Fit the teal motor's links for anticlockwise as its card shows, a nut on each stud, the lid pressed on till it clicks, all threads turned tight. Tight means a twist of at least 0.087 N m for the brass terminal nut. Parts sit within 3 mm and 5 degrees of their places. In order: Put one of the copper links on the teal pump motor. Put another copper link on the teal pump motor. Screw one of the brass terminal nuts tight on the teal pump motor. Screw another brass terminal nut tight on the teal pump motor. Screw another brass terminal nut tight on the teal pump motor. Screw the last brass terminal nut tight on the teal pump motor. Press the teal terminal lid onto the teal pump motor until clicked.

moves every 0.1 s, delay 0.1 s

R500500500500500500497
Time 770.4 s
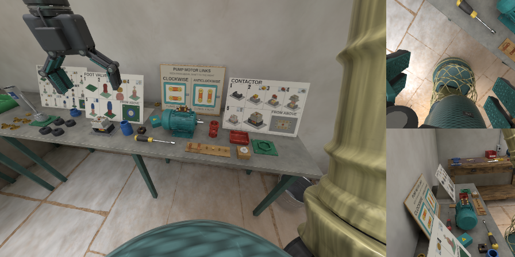C542 R435539330501600500598499518112e553467307

R503504502500498500500
R509510505500495500492
R518520510500490501500
R527530515500484501491e528516524
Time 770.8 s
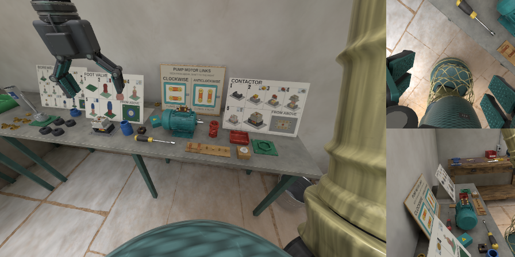C542 R438542331501600500597499524103e555468308

R534538519500480500500e533522530
R537542521500478500491e535525530
R538543520500477500500e536527528
R539543520500477500491e536528527
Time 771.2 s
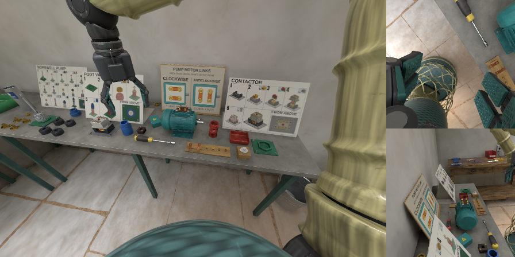C542 R453559339500600500585500552087e568477319

R539544520501477499500e536530525
R539544520501477499491e536532523
R539543520500477500500e537533520
R540543520500478500491e537533518
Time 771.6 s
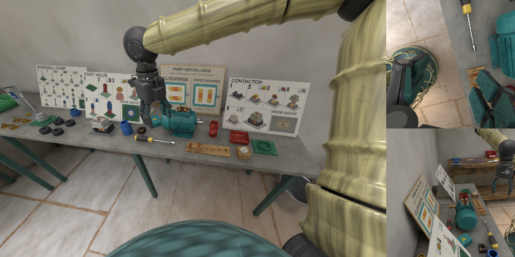C542 R470578348500600500562500578071e584490331

R540544519501478500500e536534516
R539544519501477499494e536535513
R536545517500479499500e531534511
R531548515500483500500e525533511
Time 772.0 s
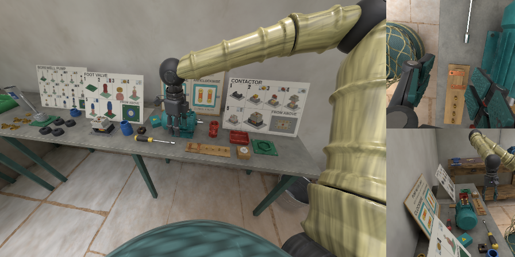C542 R487597356500600500532500595057e600505338

R522548511501487500500e517528511
R513544506501492500500e506521510
R506535502e500515509
R502525501e497510507
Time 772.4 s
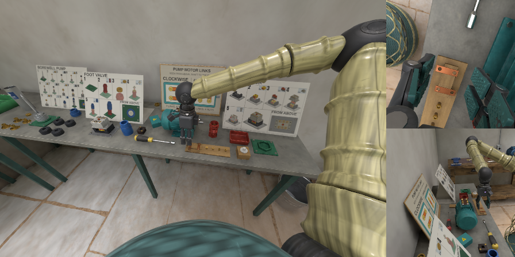C542 R495617360500600500516500599057e608518342

R500516500e497506505
R499508500500500500500e498504503
R499503500
R500502500
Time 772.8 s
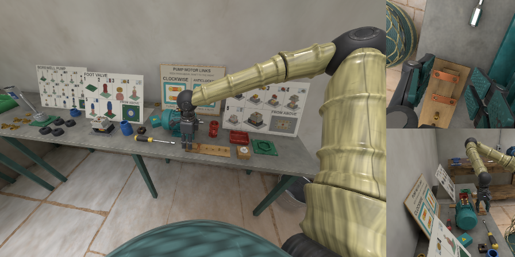C542 R496624361500600500516500599057e607521345

hold
hold
R499500499
R497504498
R495508497500500499500
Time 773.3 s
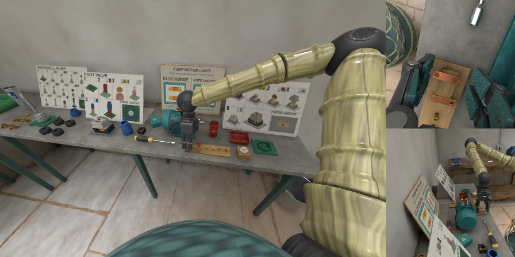C542 R496624361500600500516500599057e607521345

R496509497
R498508498
hold
R499501500
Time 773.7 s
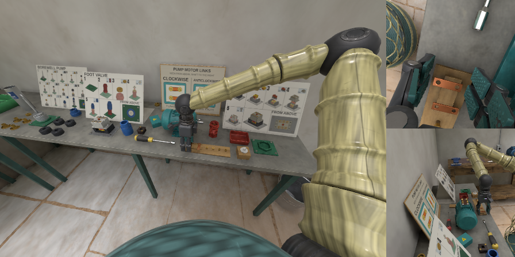C542 R494628360501600500516500599057e604522347

R499500500500500500480
hold
hold
hold
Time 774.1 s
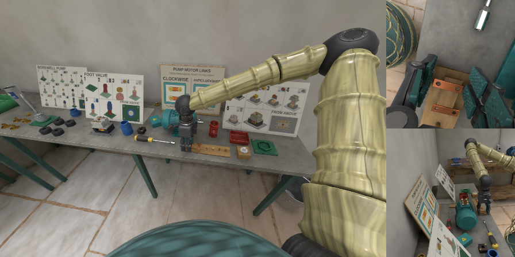C542 R494628360501600500516500599044e604522347

hold
hold
R500491500501500500490
R500480500e505494494
R499465499500500500500e508489490
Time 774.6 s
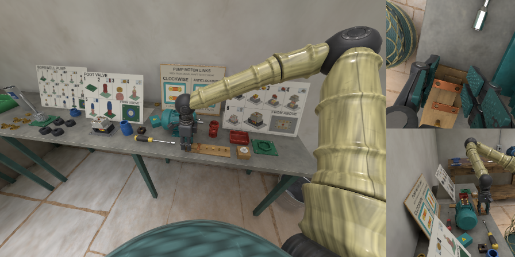C542 R494625360500600501516499599044e604521346

R500453499e509483486
R500442500e509479482
R499439501e508479482
R499439506e505481484
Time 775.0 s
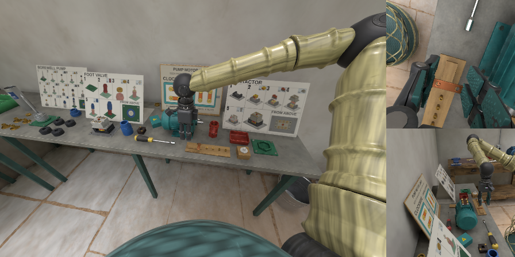C542 R494604360500600501516499599044e608514340

R498443515e501483488
R496457532e493491497
R494474549e486499507
R493489559e481506514
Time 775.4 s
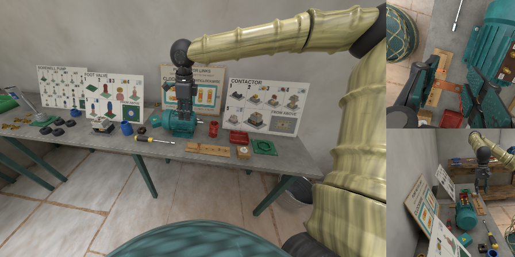C542 R493583370500600500516500599044e609508336

R493497559e480508516
R494503551e482509515
R496507541e485509513
R498512526
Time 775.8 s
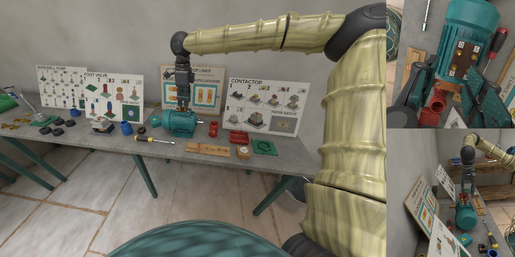C542 R491582392500600499516501599044e601511342

R499515512
R499512504
R499507501
hold
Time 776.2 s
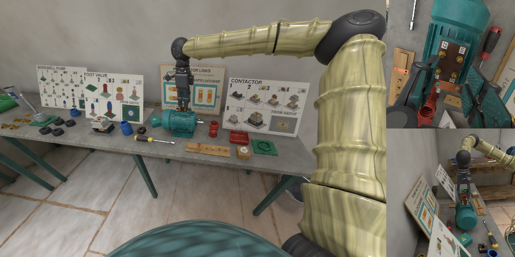C542 R490587397501600500516500599044e598514345

R500502500
hold
hold
hold
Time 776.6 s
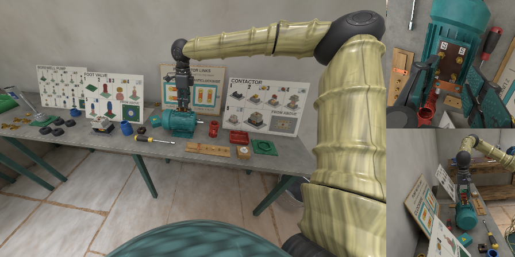C542 R490588398500600500516500599044e598514345

R498502498
R496504497500499500500
R495505497
R495506497
R497508498
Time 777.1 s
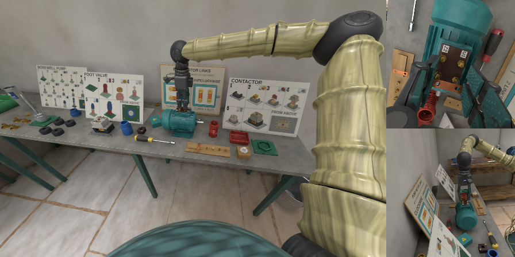C542 R489589397500600500515500599044e597514345

R499508499500500501500
R500508500
R500506500e501506503
hold
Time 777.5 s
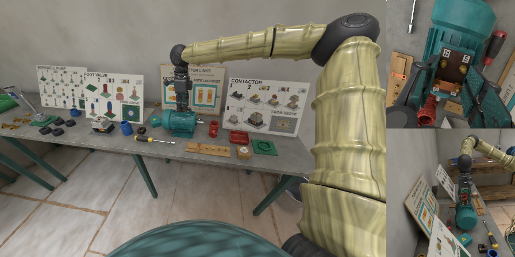C542 R488592396500600500515500599044e597515346

hold
hold
R500500499500500500510
hold
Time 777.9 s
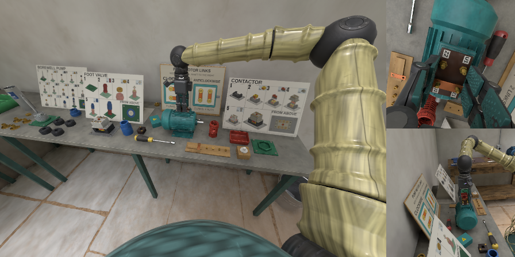C542 R488593396500600500515500599044e597516347

hold
hold
hold
hold
R500492500
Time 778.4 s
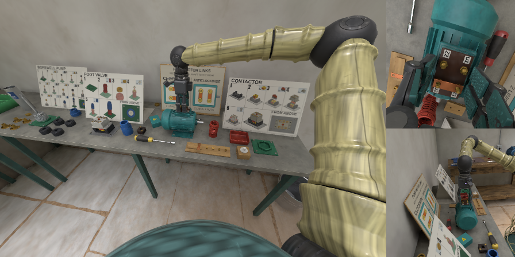C542 R488593396500600500515500599054e597516347

R501483498500500500503
R505475487
R511474474e518488485
R520483460e529491481
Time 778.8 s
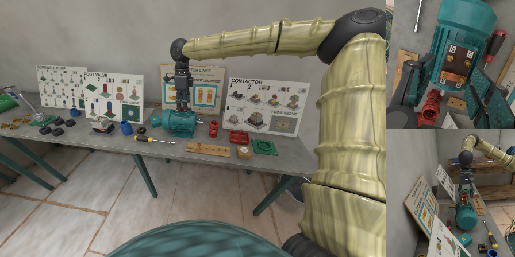C542 R490585392500600500515500599057e599513344

R525496449e535495478
R527505445e537498478
R526512446e534502480
R521529457e526508489
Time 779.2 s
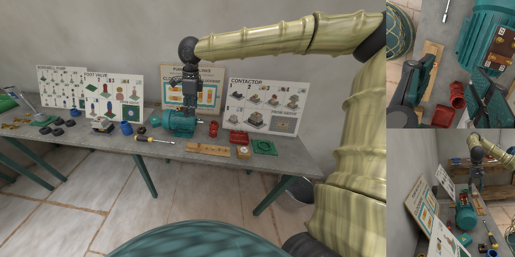C542 R500584371499600501515499599057e613511335

R514546470e516515500
R507555484e505518509
R503556494e498519514
R500549499e495518515
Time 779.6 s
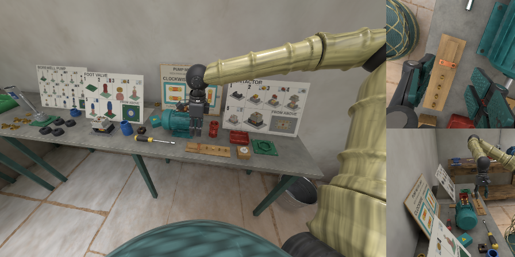C542 R506604360500600501515500599057e620515333

R500541499e495515513
R500530500e496511509
R499520500e497508507
R500511499e498504503
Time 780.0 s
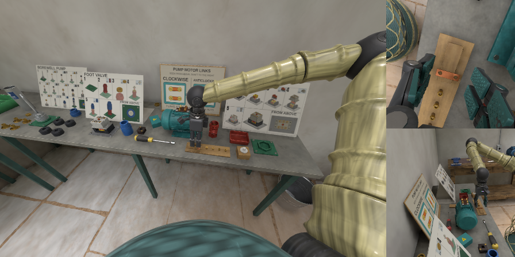C542 R506620360500600500515500599057e618522339

R500506499e499503502
R500503500
R500502500
hold
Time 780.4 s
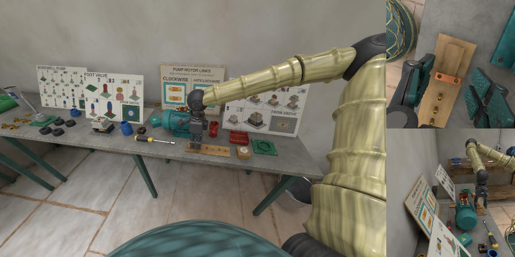C542 R506623360500600500515500599057e618524340

hold
hold
R499503500500501500500
R499506500
R499509500
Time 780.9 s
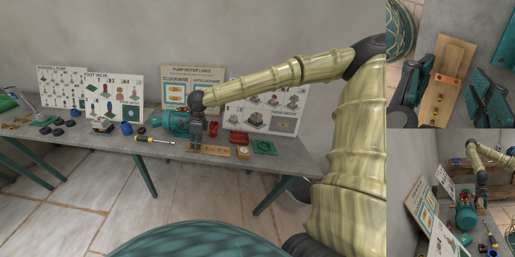C542 R506624360500600500516500599057e618524340

R499510500
R499509500500501499500
R500506500
R500503499500500500500
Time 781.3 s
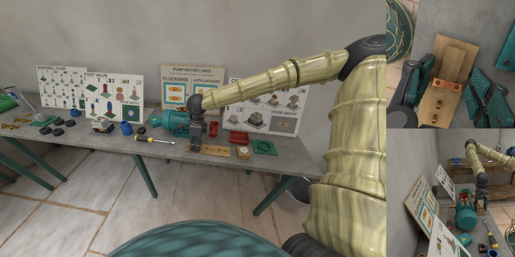C542 R506628360501600500517500599057e616525342

hold
hold
R499500500500500500480
hold
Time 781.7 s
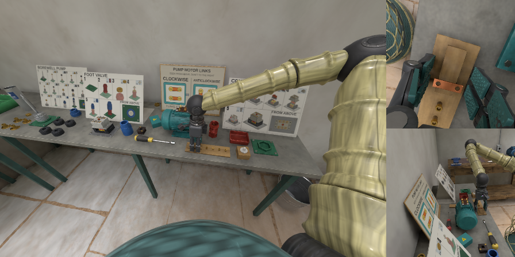C542 R506628360500600500516500599057e616525342

hold
R500499500
hold
hold
R500500500500500500490
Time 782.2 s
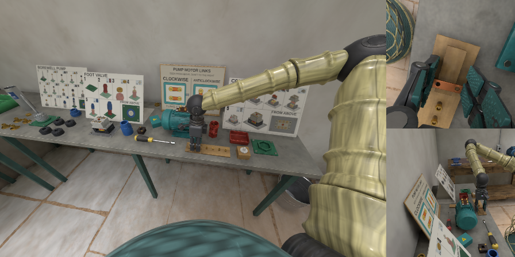C542 R506628360500600500516500599044e616525342

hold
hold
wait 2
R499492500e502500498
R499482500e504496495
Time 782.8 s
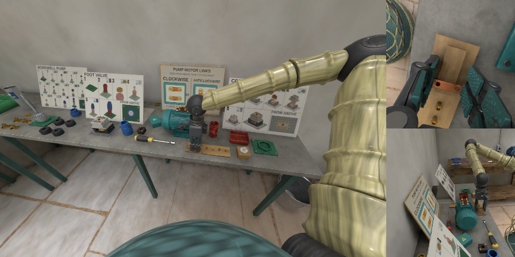C542 R506628360500600500516500599044e616525342

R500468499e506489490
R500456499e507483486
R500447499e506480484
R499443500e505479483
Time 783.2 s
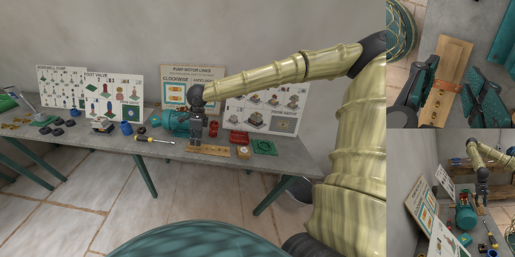C542 R506615360500600500517500599044e619521338

R497442503e502480485
R494444508e497481489
R486453521e485484499
R476466534e472488509
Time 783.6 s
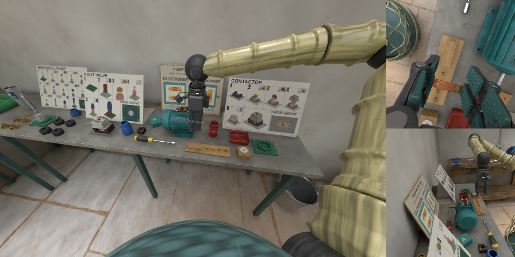C542 R505591361500600500517500599044e620512331

R469483544e463494518
R467495549e460500523
R468500548e460503523
R470501545e462504520
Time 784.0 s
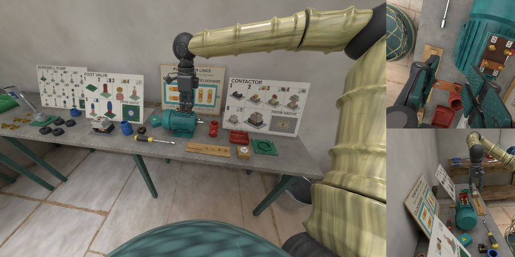C542 R493581379501600499516501599044e606509338

R474503539e467505517
R479507531e474506514
R487512519e484507510
R494515509
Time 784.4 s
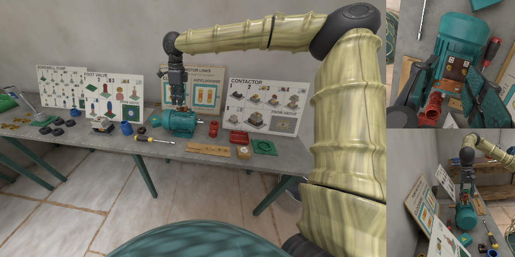C542 R482582395500600499517501599044e591511346

R498512503
R499507500
hold
R500502500500499500500
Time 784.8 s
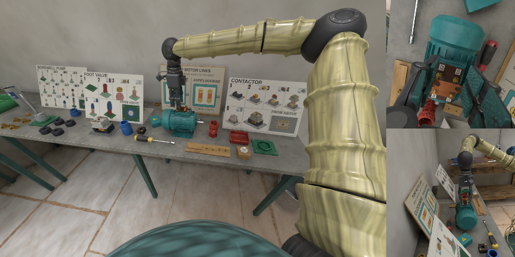C542 R481587397500600500517500599044e589513347

R500501500
hold
hold
hold
hold
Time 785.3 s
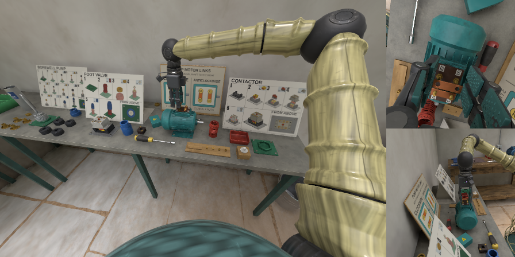C542 R481587397500600500516500599044e589513348

R500503500
R500507499
R500509500
R500509500
R499508500
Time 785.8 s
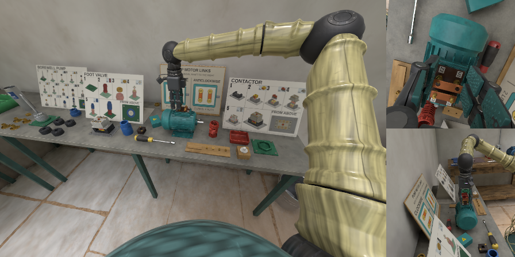C542 R481590397500600500516500599044e589514348

R500507500
hold
R500501499
hold
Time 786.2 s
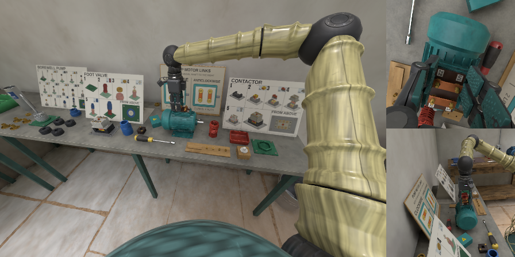C542 R481593397500600500516500599044e589515348

hold
R500500500500499500510
Re502504502
hold
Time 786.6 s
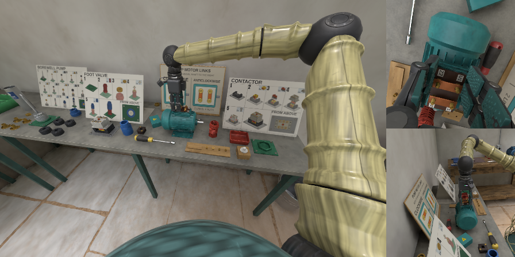C542 R481593397500600500515500599050e589515348

hold
hold
hold
R499491499500496500486
R501482497500491500466
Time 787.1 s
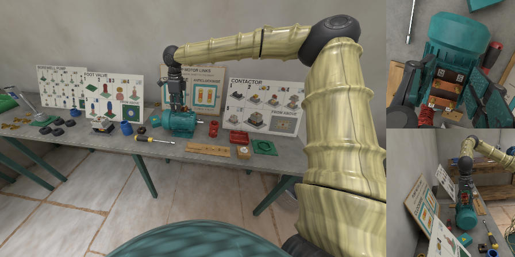C542 R481593397500600500515500599054e590516349

R509475486501486503500
R520473474501484506500e539500485
R532480463500488509500e556507480
R539493456499493510500e567514475
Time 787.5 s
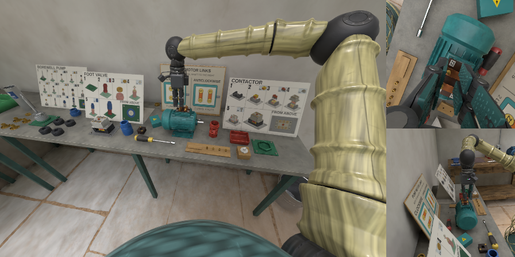C542 R485584392496600500496499600020e599514345

R542498453498496511500e571520470
R543499452498496512500e571525466
R543505453498495512500e568531465
R540514455497494511500e562537466
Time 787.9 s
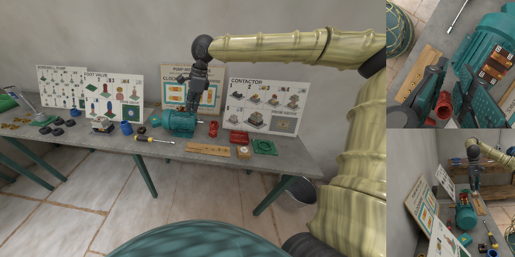C542 R502581372479598499488499599020e628522332

R531531465497492508500e547539475
R521547476498490505500e530538487
R509557488498489502500e516532500
R503557495498490501500
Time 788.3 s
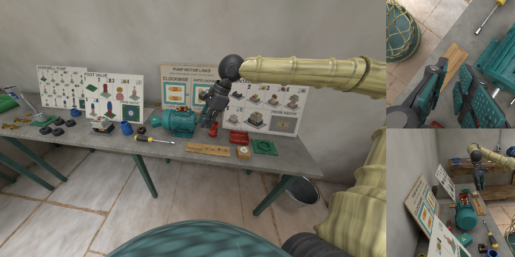C542 R516594357467594494477499597020e648538321

R500550498499492500500
R500541499500495500500
R500530499
R500521500500499500500e499509504
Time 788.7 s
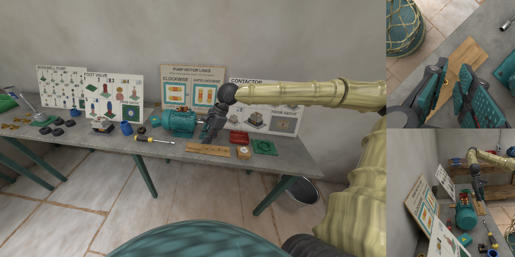C542 R517616356468594488465500594020e649546325

R500512500e499507503
R499506500e499503502
R499502500e500501501
hold
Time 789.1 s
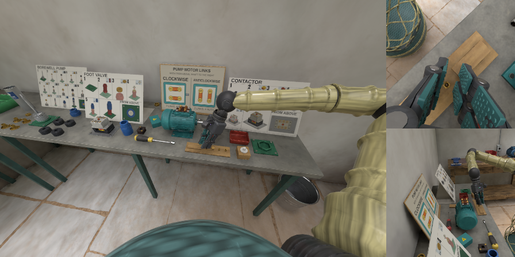C542 R517622356468594488464500593020e649549326

hold
R500500500
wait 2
R499504499
R499508499
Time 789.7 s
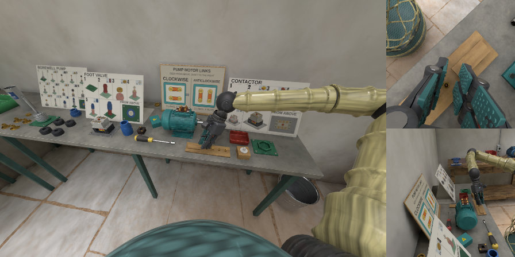C542 R517623356468594488464500593020e649549326

R499509499500501499500
R499508500
hold
R500501500
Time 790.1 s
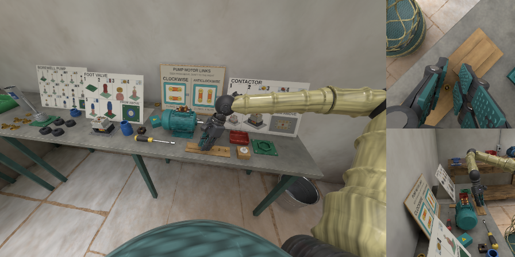C542 R517627356468594488465500594020e648550327

R500500499501500500487
hold
hold
hold
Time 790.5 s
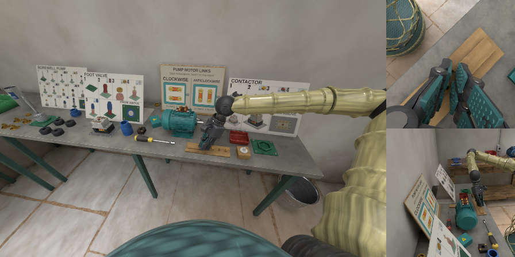C542 R517627356468594489465500594009e648550327

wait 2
R500492500
R500482500500498500500
R500468499500492500500e500492497
R499457498500486500500e498490498
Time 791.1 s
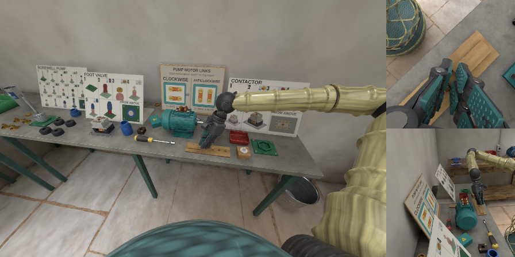C542 R517621355469594488463499593009e648549326

R500447498500478500500e494486501
R501443498500470500500e489484505
R498442502500464499500e480480512
R494445507500459499500e470479520
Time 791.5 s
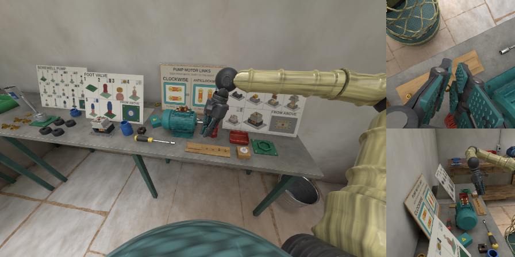C542 R517599355474594478432499574009e646543326

R486456518499454499500e458482531
R478469529499451499500e445486540
R471485539500450499500e437492543
R468494544500450499500e433498542
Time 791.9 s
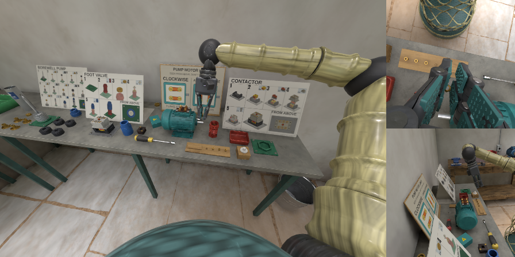C542 R511581364495594467401499514009e630536338

R468499544500453499500e435502537
R470500543501456500500e440501529
R474503537501462500500e449489517
R479505529501470499500e458480507
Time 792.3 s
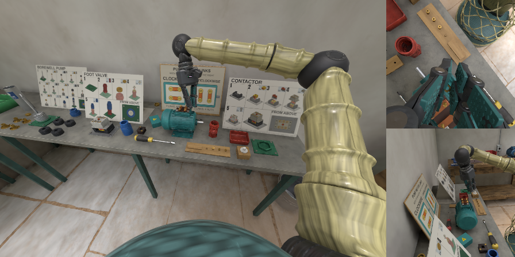C542 R498581383516594470414499449009e603535353

R487509517501482499500e474481501
R495514507501493500500e490490499
R500512503e499498500
R500507501e501503501
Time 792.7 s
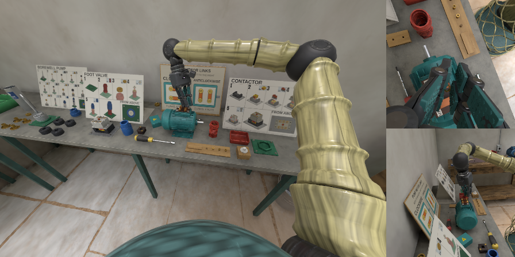C542 R494585389523594474427499432009e591529355

R499503500
hold
R500500500
hold
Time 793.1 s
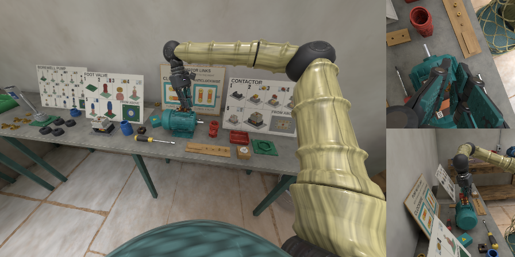C542 R494586390523594475427500432009e591530356

hold
R499502500501499500500
R499505500
R499506500
R499506500
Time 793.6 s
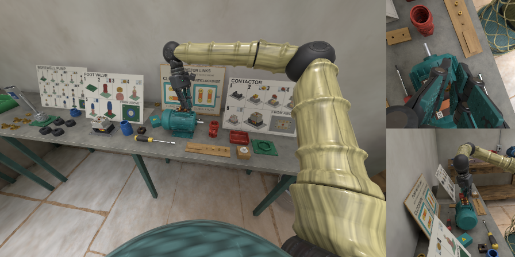C542 R493588390523594476428500431009e591530356

R499505500
R500505500
hold
R499501500500502500500
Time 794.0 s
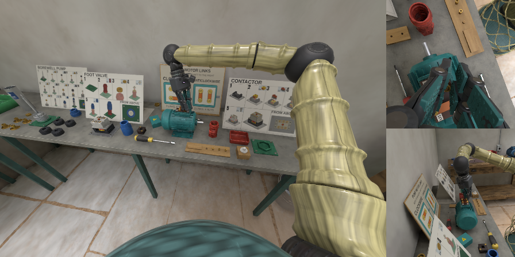C542 R493590390523594476428500431010e591531356

R498501499500513500500
R497501498500526500500
R495501498499540500500e512500496
R494501498499551500500e518499493
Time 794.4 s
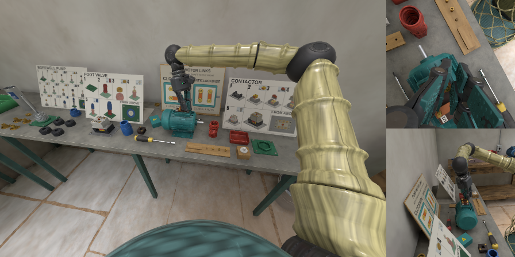C542 R493590389518594472416500446009e592530355

R494501499500556500500e523495489
R494501500500556500500e526492486
R494500502499557500500e527489484
R494500503499556500500e525486482
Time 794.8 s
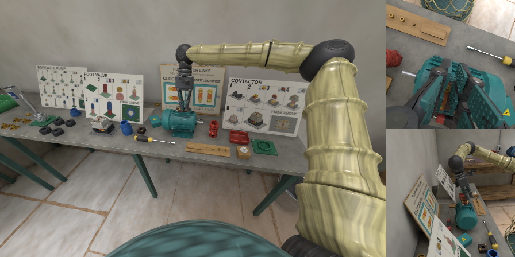C542 R490590389493594467402500522010e601528351

R495500504500554500500e522482480
R496500504500552500500e518479479
R497500505500551500500e513474478
R498500505499550500500
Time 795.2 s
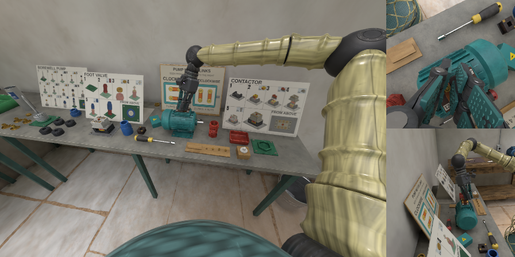C542 R488590390471594483449500586010e610521343

R499501505499548500500
R499501505499546500500e490461476
R500501504499545500500e482458476
R501501504499545500500e472453474
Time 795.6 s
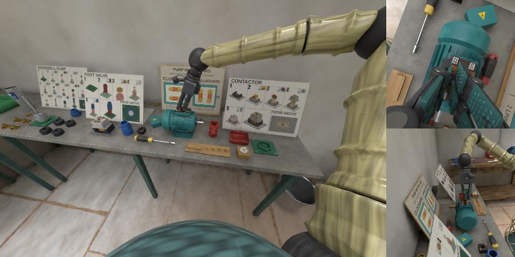C542 R488590393466594506518500598009e610506333

R502501503499545499500e461449472
R502501503499545499500
R503501502499546500500
R503501501499547500500e433455467
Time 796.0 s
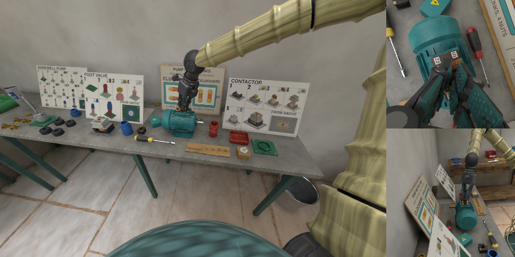C542 R489590395477594526576500565009e595485321

R504501501499549499500
R504501500499551499500e422470470
R504501499499553499500e422479474
R505501498499555500500e424488478
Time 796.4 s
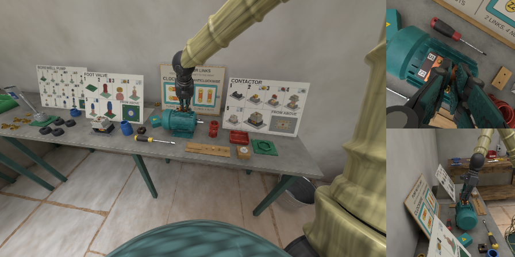C542 R492590395500594534600501499009e565468307

R504501497500556500500e428495483
R504501496500557500500e434502489
R503501495500556500500e441507494
R502501495500556499500e449511499
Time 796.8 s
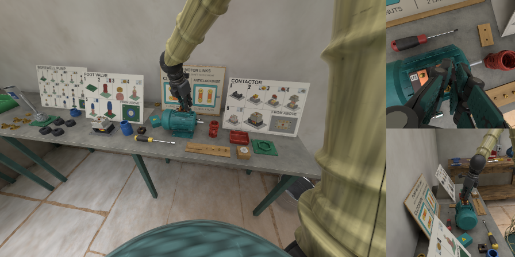C542 R494590394525594522566500425010e536465300

R500501494500556499500e456514503
R499501494500556500500e463515506
R498501494500556500500e469515507
R497501495500555499500e475514508
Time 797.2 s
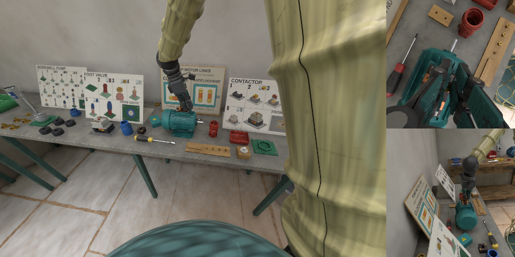C542 R495590391533594496489499401009e518470301

R497501497500544499500e487510508
R497501498500530499500e505504511
R498502500500516500500
Re505500504
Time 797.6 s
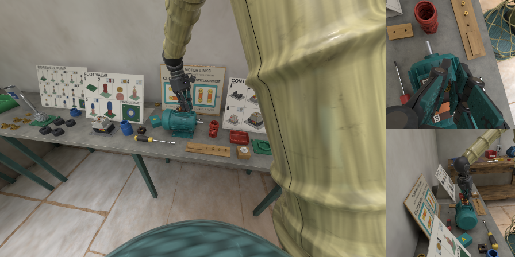C542 R494590390525594476431500428009e514474305

hold
hold
R499501500500499500507
R499500500500497500500
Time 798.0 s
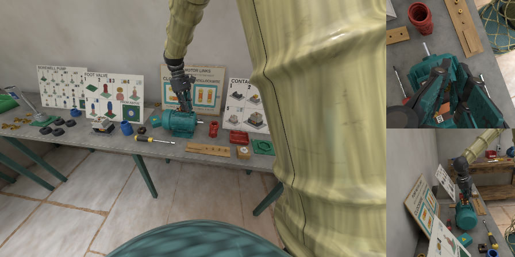C542 R494590390523594475427500431009e515474306

R500498501500487500500
R502496501500473499500e508495495
R502494503501459499500e515491493
R502494504501449500500e521488491
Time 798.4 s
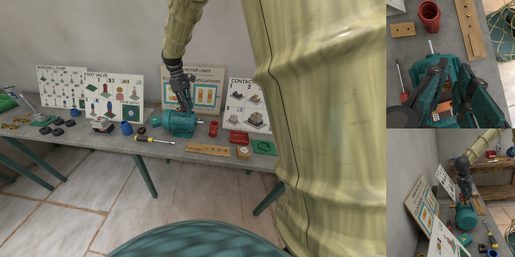C542 R494589390528594480443500418017e517473305

R501496505500444500500e526487492
R499499506500443500500e532488493
R498500506501444500500e538489496
R497500505501444500500e545491499
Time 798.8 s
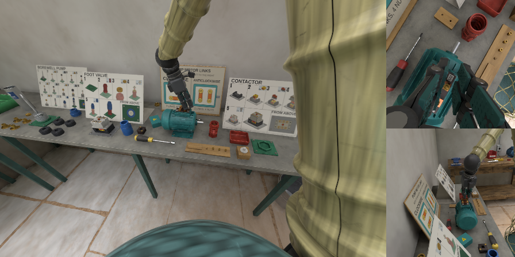C542 R495588392533594506519500402017e528468302

R496499504500444500500e553494504
R495499504500444500500e561499510
R495500503500444500500e568506515
R494500502500444500500e573515521
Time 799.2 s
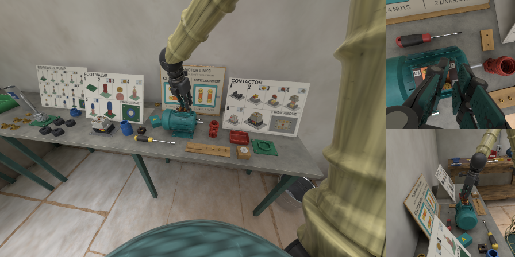C542 R493588395518594529586500449017e550466303

R494500501500446501500e576524526
R494500500500448501500e576532529
R495501498500450501500e571541532
R496501497500452500500e565547532
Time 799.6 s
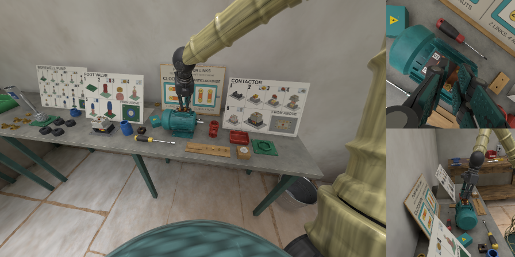C542 R490587395491594533596500528017e581475313

R497501497500454500500e556551532
R497501497500455501500
R497501496500455501500
R498500495500455500500e527549527
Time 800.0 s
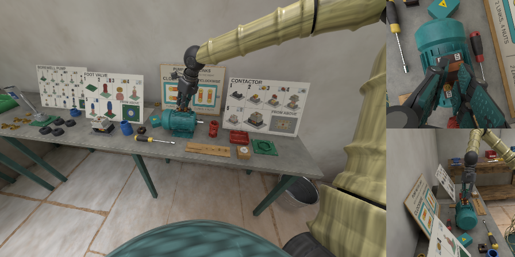C542 R488587394472594519555499583017e605495326

R498501495500455500500e517545527
R499501495499454500500e508540525
R500501495499453500500e500535524
R501501494500451500500e493531523
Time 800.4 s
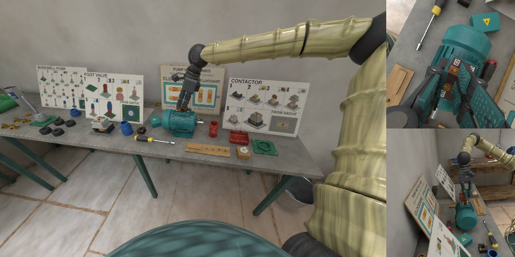C542 R488587391466594497490500600017e612514337

R502501494500449500500e487526522
R503501495500447499500e480522522
R503501496500445499500e475518522
R504502496500444499500e473515520
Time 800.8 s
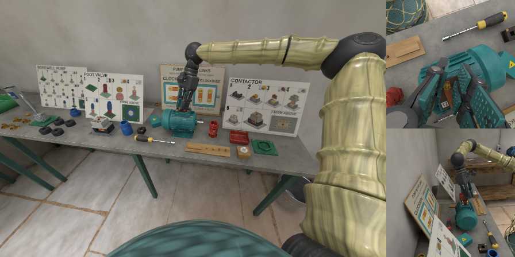C542 R489587389477594475425499566017e608525346

R505503497500443499500e472513518
R505504499500443499500e472510515
R505505501500443499500e474507513
R505504501500446498500e478505510
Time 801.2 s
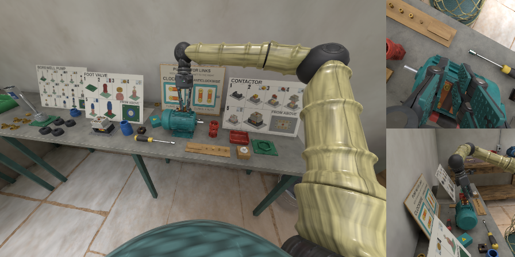C542 R492588389503594467401499487017e598531354

R503502501501460498500e485503506
R501502501501476499483
R501501500500488499500
R500500500
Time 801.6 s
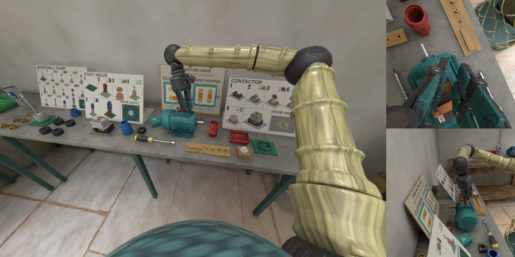C542 R493590389522594475425500433010e592533357

hold
R499500499500503500500
R498500498500513500500
R497500498500526500500
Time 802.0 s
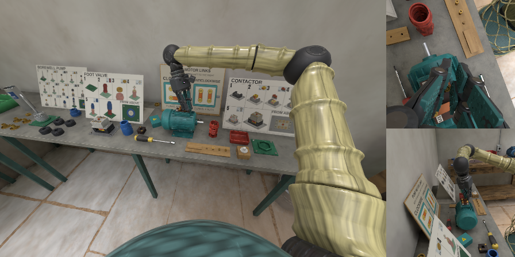C542 R493590389523594475427500432009e591533357

R495500497500540500500e513498495
R494500497500551500500e519498493
R493500498500555500500e523496490
R493500500500556500500
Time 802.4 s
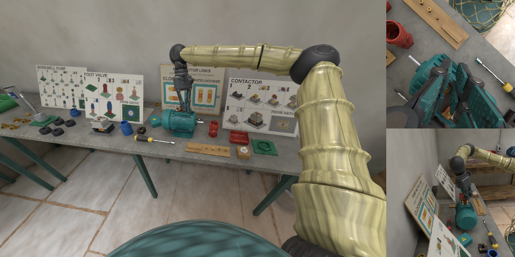C542 R492590389507594467402500481009e596532355

R493500501500556500500
R493500502499556500500e525486482
R494500503499554500500e523486482
R495500504499551500500e518480480
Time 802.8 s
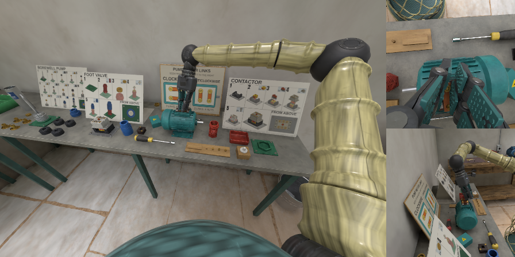C542 R489590389480594473420500560009e607527348

R496499504500549500500e513476479
R497499505500548500500e507472479
R498499505499547500500e500467479
R499500505499545500500e492462478
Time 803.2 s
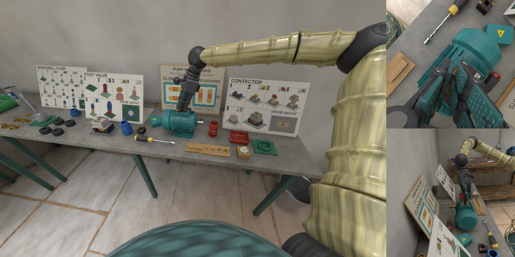C542 R488590391466594495483499598009e613517339

R500500504499545500500e484458477
R500500504499545500500e476455476
R501500504499545499500e467452475
R502500503499545499500e457451473
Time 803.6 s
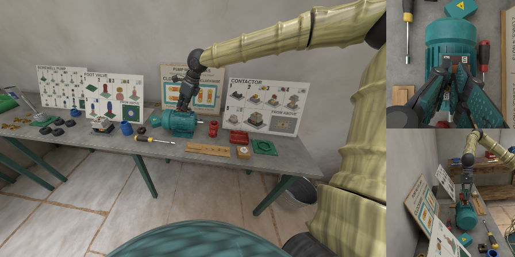C542 R488590394469594517548500588009e607500329

R503500502499546500500
R503500502499547500500e440453471
R504500501499550499500
R504500500499552499500e426465472
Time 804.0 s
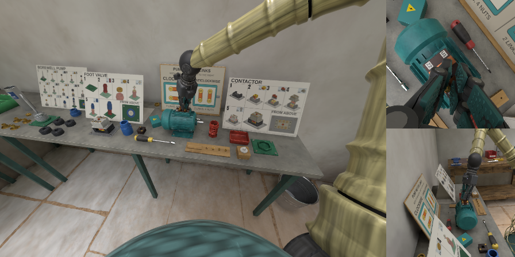C542 R490590395486594532593501537009e586479317

R505500498499555499500e426475475
R505500497499556500500e428483479
R505500496500556500500e431490483
R504500495500556499500e437497489
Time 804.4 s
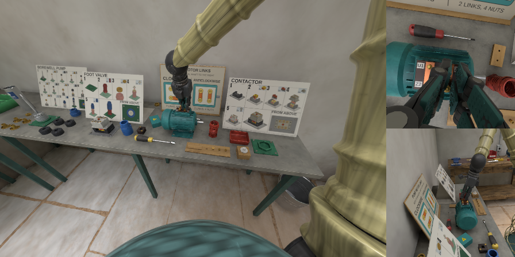C542 R493590395513594530591500459009e556467307

R503500494500557499500e443503494
R502500493500556500500e451506497
R501500493500556500500e457509500
R500500493500556499500e463511503
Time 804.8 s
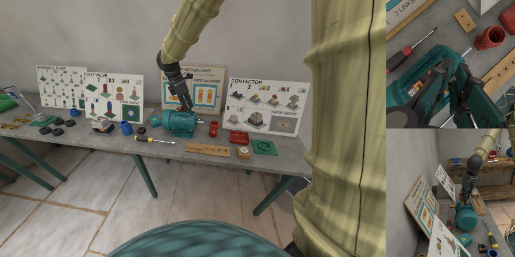C542 R495590393532594510530500405009e533468304

R498500493500556499500e469511505
R497500493500554499500e475510505
R497500495500543499500e483508504
R497500497500530499500e489505502
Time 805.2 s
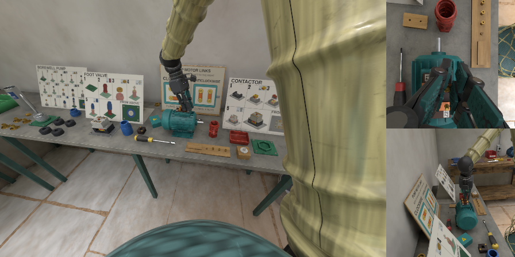C542 R494590390528594483450499414009e521472306

R498500498500515499500
R499500499500505499500
hold
hold
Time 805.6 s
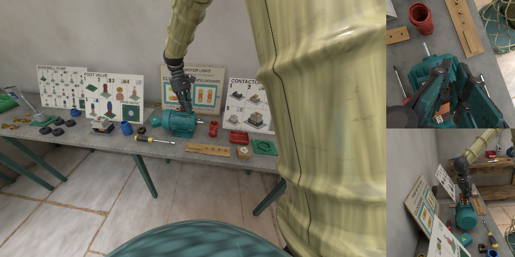C542 R494590389524594475428500431009e518474306

R499500500500499500510
R499500500500499500507
R499500500500500500500
R500501500
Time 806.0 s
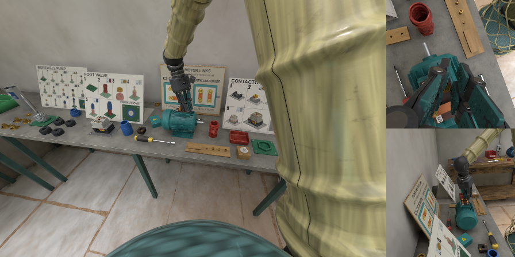C542 R493590389524594476428500431016e518474306

R501500500500494500500
R502497501500482500500
R502495503500468500500e512494496
R502494505500455500500e519491495
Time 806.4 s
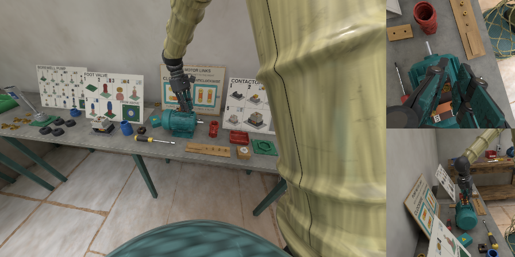C542 R494590389526594479436500423016e518473306

R502495506500446500500e524489493
R501498505501444500500e529488493
R499499505501444500500e535489494
R498499506501444500500e541491497
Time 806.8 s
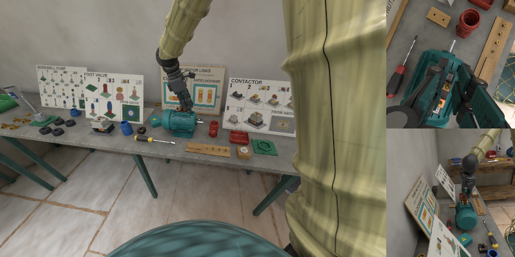C542 R495588392534594502506500400016e529469303

R497500506501444500500e547494501
R496499505501443500500e555497506
R495499503500444500500e562503511
R494500502500444500500e569511517
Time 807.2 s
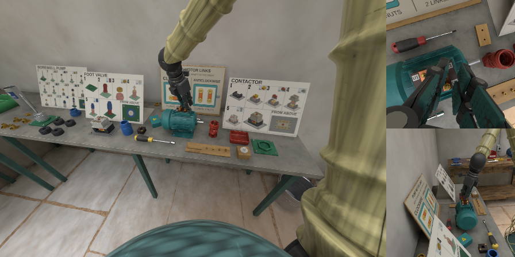C542 R493588395521594527579500439016e549466304

R494501501500445500500e573520523
R494500500500447501500e574528527
R495500499500450501500e572536529
R495500498500452500500e566543530
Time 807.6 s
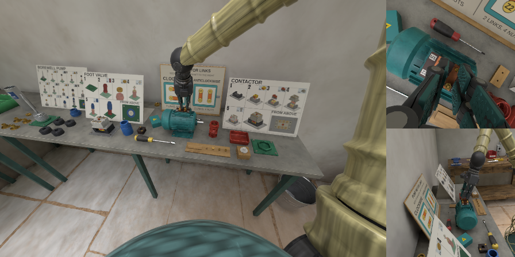C542 R490588395495594533599500517016e578474313

R496501498500454500500e558547530
R496501497500455501500e549549529
R497501496500455501500e541550528
R498501496500455500500e532549527
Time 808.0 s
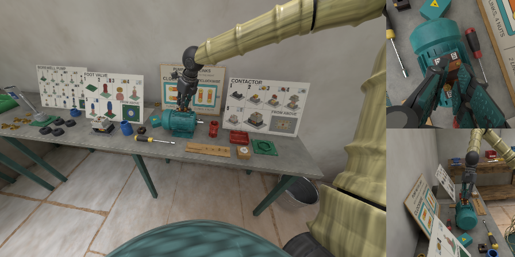C542 R488588394474594522564500577016e603493325

R498501495500455500500e522547526
R498501495499455500500e513542524
R500501494499454500500e505538523
R500500494500452500500e498533523
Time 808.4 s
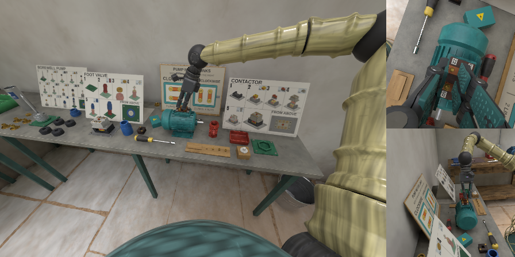C542 R488588392466594501503500600016e613512336

R501501495500450500500e491528522
R502501495500448499500e484524522
R503501495500447499500e479521522
R504501495499445499500e475517521
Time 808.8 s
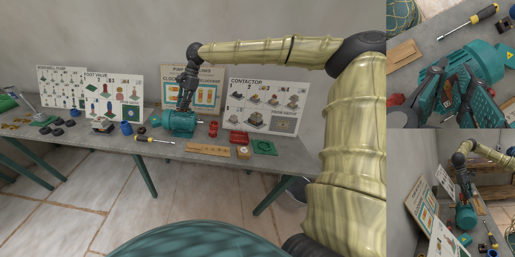C542 R489588390474594478434499575016e610524345

R505502497499444499500e471513519
R504504498500443499500e472511516
R505505499501443499500e473509514
R505505500500443499500e475507512
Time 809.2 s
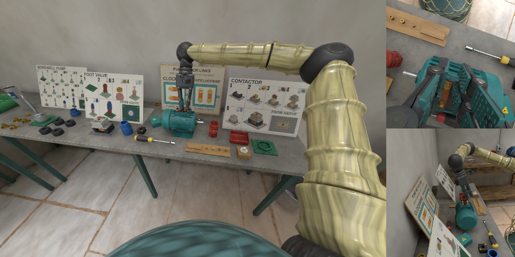C542 R491588389499594466400499502016e600531353

R504503502500450498500e480504509
R502502502500465498500e486503506
R501501500500480499483
R501501500501491499500
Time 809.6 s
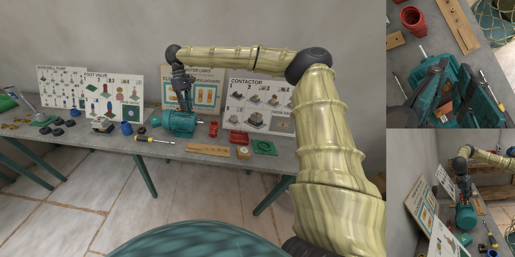C542 R493590389521594473423500437016e592534357

hold
R499500500500500500500
R499500499500505500500
R498500498500517500500
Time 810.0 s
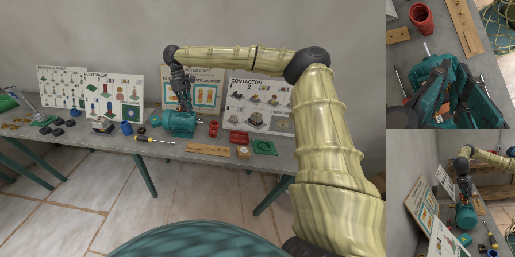C542 R493590389524594476428500431009e591533357

R496500498500531500500
R495500498500544500500e514499495
R493500498500553500500e521499492
R493500499500556500500e524495489
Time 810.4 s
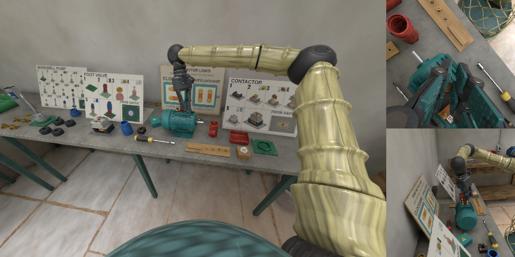C542 R492590389511594468406500467009e595532356

R493500501500556500500e525491486
R493500502499556500500e526488483
R494500503499555500500e524484481
R495500504500553500500e521481480
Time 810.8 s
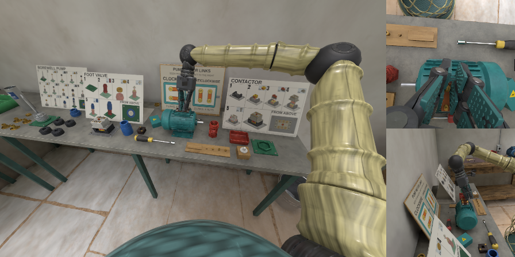C542 R489590389484594470412500548009e605529350

R496500504500551499500e516478480
R497500505499549500500e511475480
R497500505499547500500e505471480
R499500505499546500500e498467480
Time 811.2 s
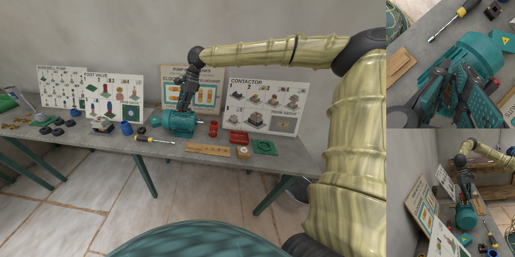C542 R488590391467594490471500596009e613520341

R499500505499545500500e491462478
R500500504499545500500e483458477
R501500504499545499500e474455477
R502500503499545499500
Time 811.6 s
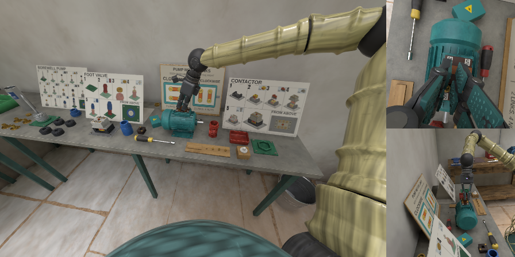C542 R488590393468594513538500593009e610504332

R502500502499545500500
R503500502499545500500e450454474
R503501501498546500500
R504501500498548500500
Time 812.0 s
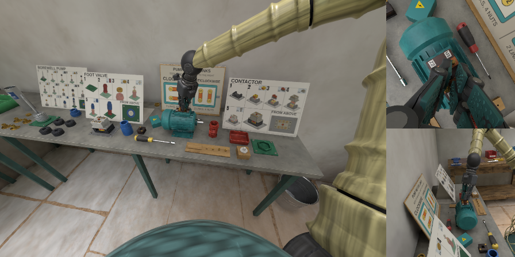C542 R490590395482594530587500549009e593484321

R504501499499550499500e431467474
R505501498499553499500e429475477
R505501497499555499500e430483481
R505501495500557500500e433490485
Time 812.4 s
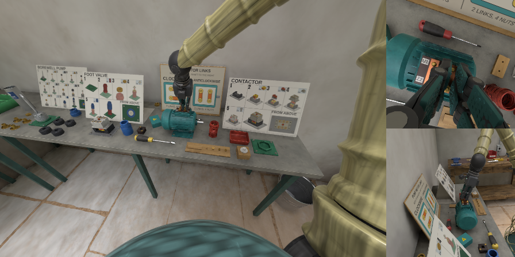C542 R492590395507594533597501477009e565470310

R504501494500557500500e438496489
R503501494500556499500e444502494
R502501493500556499500e451506498
R500501493500556499500e458508501
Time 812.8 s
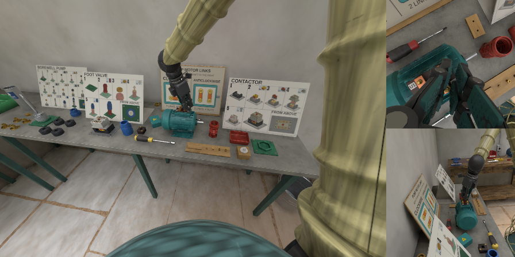C542 R495590393529594516548500412009e540468305

R499501493500556499500e464509503
R498501493500556499500e470510504
R497501494500554499500e476509504
R496501495500542499500e483507503
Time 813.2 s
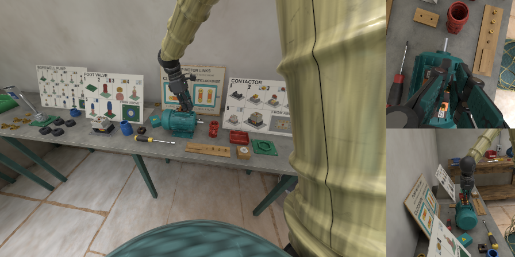C542 R495590391531594488466499406009e526472307

R497501497500528499500e489504501
R498501498500514500500
hold
hold
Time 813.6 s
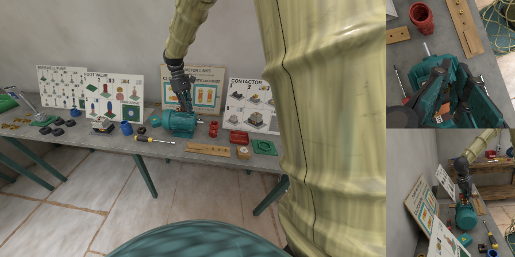C542 R494590389523594475428500431009e521473308

R499501500500500500510
R499501500500500500507
hold
R500501499
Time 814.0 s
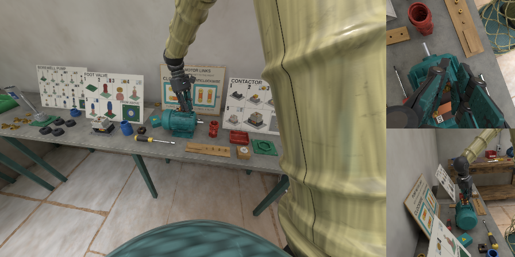C542 R494590389523594476427500431018e521473308

R500500499500497500500
R501498500500486499500
R501496502500473499500e507496497
R501495504500459500500e515493496
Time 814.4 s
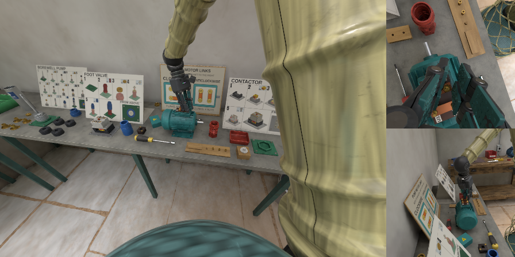C542 R494590389526594478433501425016e521473307

R502495506500449500500e521491494
R502497506500445500500e526490494
R500499506500444500500e532490495
R498500506501444500500e538491497
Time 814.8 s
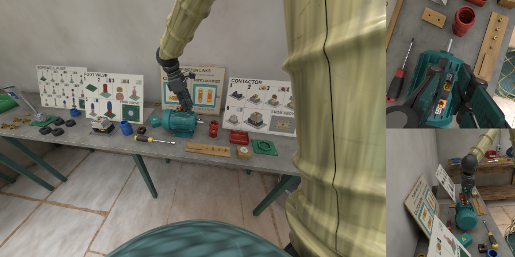C542 R495588392534594499498500400016e530469305

R497499505501444500500e544493500
R496499504501444500500e551497504
R495500504501444500500e559502509
R494500503500444500500e565510514
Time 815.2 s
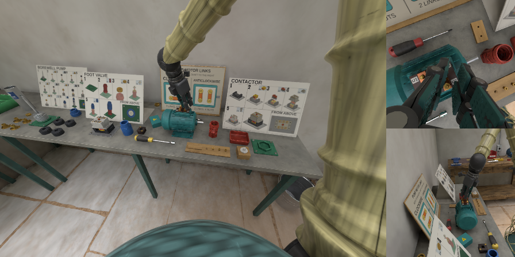C542 R494588394523594525574500432016e548467305

R494500501500444500500e571518520
R494500500500446501500e573526524
R494500500500448501500e571534527
R495501499500451500500e566541529
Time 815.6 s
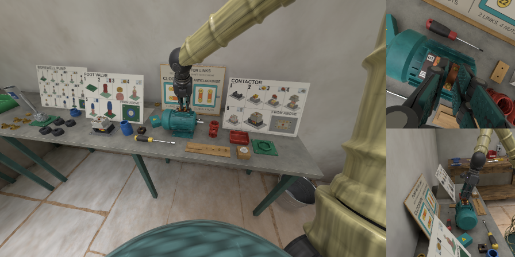C542 R491588395497594534600500509016e577474313

R496501498500454500500e558545529
R496501497500455500500e551548528
R497501496500455501500e543550527
R497501496500455500500e535550526
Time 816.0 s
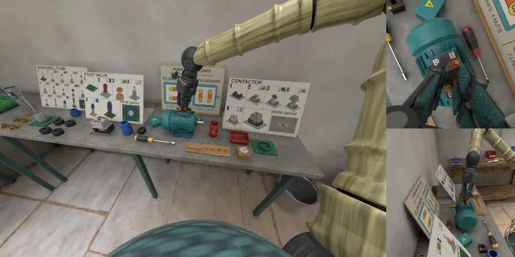C542 R488588394476594524570499572016e601492325

R498500496500455500500
R498501495499455500500
R499500495499454500500
R500501495500453500500e501535523
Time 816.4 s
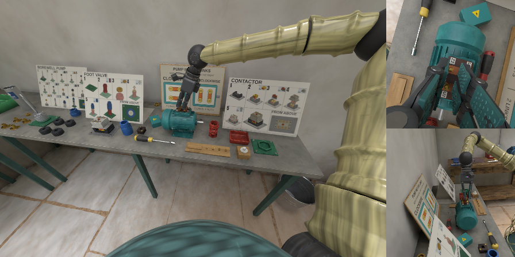C542 R488588392467594503509500600016e612511335

R501501494500452500500e495532523
R502501495500450500500e488527522
R502501495500449500500e481521521
R503501495500447499500e477517520
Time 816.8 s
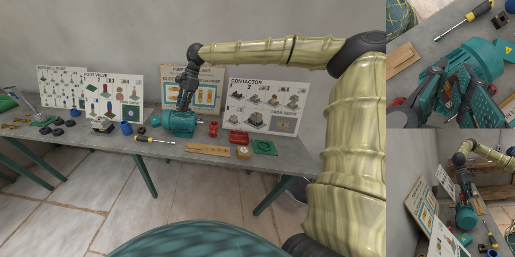C542 R488588390472594480441499581016e611524345

R504501496500444499500e473514519
R505503498500443499500e471512518
R506505499500444499500e472510516
R505505500500444499500e474508513
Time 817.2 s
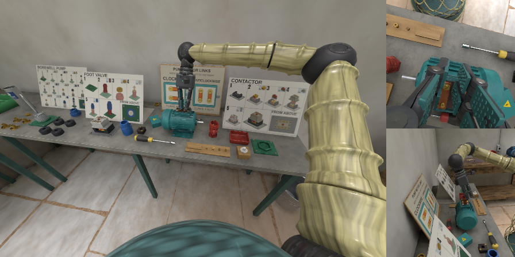C542 R491588389495594467401499512016e601531353

R505504501501444499500e477506510
R503503501501457498500e484502506
R502501501501473498483
R501501501500486499500
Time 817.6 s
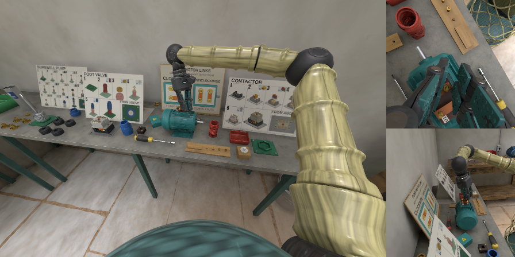C542 R493590389520594473420499440016e593534357

hold
R499501500
R499501500500501500500
R498501499500511500500
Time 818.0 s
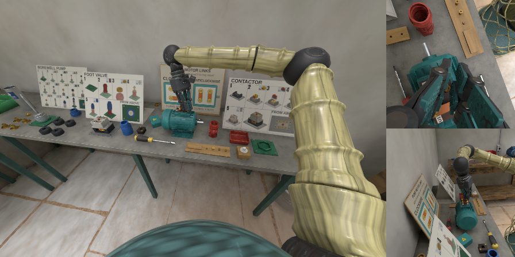C542 R493590389524594475428500431009e591534357

R497501498500524500500e505501499
R495501498500538500500
R494501498500549500500e517497493
R493501499500555500500e522496490
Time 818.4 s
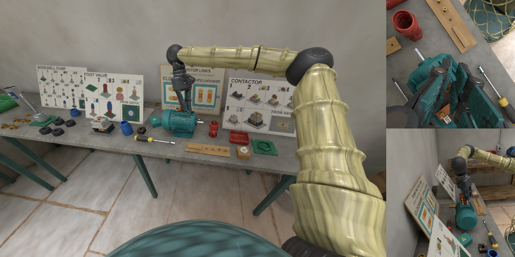C542 R492590389514594469410500457009e594533356

R493501500500556500500e524493488
R493501501500557499500e525490485
R493501502499557499500e525487483
R494501504499555500500e523484481
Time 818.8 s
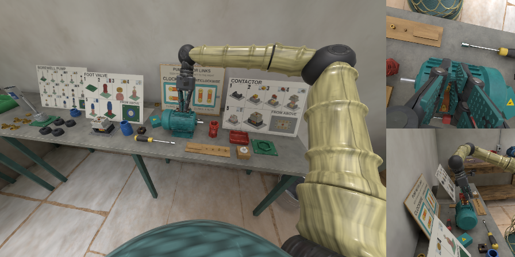C542 R490590389487594469407500537009e604531351

R495501504499553500500e519481481
R496501505499550500500e514478481
R497501505499548500500e508473480
R498501505499547500500e503470480
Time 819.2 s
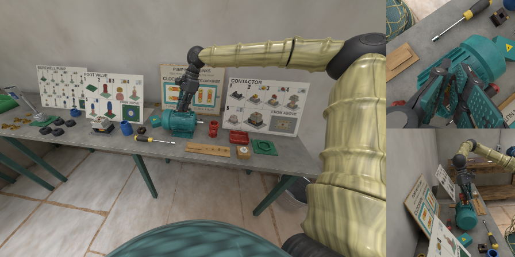C542 R488590391468594487460500592009e613523343

R499501505499546500500e496466480
R500501505499545500500e489461479
R501501504499545500500e481458478
R501501504498545500500e472455477
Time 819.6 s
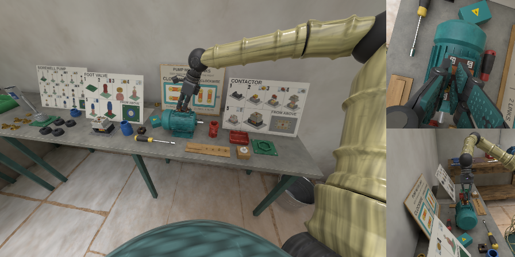C542 R488590393467594510528499596009e612508334

R502501503498545500500e463452476
R503501502499545500500e456452475
R503501501499545499500
R504501501499547499500e441458474
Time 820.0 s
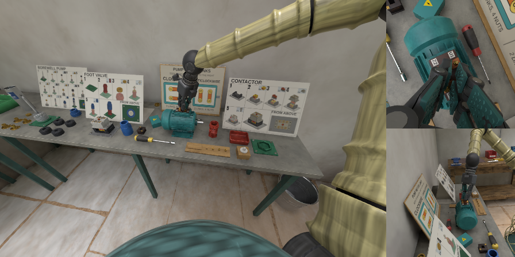C542 R489590395479594528581500558009e598489324

R504501500499550500500e437464475
R505501499499552500500e432469476
R505501497499554500500e429475479
R505501496499556500500e431483482
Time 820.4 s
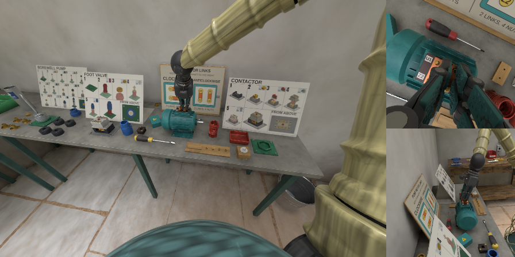C542 R492590396503594534599501490009e572473313

R504501495500557500500e435491487
R503501494500556499500e442498492
R502502493500556499500e448502496
R501502493500556500500e454505499
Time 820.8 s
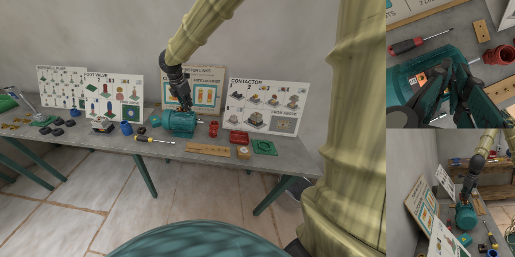C542 R494590394527594520559500419009e546468307

R500502493500556500500e460508501
R499502493500556499500e467509503
R498502493500556499500e473509504
R497502494500549499500e479507503
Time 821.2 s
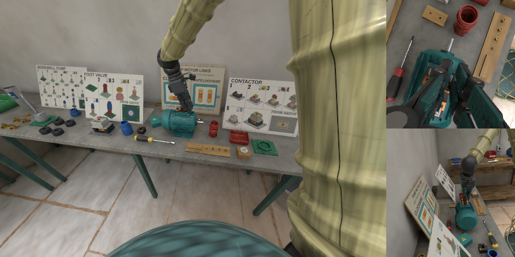C542 R495590391533594493480499402009e530471308

R497502496500535499500e486505502
R497502497500521499500e492503501
hold
hold
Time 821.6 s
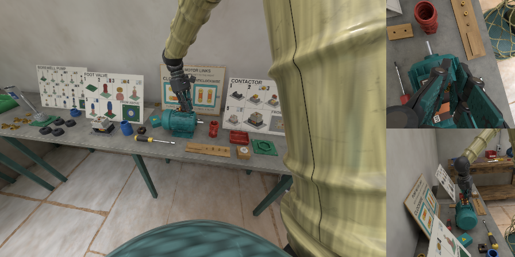C542 R494590390525594477432500427009e525473309

R499502499500500500500
hold
hold
R499501500499500500510
R499500500500499500505
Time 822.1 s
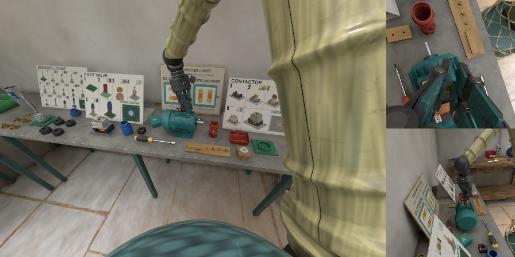C542 R494590389524594477430500428009e524473309

R499496500500493500500
R500492500500484501500
R500492502501474502500
R501496503502464502500e518493495
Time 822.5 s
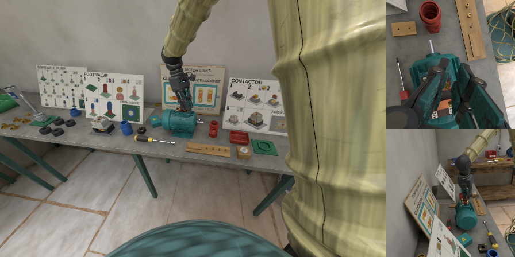C542 R494588390527594481443500418014e526472308

R500499505502454502500e526493497
R500501505501447502500e533493499
R500501505500444502500e540494502
R499500505500444503500e547496505
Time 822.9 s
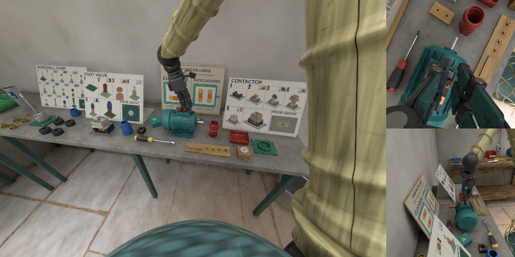C542 R494588392529596503511500401014e536469307

R498499505499444503500e553501508
R497499505499444502500e557507513
R495500504498444502500e560514518
R495501503498444502500e562521522
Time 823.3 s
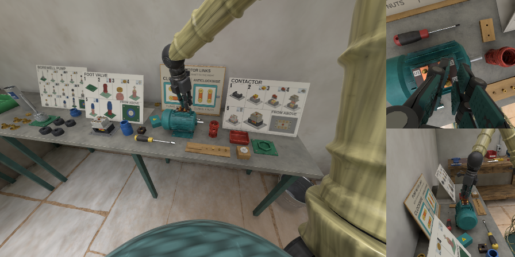C542 R493588394515597521581500442014e558470310

R495501502498445501500e560527525
R494500501498446500500e556532527
R494500500498448500500e549536527
R495501499498449499500e542538526
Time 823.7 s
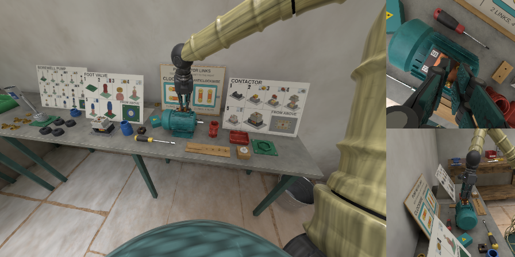C542 R490588395496598521598500520014e583481321

R495501497498449499500e535539525
R495501496498448499500e528538524
R496501496498449498500e521536523
R497500495499449497500e514533521
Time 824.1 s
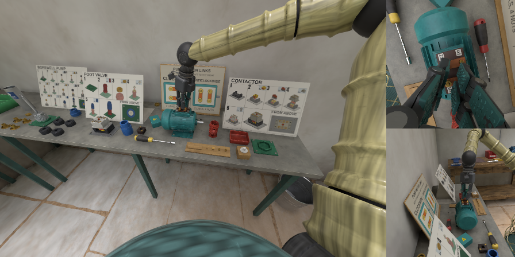C542 R488588394485598510556500583014e598497331

R497501494500449498500e509530519
R498501493500448498500e506527518
R500501494500446497500e502524517
R501501494501446497500e499522515
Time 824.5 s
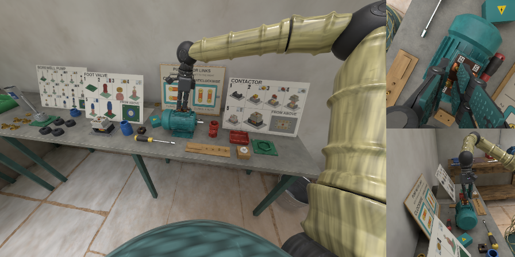C542 R488588391486599497482500598014e603510340

R502501494502446498500e499520513
R504500494502445498500e499518511
R505500495502445498500e498516510
R506501497503444498500e500515508
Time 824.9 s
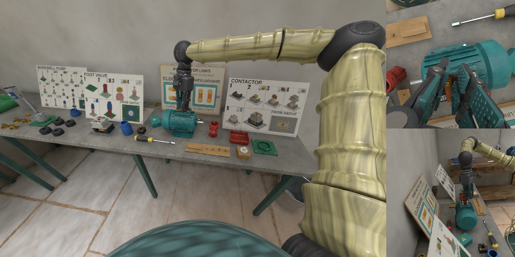C542 R489588389494599491416500554014e603518345

R506501498503444499500e502514507
R507500499503445500500e503514506
R507501500503447500500e505514505
R506503501503455500500e506513504
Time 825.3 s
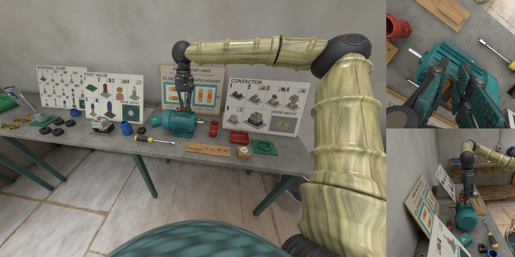C542 R492588388501600494403500474014e604525348

R504505502502463501500e506512503
R502506502501474501500e503510503
R501507501501483500500e502507502
R500505500
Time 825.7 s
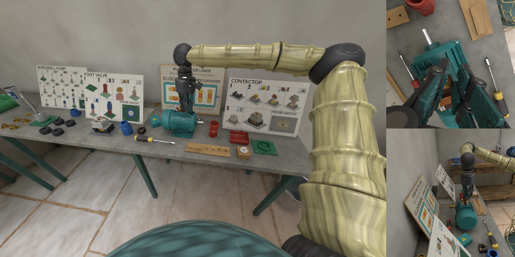C542 R494591389502600497427500431014e606530350

R500504500500498500486
hold
hold
hold
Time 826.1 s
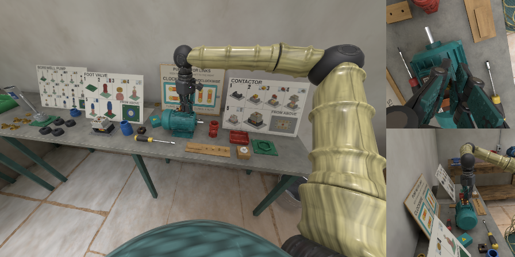C542 R494592389502600498430500428009e606531350

R499502499500502500500
R498502498500513500500
R496502497499526500500e497494499
R494502497499539500500e494492499
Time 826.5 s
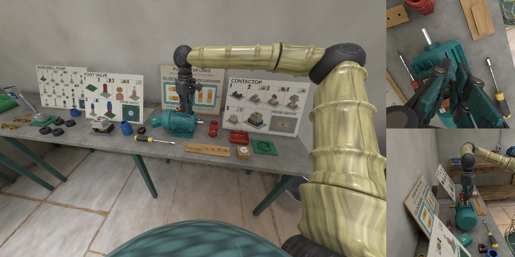C542 R493592389502600498422500438009e606530350

R493503497499548500500e494488497
R492503498499553500500e493486496
R492503499499554500500e493486496
R493503500499545500500
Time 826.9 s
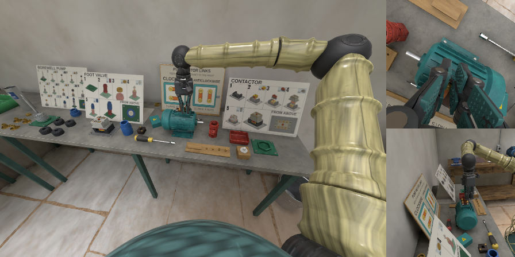C542 R491592388500600497400501503009e604525349

R495503501499533501500
R496503500499520501500
hold
hold
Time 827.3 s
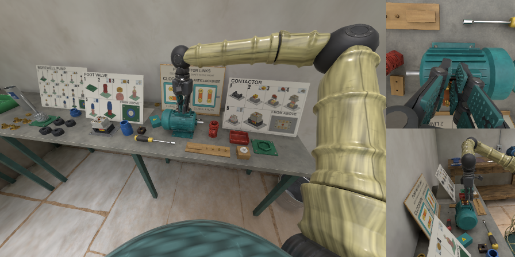C542 R489592388499600497410500543009e602520347

R499501500499501500510
R500500500499500500504
R500499499500494500500
R501497499500487500500e503506502
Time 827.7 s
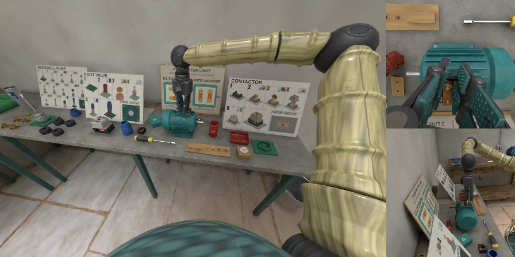C542 R490592388499600497409501542013e602520347

R503497499500477500500
R504498499500468500500
R505499499500459500500e506514505
R506500500500454500500e506517506
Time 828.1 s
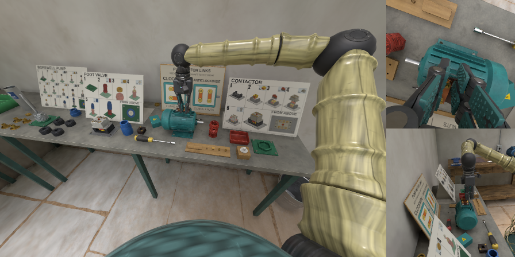C542 R491590388500600497400500504013e603522347

R506502502500458500500e505514505
R504502501500467500500e503511504
R502502500500477500500e502508503
R501503501500485499500
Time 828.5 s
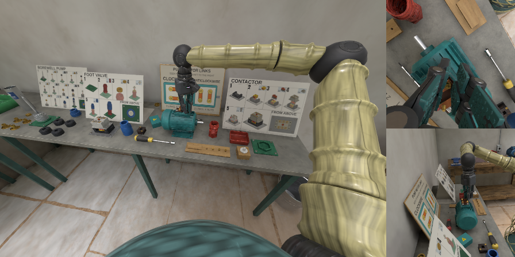C542 R493591388502600497414500450013e606529350

R501502501500492500500
R500502500500497500487
R499502500500500500500
hold
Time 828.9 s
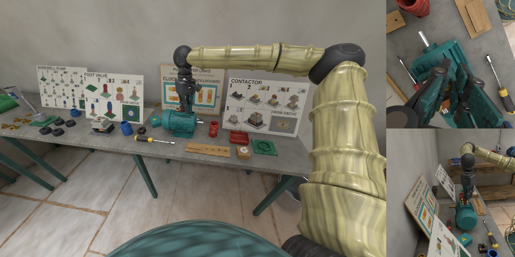C542 R493592389502600497420500440009e606530350

hold
R499502500500502500500
R498502499500510500500
R497502498500521500500
R495502498499532500500e496493498
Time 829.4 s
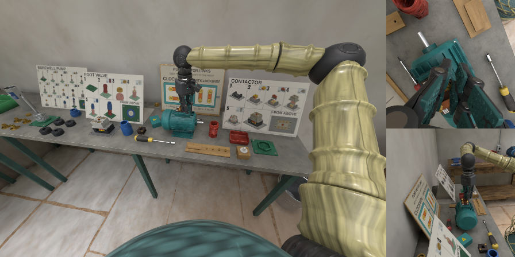C542 R493592389502600498416500445009e606530350

R494502498499539500500e495493498
R493503499499542500500e495490497
R493503499499542500500e495488497
R494503500499534500500e496491498
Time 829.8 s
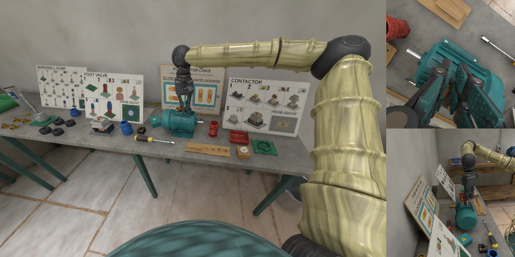C542 R491592388501600497400501495009e604525348

R496503500499522500500e497494498
R498503500499512501500e499498499
hold
hold
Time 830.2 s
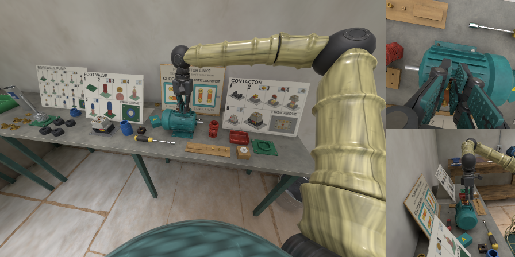C542 R490592388499600497404500529009e603522347

hold
R499503499500501500510
R499503499500501500506
hold
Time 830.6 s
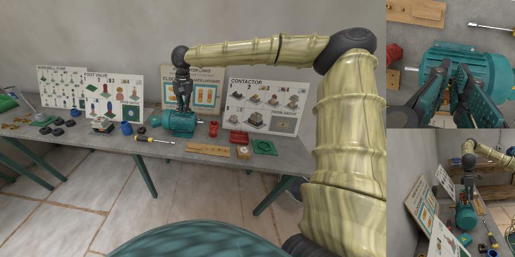C542 R490592388499600498405500531014e603522347

R499502500499500500500
hold
hold
R499494500499505500500
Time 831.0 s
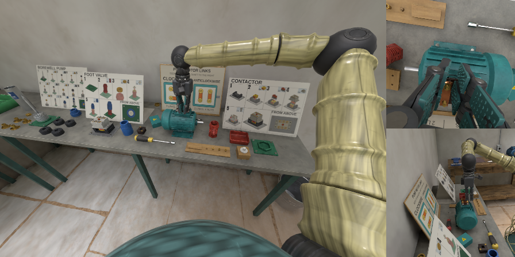C542 R490592388499600497405500530015e603522347

R500485498499511500504
R507477490498517501500e510490490
R518475480495520502500e524493484
R531484470493517504500e540501479
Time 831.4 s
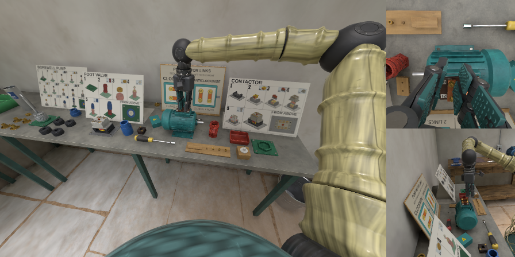C542 R492585385497600495412500548020e605519345

R539494462491513506500e552510475
R543498458491511507500e558516471
R543499458491511507500e558519468
R542506459491513507500e558525465
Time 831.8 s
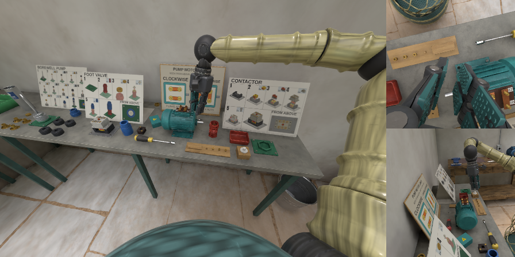C542 R509582369487598485423499564020e625522334

R539515462492515507500e554530465
R530532472494518506500e546532470
R519548482495520504500e533530479
R508556492497519502500e519526490
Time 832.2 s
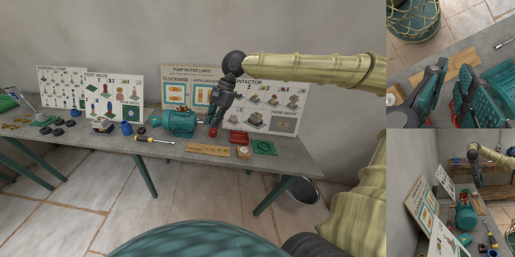C542 R523592355473595482442499581020e648534320

R502555499499517500500e510520498
R499548501500513500500
R499540500500509500500
R499529501
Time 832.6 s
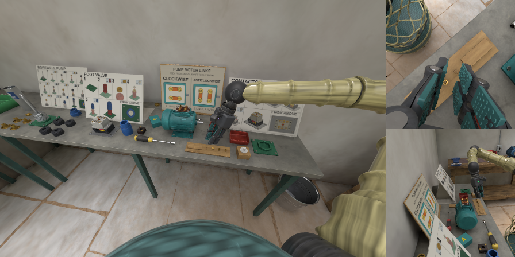C542 R524614354468594486461500592020e654543318

R500520500
R500511500
R500506499
R499503500
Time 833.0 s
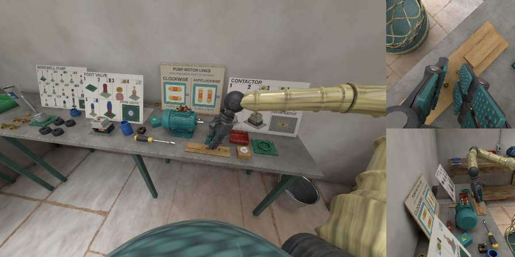C542 R524622354468594487463500593020e653545319

R499502500
hold
hold
hold
R500504500500501500500
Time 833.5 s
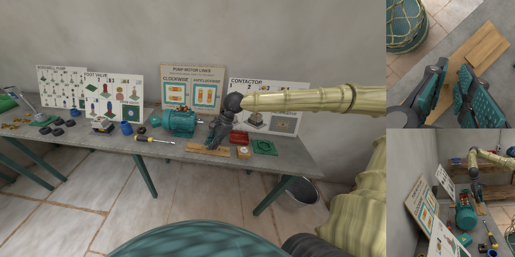C542 R524623354468594487463500593020e653545319

R500507500500502500500
R500508500
R500506500e499505502
R499504500e501503501
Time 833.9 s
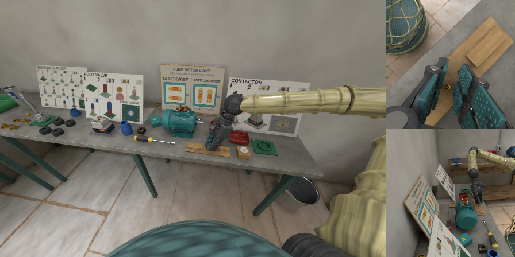C542 R525626354468594488465500594020e653546319

Re500502501
hold
R500500500500500500487
hold
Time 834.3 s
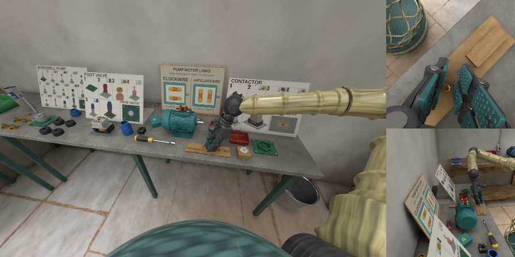C542 R524626354468594488465500594020e653547320

hold
hold
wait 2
R499492499
R499482499500499500500
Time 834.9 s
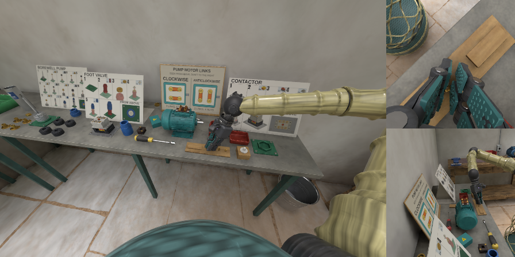C542 R525627354468594488465500594009e654547320

R500469499501493499500
R501457498500486499500
R501448497500478500500e494487500
R500444498500471500500e490486505
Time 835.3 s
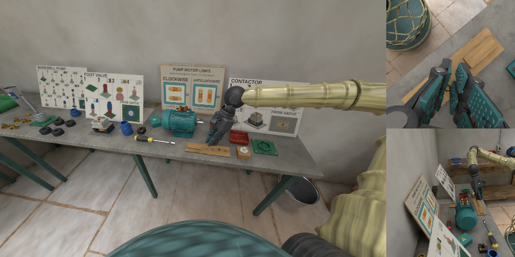C542 R525614354470594485456500590009e653543318

R497443500500466500500e481481512
R492445505500461499500e472477520
R481455515500456499500e457476533
R471469526499453499500e443479544
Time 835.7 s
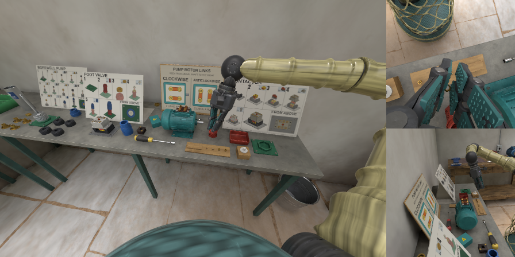C542 R524590355480594473419499558009e646535322

R463484534499454499500e435486548
R460494536500457499500e433493546
R459499537501459500500
R458500539501459500500
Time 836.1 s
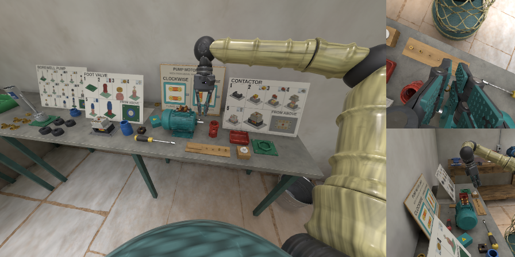C542 R510581368501594466400500496009e621529341

R460500538500461499500e433488525
R462501536501464499500e438487518
R468502530501469500500e450496515
R475506524501475500500e463504513
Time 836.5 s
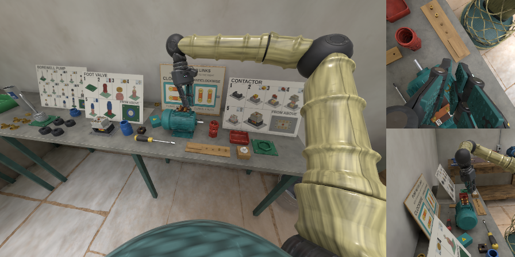C542 R493580384520594472418500442009e593525353

R485511515501485500500e479507509
R493514506501494500500
R499512501
R500507500
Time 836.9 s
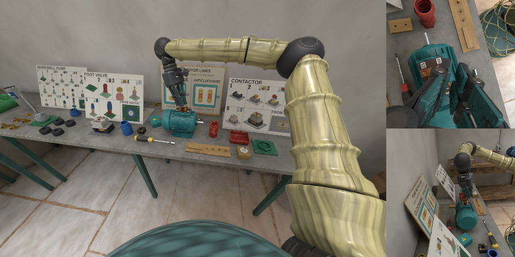C542 R486585391526594477435500424009e583528357

R499503500
hold
R500501500
hold
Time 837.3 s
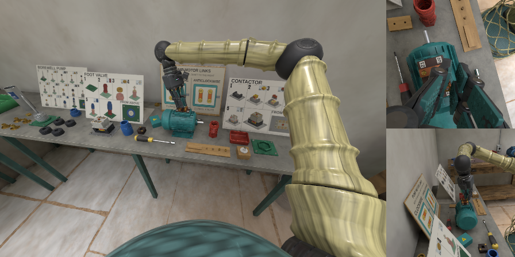C542 R486587391526594478435500424009e583528357

hold
hold
R499501499
R499504499501499500500
R499506499
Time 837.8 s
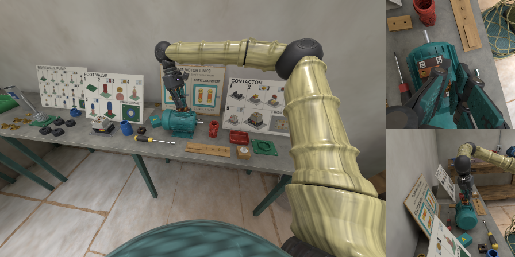C542 R486587391526594478435500424009e583528357

R500506499
R500505500
R500504500
hold
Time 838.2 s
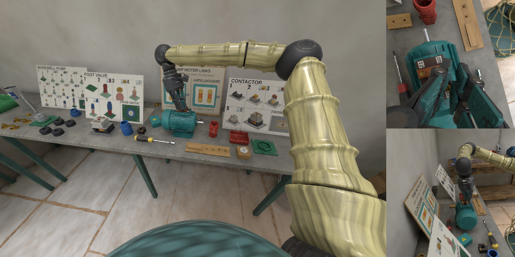C542 R486590391526594479435501424009e583529358

R499500499500502500500
R498500498499513500500
R497500498499526500500e506501499
R496500497500541500500
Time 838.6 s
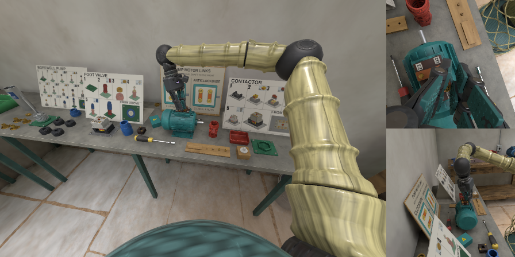C542 R486590391523594475426500433009e583529357

R495500497500551500500e518496493
R494500498500556501500e523495491
R493500499500557500500e525492488
R494500500499557500500e526489486
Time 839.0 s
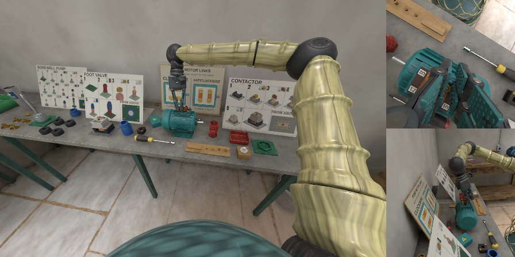C542 R483590390499594466400500503009e590528355

R494500502499556500500e526485483
R495499503500556500500e523480481
R495499503500555500500e519476478
R496499504499552500500e513472477
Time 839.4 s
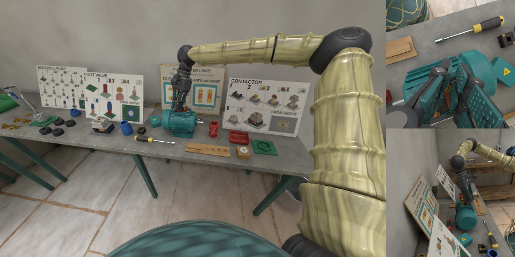C542 R481590391474594478435500576009e601522348

R498499504499550500500e506467476
R498499504499549500500e498461475
R499499504499548499500e488456473
R500500503499547499500e477452470
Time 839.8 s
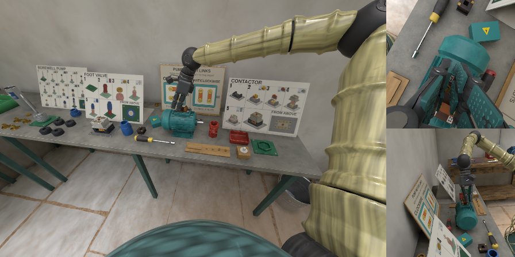C542 R480590393465594501504500600009e604508338

R501500503499547499500
R502500502499548500500e454445464
R502500501499548499500
R503500501499547499500e433451461
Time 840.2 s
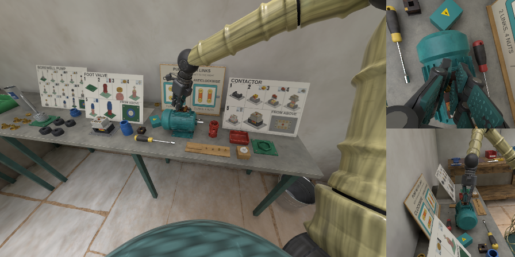C542 R481590395474594524568501573009e590486324

R503500500499547499500
R504500499498548500500
R504500498498549500500e423477466
R504500497499550499500e423486470
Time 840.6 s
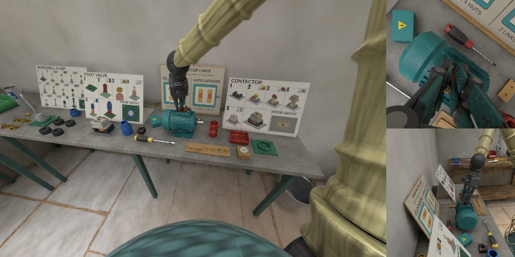C542 R484590396495594534599501511009e560468307

R504500496499553499500e423495474
R504500495499555499500e427503479
R504500495499556500500e434509485
R503500494500554500500e444512492
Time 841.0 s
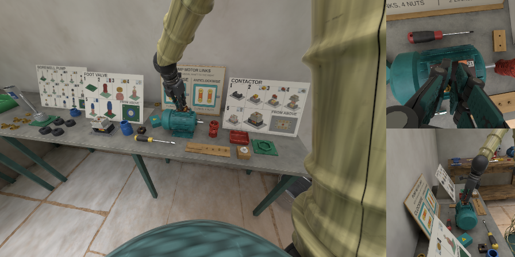C542 R486590395521594526577500436010e529465297

R502500494500551500500e461513502
R501500494500549500500e479513511
R500500494500549500500e494512519
R499500494500549500500e497512519
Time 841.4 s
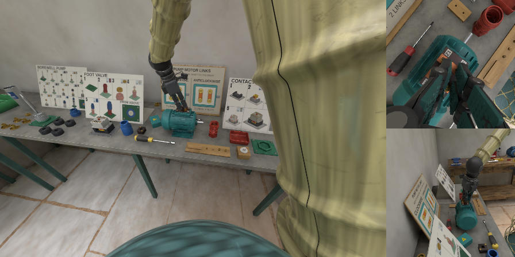C542 R487590393533594504511500401009e512470297

R498500494500548500500e503510519
R498500494500546500500e500509515
R498500495500538500500e495507508
R498500497500527500500
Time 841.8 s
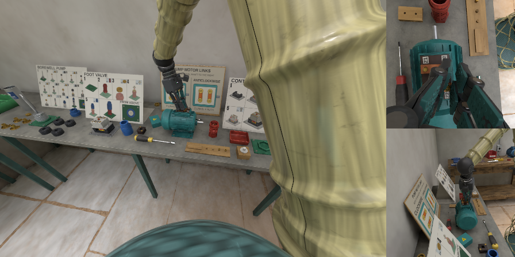C542 R486590391528594481445500417009e512475305

R498500498500514500500
R499500499500505500500
R499500499
hold
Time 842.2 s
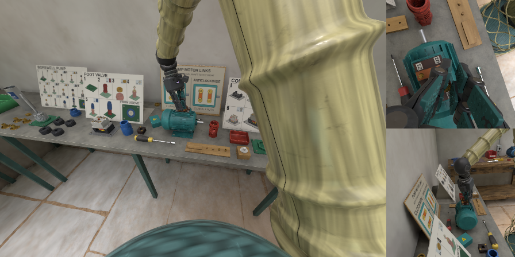C542 R486590391524594477430500429009e511476306

R499500499500499500507
hold
R500500500
hold
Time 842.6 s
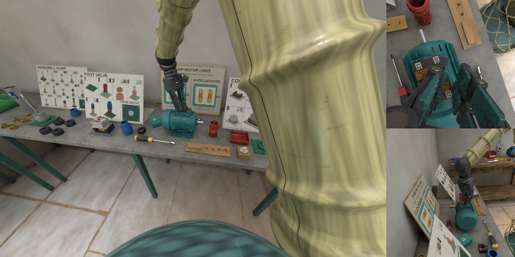C542 R486590390525594477430501429017e510476306

R501499501500499500500
R501497501500488500500
R502495502500475500500
R502494503500461500500e514491494
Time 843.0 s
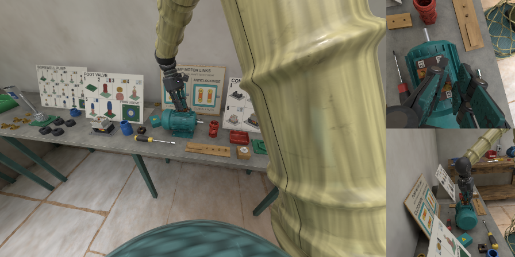C542 R486589391527594480439500420017e511476305

R502494504500450499500e521487493
R502496505501444499500e526486492
R500498505501444500500e531486493
R498499505500444500500e537487497
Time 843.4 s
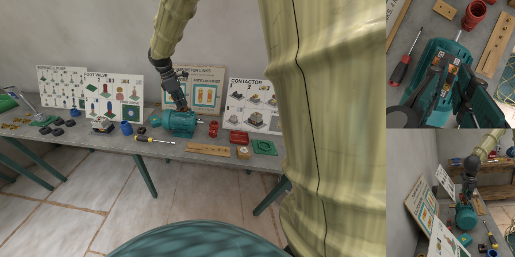C542 R487587393534594504510500401017e519471303

R497499506500444500500e544489501
R496500505501444500500e552493505
R495500503501444500500e560498510
R494500502500444500500
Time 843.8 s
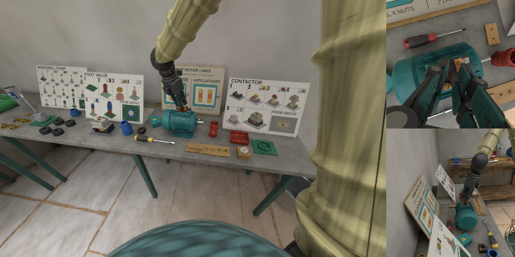C542 R486587396520594528581500441017e538467303

R494500502500444500500
R494500501500445501500e576521529
R495500499500448501500e578532534
R496501498500451500500e572540535
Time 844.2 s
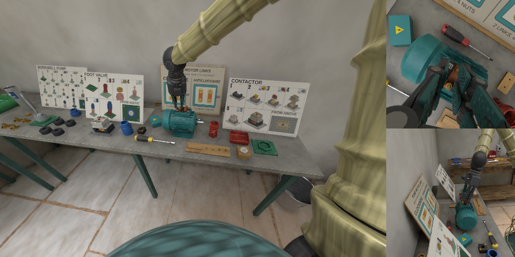C542 R483587396493594533598500520017e567471312

R496501497500452500500
R496501497500453500500
R497501497499454501500
R497501496499455500500e538553532
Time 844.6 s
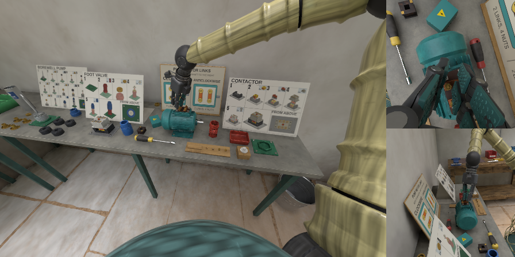C542 R481587395474594521560499580017e593489326

R498501496500455500500
R499501495500455500500
R499501494499455500500
R500501494499453500500e501538525
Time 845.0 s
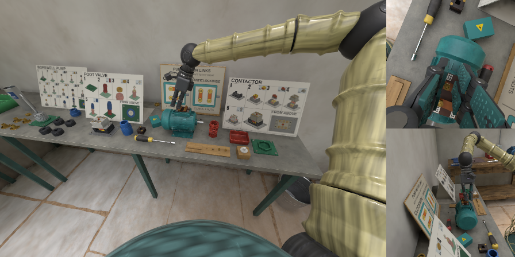C542 R480587393466594500497499600017e605509338

R501501495499451500500e495535524
R503501495500449500500e487529523
R503501495500447499500e480523521
R503501495500445499500e475519520
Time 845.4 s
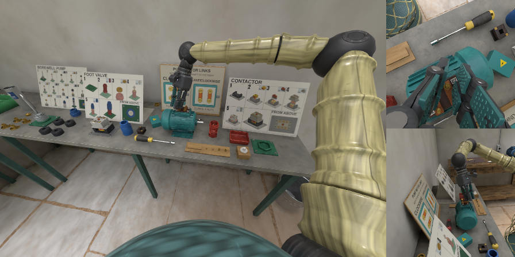C542 R482587391475594477430499572017e604523347

R504502496500444499500e472516518
R505503498500444499500e471513516
R505504499500444499500e472511514
R505505500500443498500e473508512
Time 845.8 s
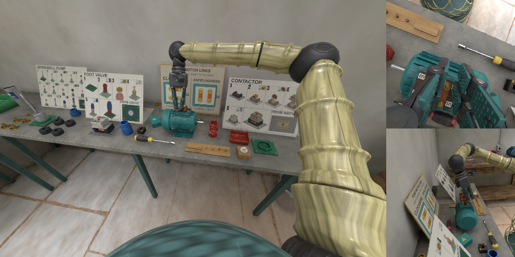C542 R484588390500594467400499497017e594530355

R505504501500445498500e477506509
R503503501500458499500e484504506
R501502501500474499483
R501501500500487499500
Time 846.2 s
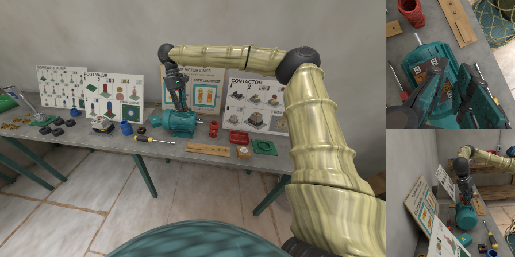C542 R486589390522594475425499433017e586534359

hold
hold
R499500499500502500500
R498500498500512500500
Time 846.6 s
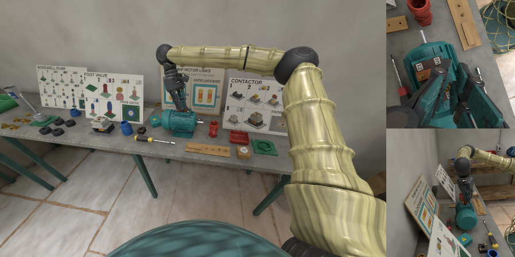C542 R486590391524594476430500428009e584534359

R497500497500525500500
R495500497500539500500e511499497
R494500497500550500500e517499495
R493500498499555500500e522495491
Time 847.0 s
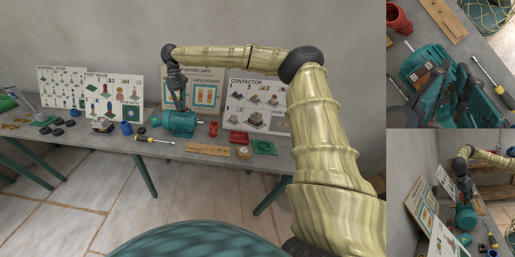C542 R485590390512594469406500465009e587533358

R493500499499556500500e525492488
R493500501500556500500e526489486
R493500502500556500500e526485484
R494500503499554500500e523482482
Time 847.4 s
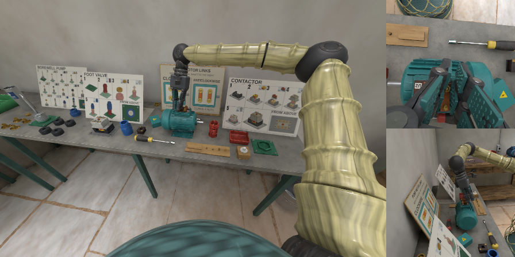C542 R482590390484594470412500547009e597530353

R495500504499552500500e519479481
R496500504499550500500e514475480
R497500504499549500500e508470479
R498500504499548500500e501466478
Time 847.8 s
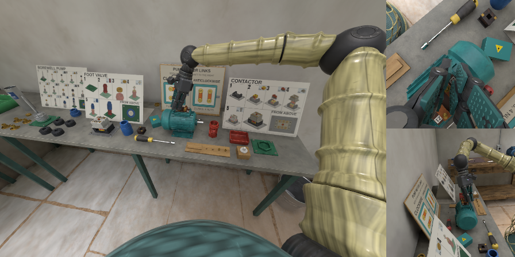C542 R480590392467594490469499595009e606521345

R499500504499547499500e494462478
R500500504499545499500
R501500503498544500500
R502500503499545500500e468452472
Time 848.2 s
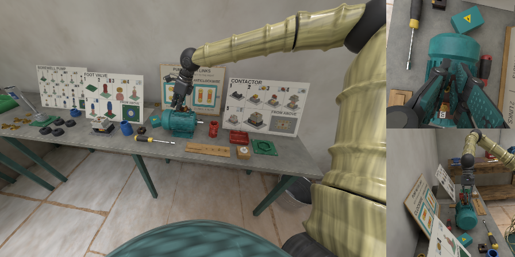C542 R480590394468594513537500593009e604505336

R502500502499546499500
R503500501498546499500e448451469
R503500500498547499500e442455469
R504500499499550499500
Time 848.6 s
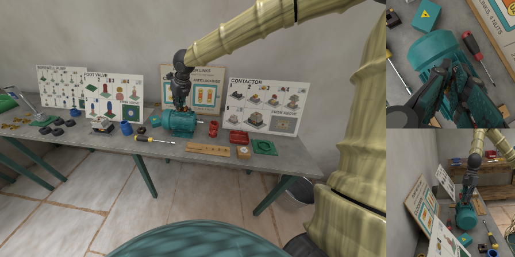C542 R482590396483594530587501549009e587484323

R505500499499553500500e428466468
R505500497499554500500e428476473
R505500496499555500500e429484477
R505500495499556500500e433492482
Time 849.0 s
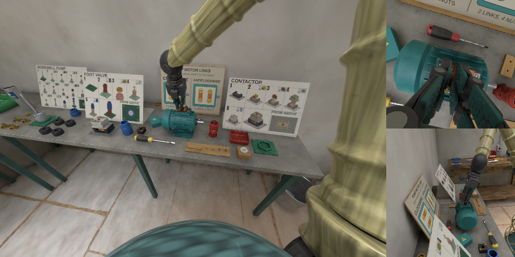C542 R485590396509594533596501472009e558470310

R504500494499557499500e438500487
R503500493499557499500e445505492
R502500493500556500500e452508496
R501500492500556500500e458510499
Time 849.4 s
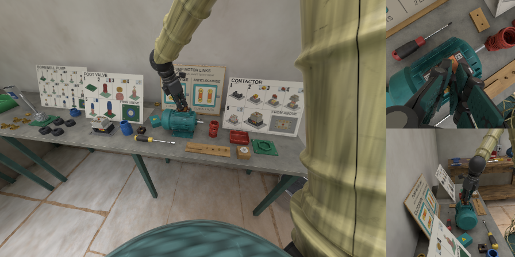C542 R487590394530594514543500410009e533469304

R499500492500556499500e464511502
R498500492500556499500e470512504
R497500493500554499500e477511504
R496500495500543500500e484508503
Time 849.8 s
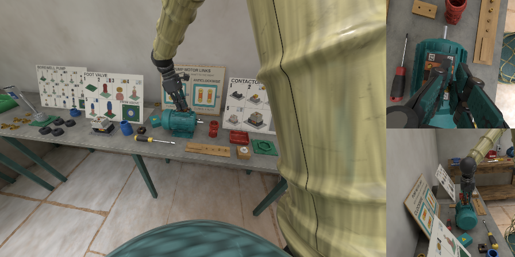C542 R487590391531594487461500408009e518473306

R497500496500529500500e490504502
R498500498501515499500e494502500
hold
R499500499500500500500
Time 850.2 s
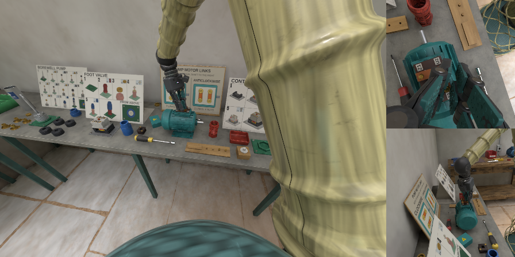C542 R486590390525594477430501429009e514476307

hold
R499500500499500500510
R499500499499500500507
hold
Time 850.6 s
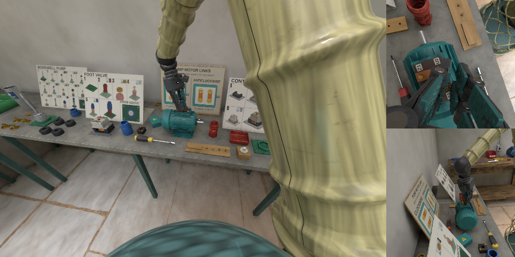C542 R486590390525594476430500429015e513476307

hold
R501499500500498500500
R501497501500488500500
R501494502500475500500
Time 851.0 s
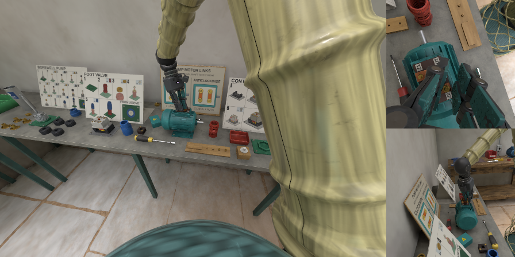C542 R486590390525594477432500427016e514476307

R502494504501461500500e513491494
R502496505501450500500e521488493
R501497506500444500500e526487493
R499498506500444500500e530488494
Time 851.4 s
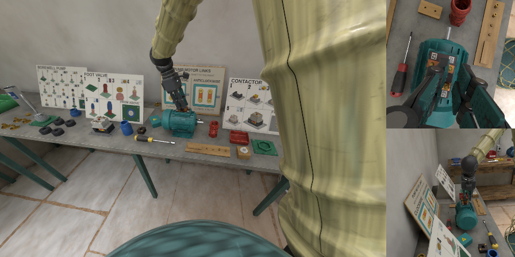C542 R487588392534594496488500401016e519472305

R498499506501444500500e537489497
R497500505501443500500e545490500
R496499504501444500500e551494505
R495500504500444500500e558499511
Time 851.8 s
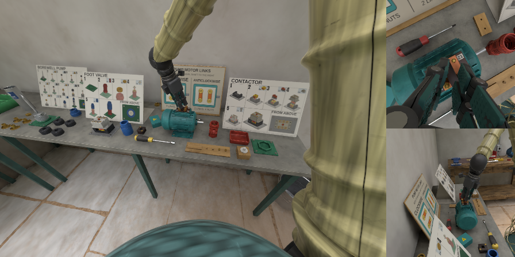C542 R486587395525594523567500426016e534468304

R494500503500444500500e565506517
R494501502500444500500e571514523
R495500500500446501500e573522527
R495500499500448501500e573531530
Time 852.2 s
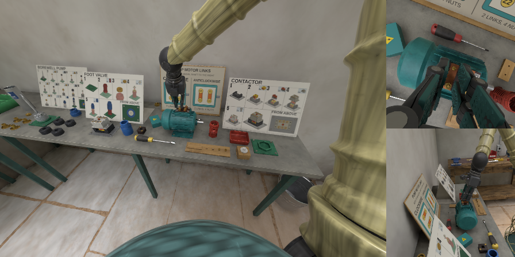C542 R483587396500594534600499500016e561470311

R495500498500450501500e569540533
R495501498500452500500e562546534
R496501497500453500500e554549533
R497501496500454500500e545551531
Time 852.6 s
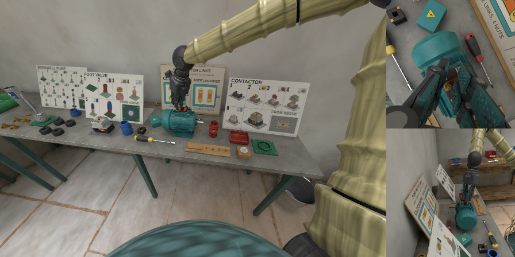C542 R481587395478594525573499568016e589485324

R498501496500455501500e535550529
R499501496499455500500e525548527
R499501495499455500500e516544526
R499501494500455500500e508540524
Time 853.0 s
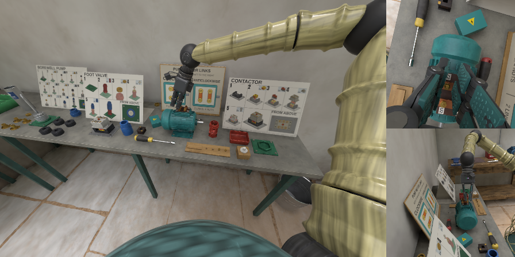C542 R480587393467594505514500599016e605506336

R500501494500453500500e500535523
R501501495499451500500e492531522
R502501495499449500500e485527522
R502501495500447499500e480524521
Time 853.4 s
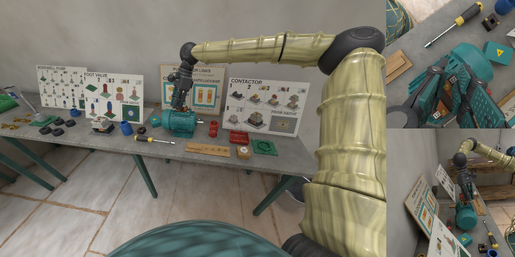C542 R481587391471594482446500584016e605521346

R503501496500446499500e476519519
R504502496500444499500e472515518
R505503498500443499500e473512515
R506504499500443499500e472510513
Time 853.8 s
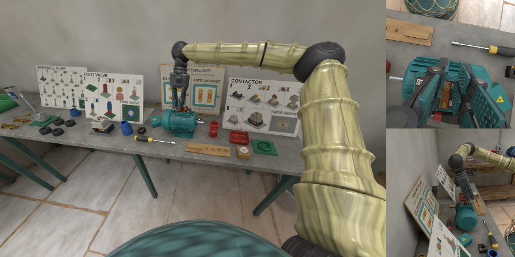C542 R483588390494594467402499518016e596530354

R505504500500443499500e474508511
R505504501501445499500e478504508
R503503501501458499500e483495503
R502502501500474498483e487487498
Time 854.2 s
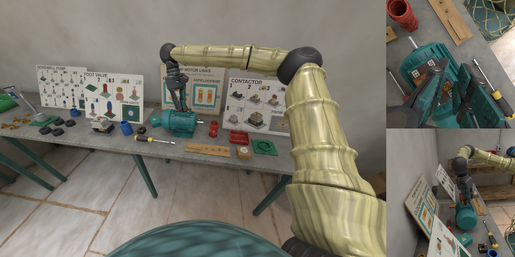C542 R486589390519594473419499441016e587534358

R500500500500488499500
hold
hold
R499500499500501500500
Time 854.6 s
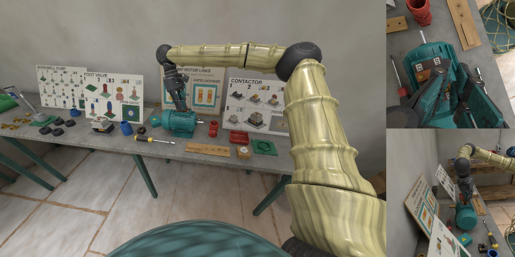C542 R486590390524594476430500429009e584531358

R498500499500511500500
R497500498500525500500
R495500497500540500500
R493500497500550500500
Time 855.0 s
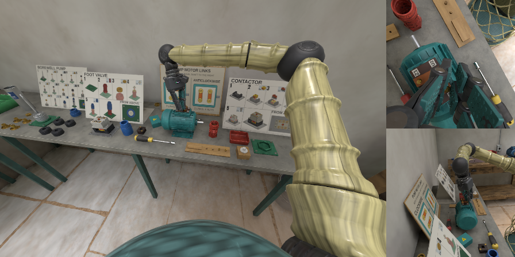C542 R485590390518594471414500448009e585530357

R493500498500555500500e521493491
R493499500500556500500e525493489
R493499501500556500500e525489486
R493499502500556500500e524484483
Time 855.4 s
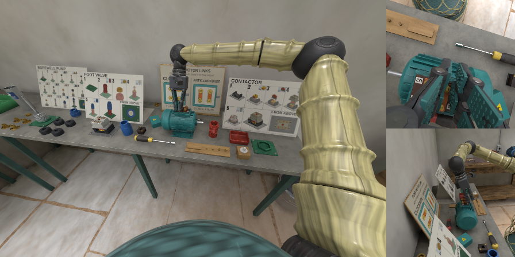C542 R483590390491594467404500527009e593527353

R494499503499555500500e521479480
R495499504499554500500e517475479
R496499505499552499500e511471478
R498499505499550499500e503466476
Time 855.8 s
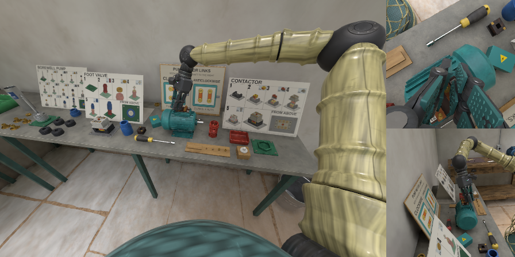C542 R480590391469594484454500589009e603519345

R499499505499549499500e496460474
R500499504499547499500e487456473
R501499504499547499500e476451470
R501499503499547499500e465447467
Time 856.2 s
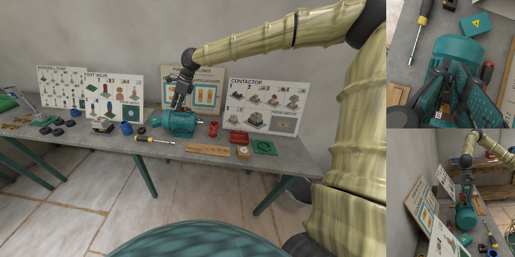C542 R480590394466594508524500597009e602503335

R502499503499547499500
R503499502499547499500
R504499501498548499500e431451460
R504499500498549499500e425459460
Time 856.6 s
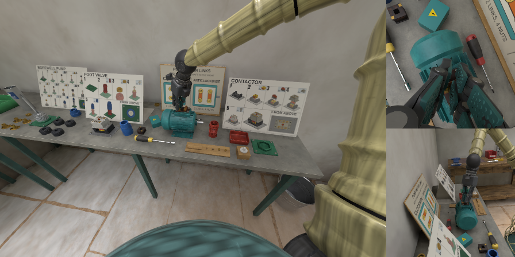C542 R482590396479594528581501558009e583480320

R505500499499549499500e422468462
R505499498499550499500e421477465
R505500497499552499500e421487469
R505499495499555500500e423496473
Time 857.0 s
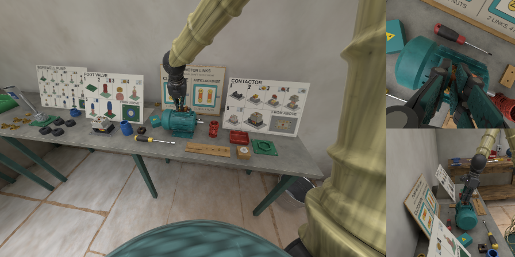C542 R485590397503594534599501488009e551466304

R504499494500556500500e428503479
R504499494500556499500e436509487
R502500493500553500500
R501500493500550500500e461514501
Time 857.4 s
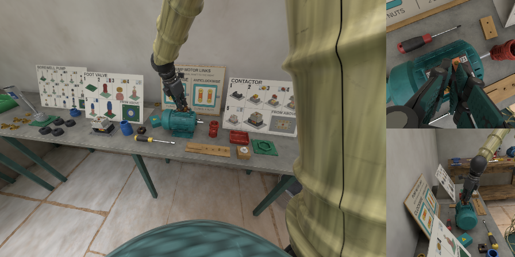C542 R487590395527594520558500419009e522467296

R500500493500549500500e480513511
R499500493500548500500e497511520
R498500493500548500500e498511518
R497500494500547500500e504510519
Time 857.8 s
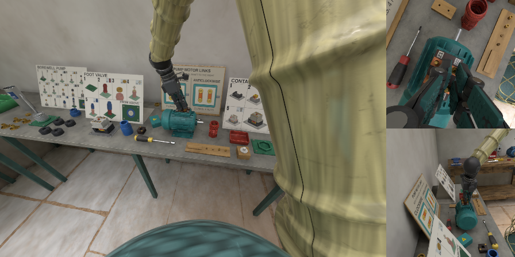C542 R487590392534594496489500401009e512472300

R496500494500544500500e503508515
R497500496500536501500
R497500497500525501500
R497500498500512500500
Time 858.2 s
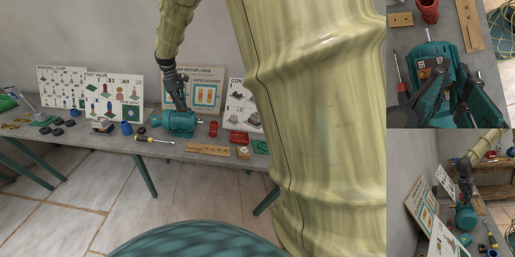C542 R487590391526594478435500424009e512475306

hold
R498500500500500500500
hold
R499500500500499500510
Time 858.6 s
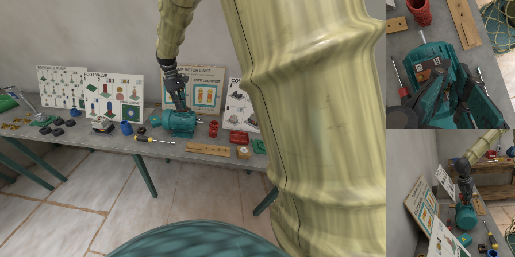C542 R486590390525594476430501429009e511476306

R499499500500499500507
hold
R500500499
R501499499500497500500
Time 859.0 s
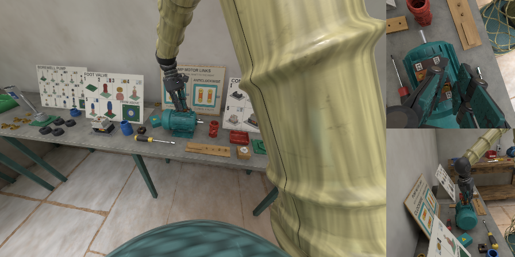C542 R486590390525594477430501429016e511476306

R501497501500486500500
R501495503500472500500e510494497
R502495504500458500500e517490495
R503496505500448500500e521488493
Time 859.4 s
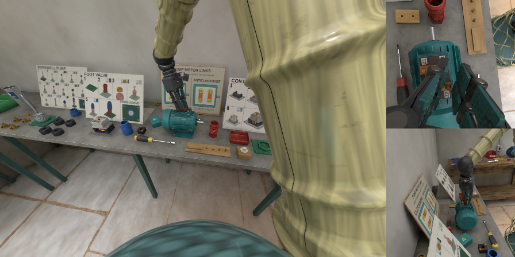C542 R487588391530594484454500411016e513475305

R501497505500444500500e526487493
R498499506501444500500e532487495
R498500506501444500500e538488497
R497499505501444500500e545490501
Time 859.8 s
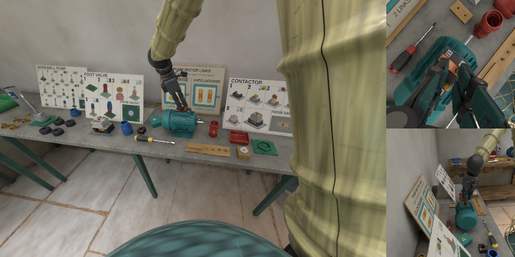C542 R487588394532594512535500406016e524469303

R496499504501444500500e553494506
R495500504500444500500e560499512
R494500503500444500500e567506518
R494500501500444500500e573514524
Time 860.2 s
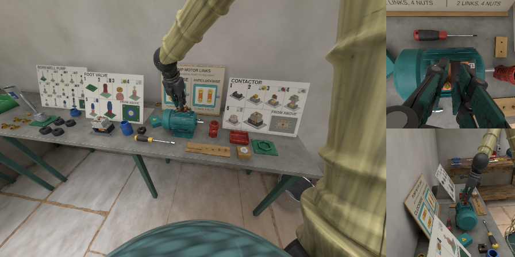C542 R485588396513594531593500464016e546467305

R494500500500446501500e575523529
R495500499500448501500e574532532
R496501498500451500500e570541534
R496501497500453500500e563547535
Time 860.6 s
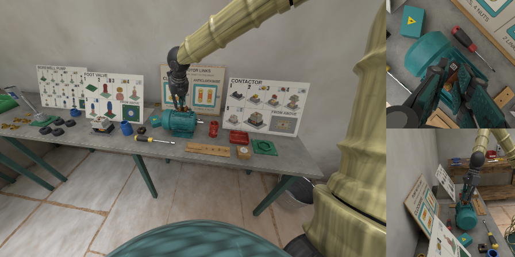C542 R482587396486594531591500542016e576476317

R496501497500454501500e554550534
R497501497500454501500e544551531
R498501496500455500500
R498501495500455500500e524548528
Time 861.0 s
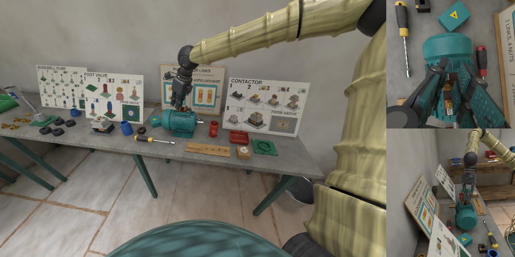C542 R481587394469594515543500590016e599496330

R498500495499455500500e516545527
R500501495499454500500e507541525
R500501495500452500500e499536523
R501501494500450500500e492532523
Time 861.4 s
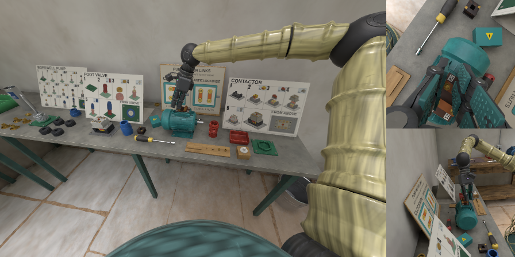C542 R480587392467594492476500597016e606514341

R502501494500449499500e485526522
R503501495500447499500e479522521
R504501496499445499500e474518519
R504502497499444499500e472515517
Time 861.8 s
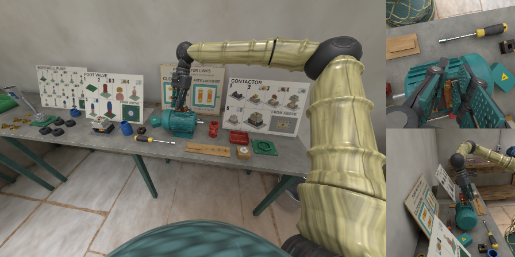C542 R482588390482594472415499553016e601526350

R505504498500444499500e472512515
R505505499501443499500e473510513
R505505500500443499500e474508511
R505504501500447498500e479505508
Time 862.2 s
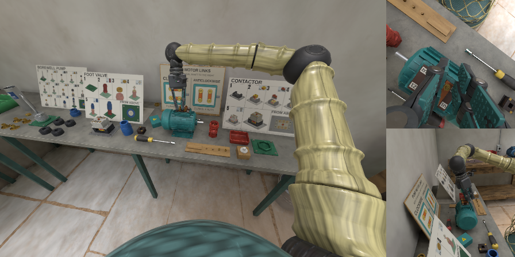C542 R485589390509594468404499472016e591532357

R503502501501461498500e486503505
R501501501501477499483
R500501500500490499500
hold
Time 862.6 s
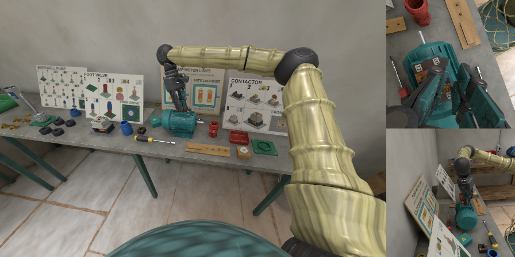C542 R486590391524594476429500429010e585534359

hold
R499501499500503500500
R498501498500514500500
R496501498500528500500
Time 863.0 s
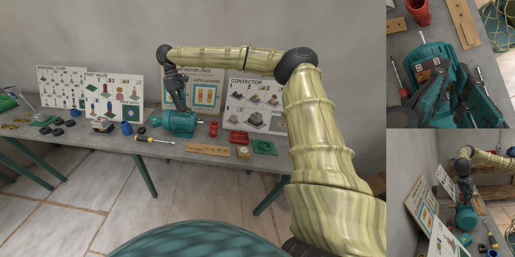C542 R486590390524594475427500432009e584534359

R495501497500543501500e514499496
R493500497500553501500e521498493
R493500499500557500500e524494490
R493500500499558500500e526490487
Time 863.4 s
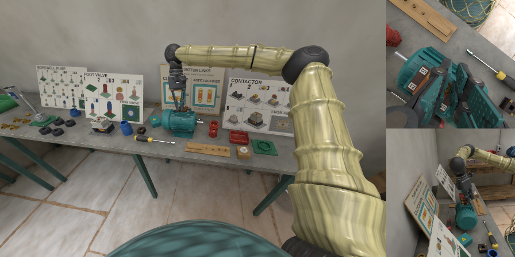C542 R484590389503594466400500491009e590533357

R493500501499557500500e527487485
R494500502500556500500e525485484
R495500503499554499500
R496500504499551499500
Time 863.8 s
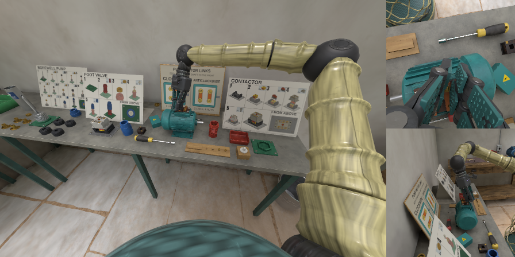C542 R481590390476594476427499569009e601528351

R497500504499549499500e511474480
R498500504499548500500e507472480
R499500504499546500500e500466479
R500500504499545499500e492461478
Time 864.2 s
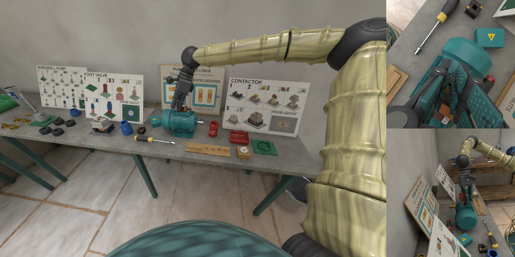C542 R480590393465594497491500600009e607517343

R500500504499545499500e483457476
R501500503499545499500e475453474
R502500503499545500500
R502500502498545500500
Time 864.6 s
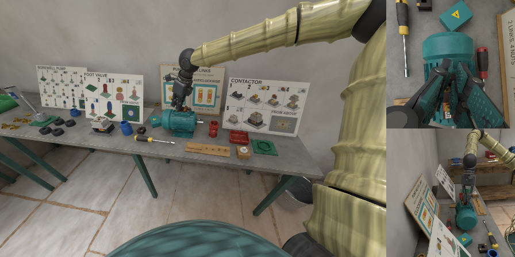C542 R481590395471594519555500584009e601499333

R503501501498546499500e448452470
R504501500498548499500
R504501499499550499500e432460468
R505501498499553500500e427467469
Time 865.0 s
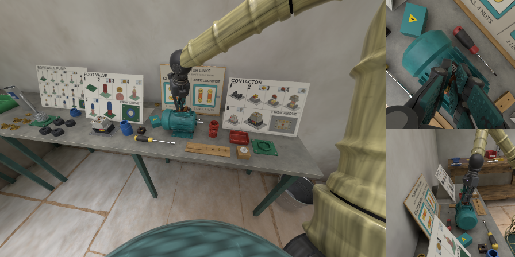C542 R483590397489594533596501529009e580479320

R505501497499556500500e426476472
R505501496499558500500e427485477
R505501495499558500500e432493482
R504501494499558500500e438500488
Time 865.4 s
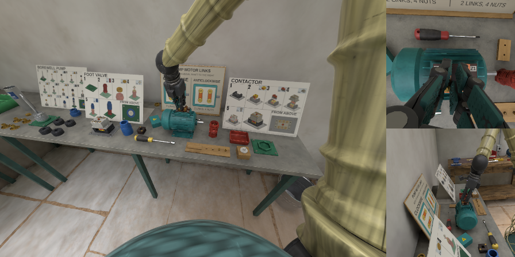C542 R486590396517594529586500449009e550468308

R503500493500558500500e445505493
R502500492500558499500e452509497
R501500492500558499500e459511500
R499501492500558500500e466512503
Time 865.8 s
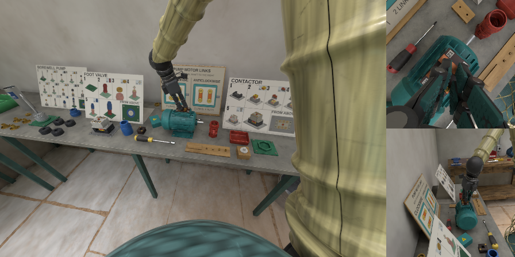C542 R487590393533594505516499401009e527470305

R498500493501550500500e474510503
R498500495501536499500e483507502
R498500497500521499500
hold
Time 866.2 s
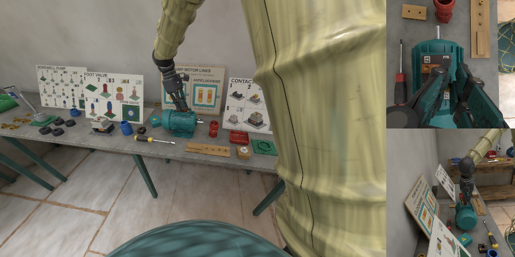C542 R487590391530594484453500412009e517474306

R499500499500502500500
hold
hold
R499500499500499500510
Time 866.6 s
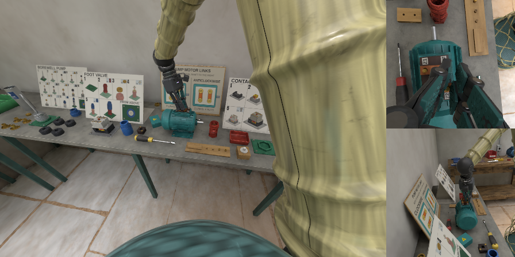C542 R487590391530594483449500414009e516475307

R499499499500498500505
R499495500500493501500
R500491501501485501494
R501492502501475502500
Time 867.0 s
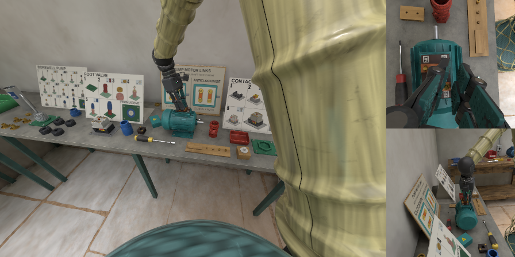C542 R487589391530594485456500410013e516474306

R500496503501466503500e523491497
R499499505500456503500e533490500
R500501506500449503500e539491502
R499501505500446503500e545493505
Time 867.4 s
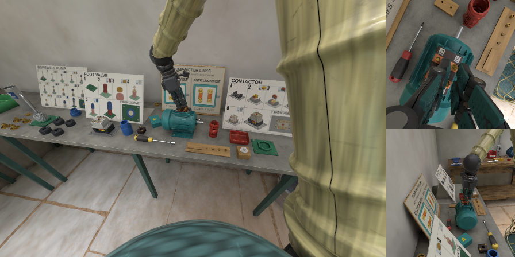C542 R487587393529596503511500401012e525470305

R497500504500446503500e551496509
R497499504499446503500e556501514
R497500504498446502500e560508520
R496500503497446501500e562516525
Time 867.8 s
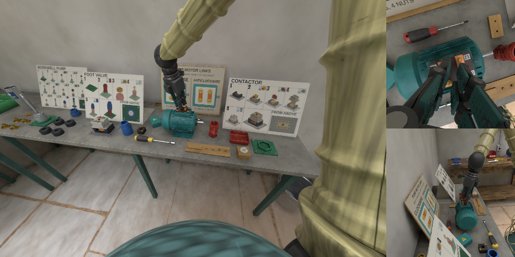C542 R485587395515597520580500440012e547469308

R494501502497446501500e561523528
R494501501497446501500e558529530
R494501500497446500500e553534531
R494500499497447499500e546537531
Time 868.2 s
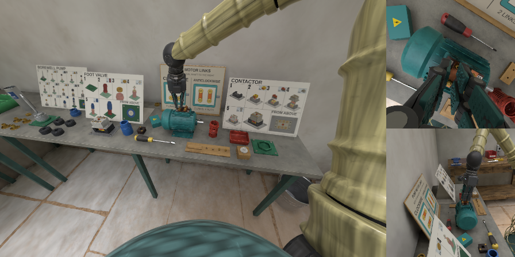C542 R483587396497598520599500517012e572478320

R495501498498448499500e538538530
R495501496498449499500e531537527
R496501496498449498500e522536525
R496500495499447497500e515534523
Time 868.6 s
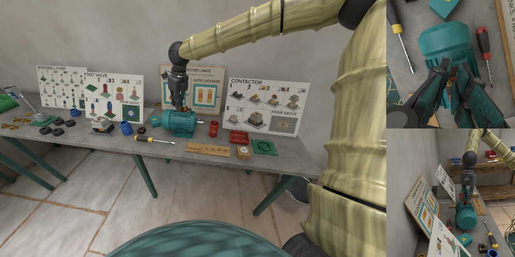C542 R481588395487599509558500581012e589493332

R497501494499446497500e510530521
R498501493500446497500e506527519
R500501493501446497500e504525517
R501501493501446497500e502523515
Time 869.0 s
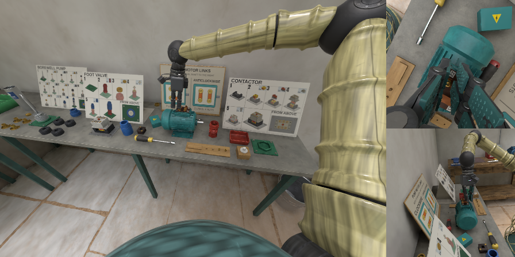C542 R480588392489599498481500598012e594507341

R502501493502446497500e501520513
R504501494503446497500e501517510
R505500495503447497500e502515508
R505502497503453498500e503514507
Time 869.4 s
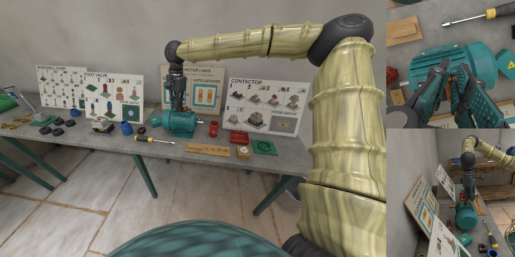C542 R482588389496600495416500554012e595515347

R504505498502462499500e504511505
R503507498502473499500e503509504
R502506499501482500500
R501506499500490500500
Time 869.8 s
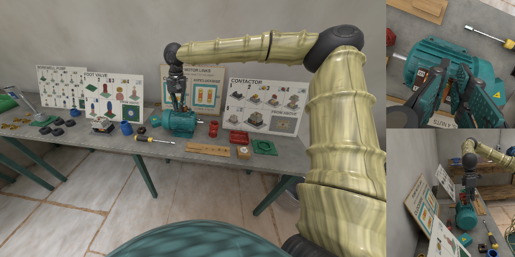C542 R483590389500600497400500506012e596520349

R501504500500497500488
R500502500
R499501500500500500500
hold
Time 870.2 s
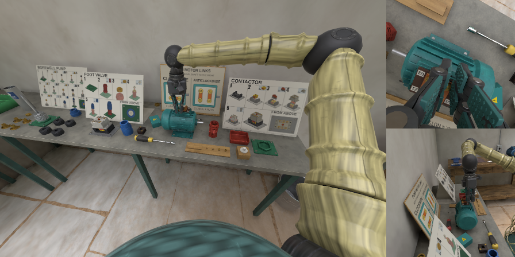C542 R484592389500600497400500500009e597522350

R499501500500501500500
R498501500500509500500
R497501500500520500500
R495501501499532500500e495491497
R494501502499541500500e493489496
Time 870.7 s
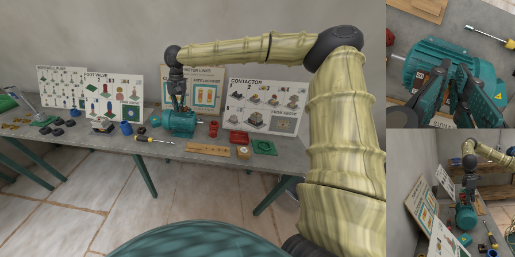C542 R483592389500600497401500514009e596520349

R494502503500546500500e492486495
R494502504500547500500e492484493
R495502505500547500500e491482492
R496502505500547500500e491482492
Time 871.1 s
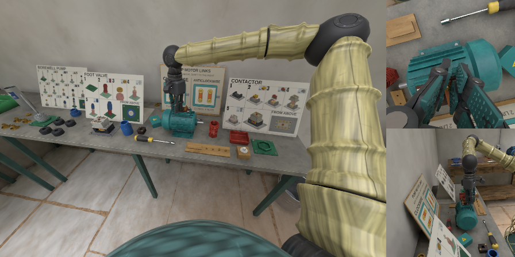C542 R481592390498600498430500571009e593514347

R498502504499539500500e493486493
R499501503499527500500e495490495
R500502501500514500500
R500502500500505500500
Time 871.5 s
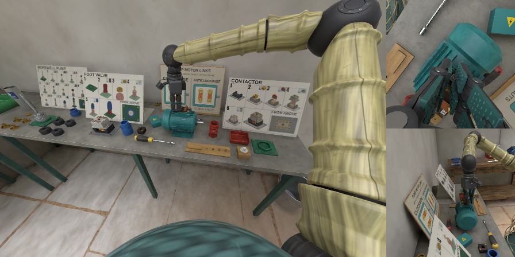C542 R480592392497600499478500598009e589508344

hold
hold
R500502501499513500500
R500502503499527500500
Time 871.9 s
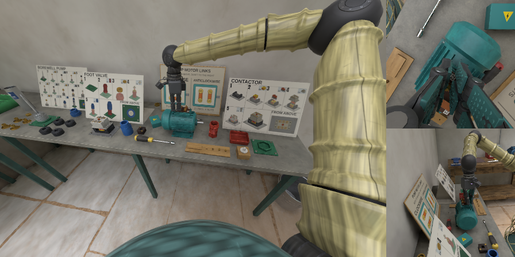C542 R479592392497600500483500599009e589507344

R501502504499540500500e492485491
R502502505500549500500e490482489
R503502504500546500500e489482488
R503502502499536500500
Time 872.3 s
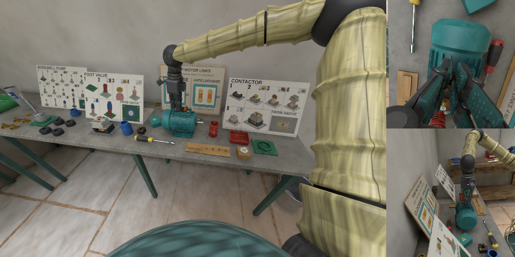C542 R480592395497600501537500593009e585501340

R502502500499521500500
hold
hold
R500502498500500500510
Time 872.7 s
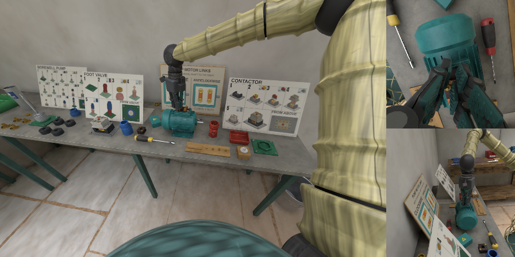C542 R481592396497600502566500575010e582496337

R500502498500500500506
hold
R500502500
hold
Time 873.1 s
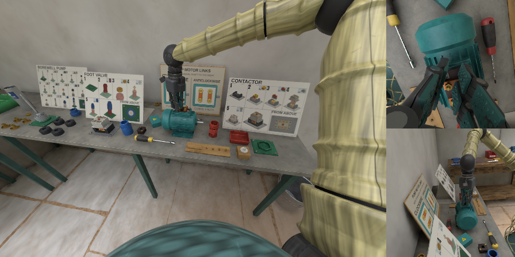C542 R481592396498600502566500575016e582496337

hold
R499494499500495500500
R501485497500489501504
R511477488501483502500
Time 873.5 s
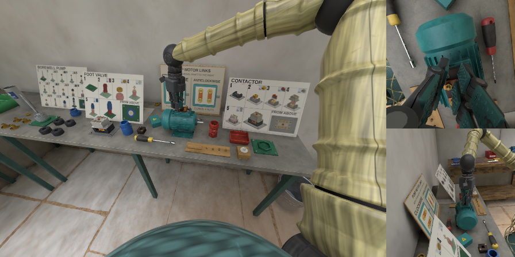C542 R480591395498600502564500577016e582496337

R523475478502480503500e544501487
R536483469503482506500e561506481
R545494465503485507500e571511474
R549499462503487508500e575518470
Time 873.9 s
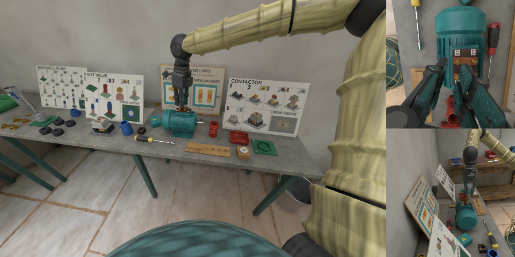C542 R490582387492600504542500591020e599497331

R549499461502488508500e575525468
R548499461501488508500e572531466
R548500462501488507500e569537465
R546506464501486507500
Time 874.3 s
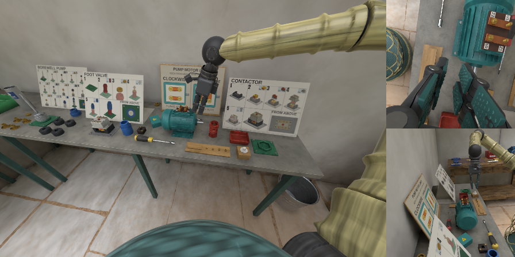C542 R511581371478597506525500597020e631507317

R544514465500484507500e557541463
R535530472499480506500e542538473
R523545480499476503500e528538491
R511555490499476501500
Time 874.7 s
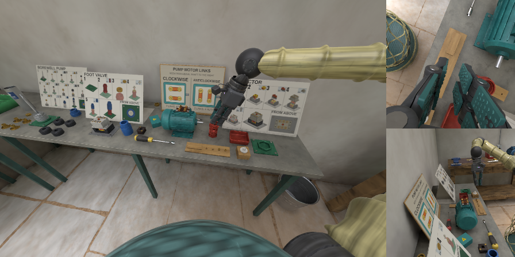C542 R529588357467594501500499600020e655525303

R504557495499478500500
R501550497500483500500
R500541498500489499500
R500530499500495499500
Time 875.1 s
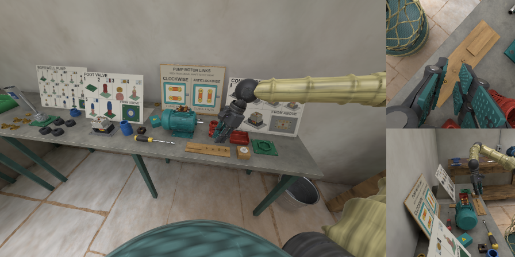C542 R532611353467594489469500595020e658535307

R500521500e500508506
R500513500501500500500
R500507500
R499503500
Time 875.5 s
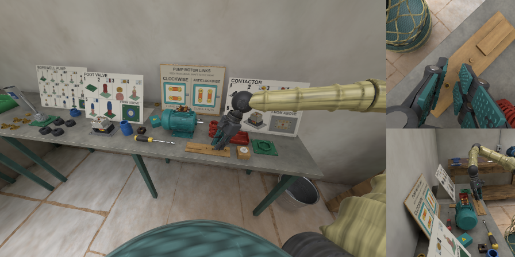C542 R532621353468594487464500593020e657538311

R499501500500500500500
hold
hold
hold
hold
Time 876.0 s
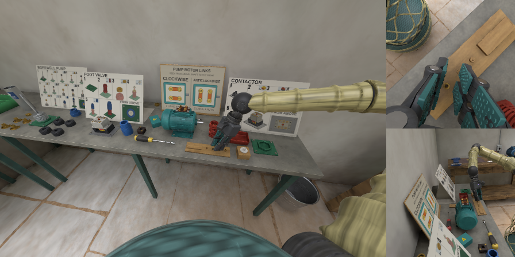C542 R532622353468594488464500593020e657538311

hold
R500504499
R499508500
R499509500500501500500
R500508500
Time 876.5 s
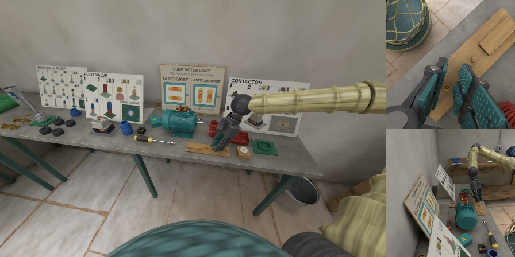C542 R532625353468594488464500593020e657539312

hold
hold
R499500500500500500486
hold
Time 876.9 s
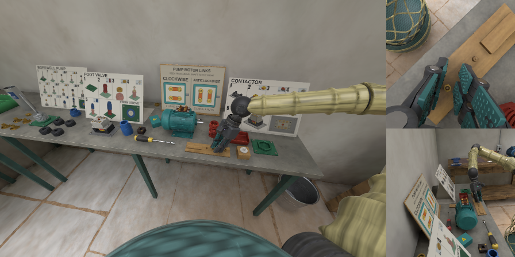C542 R532626353468594488465500594020e657539312

hold
hold
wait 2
R500491500
R500480499500498500500
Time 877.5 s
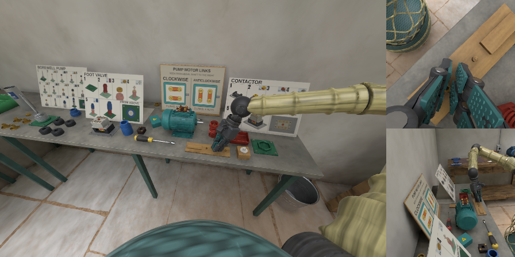C542 R532626353468594488465500594009e657539312

R500464498500490500500
R500452498500482500500e498490497
R500442498500474500500e494486500
R500439498500468500500e487481505
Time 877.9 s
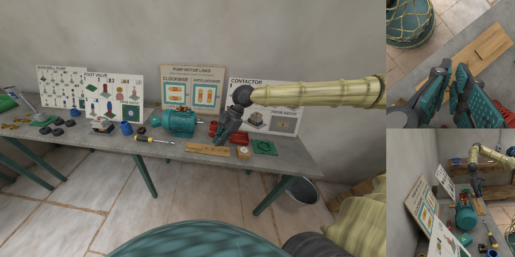C542 R533612353470594484453500588009e657536310

R494440505500463499500e475475517
R485445513499459499500e462471529
R471461525499460499500e449471540
R462479535500464499500e440477547
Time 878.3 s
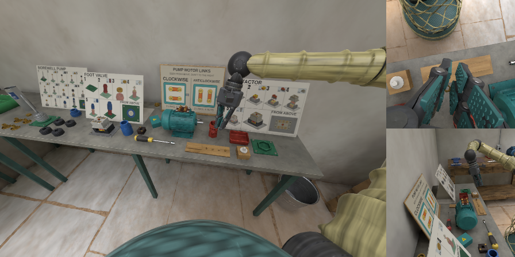C542 R530587355482594471414500552009e647526316

R457491541500467500500e436485548
R455497543500469500500e435492546
R455500543501471500500
R455501543501472500500
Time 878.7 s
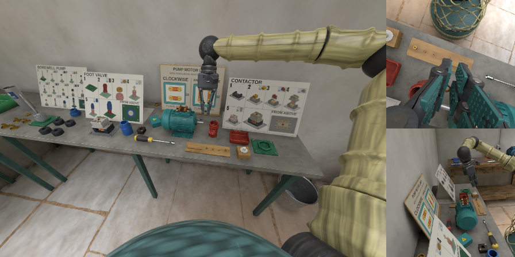C542 R513581371499594465400500504009e621519335

R456501542501472500500
R457501541501473500500
R463502536501477500500e446508523
R470504528501481500500e458510518
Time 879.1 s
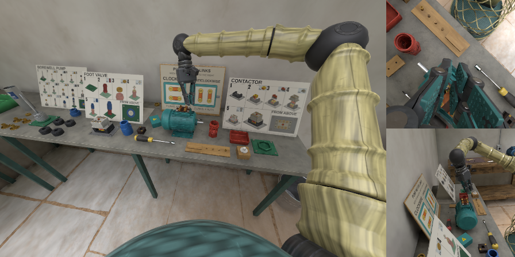C542 R495581389513594467407500464009e593519350

R483511517501488500500
R493515507501495500500
R498512502
R499507501
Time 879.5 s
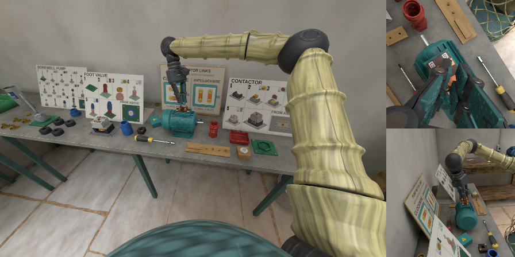C542 R487585397519594470415500447009e581523355

R499504500
hold
R500501500
hold
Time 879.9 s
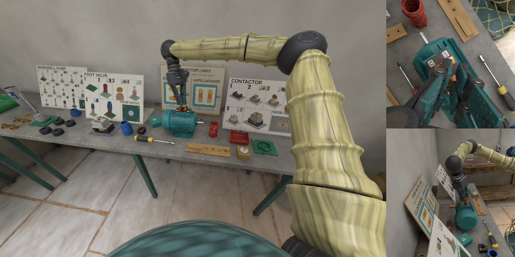C542 R486587397519594471415500447009e581524356

hold
hold
R500503499
R501506500501500501500
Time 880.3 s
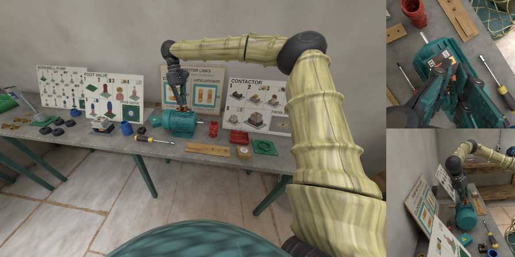C542 R486587398519594471415500447009e581524356

R501507500
R500506500
hold
R499501500500502500500
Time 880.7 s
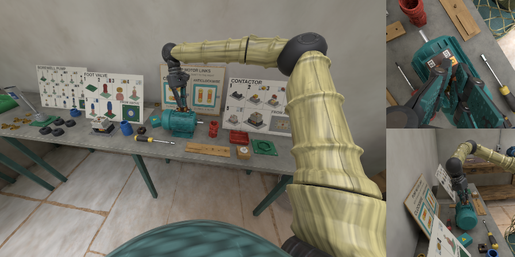C542 R487590398518594471415500447009e582525356

R498500499500513500500
R497500499500527500500e508500498
R495500499500541500500
R494500499500552500500
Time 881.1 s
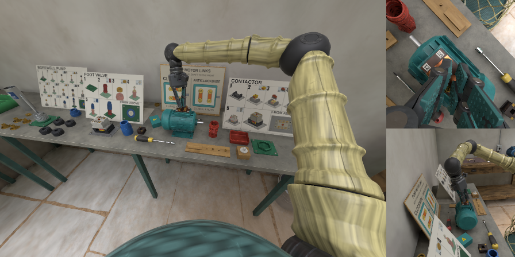C542 R486590397509594468404500472009e584525355

R494500500500557500500e525490487
R494500502500558500500e526487485
R494500503499557500500e524482482
R495500504499556500500e519476479
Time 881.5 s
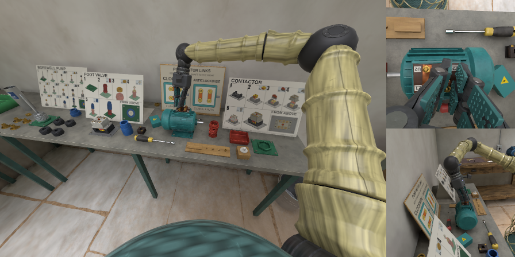C542 R483590398482594472415499553009e593521350

R496500504499555500500e514471476
R497499505500554499500e506466474
R498499505499552499500
R499499505499551500500
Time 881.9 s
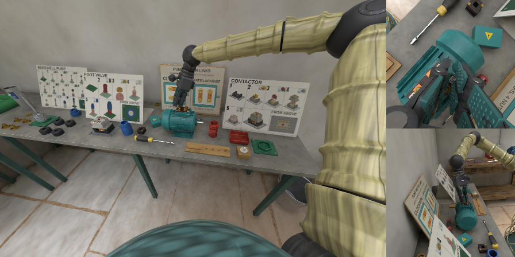C542 R481590400467594494481500598009e599509341

R500499504499551500500
R501500504499551499500
R502500503499551499500e444444460
R503500502499548499500
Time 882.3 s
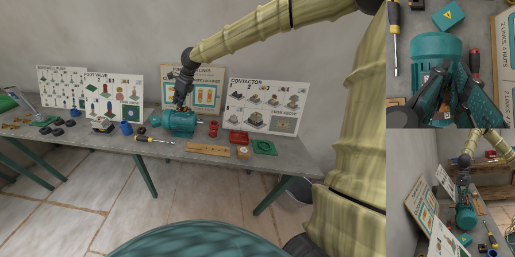C542 R482590402470594518553500585009e588488327

R504500501499546499500
R504500501498546499500
R504500500499545499500
R504500499499545500500
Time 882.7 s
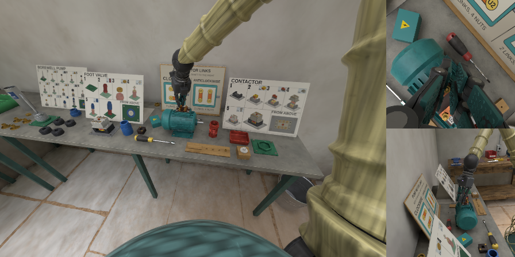C542 R484590404489594532595500532009e559469310

R505500498499548500500e422493470
R505500497499550499500e424501474
R505500496500550499500e428508479
R504500495500548500500e442513487
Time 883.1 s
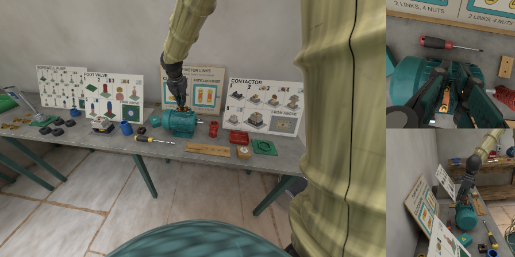C542 R487590404513594531592500462009e527466297

R503500495500547500500e468513502
R502500494500547500500e488512514
R502500494500548501500e499511521
R501500494500549501500e505511524
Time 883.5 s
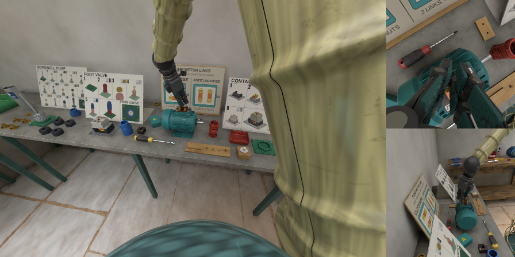C542 R488590402530594515545500411009e511471297

R500500494500549500500e501512523
R499500494500548500500e500512520
R497500494500548500500e501511518
R497500495500548501500e497510513
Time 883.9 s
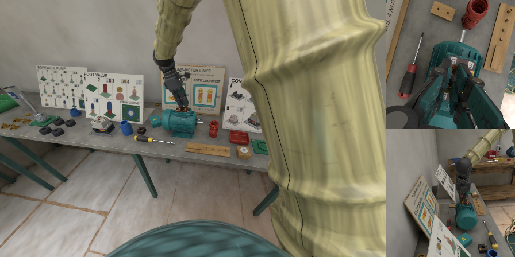C542 R489590399533594491474500403009e512476307

R497500496500539501500e493508507
R497500497500528500500e493506503
R498500499500516499500
hold
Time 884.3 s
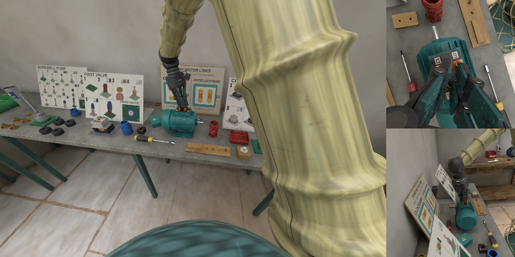C542 R488590398524594476430499429009e511479311

R499500500
hold
hold
hold
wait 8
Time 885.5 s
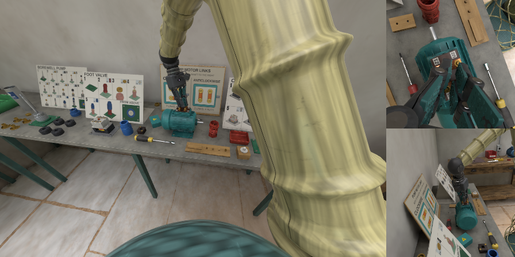C542 R487590398524594475428500430009e510480311

hold
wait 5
R500500500500500500510
R500499500500497500507
R501497500500486500500
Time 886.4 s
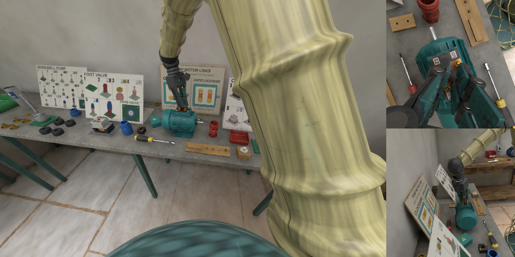C542 R488590398524594475428500430018e510480311

R502494501501474500500e508492494
R502493503501460500500e514489493
R502494505500449500500e519486491
R501497506500444500500e523486491
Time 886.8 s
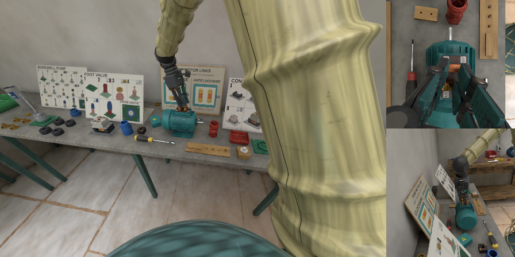C542 R488588399532594489468500405016e513477309

R499498507501444500500e530485492
R498499506501444500500e536486495
R497499505501443500500e544487499
R496500504501444500500e551491504
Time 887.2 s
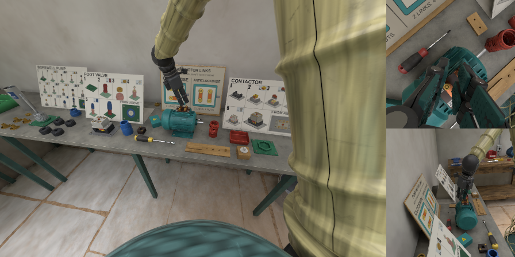C542 R488587402529594516550500413016e526471306

R495500503500444500500e559496509
R494500503500444500500e566503515
R494500502500444500500e572511521
R495500500500446501500e575520526
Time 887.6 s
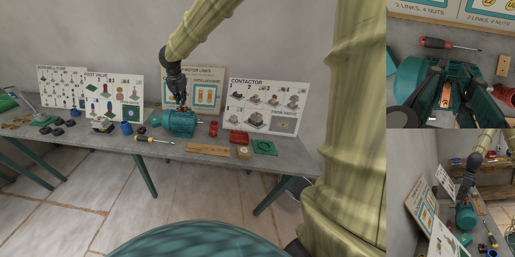C542 R485587403508594533598499480016e550469310

R495501499500448501500e575530530
R495501499500451501500e571538533
R495501498500452500500e564545534
R496500497500453500500e556549533
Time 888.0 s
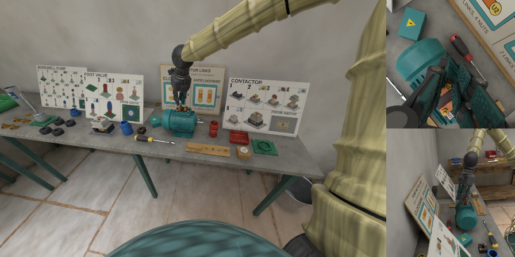C542 R483587403482594529584499554016e580481321

R497501496500455501500e547550530
R498501496500455501500e536549529
R498501495500454500500e526548528
R499501495500454500500e516545526
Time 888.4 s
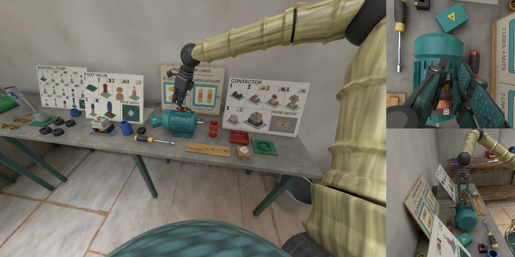C542 R482587401468594511531499595016e600501334

R500501494499453500500e507542525
R501501495499452500500e499536523
R501501495500450500500e491531522
R501501494500448499500e484527522
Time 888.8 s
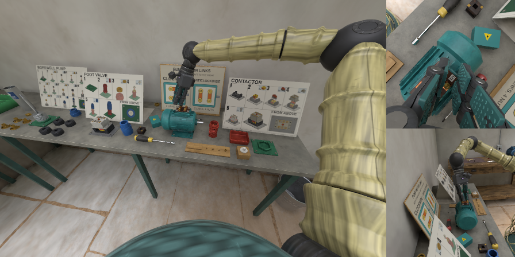C542 R482587399469594488462499592016e604518344

R502501494500447499500e479523521
R504502495500445499500e475518519
R505502497500444499500e472515517
R505503498500444499500e471512515
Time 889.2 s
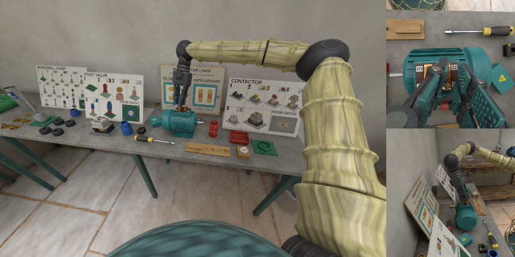C542 R484588397487594469407499536016e597528353

R505505499500443498500e472510513
R505505500500443498500e474507510
R504505501500447498500e479505507
R503502501500461499500e487502504
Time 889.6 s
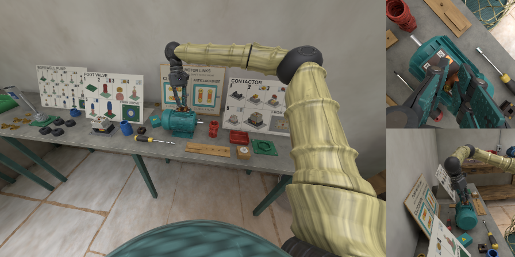C542 R487589397514594470411499455016e586533358

R502501501500477499483
R501501500500490499500
hold
hold
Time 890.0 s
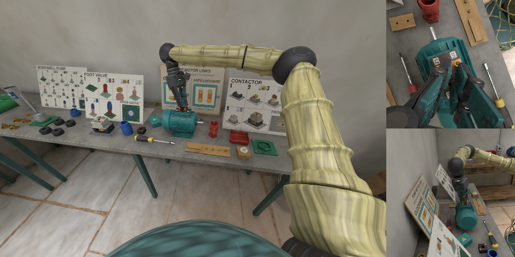C542 R487590398523594476429499430009e583533359

R499501499500503500500
R498501499500514500500
R497501498500528500500e506501499
R495501497500542500500
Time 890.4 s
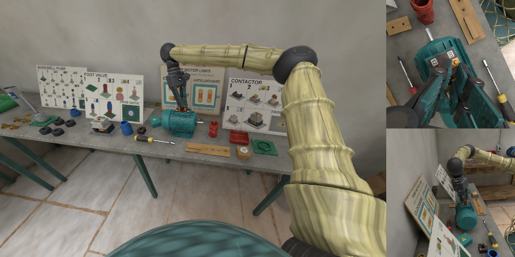C542 R487590398520594472419500441009e583533359

R494501498500551500500e518497494
R493501499500556500500e524495491
R493501500500557500500e526492489
R493501502499557500500e526488486
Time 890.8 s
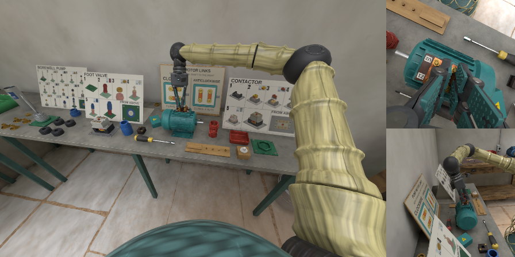C542 R484590397495594467401499512009e590532357

R494500503499556500500e525485484
R495500504499554500500e522481482
R496500504499553499500e518478481
R497500505499551499500e513474480
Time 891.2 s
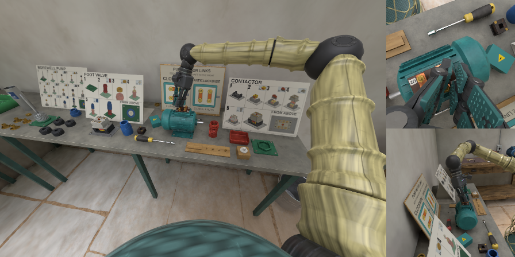C542 R482590398472594480441499581009e601526350

R498501505499550500500e506468479
R499501505499548500500e500464478
R500501504499546499500e492461478
R501501504499545499500e483458477
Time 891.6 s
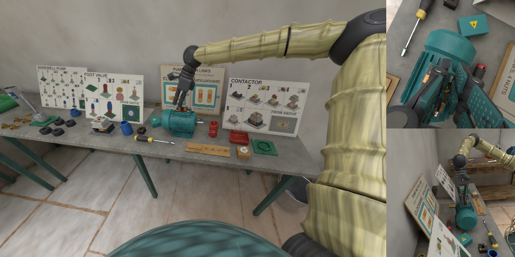C542 R481590401465594504510500599009e605513341

R502501503499545499500e474454475
R502501503499546499500
R503501502498546500500e455451472
R504501502498546500500e448455472
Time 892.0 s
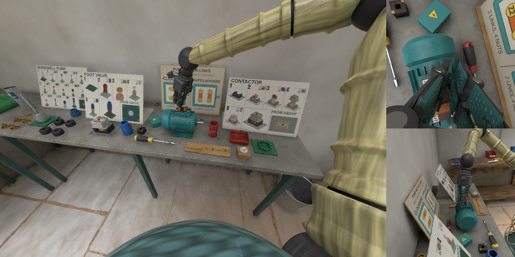C542 R482590403475594525570500571009e594494331

R504501501498548499500e439458471
R505501500499551499500e431462470
R505501499499553499500e426469470
R506501497499555500500e425478474
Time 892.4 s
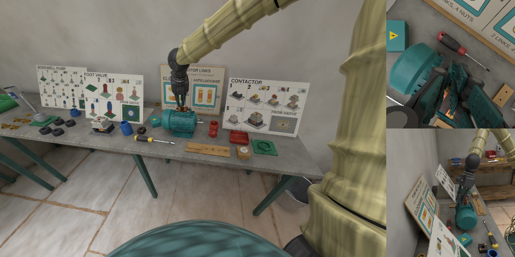C542 R485590404498594534600500506009e570476318

R506501496499556500500e429487479
R505501495500557500500e433496484
R504501494500557499500e440503490
R503501493500557499500e446507495
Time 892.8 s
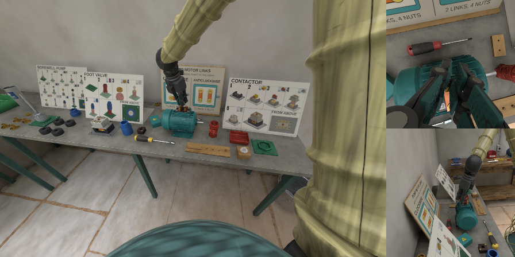C542 R488589403523594524572500430009e541470309

R502501493500556500500e453510499
R501501492500556500500e460512502
R500501492500556500500e467514504
R498501493500556499500e473514506
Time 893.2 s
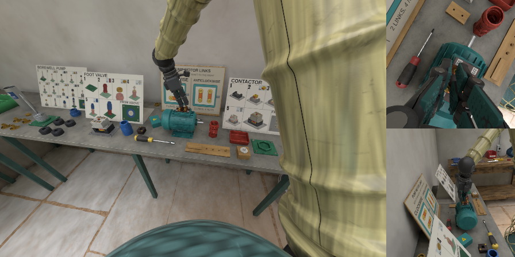C542 R489590400533594498496499400009e522474309

R497501493500554499500e479512506
R497501495500541499500e486508504
R497501497501527499500e491505502
R498501498501513499500
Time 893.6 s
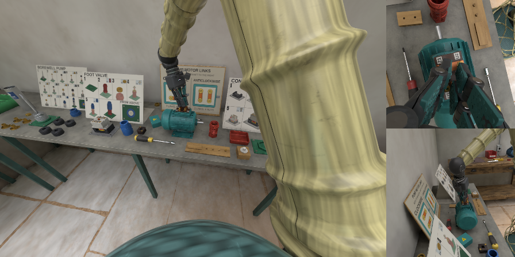C542 R488589398525594477434499425009e514479311

R499501499500504500500
hold
hold
R499500500500500500510
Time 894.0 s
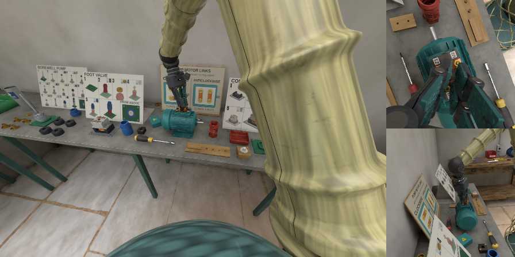C542 R487589398523594476428500430009e513479312

R500499500500498500508
R501497501500487500500
R502495502500473500500
R502494503500459500500e511491493
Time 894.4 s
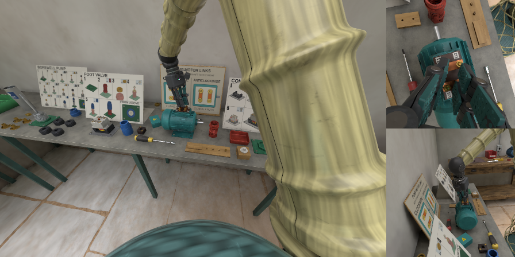C542 R488589398526594479438500421017e513479311

R501495504501449500500e518488492
R501498506501445500500e524486492
R500499506501444499500e529486494
R498500506501444499500e536487496
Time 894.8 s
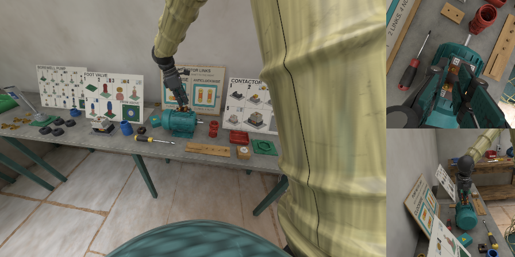C542 R488587401533594503509500400017e520474308

R497500505500444500500e544489499
R496499505500444500500e551492503
R495499504500444500500e558497509
R494500502500444501500e566504514
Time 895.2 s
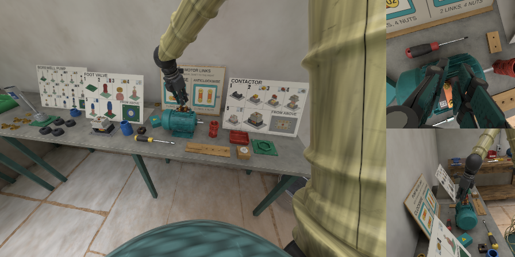C542 R487587403521594527581499441017e538470308

R494501501500444501500e572512520
R495501500501446501500e574522526
R494500500501448500500e573531530
R495500499500450500500
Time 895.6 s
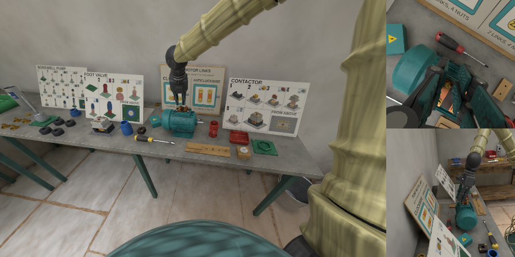C542 R484587403494594534598499519017e567474316

R496500498499452500500
R496501497500453501500
R496501496500454501500e546551530
R498501496500455500500e536551529
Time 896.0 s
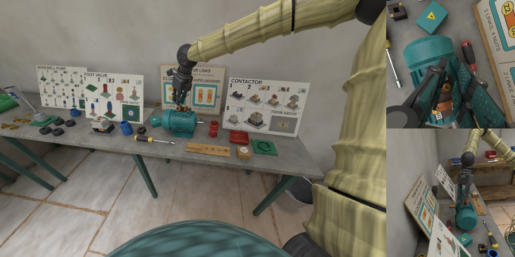C542 R482587402473594521561499579017e593491329

R499501496499454500500e525548527
R499501495499454500500e516545526
R499501494500453500500e507540524
R500501494500452500500e499535523
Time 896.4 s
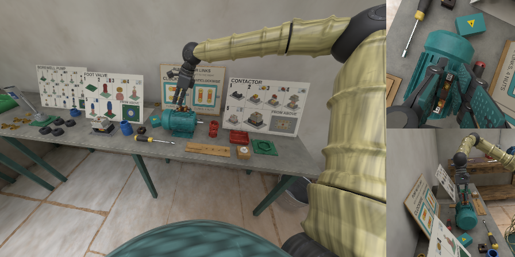C542 R482587400467594500497499600017e604512340

R501501494500450500500e491531522
R502501495499448499500e484526521
R503501495500447499500e478522520
R503501495500445499500e475518518
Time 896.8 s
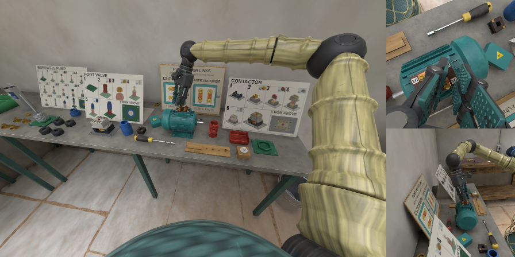C542 R483587398476594477429499570017e602525349

R505502496500444499500e472515517
R505504498500443499500e471512515
R505505499500443499500e472510513
R505505500500443499500e474507510
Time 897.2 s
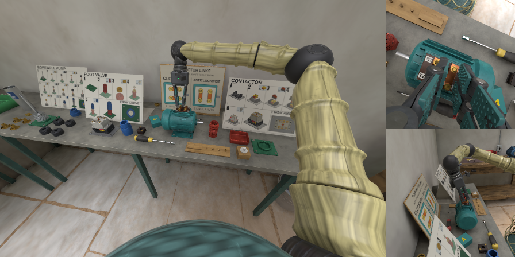C542 R485588397501594467400499495017e592532356

R504504501500447498500e479504507
R503502501500462498500e486502504
R501501501500477499483
R501501500501489499500
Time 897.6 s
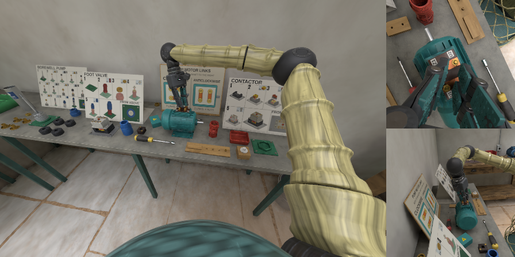C542 R487589398522594474425499434017e584534359

hold
hold
R499500499500504500500
R498500499499515500500
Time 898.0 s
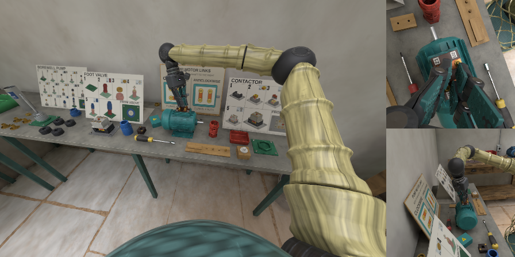C542 R487589398524594476428500430009e583534359

R497500498499527500500e507501499
R495500497500541500500
R494500498500551500500e519497494
R493500499500555500500e524496491
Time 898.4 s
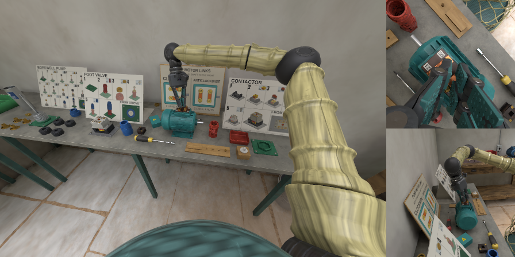C542 R486590397509594467404500472009e585533359

R493500500500556500500e526492488
R494500501500556500500e527488486
R494500503500556500500e526485484
R495500504499554499500e522482483
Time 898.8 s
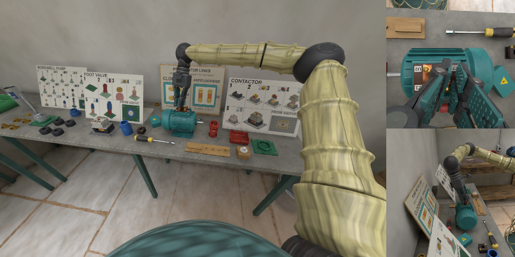C542 R483590397482594471415499552009e596530354

R496500504499552499500e517478482
R497500504499550500500e513473480
R498500505500549500500e507469479
R499500505499548499500e500466479
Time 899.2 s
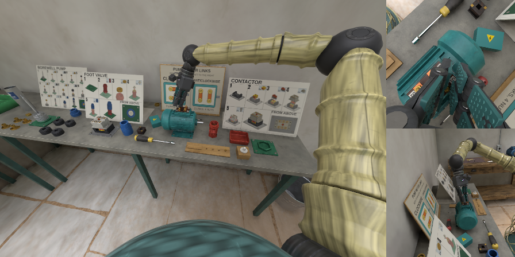C542 R481590400466594492476499597009e604521346

R500500504499546499500e492462479
R500500504499545499500
R501500503499544499500
R502500503499544499500e467453474
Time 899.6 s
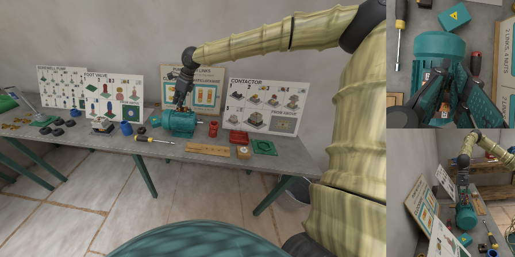C542 R482590402469594515543500590009e602505337

R503500502499545499500
R503501502499546500500e449454472
R504501501499548500500
R504501500498551499500e433461471
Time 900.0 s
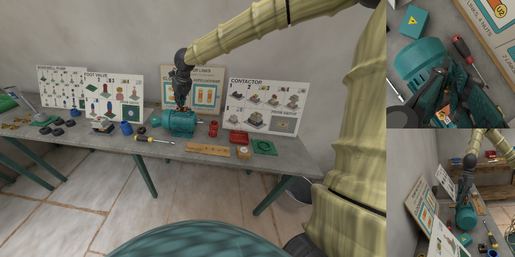C542 R483590404484594531590501543009e585485326

R505501499498553499500e428469473
R505501498499554499500e428478475
R505501496500556499500e430486479
R505501495500556499500e434494484
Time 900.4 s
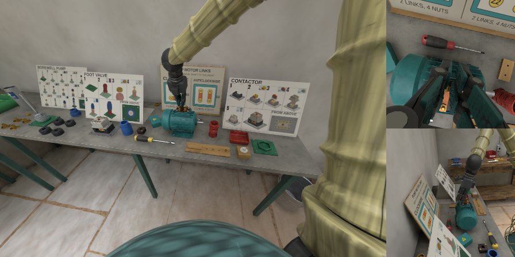C542 R486590404511594531594500466009e556472314

R504501494500556500500e440500490
R503501494500556500500e447506495
R502501493500556500500e454509499
R501501493500556499500e460512502
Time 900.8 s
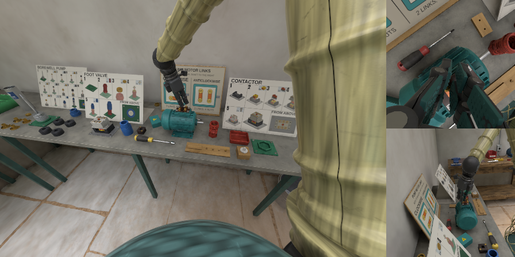C542 R488590402531594512537500407009e532472310

R500501492500556499500e466513504
R498501493500556499500e473513505
R497501493500553499500e479511505
R497500495500540499500e486507503
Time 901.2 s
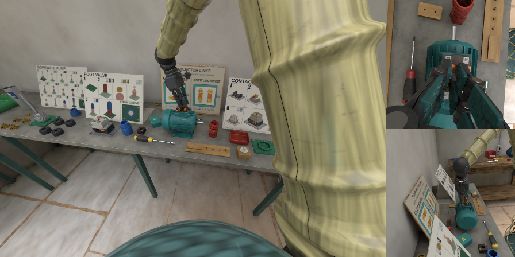C542 R488590399530594484456499410009e519477312

R497500497500526499500
R498500498500513499500
hold
hold
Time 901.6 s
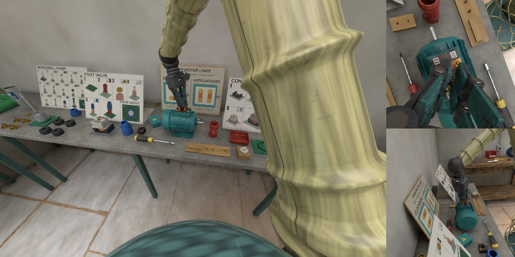C542 R487590398524594475428500431009e514479313

R499500499500499501510
R500500499500499501508
hold
hold
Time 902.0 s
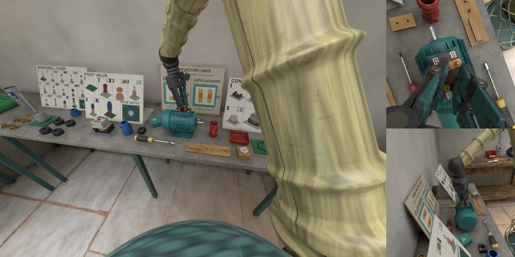C542 R487590398523594476428500430017e515479312

R500499501500497500500
R501497502500486500500
R501495502500472500500e507494496
R502495503501458500500e513491493
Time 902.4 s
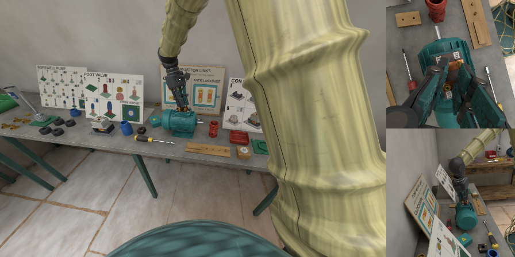C542 R488589398527594479439500420017e515479312

R502495505501448499500e519488492
R501497506500445499500e524487493
R499499506500444500500e530487494
R498500506501444500500e537488496
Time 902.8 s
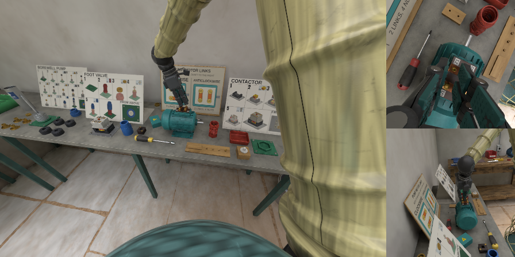C542 R488588401534594503511499401017e523474310

R497500505501444500500e544490499
R496499504500444500500e551494504
R495500504500444500500e559499509
R495500503500444501500e566506515
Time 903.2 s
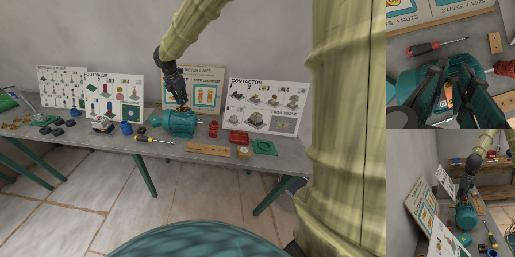C542 R487588403520594527582499443017e541470310

R494500501500444501500e571514520
R495500500501446500500e572523525
R495501499501448500500e571532529
R495500499500451501500e566540530
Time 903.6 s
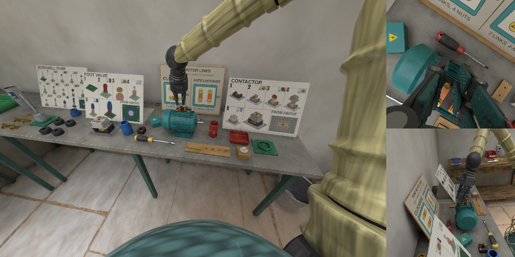C542 R484588403494594534598499521017e569476318

R496501498499453501500e559546531
R497501497500453500500e551549530
R497501496500454500500
R497501496500455500500
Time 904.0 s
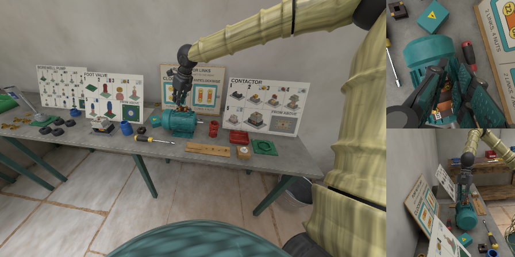C542 R482587402473594521560499580017e594493330

R498501495499455500500e524547526
R499501495499455500500e516545525
R500501495499454500500e507539523
R500501494500453500500e498534522
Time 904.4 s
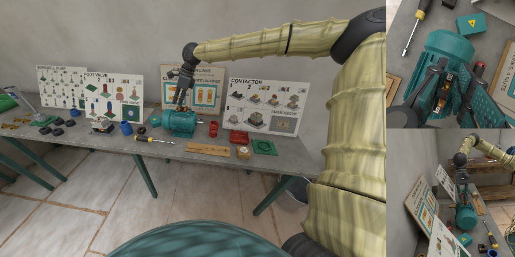C542 R482587400467594499496500600017e605513341

R500501494500451500500e491530521
R502501495500449500500e484526521
R503501495500447500500e479522520
R504501495500445499500e474518519
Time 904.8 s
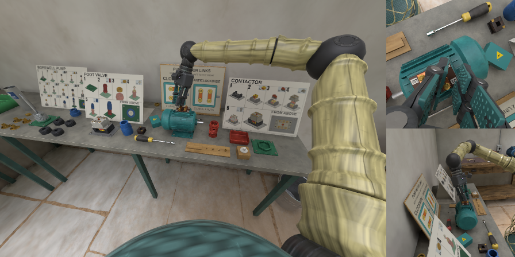C542 R483588398476594477429499571017e602526349

R505502496500444499500e471514517
R505503498500443499500e470511515
R505505499500443499500e472509512
R505505501500443498500e474507510
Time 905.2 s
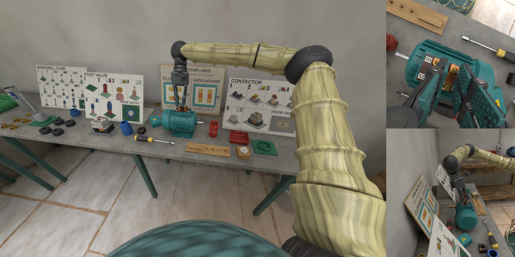C542 R485589397501594466400499494017e592532356

R504504501501447498500e479505507
R503503501501462499500e487502504
R502501501500477499483
R501500501500489499500
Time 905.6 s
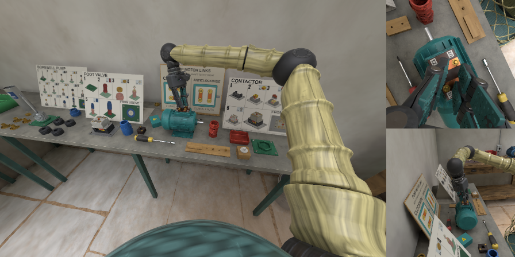C542 R487590398521594474425499434017e584535360

hold
hold
R499500500500504500500
R498500499500515500500
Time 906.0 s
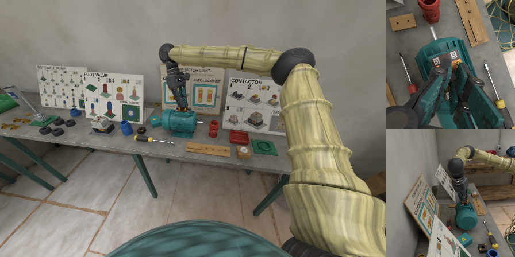C542 R487590398524594476428500430009e583534360

R497500498500528500500e507501499
R495500498500542500500
R494500498500552500500e519497494
R493500499500556500500e524495491
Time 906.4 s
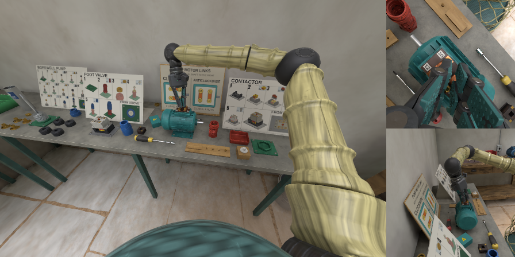C542 R486590397509594467404500472009e586534359

R493500501500556500500e525492489
R493500502500556500500e527489486
R494500503500555499500e525486485
R495500504499553499500
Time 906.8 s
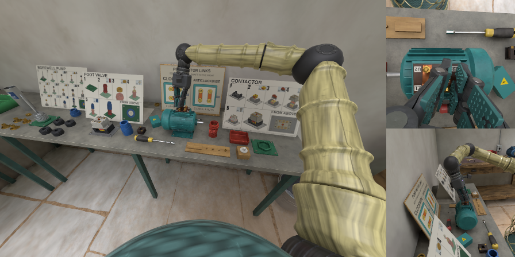C542 R483590397482594471415499552009e596531354

R496500505499551500500
R497500505500550500500e514474480
R498500505499549499500e508472480
R499500505499548499500e502468480
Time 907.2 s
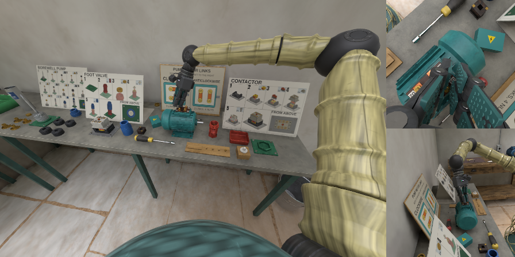C542 R481590400467594492474499596009e605522347

R500500505499546500500
R501500504499545500500
R502500504499545499500e477454476
R502500503499545499500e469453475
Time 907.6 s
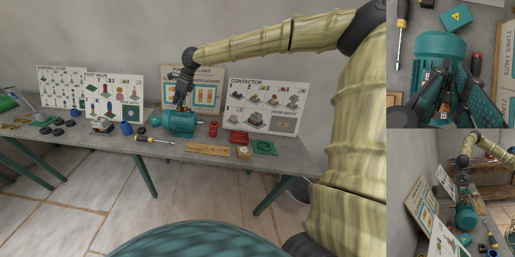C542 R482590402468594514541500591009e603507338

R503500502499546499500
R504500501499547500500e451452472
R504500501499548499500e445457473
R505500500498550500500
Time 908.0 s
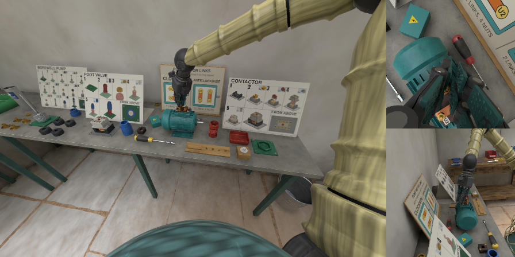C542 R483590404484594531589500545009e587487327

R505500499498553500500
R505500497499555499500e427474474
R505500496500556499500e430484479
R505500495500557500500e436492484
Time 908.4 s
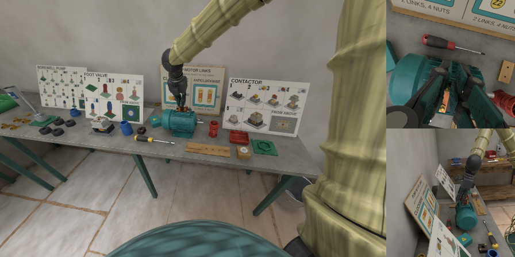C542 R486590404511594532595500468009e559473315

R504500494500557500500e441499490
R503500493500557500500e447504494
R502500493500556500500e454508497
R500500492500556500500e461510501
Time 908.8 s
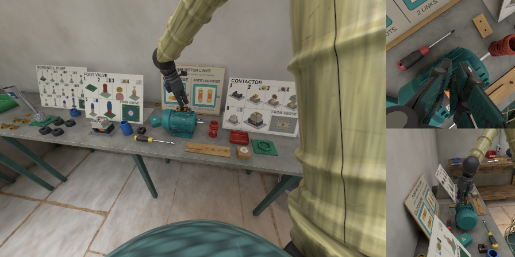C542 R488590402531594512539499408009e535472311

R499500492500557500500e467511503
R497500493501557500500e472511505
R496500493501555499500e479511505
R496500495500543499500
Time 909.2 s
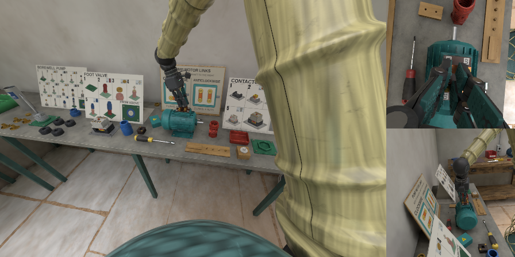C542 R488590399530594485457499410009e521477313

R497500497500529500500
R498500498500515500500
R498500499500505500500
R499500500500501500500
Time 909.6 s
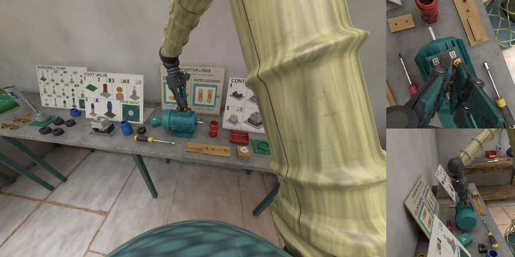C542 R487590398523594475427500432009e517479314

hold
hold
hold
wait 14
R499500500500500500510
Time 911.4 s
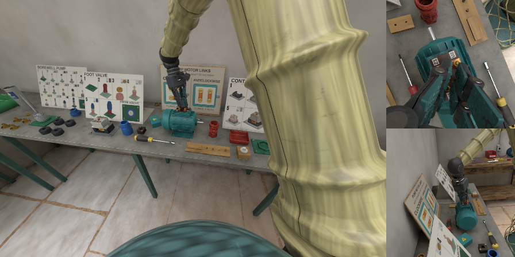C542 R487590398523594475426500432009e517479314

R500499500501498500505
R500495500501492501500
R501491500501485502500
R501492502502474502500e513491495
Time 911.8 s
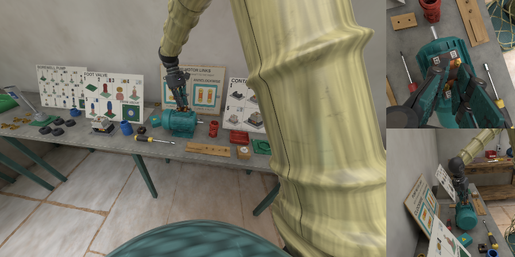C542 R487588398524594477432500427014e517478313

R501496504502464503500e519490495
R501499505502454503500e525489496
R501501505502447504500e533490498
R500500506501444504500e541491502
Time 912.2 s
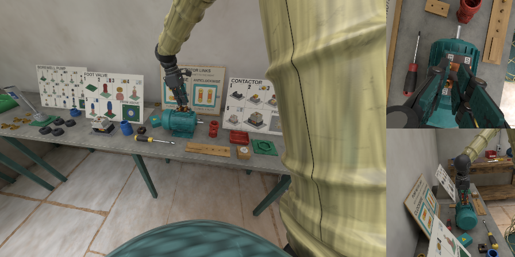C542 R488587400528596495484500401014e525475311

R499500505500444504500e547495506
R498500505499444504500e552500511
R497501505498443503500e557506516
R496500505497444503500e558513521
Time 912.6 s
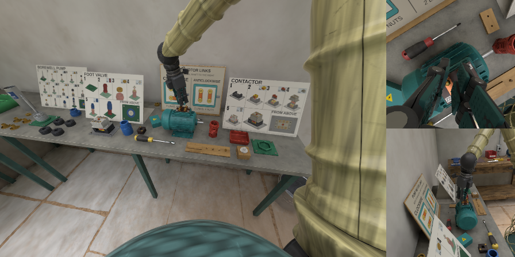C542 R487587402517597514563500423014e544472314

R495500504497444502500e558520525
R494500503497444501500e555525527
R494501501496446501500e548529527
R493501499496446500500e541532527
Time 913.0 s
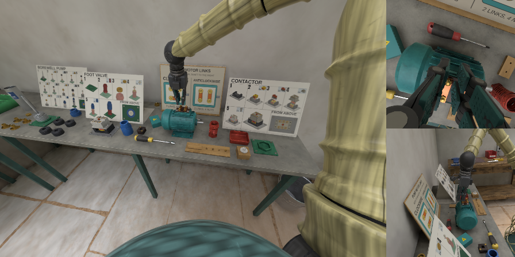C542 R485588404501599517600499496014e568480324

R493501499497446499500e534534526
R494501498497447498500e527534525
R495501496497446498500e520532523
R495501495498446497500e514529520
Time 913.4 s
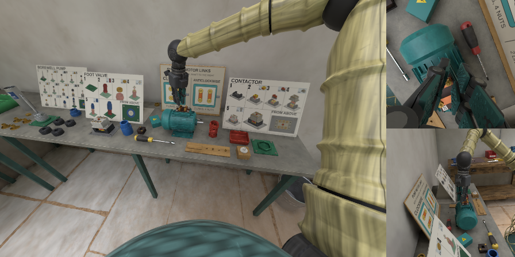C542 R482588403493599508572500569014e583494335

R496501494499446496500e509526518
R497502494499451496500e505522516
R498504494499459496500e501516512
R499506495500470497500e500512508
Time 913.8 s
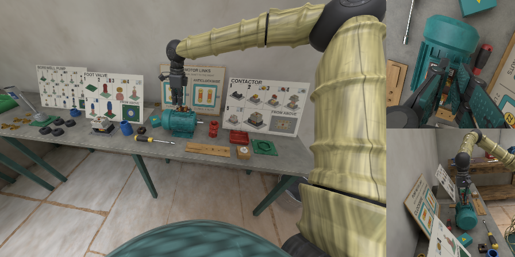C542 R481589401495600501505500600014e588505343

R499507497500480499500
R500506498500488500500
R500505499500495500486
hold
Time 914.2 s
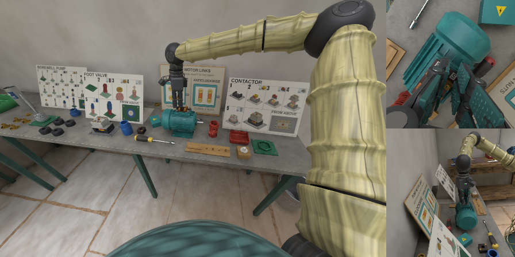C542 R481591399497600499478500597014e588509345

hold
hold
hold
R499501500500507500500
R499501502500518500500
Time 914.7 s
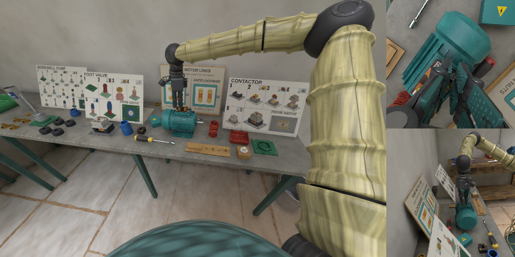C542 R481592400497600500479500598009e588509345

R499501503499530500500e493490496
R500502505499540500500
R501502505500546500500e489483491
R502502505500548500500e488482489
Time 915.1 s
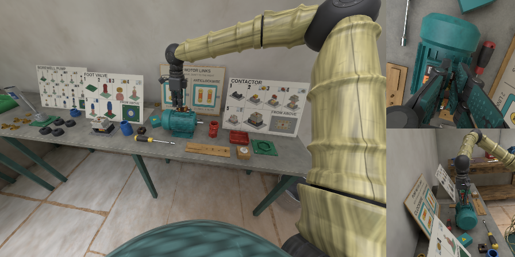C542 R481592402497600500526500597009e585505343

R503502504500549500500e486481488
R504502504500548500500
R504502502500540500500
R503502501499529500500
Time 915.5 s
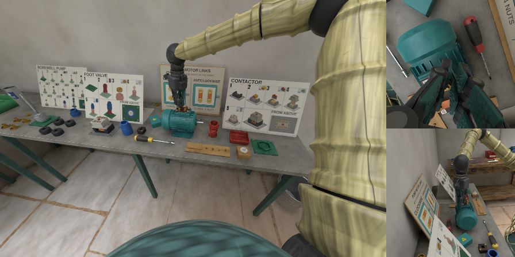C542 R483592404498600503582500557009e580497338

R502502500499517499500
R500502499500508499500
Re501501501
hold
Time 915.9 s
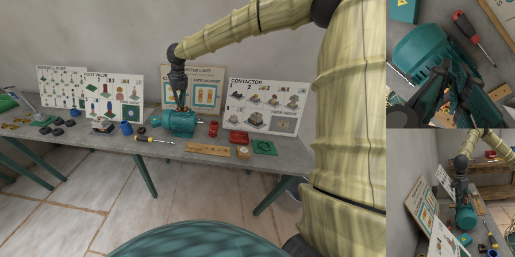C542 R483592404499600503592500539009e576493336

hold
R500501499500502500500
R501502499500513500500
R503502500500526500500
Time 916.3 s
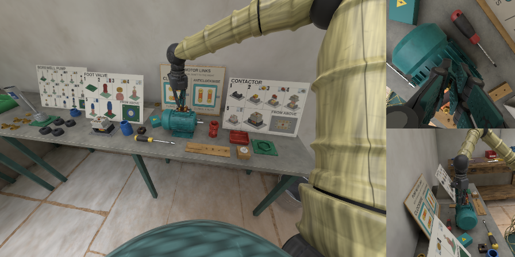C542 R484592404499600503593500536009e577493336

R505502499499540500500e484483487
R506502499499549500500e480480483
R506502498500546500500e479481483
R504501497500537499500e481484486
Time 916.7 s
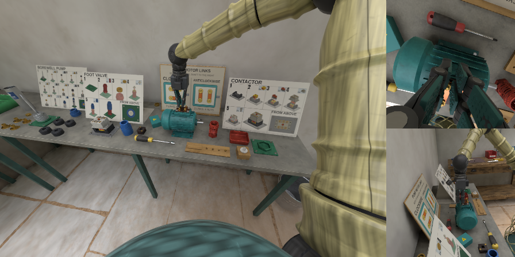C542 R486592404500600502597501477009e571487331

R502501498500521499500
hold
R500502499500502500500
hold
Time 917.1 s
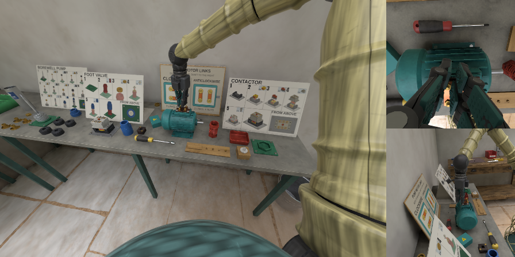C542 R487592404502600503588500453010e566483327

R499501499500501500510
R499501499500500500506
hold
hold
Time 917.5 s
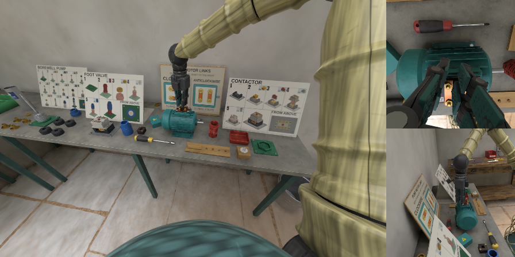C542 R487592404501600503588500453015e566483327

hold
hold
R500494500500495500500
R500485499501489500504
R508477492502479499500
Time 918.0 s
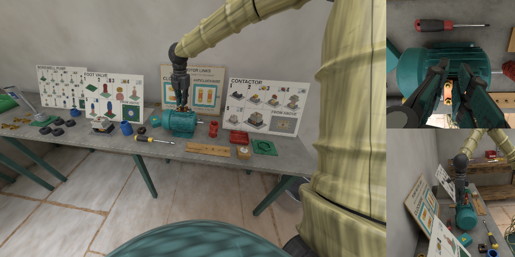C542 R487590404501600503590500457016e567483327

R517475482504469499500e538495486
R529483472506465499500e554496481
R539494465506465500500e563499476
R542499461507465500500e569504473
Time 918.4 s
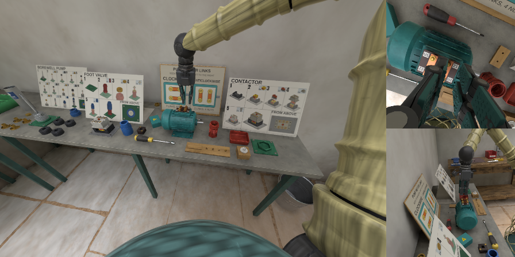C542 R496582395500600510600500501020e582481321

R541499460507465501500e574511472
R540499461506467502500e575519473
R540499463505468503500e571522469
R537499465505470503500e568528470
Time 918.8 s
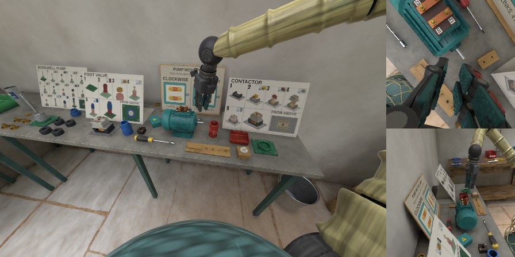C542 R514582378490598518586500550020e613485309

R535499466504472503500
R534502468503473503500
R532509470502470504500
R531513471502468504500
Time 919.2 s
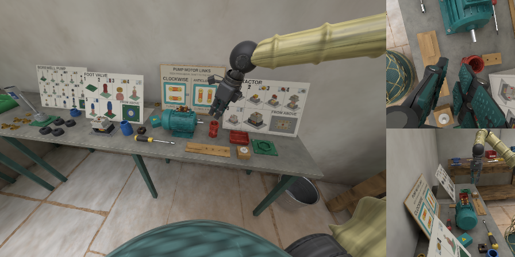C542 R529582364476596517557499582020e642500296

R527524475501465503500e546564492
R520541480500460502500e532560504
R511553487499459501500e516545514
R505556493499462500500e502528521
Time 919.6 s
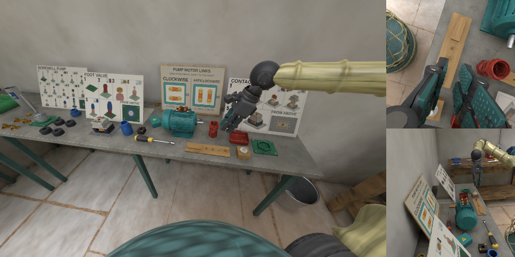C542 R539596353466594502504499600020e662527292

R501550496500470499500e496516522
R500542498500481499500e493507518
R500533499500490500500e494500511
R500523499500496500500
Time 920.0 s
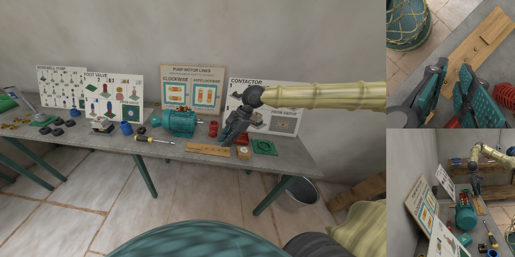C542 R540616352468594488466500594020e662535301

R500515499
R499508500
R499504500501500500500
R500502500
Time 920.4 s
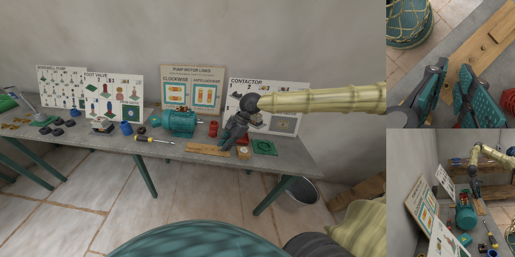C542 R540622352468594488464500593020e661535303

hold
hold
R499500500
hold
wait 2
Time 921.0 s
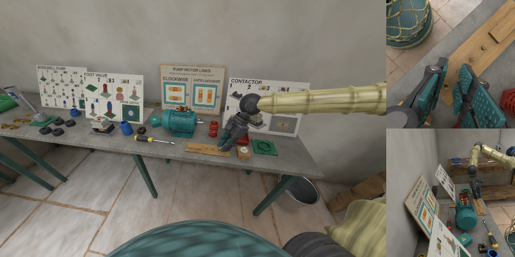C542 R540623352468594488464500593020e661536303

R500504500
R500507499499501500500
R499508499
R499507500
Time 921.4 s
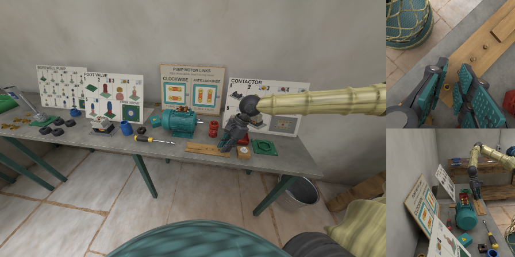C542 R540625352468594488465500594020e661536303

R500504500
R500501500
hold
R499500500500500500487
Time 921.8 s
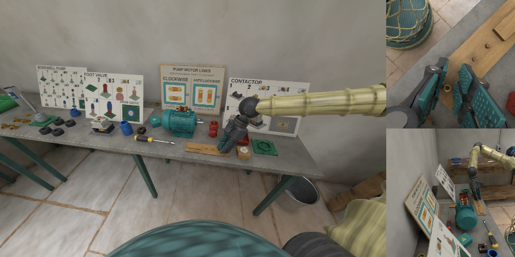C542 R540626352468594488465501594020e660536304

hold
hold
hold
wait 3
R500491500
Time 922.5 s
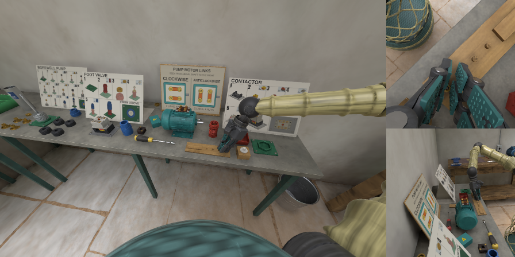C542 R540626352468594488465501594009e660536304

R500480499500498500500
R500464498500490500500
R500451498500482500500e498491496
R500442498500474500500e494487500
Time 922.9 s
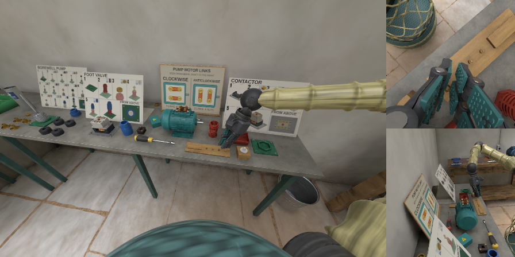C542 R541615351469594485456500590009e661534302

R500438498500467500500e488480505
R494440504500461499500e475471517
R485446513500457499500
R472462526499457499500
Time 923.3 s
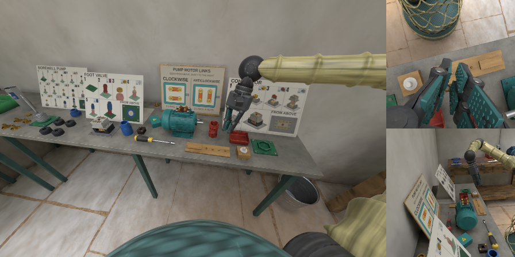C542 R539589353480594473418500557009e655526305

R462478535499458500500
R456492540500460500500
R456498542500463500500e434491552
R456500543500464499500e434497548
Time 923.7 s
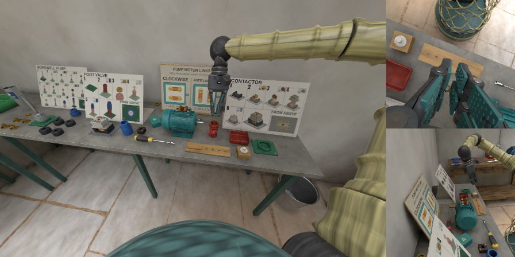C542 R524581368500594466400500500009e631514324

R455501544501465500500e434501543
R455501544501465500500
R458501541501467500500
R463502536501471500500
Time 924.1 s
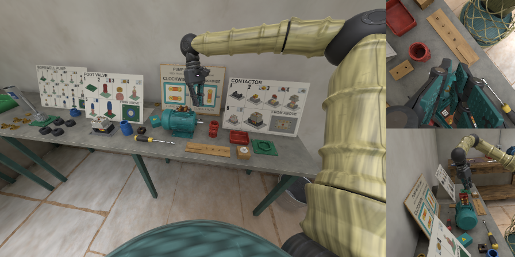C542 R505580386517594470413500451009e603514342

R470505529501477500500
R482511518501486500500
R492515508501494500500
R499513502e500508505
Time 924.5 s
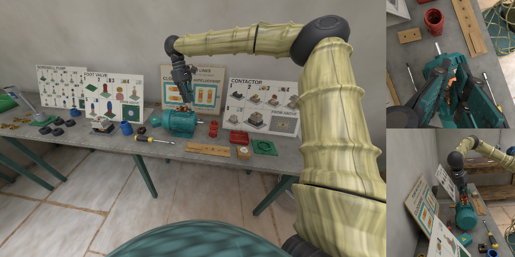C542 R495583397525594475430500429009e585516350

R499507500
R499504500
hold
hold
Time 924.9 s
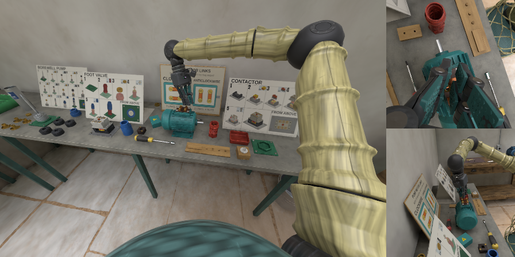C542 R495587397525594476430500428009e585518352

hold
R500500499e502505502
Re505514506
Re507521509
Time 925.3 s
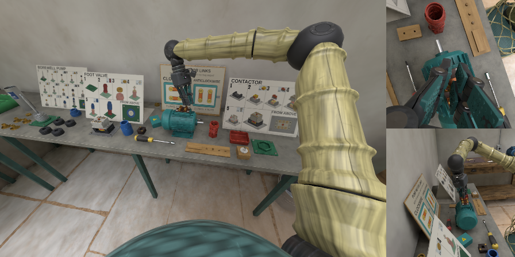C542 R495587397525594476430500428009e585519352

Re507524510
Re505523509
R499500500500499500500e504523509
R500501500e504522508
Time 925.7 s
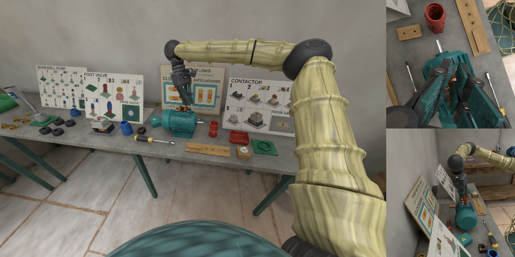C542 R495586397525594476430500428009e588528356

R500503500e502511504
R500504499e502500499
R500505499e501496498
R500506499e500500500
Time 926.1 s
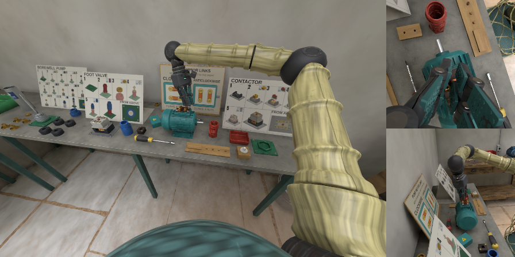C542 R495588397525594477431500428009e589533358

R500505500
R500505500
hold
R500501499500502500500
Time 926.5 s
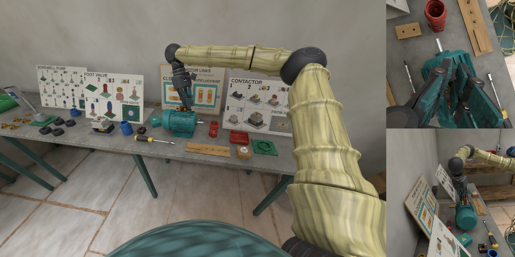C542 R495590397525594477431500428009e589534358

R499501499500513500500
R498501498500526500500
R496501497500541500500e512500496
R495501498500552500500e518500494
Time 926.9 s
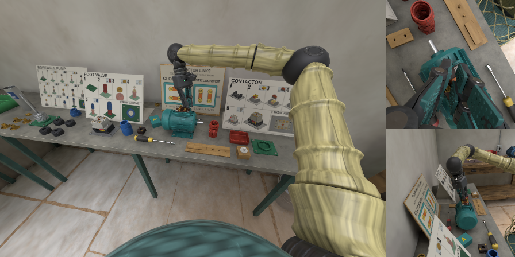C542 R494590396517594471414500448009e591533357

R494501499499557500500e523497491
R494501500499557500500e525493488
R494501501499558500500e527490485
R495501502500557500500e526487483
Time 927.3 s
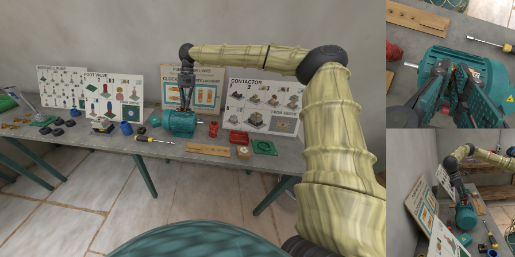C542 R491590396490594467404500529009e599532354

R496500503500555499500e524484481
R497500504499554500500e520481481
R498500504499551500500e515477480
R499500504499549500500e509473480
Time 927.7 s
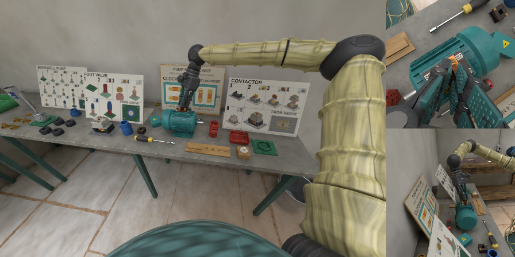C542 R489590398469594485455499589009e610525346

R499500504499548499500e503469480
R500500504499547499500
R501500504499546500500
R502500503499545500500e481458477
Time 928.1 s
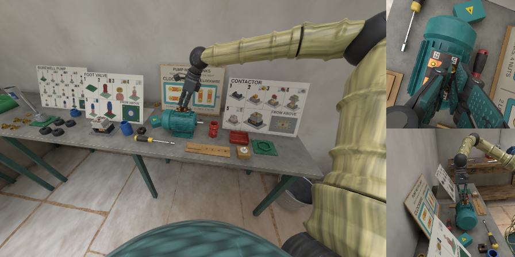C542 R489590400467594508523499597009e611513337

R503501503499545500500
R503501502498545500500
R504501501498545499500e455453476
R504501500499546499500e448456476
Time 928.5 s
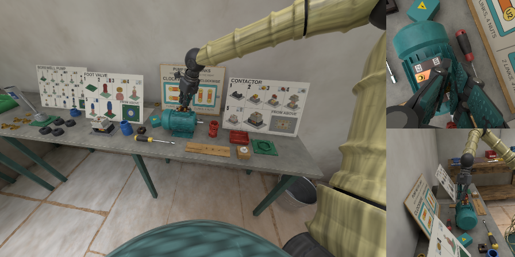C542 R490590402478594527578500563009e600493327

R505501500499548500500
R505501499498551500500
R506501498498554500500e429471477
R506501496499556500500e430479481
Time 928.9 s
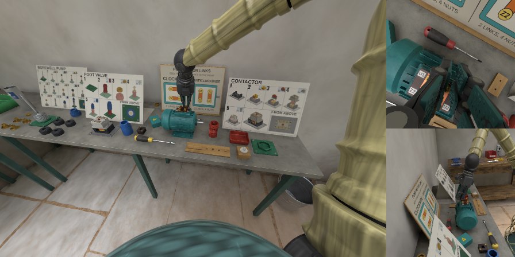C542 R493590403501594534600501495009e575476317

R505501495499557500500e432487485
R505501494499558500500e435495489
R504501494500558499500e442501494
R503501493500557499500e450505498
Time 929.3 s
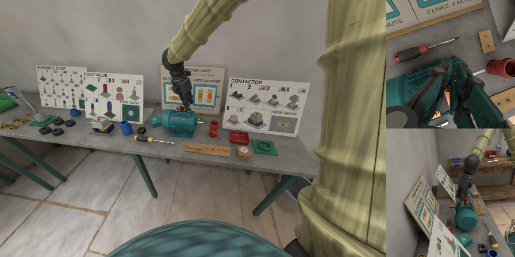C542 R495590401526594521563500422010e547470310

R502501493500557500500e457508501
R501501492500557500500e464510503
R499501493500557500500e470511505
R498501493500557499500e475511506
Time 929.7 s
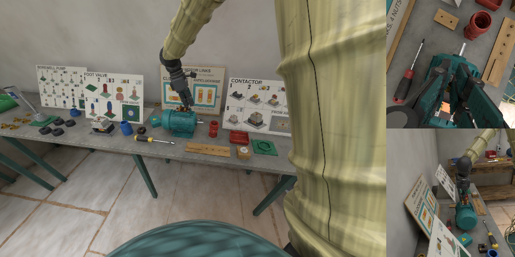C542 R496590398533594494483499401009e529473311

R497501494500548499500e475509501
R498501496500535499500
R498501498501520499500
R499501499500508499500
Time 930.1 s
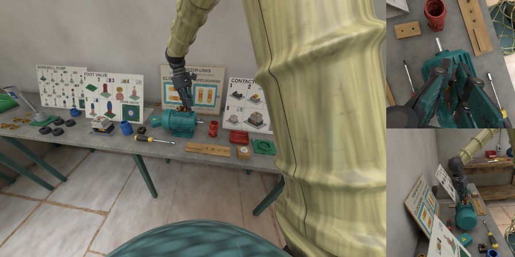C542 R495590397523594475428499430009e521477312

hold
hold
R500501499501500500507
hold
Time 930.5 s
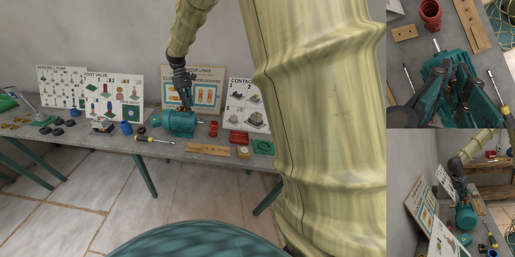C542 R495590397523594475426500433010e519477312

hold
R500500500
R500499500500497500500
R501496501500486500500
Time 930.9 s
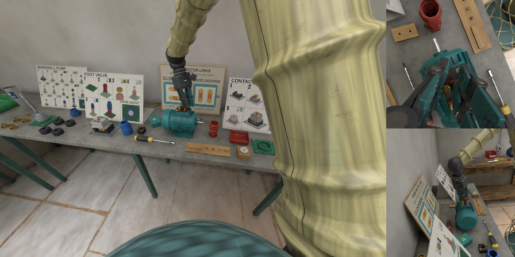C542 R495590396523594475426500432017e519477312

R502494502500472500500
R503494503500458499500e513491494
R502496505500448499500e520489493
R501497506501444500500e526487492
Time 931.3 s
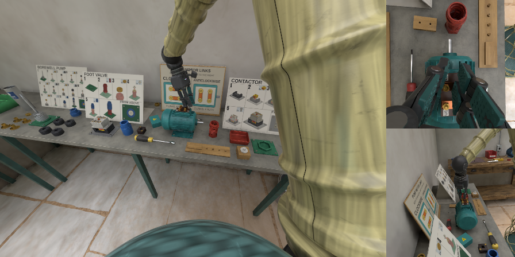C542 R496588398532594489467500406017e522475310

R500498506501444500500e531488493
R498498506501444500500e538489495
R497499505500444500500e545492499
R496500504500444500500e552495503
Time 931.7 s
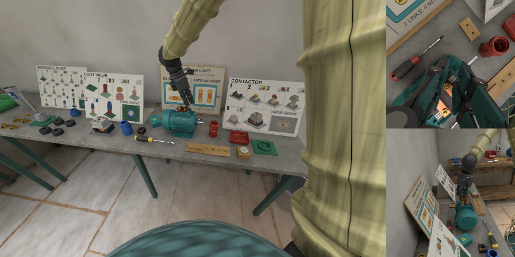C542 R495587401530594516548500412017e536470307

R496500504501444500500e559500507
R495500503501444500500e566507513
R494500502500444500500e572516518
R494500501500446501500e574525523
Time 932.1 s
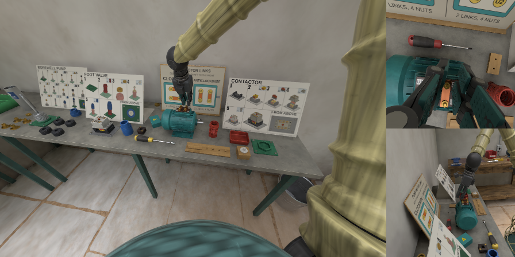C542 R493588402508594533598499478017e560470311

R494501499500449501500e572534526
R495500498500451500500e566540527
R496501498500454500500e558545528
R496500498500455501500e552548528
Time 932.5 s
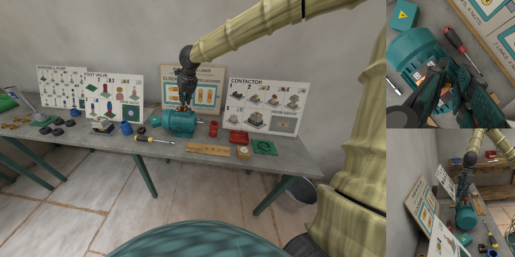C542 R490587402483594529586499552017e589483321

R497501497500455501500e543549527
R498501496499455500500
R498501495499455500500e524546524
R498501495500455500500e516544524
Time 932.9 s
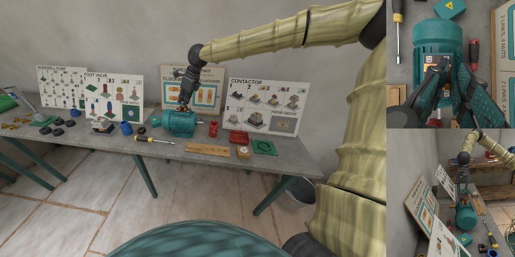C542 R489587400469594512534500594017e607503332

R500501495500455500500e508539523
R500501495500453500500e500534522
R500501494500451500500e492529522
R502501494500449499500e486525521
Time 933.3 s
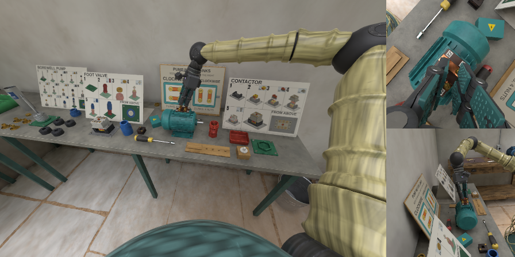C542 R489587398468594489467499594017e611519341

R503500495500447499500e480521521
R503501496499445499500e475518520
R504502496499444499500e472514519
R505504497500443499500e473511516
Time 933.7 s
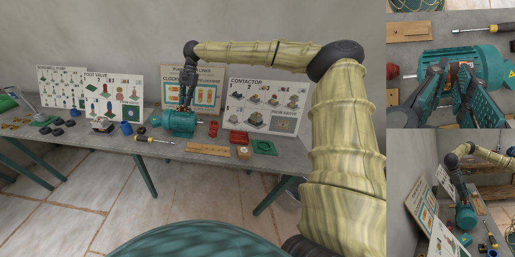C542 R491587396486594469409500541017e604528350

R505504499501443499500e473508514
R505505500500443499500e475507512
R505504502500446499500e479505509
R504503502500460499500e487503505
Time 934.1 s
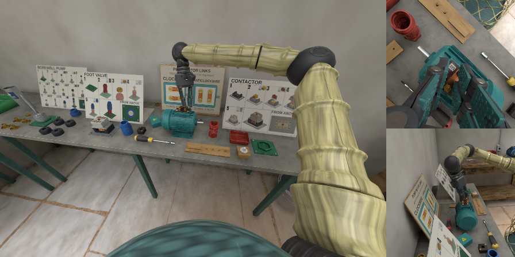C542 R494590396513594469409499459017e594533356

R502501501501476499483e493500502
R500500500501489499500
hold
R500500500
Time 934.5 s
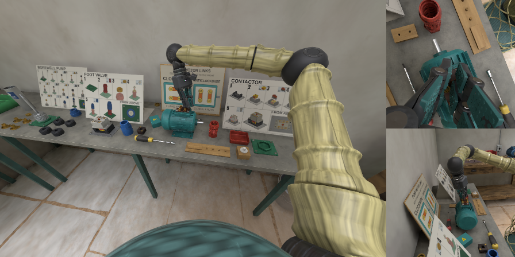C542 R495590397522594475426500433009e590534358

R500500500500502500500
R499500499500513500500
R497500498500526500500e506500498
R495500498500540500500
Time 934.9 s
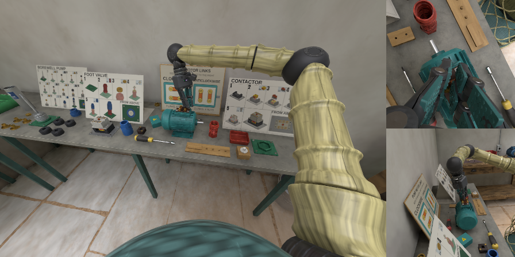C542 R494590396519594472418500443009e591533357

R494500498500551500500e518497493
R494500499500556500500e523495490
R494500501500557500500e525492487
R494500502499556500500e525489485
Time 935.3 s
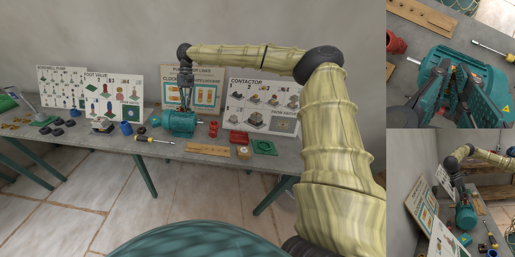C542 R492590396495594467401499514009e598532354

R495500503499556499500e525486483
R496500504499555499500e522483482
R497500505499553499500e519479480
R498500505499550499500e513476480
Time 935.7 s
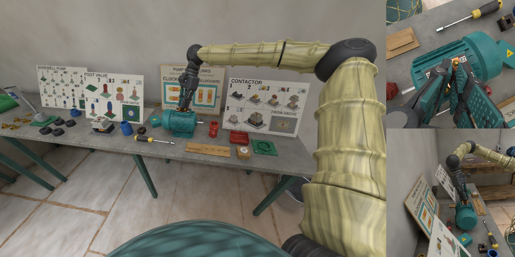C542 R489590397472594481443500582009e608527348

R499500505499549499500e508472479
R500500505499547499500e502467479
R501500504499546499500e494463479
R502500504499546499500e486459478
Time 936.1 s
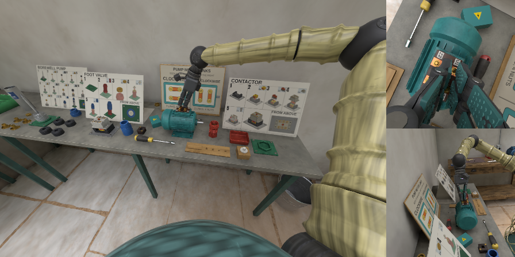C542 R489590400465594504510500599009e612516339

R503500503499545499500e478455477
R504500502499545499500
R504500502499546499500e460451475
R505500501498547499500
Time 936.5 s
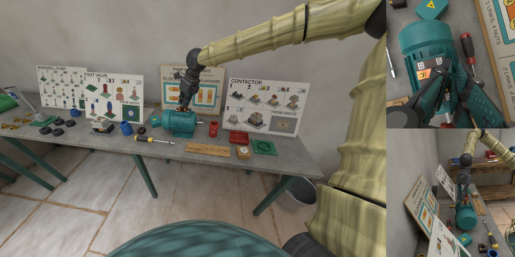C542 R490590402475594525570500571009e603497329

R505500500498547500500
R506500499498549500500e438460474
R506500498499551499500e433467476
R506500497499553499500e430474478
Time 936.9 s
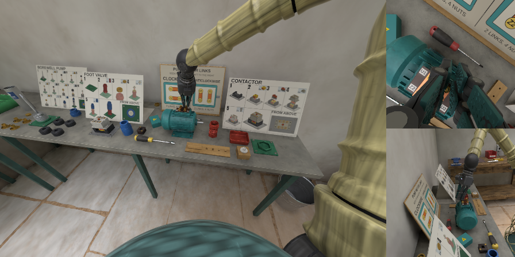C542 R492590403496594534600501508009e580478318

R506500495499555500500e430481481
R506500494499557500500e434489486
R505500493499557500500e440496491
R503500492500556500500e446502495
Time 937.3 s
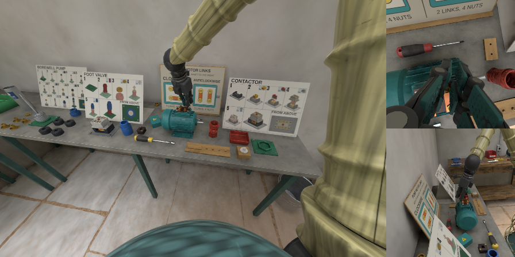C542 R495590402523594525574500432009e552470311

R502500492500557500500e453506498
R501500492500557500500e459508501
R500500492500556500500e465509503
R498500492500556500500e471510505
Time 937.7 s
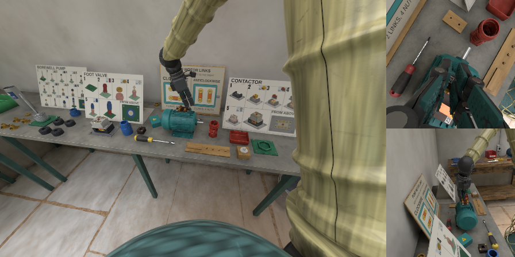C542 R496590399533594499499499400009e532472310

R497500493500555499500e478510505
R496500495500545499500e484508504
R497500497501531499500e490504502
R498500498501517499500
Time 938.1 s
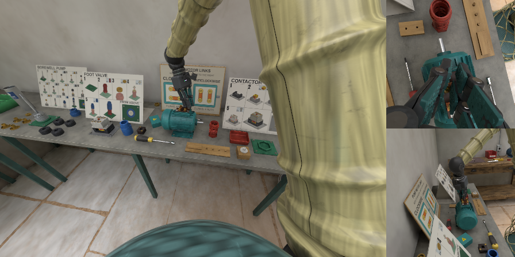C542 R495590397525594477433499426009e523476313

hold
R499500500500501500500
hold
R499500500500500500510
R500500500500500500507
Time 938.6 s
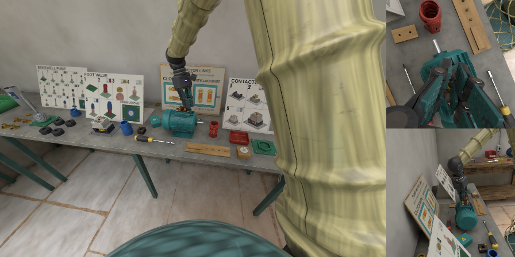C542 R495590396523594475426500433009e521477313

R500500499500499501500
R502499500500489501500
R502495502500476500500
R502494503501462499500e511493494
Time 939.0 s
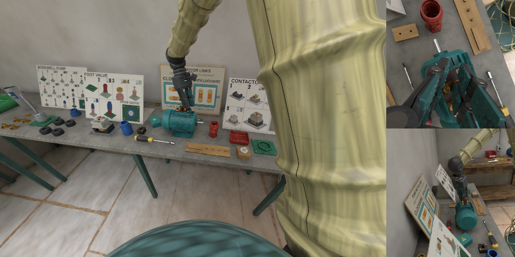C542 R495590396524594476430500428016e522476313

R502495505501450500500e518490492
R502497506500445500500e523489492
R500498506501444500500e529489493
R498499506501444500500e536490495
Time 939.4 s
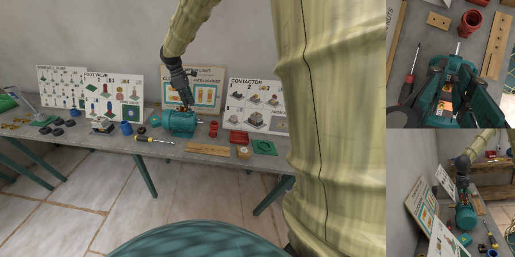C542 R496588399534594497491500400016e529472310

R497499506501444500500e542492498
R496499505501444500500e549495502
R495500504500443500500e557500506
R495500503500443500500e564507511
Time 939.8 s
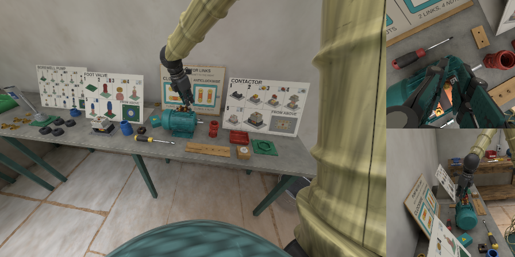C542 R495588401525594523568500427016e547469309

R494500502501444500500e569515516
R494500500501446501500e572523521
R494501499500448500500e571532525
R495501499500450500500
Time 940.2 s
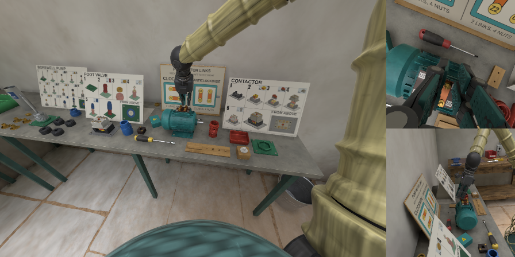C542 R492587402499594534600500502016e575475316

R495501499500453500500
R496500498500455501500e552546526
R497500496500455501500e546550527
R498501496500455500500e536550526
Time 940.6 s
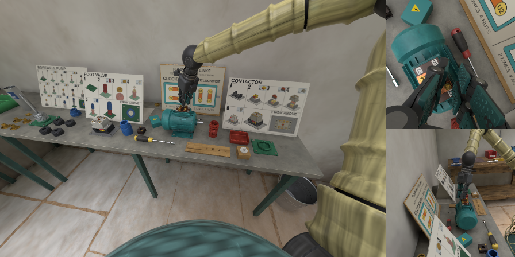C542 R490587401478594526574499567016e599492326

R498501496499455500500e525547524
R498500495499455500500e517543523
R499500495500455500500e509538522
R500501495500453500500e501534522
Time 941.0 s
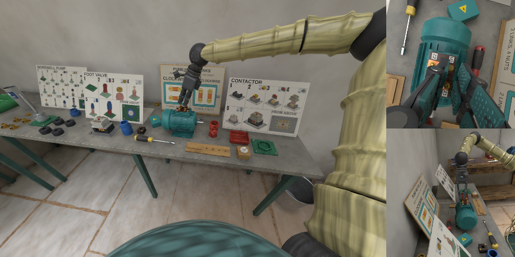C542 R489587399467594505515500599016e611511336

R500502494500451500500e493531522
R501501494500450500500e487526521
R502500494500449499500e481521521
R503500495500448499500e477517520
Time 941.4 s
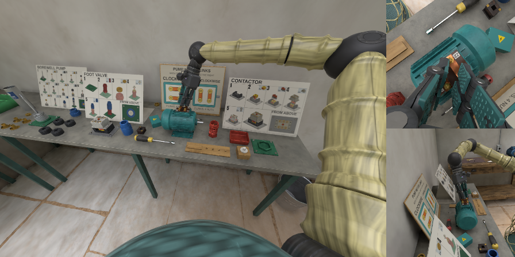C542 R490587397471594482446499584016e610524345

R504502496500445499500e474515519
R505503497500444499500e472512517
R505504498500444499500e473510515
R505505499500443499500e474508513
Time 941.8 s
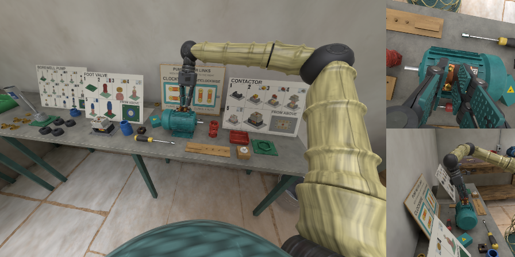C542 R492588396493594467402499519016e600531353

R505504501500443499500e476505510
R504503502500453498500e482503507
R502502501501470498483e489501504
R501501500501484499500
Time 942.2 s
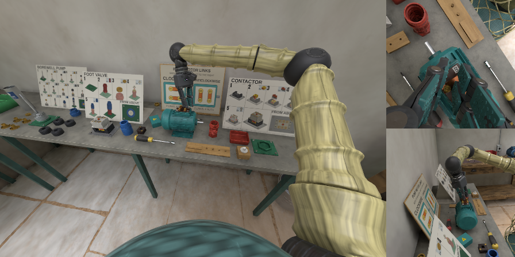C542 R495589396518594472417499444016e591534357

R500500500
hold
hold
R499500500500508500500
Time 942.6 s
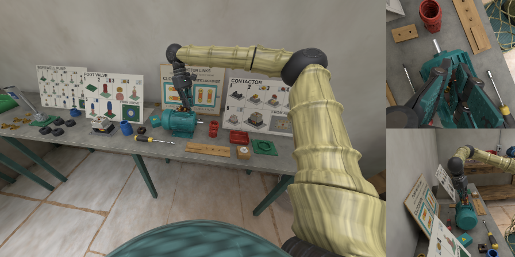C542 R495590396523594475426500433009e590534358

R497500499500521500500
R496500498500535500500e509499497
R494500498500547500500e516499494
R494500499500555500500e521496491
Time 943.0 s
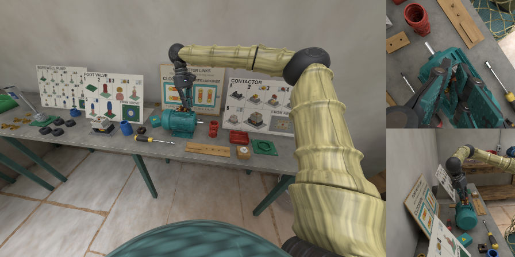C542 R494590396515594469410500456009e592534357

R494499501500557500500e525493488
R494499502500557500500e526490486
R494499503500557499500e526487483
R495499504500556499500e524484482
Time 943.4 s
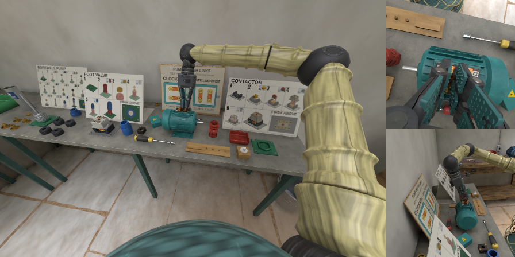C542 R491590396487594468407499536009e602532352

R497499505499554500500
R498499505499552500500
R499499505499550499500e510473479
R500500505499548499500e504470480
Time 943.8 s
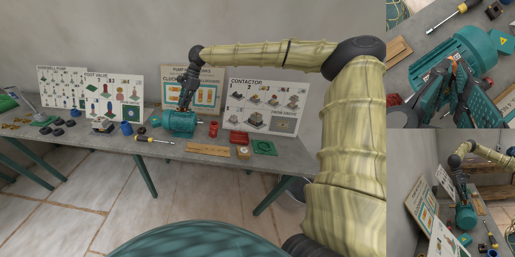C542 R489590398468594487460499592009e611524344

R501500505499546499500e498466480
R502500504499546499500e490461479
R503500503498546499500e482457478
R504500503498546500500
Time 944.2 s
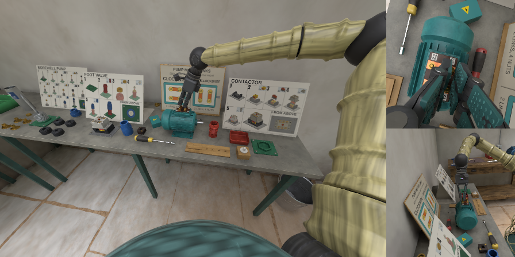C542 R489590400467594510528499596009e611510336

R504500502498546499500e465452476
R505500501498546499500e457453476
R505500500498545499500e451455475
R506500499499547499500e444458475
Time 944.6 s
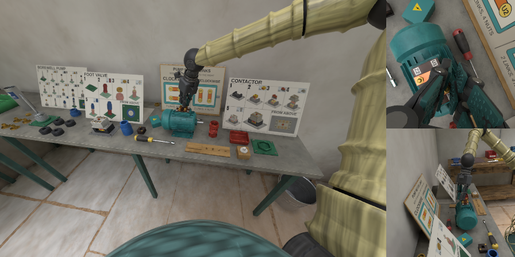C542 R490590402480594528582500557009e597491326

R506500498498550499500e437462476
R506500497498552500500e433468478
R506500495499554500500e432476480
R506500494499556500500e433484483
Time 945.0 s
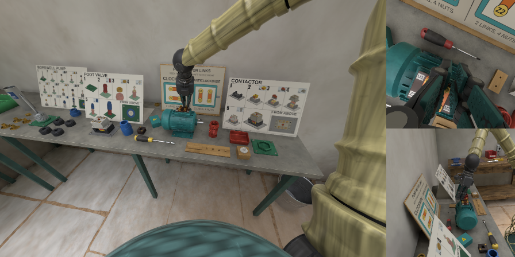C542 R493590403503594534599501489009e571475316

R505500493499557500500e437492488
R504500492499557500500e443498493
R503500492500557500500e449503497
R502500492500557500500e456506500
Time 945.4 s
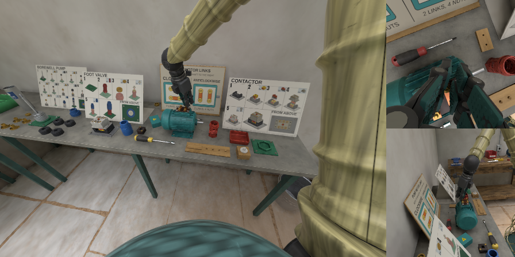C542 R496590401527594519558500419009e545471311

R500501491500557500500e462509503
R499501492500556499500e469509504
R497501492500556499500e474509505
R497500494500551499500e481508504
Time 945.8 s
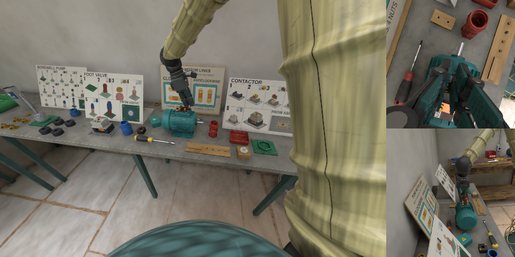C542 R496590398533594492478499402009e530474312

R497500496500539500500e488506502
R497500497501525500500e493503501
R498500499501511499500
hold
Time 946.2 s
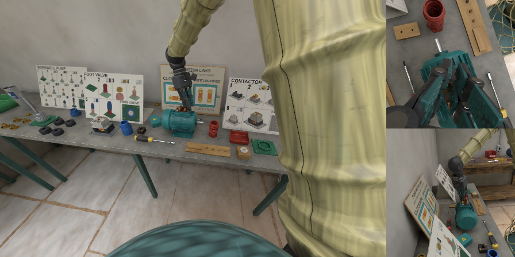C542 R495590396523594475428500431009e525476314

R499500500500500500500
hold
R499500500500500500510
R500500499500500500507
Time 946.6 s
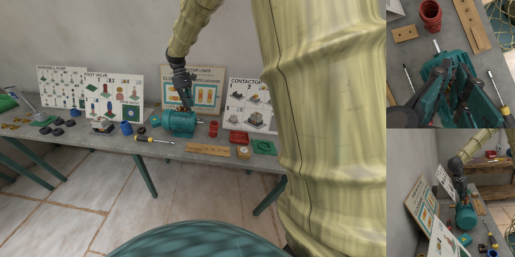C542 R495590396523594475426500433009e524477314

R501499500500495500500
R502497501500483500500
R502495502500470500500e509494496
R502495504501456500500e516492494
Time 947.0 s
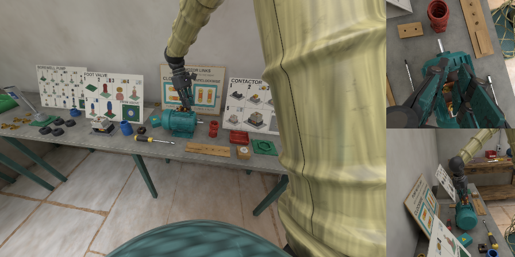C542 R495589397527594479439500421016e524476313

R502497506501447500500e521490493
R501498506500444500500e526490493
R499498506500444500500e532490495
R498500506501444500500e538492497
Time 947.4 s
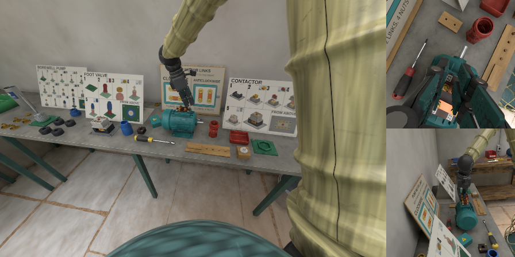C542 R496588399534594504512500401016e533472311

R497500506501444500500e545494500
R495499505501444500500e552499504
R495499503500444500500e559504508
R495500502500444500500e565512513
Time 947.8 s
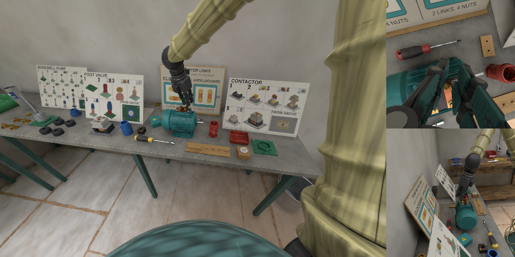C542 R494588402520594528582500443016e552470311

R494500501500445501500e569520518
R494500501500448501500e569528521
R495500500500450500500e565535524
R496501498500453500500e560540525
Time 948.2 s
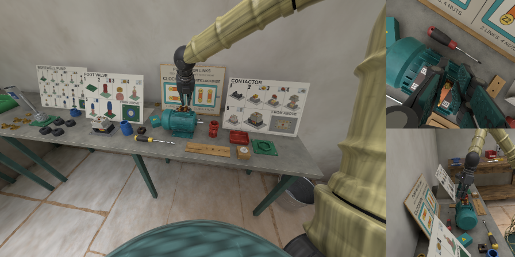C542 R492587402493594533598500520016e580478318

R496501497500454501500e554544525
R496501497500455501500e547547525
R497501497500455500500e538548525
R497501496500455500500
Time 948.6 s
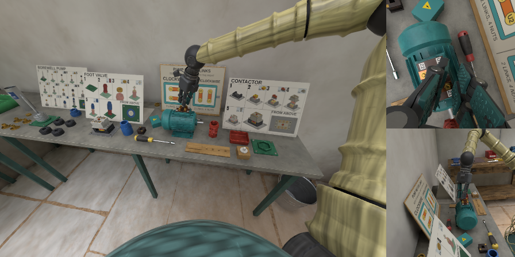C542 R490588401474594522562500578016e602496328

R498501496500455500500
R499500495500455500500e513542522
R499501495499454500500e506539522
R500501495499453500500e498534522
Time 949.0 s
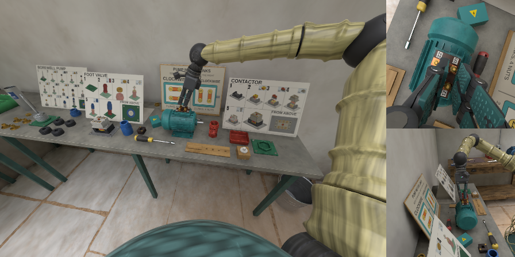C542 R489587399467594500500499600016e612514338

R500501494500452500500e491528521
R501501494500450500500e486523520
R503501495500448500500e480519520
R504501496500446499500e476516519
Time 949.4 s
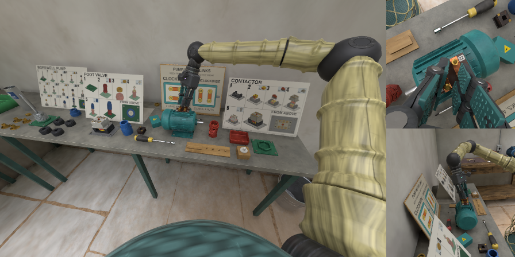C542 R490588397475594477433500574016e609526347

R505502497500445499500e473514518
R505503498500444499500e472511516
R505504499500443499500e473509514
R505504500501443499500e475507512
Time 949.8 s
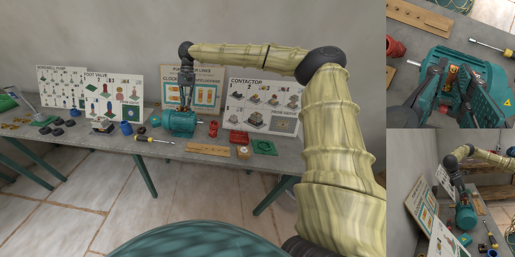C542 R493589396499594466400499500016e599532354

R505504501501446499500e479504509
R503503501501460498500e486502505
R501502501500475499483
R500501501500489499500
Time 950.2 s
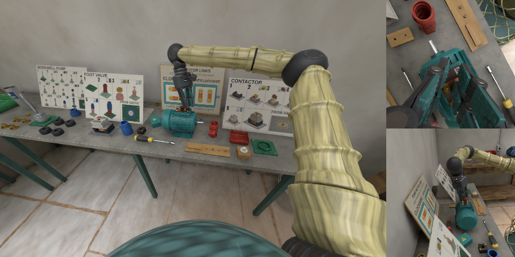C542 R495590396521594474422500437016e591535358

R500501500
hold
R500501500500502500500
R498501499500513500500e500485494
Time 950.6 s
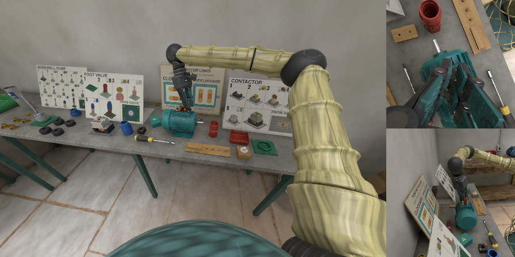C542 R495590397523594475426500433009e590535358

R497501498500527500500
R495501498500542499500
R494501498500553500500
R493501500500558500500e523492488
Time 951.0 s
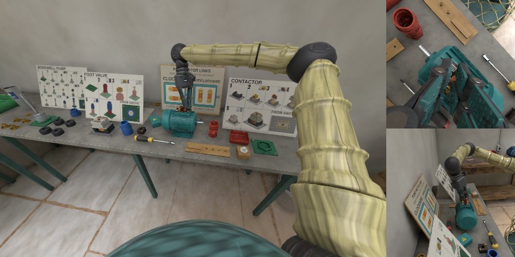C542 R493590396509594467404500473009e592530356

R493500501500559499500e525491486
R494500503499558499500e525488484
R495500503499556500500e524484482
R496500504500555500500e522480480
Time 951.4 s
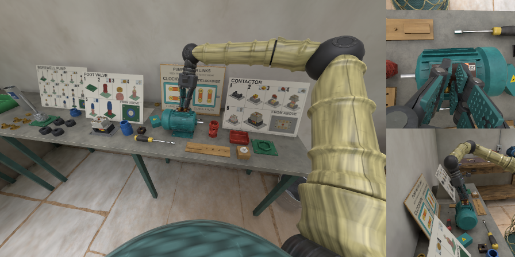C542 R490590396481594472416500555009e602526350

R497500505499554499500e516475478
R498500505499553499500e510472478
R499500505499551499500
R500500505499549500500
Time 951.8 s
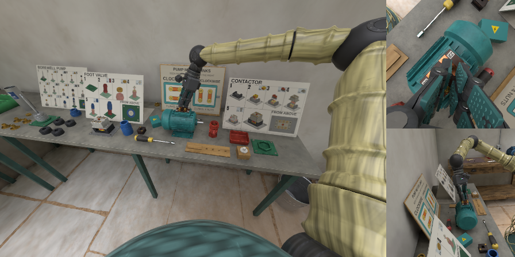C542 R489590399466594494479499598009e610517341

R501501504499548500500
R502501504498548499500e477454474
R503501503498547499500e467451473
R504501502498547499500
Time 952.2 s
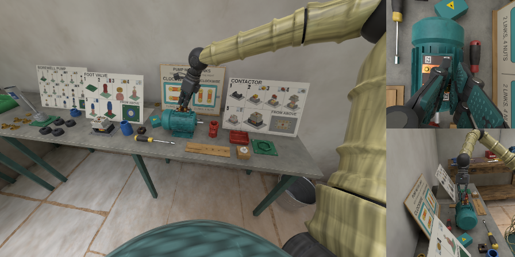C542 R489590401470594517548500588009e605499331

R504501501499546500500e446449469
R505501500499543499500e449461474
R505501500498541500500e449469478
R505501499498542500500e442471477
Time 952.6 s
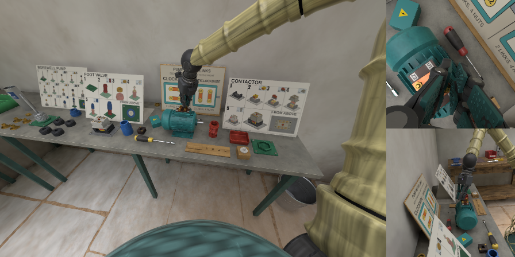C542 R491590403486594532591500541009e585479319

R506501498499547500500e430473474
R506501497499552500500e424478474
R506501496499556500500e423487478
R506501494499558500500e426495483
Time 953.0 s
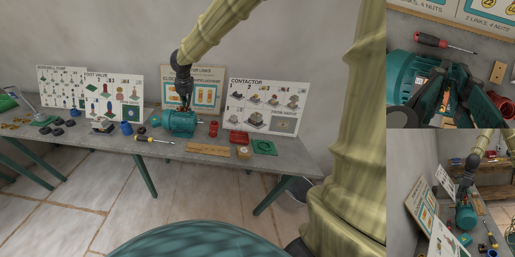C542 R494590403509594533596501472009e557468308

R505501493499559500500e432502489
R504501493500559500500e440508495
R503501492500559500500e449512500
R502501492500559500500e456514503
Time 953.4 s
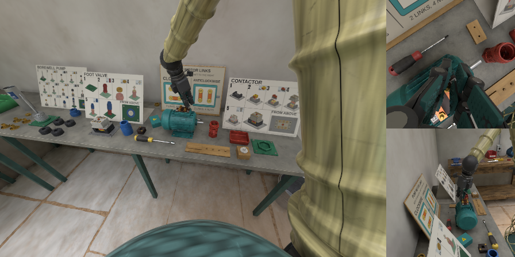C542 R496590401530594513540500409009e530469304

R500501492500558499500e463515506
R499501492501555499500e471515507
R498501494501543499500
R498501496500528499500
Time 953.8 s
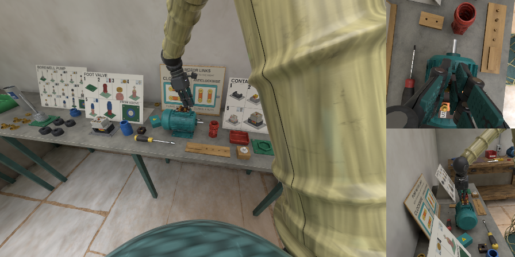C542 R496590398531594487461500408009e515475306

R499501498500514499500
hold
hold
hold
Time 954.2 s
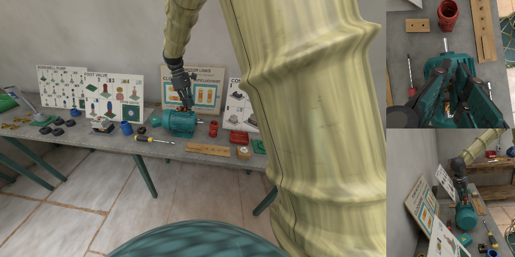C542 R495590397529594481445500416009e511477307

hold
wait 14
R500501499500501500510
R501500499500500501505
R501496500501493502500
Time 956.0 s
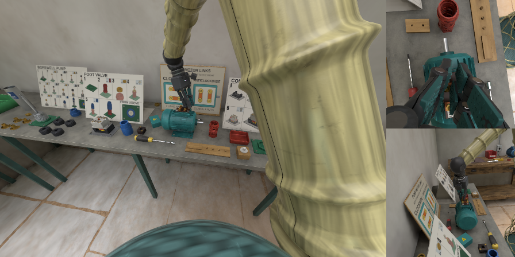C542 R495590397529594481445500416013e511477307

R501492501502485503500
R501492502502474504500e522487493
R501496504502463506500e533485496
R501500506502453508500e545486499
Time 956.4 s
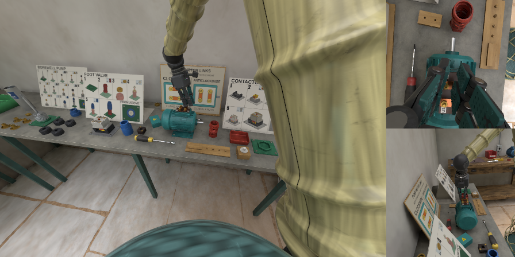C542 R496588398527596492472500404014e517473305

R500501506501447508500e556490505
R499501506499444507500e564496513
R498500506497443507500e569503521
R496501506495442506500e570512527
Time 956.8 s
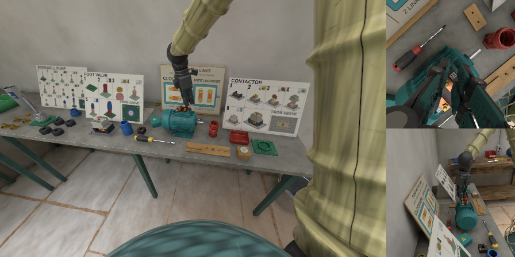C542 R496588401515598508550500413014e540469307

R495501505495444505500e565521531
R495504505494453504500
R496506503493462503500
R497507501496473502500
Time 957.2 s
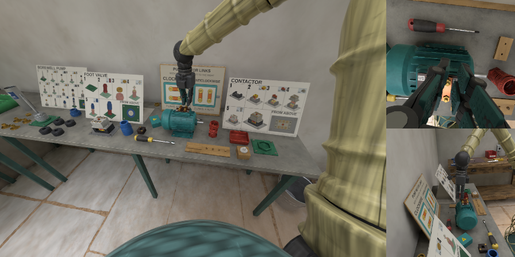C542 R493589403502600506596500472014e566476319

R497506501499483501500
R498505499500492500500
R499504500500498500486
R500503500
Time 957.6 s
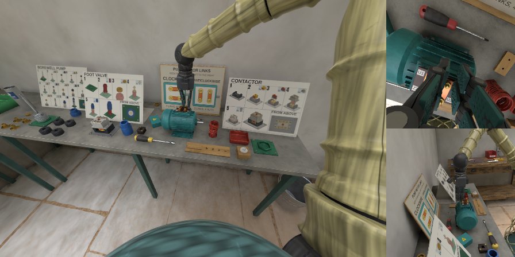C542 R493592403500600503600500494014e572482325

R500501500500500500500
hold
hold
hold
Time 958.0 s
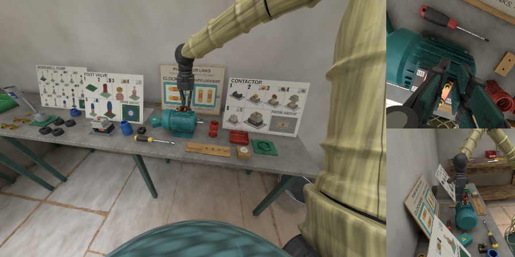C542 R493592403500600503600500494014e572482325

hold
hold
R500501500500502500500
R502502500500511500500e497497498
R503502499500522500500
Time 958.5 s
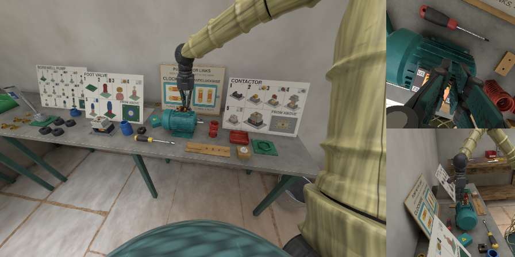C542 R493592403500600503600500493009e571482325

R505502498500534500500
R506502497499543500500e473485483
R506503496499547499500e469485482
R505503495499548499500e466485482
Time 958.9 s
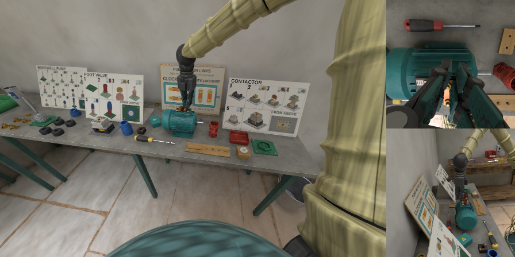C542 R495592403500600503586501449009e565477321

R504503494500548499500e463485481
R504502494500546498500e463487481
R503502495499536498500
R502502496499524499500
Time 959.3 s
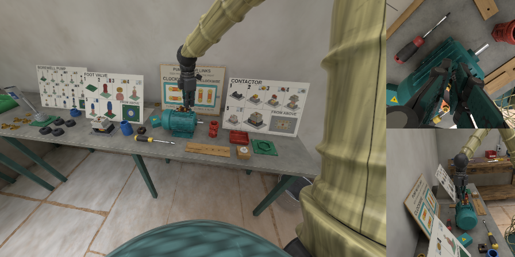C542 R496592401502600502534501406009e551471313

R501502497500513499500
hold
R501502499
hold
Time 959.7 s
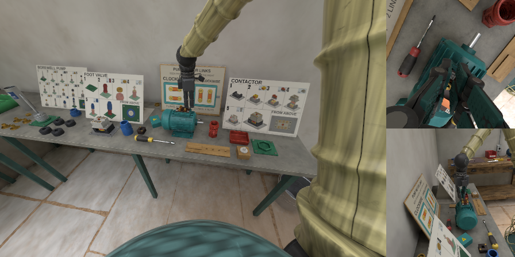C542 R496592400503600501512501401009e546470310

R501502499500502500500
R501502497500513500500
R501503495499526499500
R500502494499540499500e465497486
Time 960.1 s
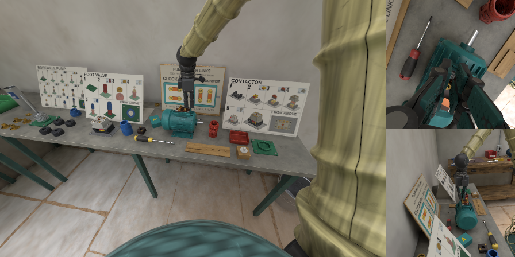C542 R496592399502600501499501400009e544469309

R499502492499549499500e459497483
R498502493499546499500e460499484
R498502494499537499500e466501487
R499502496499521499500
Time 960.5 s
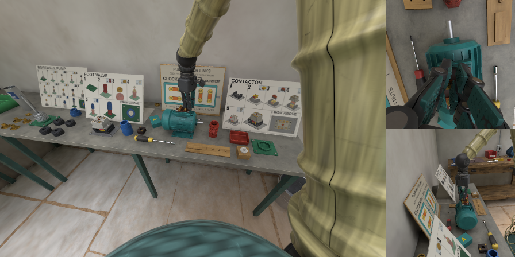C542 R496592397502600499440500420009e530468303

R500502498499508499500
hold
hold
R501502499500501500510
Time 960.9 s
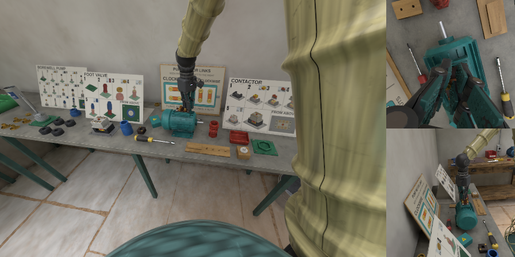C542 R495592396502600498430500428009e525468301

R501502499500501500506
hold
R500502499499500499500
hold
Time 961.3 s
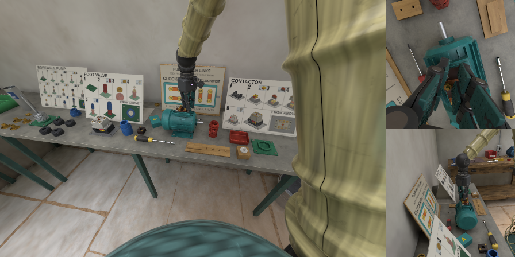C542 R495592396502600499430500429016e525468300

hold
R500495499500496500505
R499486500500490500517
R495475502500479500500
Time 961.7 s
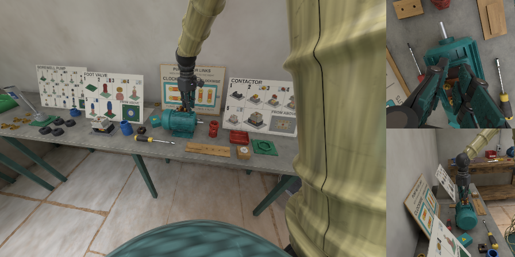C542 R496590396502600498433500426025e525468300

R487470505500468500508e525496503
R475480510500459500500e524503515
R465493514500453501507e518511527
R458501516500451501500e513516533
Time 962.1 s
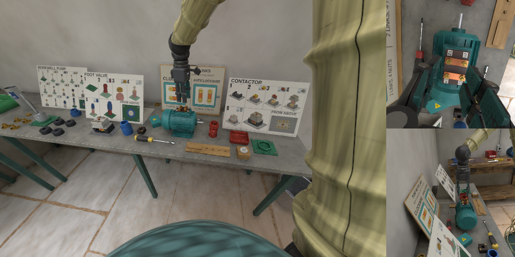C542 R488581400502600500478500402043e534467302

R457501515500450501508e510520534
R457500515501450501500e507523534
R457500515501451501507e505525535
R457500514500451500500e500527535
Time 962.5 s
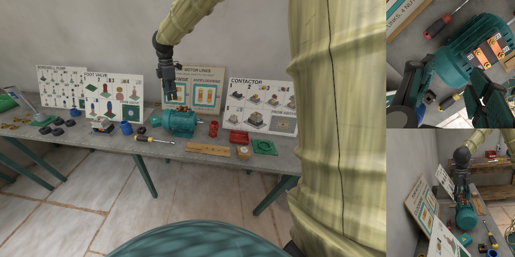C542 R469581406501600501551500414057e538475316

R457501514500450501507
R457504513500450501500
R459510512500451501505
R462523510500451500500e488537532
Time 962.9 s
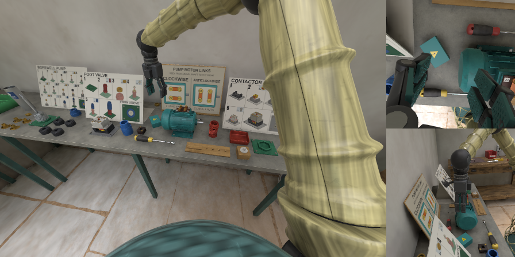C542 R451582412500600500596500472069e536488331

R469535508500454500500
R482546505500464501500
R493550501500474501500
R498546499501484501500e502521515
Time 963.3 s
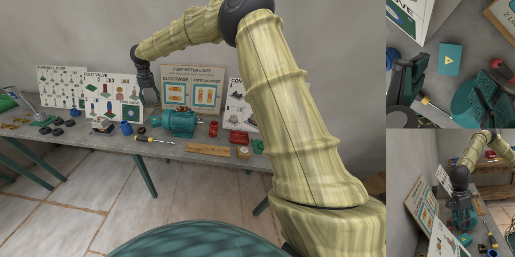C542 R440598415500600499595500532071e531503343

R500538499501491500500e501517512
R500527499
R500519499500499500500
R500511499
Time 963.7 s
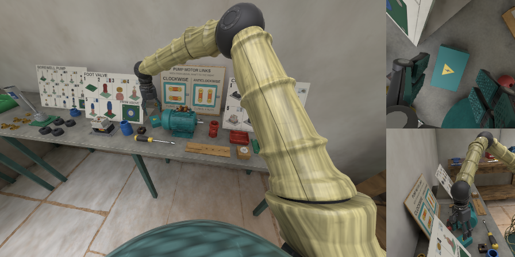C542 R440613415500600499590500544071e531511348

R500507500
hold
R500502500
hold
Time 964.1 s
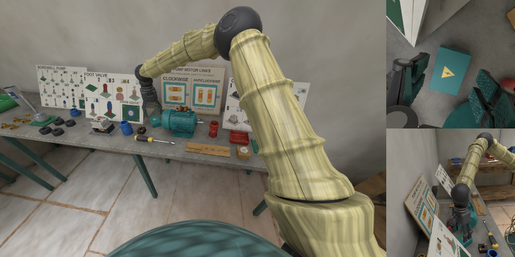C542 R440615415500600499590500544071e530512349

hold
hold
R500504499500500500497
R500509499501500500496
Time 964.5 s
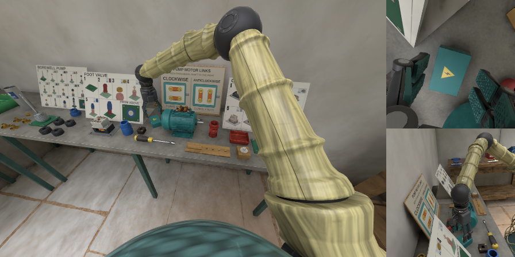C542 R440616415500600499590500544071e530512349

R500516499
R500520500
R500520500
R500518500
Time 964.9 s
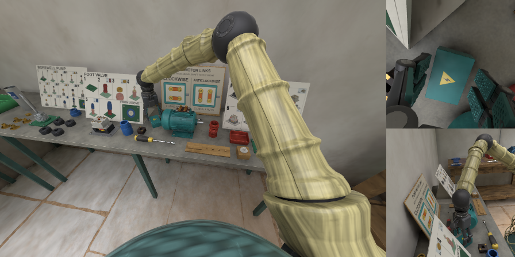C542 R440623415500600500590500544067e529514350

R499513499
R500508499e502506504
R500503500e504504503
Re502501501
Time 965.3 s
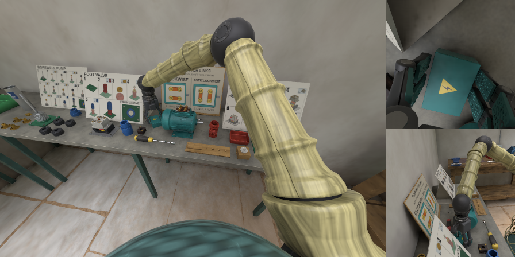C542 R440628415500600500590500544067e529517352

hold
R500500499500499500473
R500500500
hold
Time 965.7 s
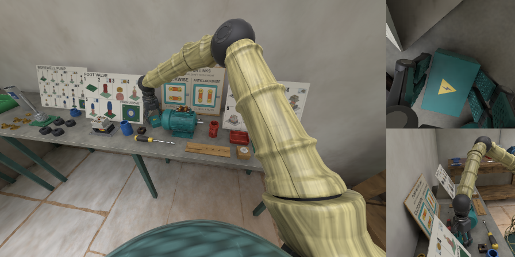C542 R440628415500600500590500544063e529517352

hold
hold
hold
R500492500
R500481500
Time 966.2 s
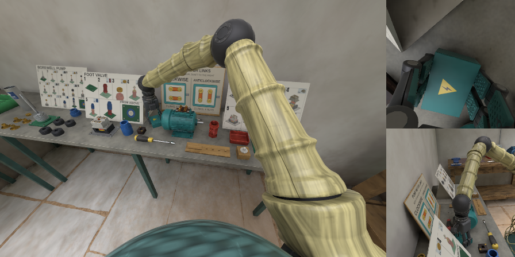C542 R440628415500600500590500544057e529518352

R500466499
R500454499
R500445499e508479488
R501441500e509480488
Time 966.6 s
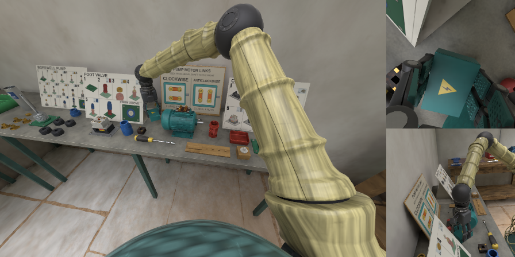C542 R440612415500600501590500544057e530511349

R503440499500498500500e510479487
R508441496499495500500
R520448491499486500500
R534458486500477500500
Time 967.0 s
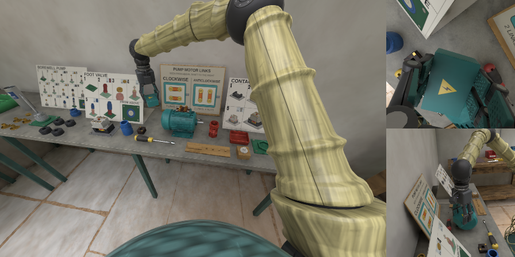C542 R442587413500600500587500550057e535502343

R546474481500470500500e556485493
R552488478500466499500e563492496
R553497477499464499500e564498496
R550501478499466499500e560502496
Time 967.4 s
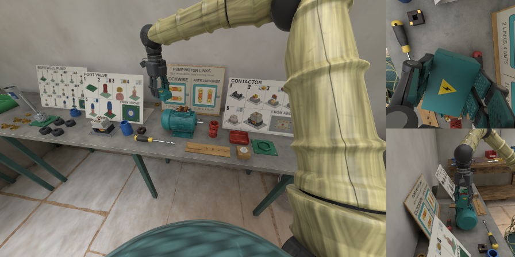C542 R462577405500600501556499583057e557494339

R543504481499471500500
R534509485499477500500
R520513491499486499500
R509515496500494499500
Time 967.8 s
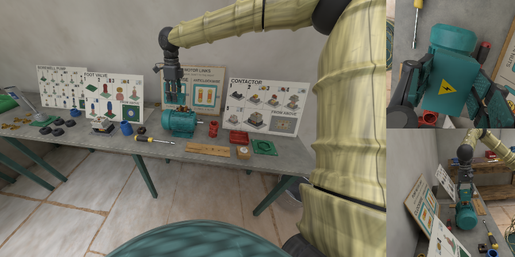C542 R479579398499600500519500598057e580496337

R502512499500498499500
R500507500
R500503500
R500501499
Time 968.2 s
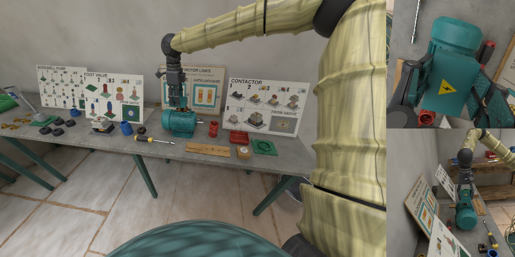C542 R480584398500600500516500599057e582497338

hold
hold
R499500500
hold
hold
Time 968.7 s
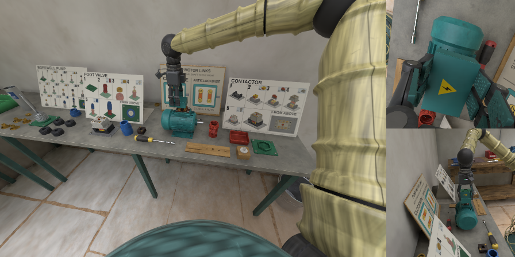C542 R480584397500600500516500599057e582497338

hold
R503501499
R507503499
R509503498
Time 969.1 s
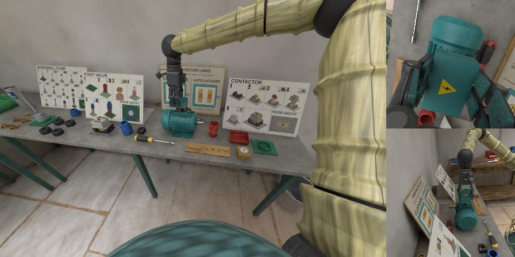C542 R481584397500600500516500599057e582497338

R509503498500499500500e510504500
R508505499
R507507499
R505508499
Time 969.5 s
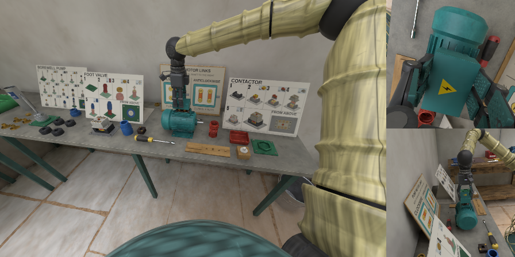C542 R485586397500600500515500599057e586499338

R502509499
R500510500
R500510500
R500509500
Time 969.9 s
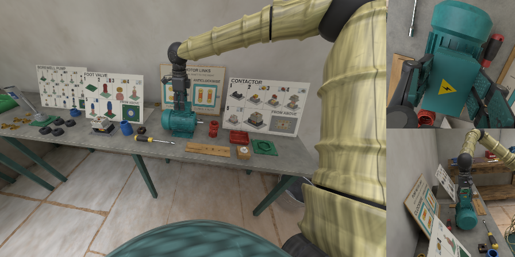C542 R486591397500600500515500599057e587500338

R499509500
R500509500
R500510500
hold
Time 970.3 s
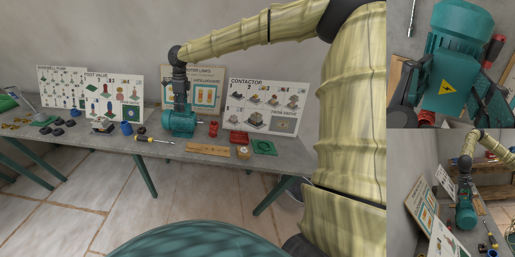C542 R486593397500600500515500599057e587500339

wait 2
R501506500
R501502500
R500499500e502502501
R500496500
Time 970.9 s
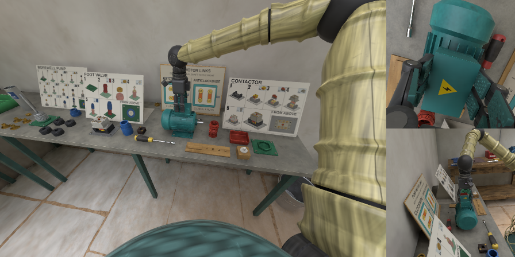C542 R486593397500600500515500599057e587500339

R500495500
hold
hold
R500497500500500500522
R500498500
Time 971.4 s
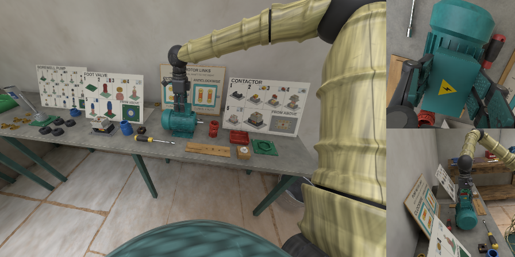C542 R486593396500600500515500599057e587500339

R500494499
R499488499
R499475499
R500465499e501491492
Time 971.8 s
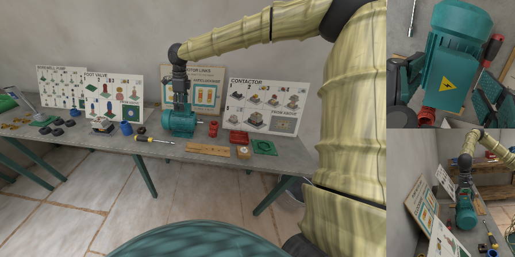C542 R486590396499600500515500599079e587499338

R500461500e502491492
R500462500e500490491
R500467500e499491492
R500473499
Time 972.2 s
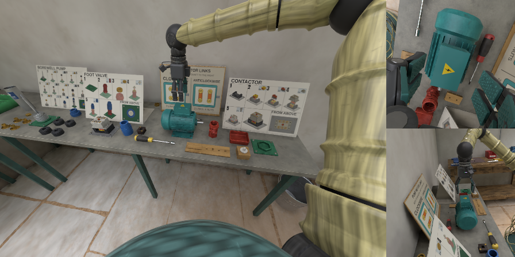C542 R486574396499600500515500599079e588495334

R500482500
R499489500
R499496500
hold
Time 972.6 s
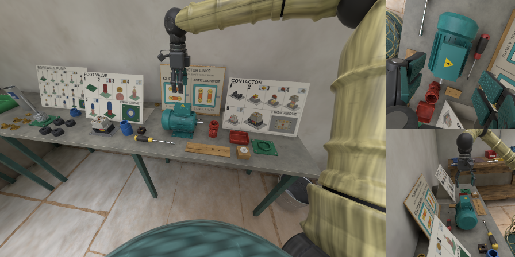C542 R486565396499600500515500599079e588492332

R500500500
hold
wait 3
R499500499
hold
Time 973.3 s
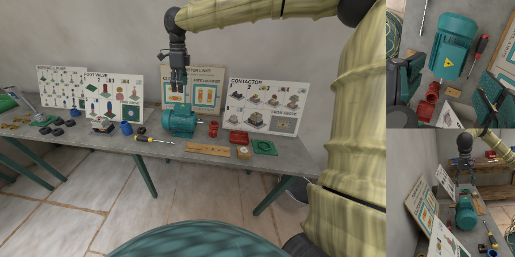C542 R486565396500600500515500599079e587492332

hold
hold
hold
hold
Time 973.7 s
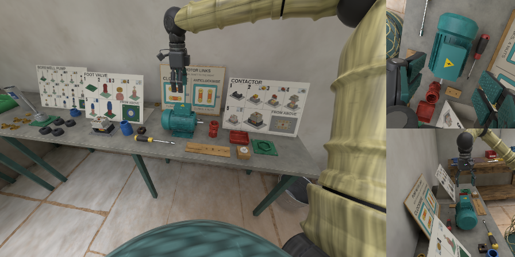C542 R486565396500600500515500599079e587492332

hold
hold
hold
hold
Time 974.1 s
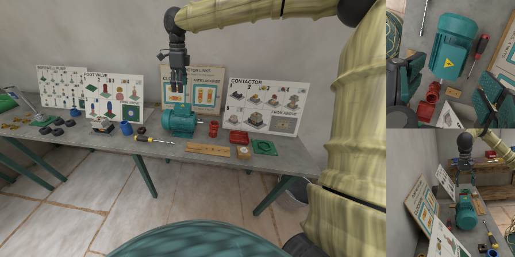C542 R486565396500600500515500599079e587492332

done
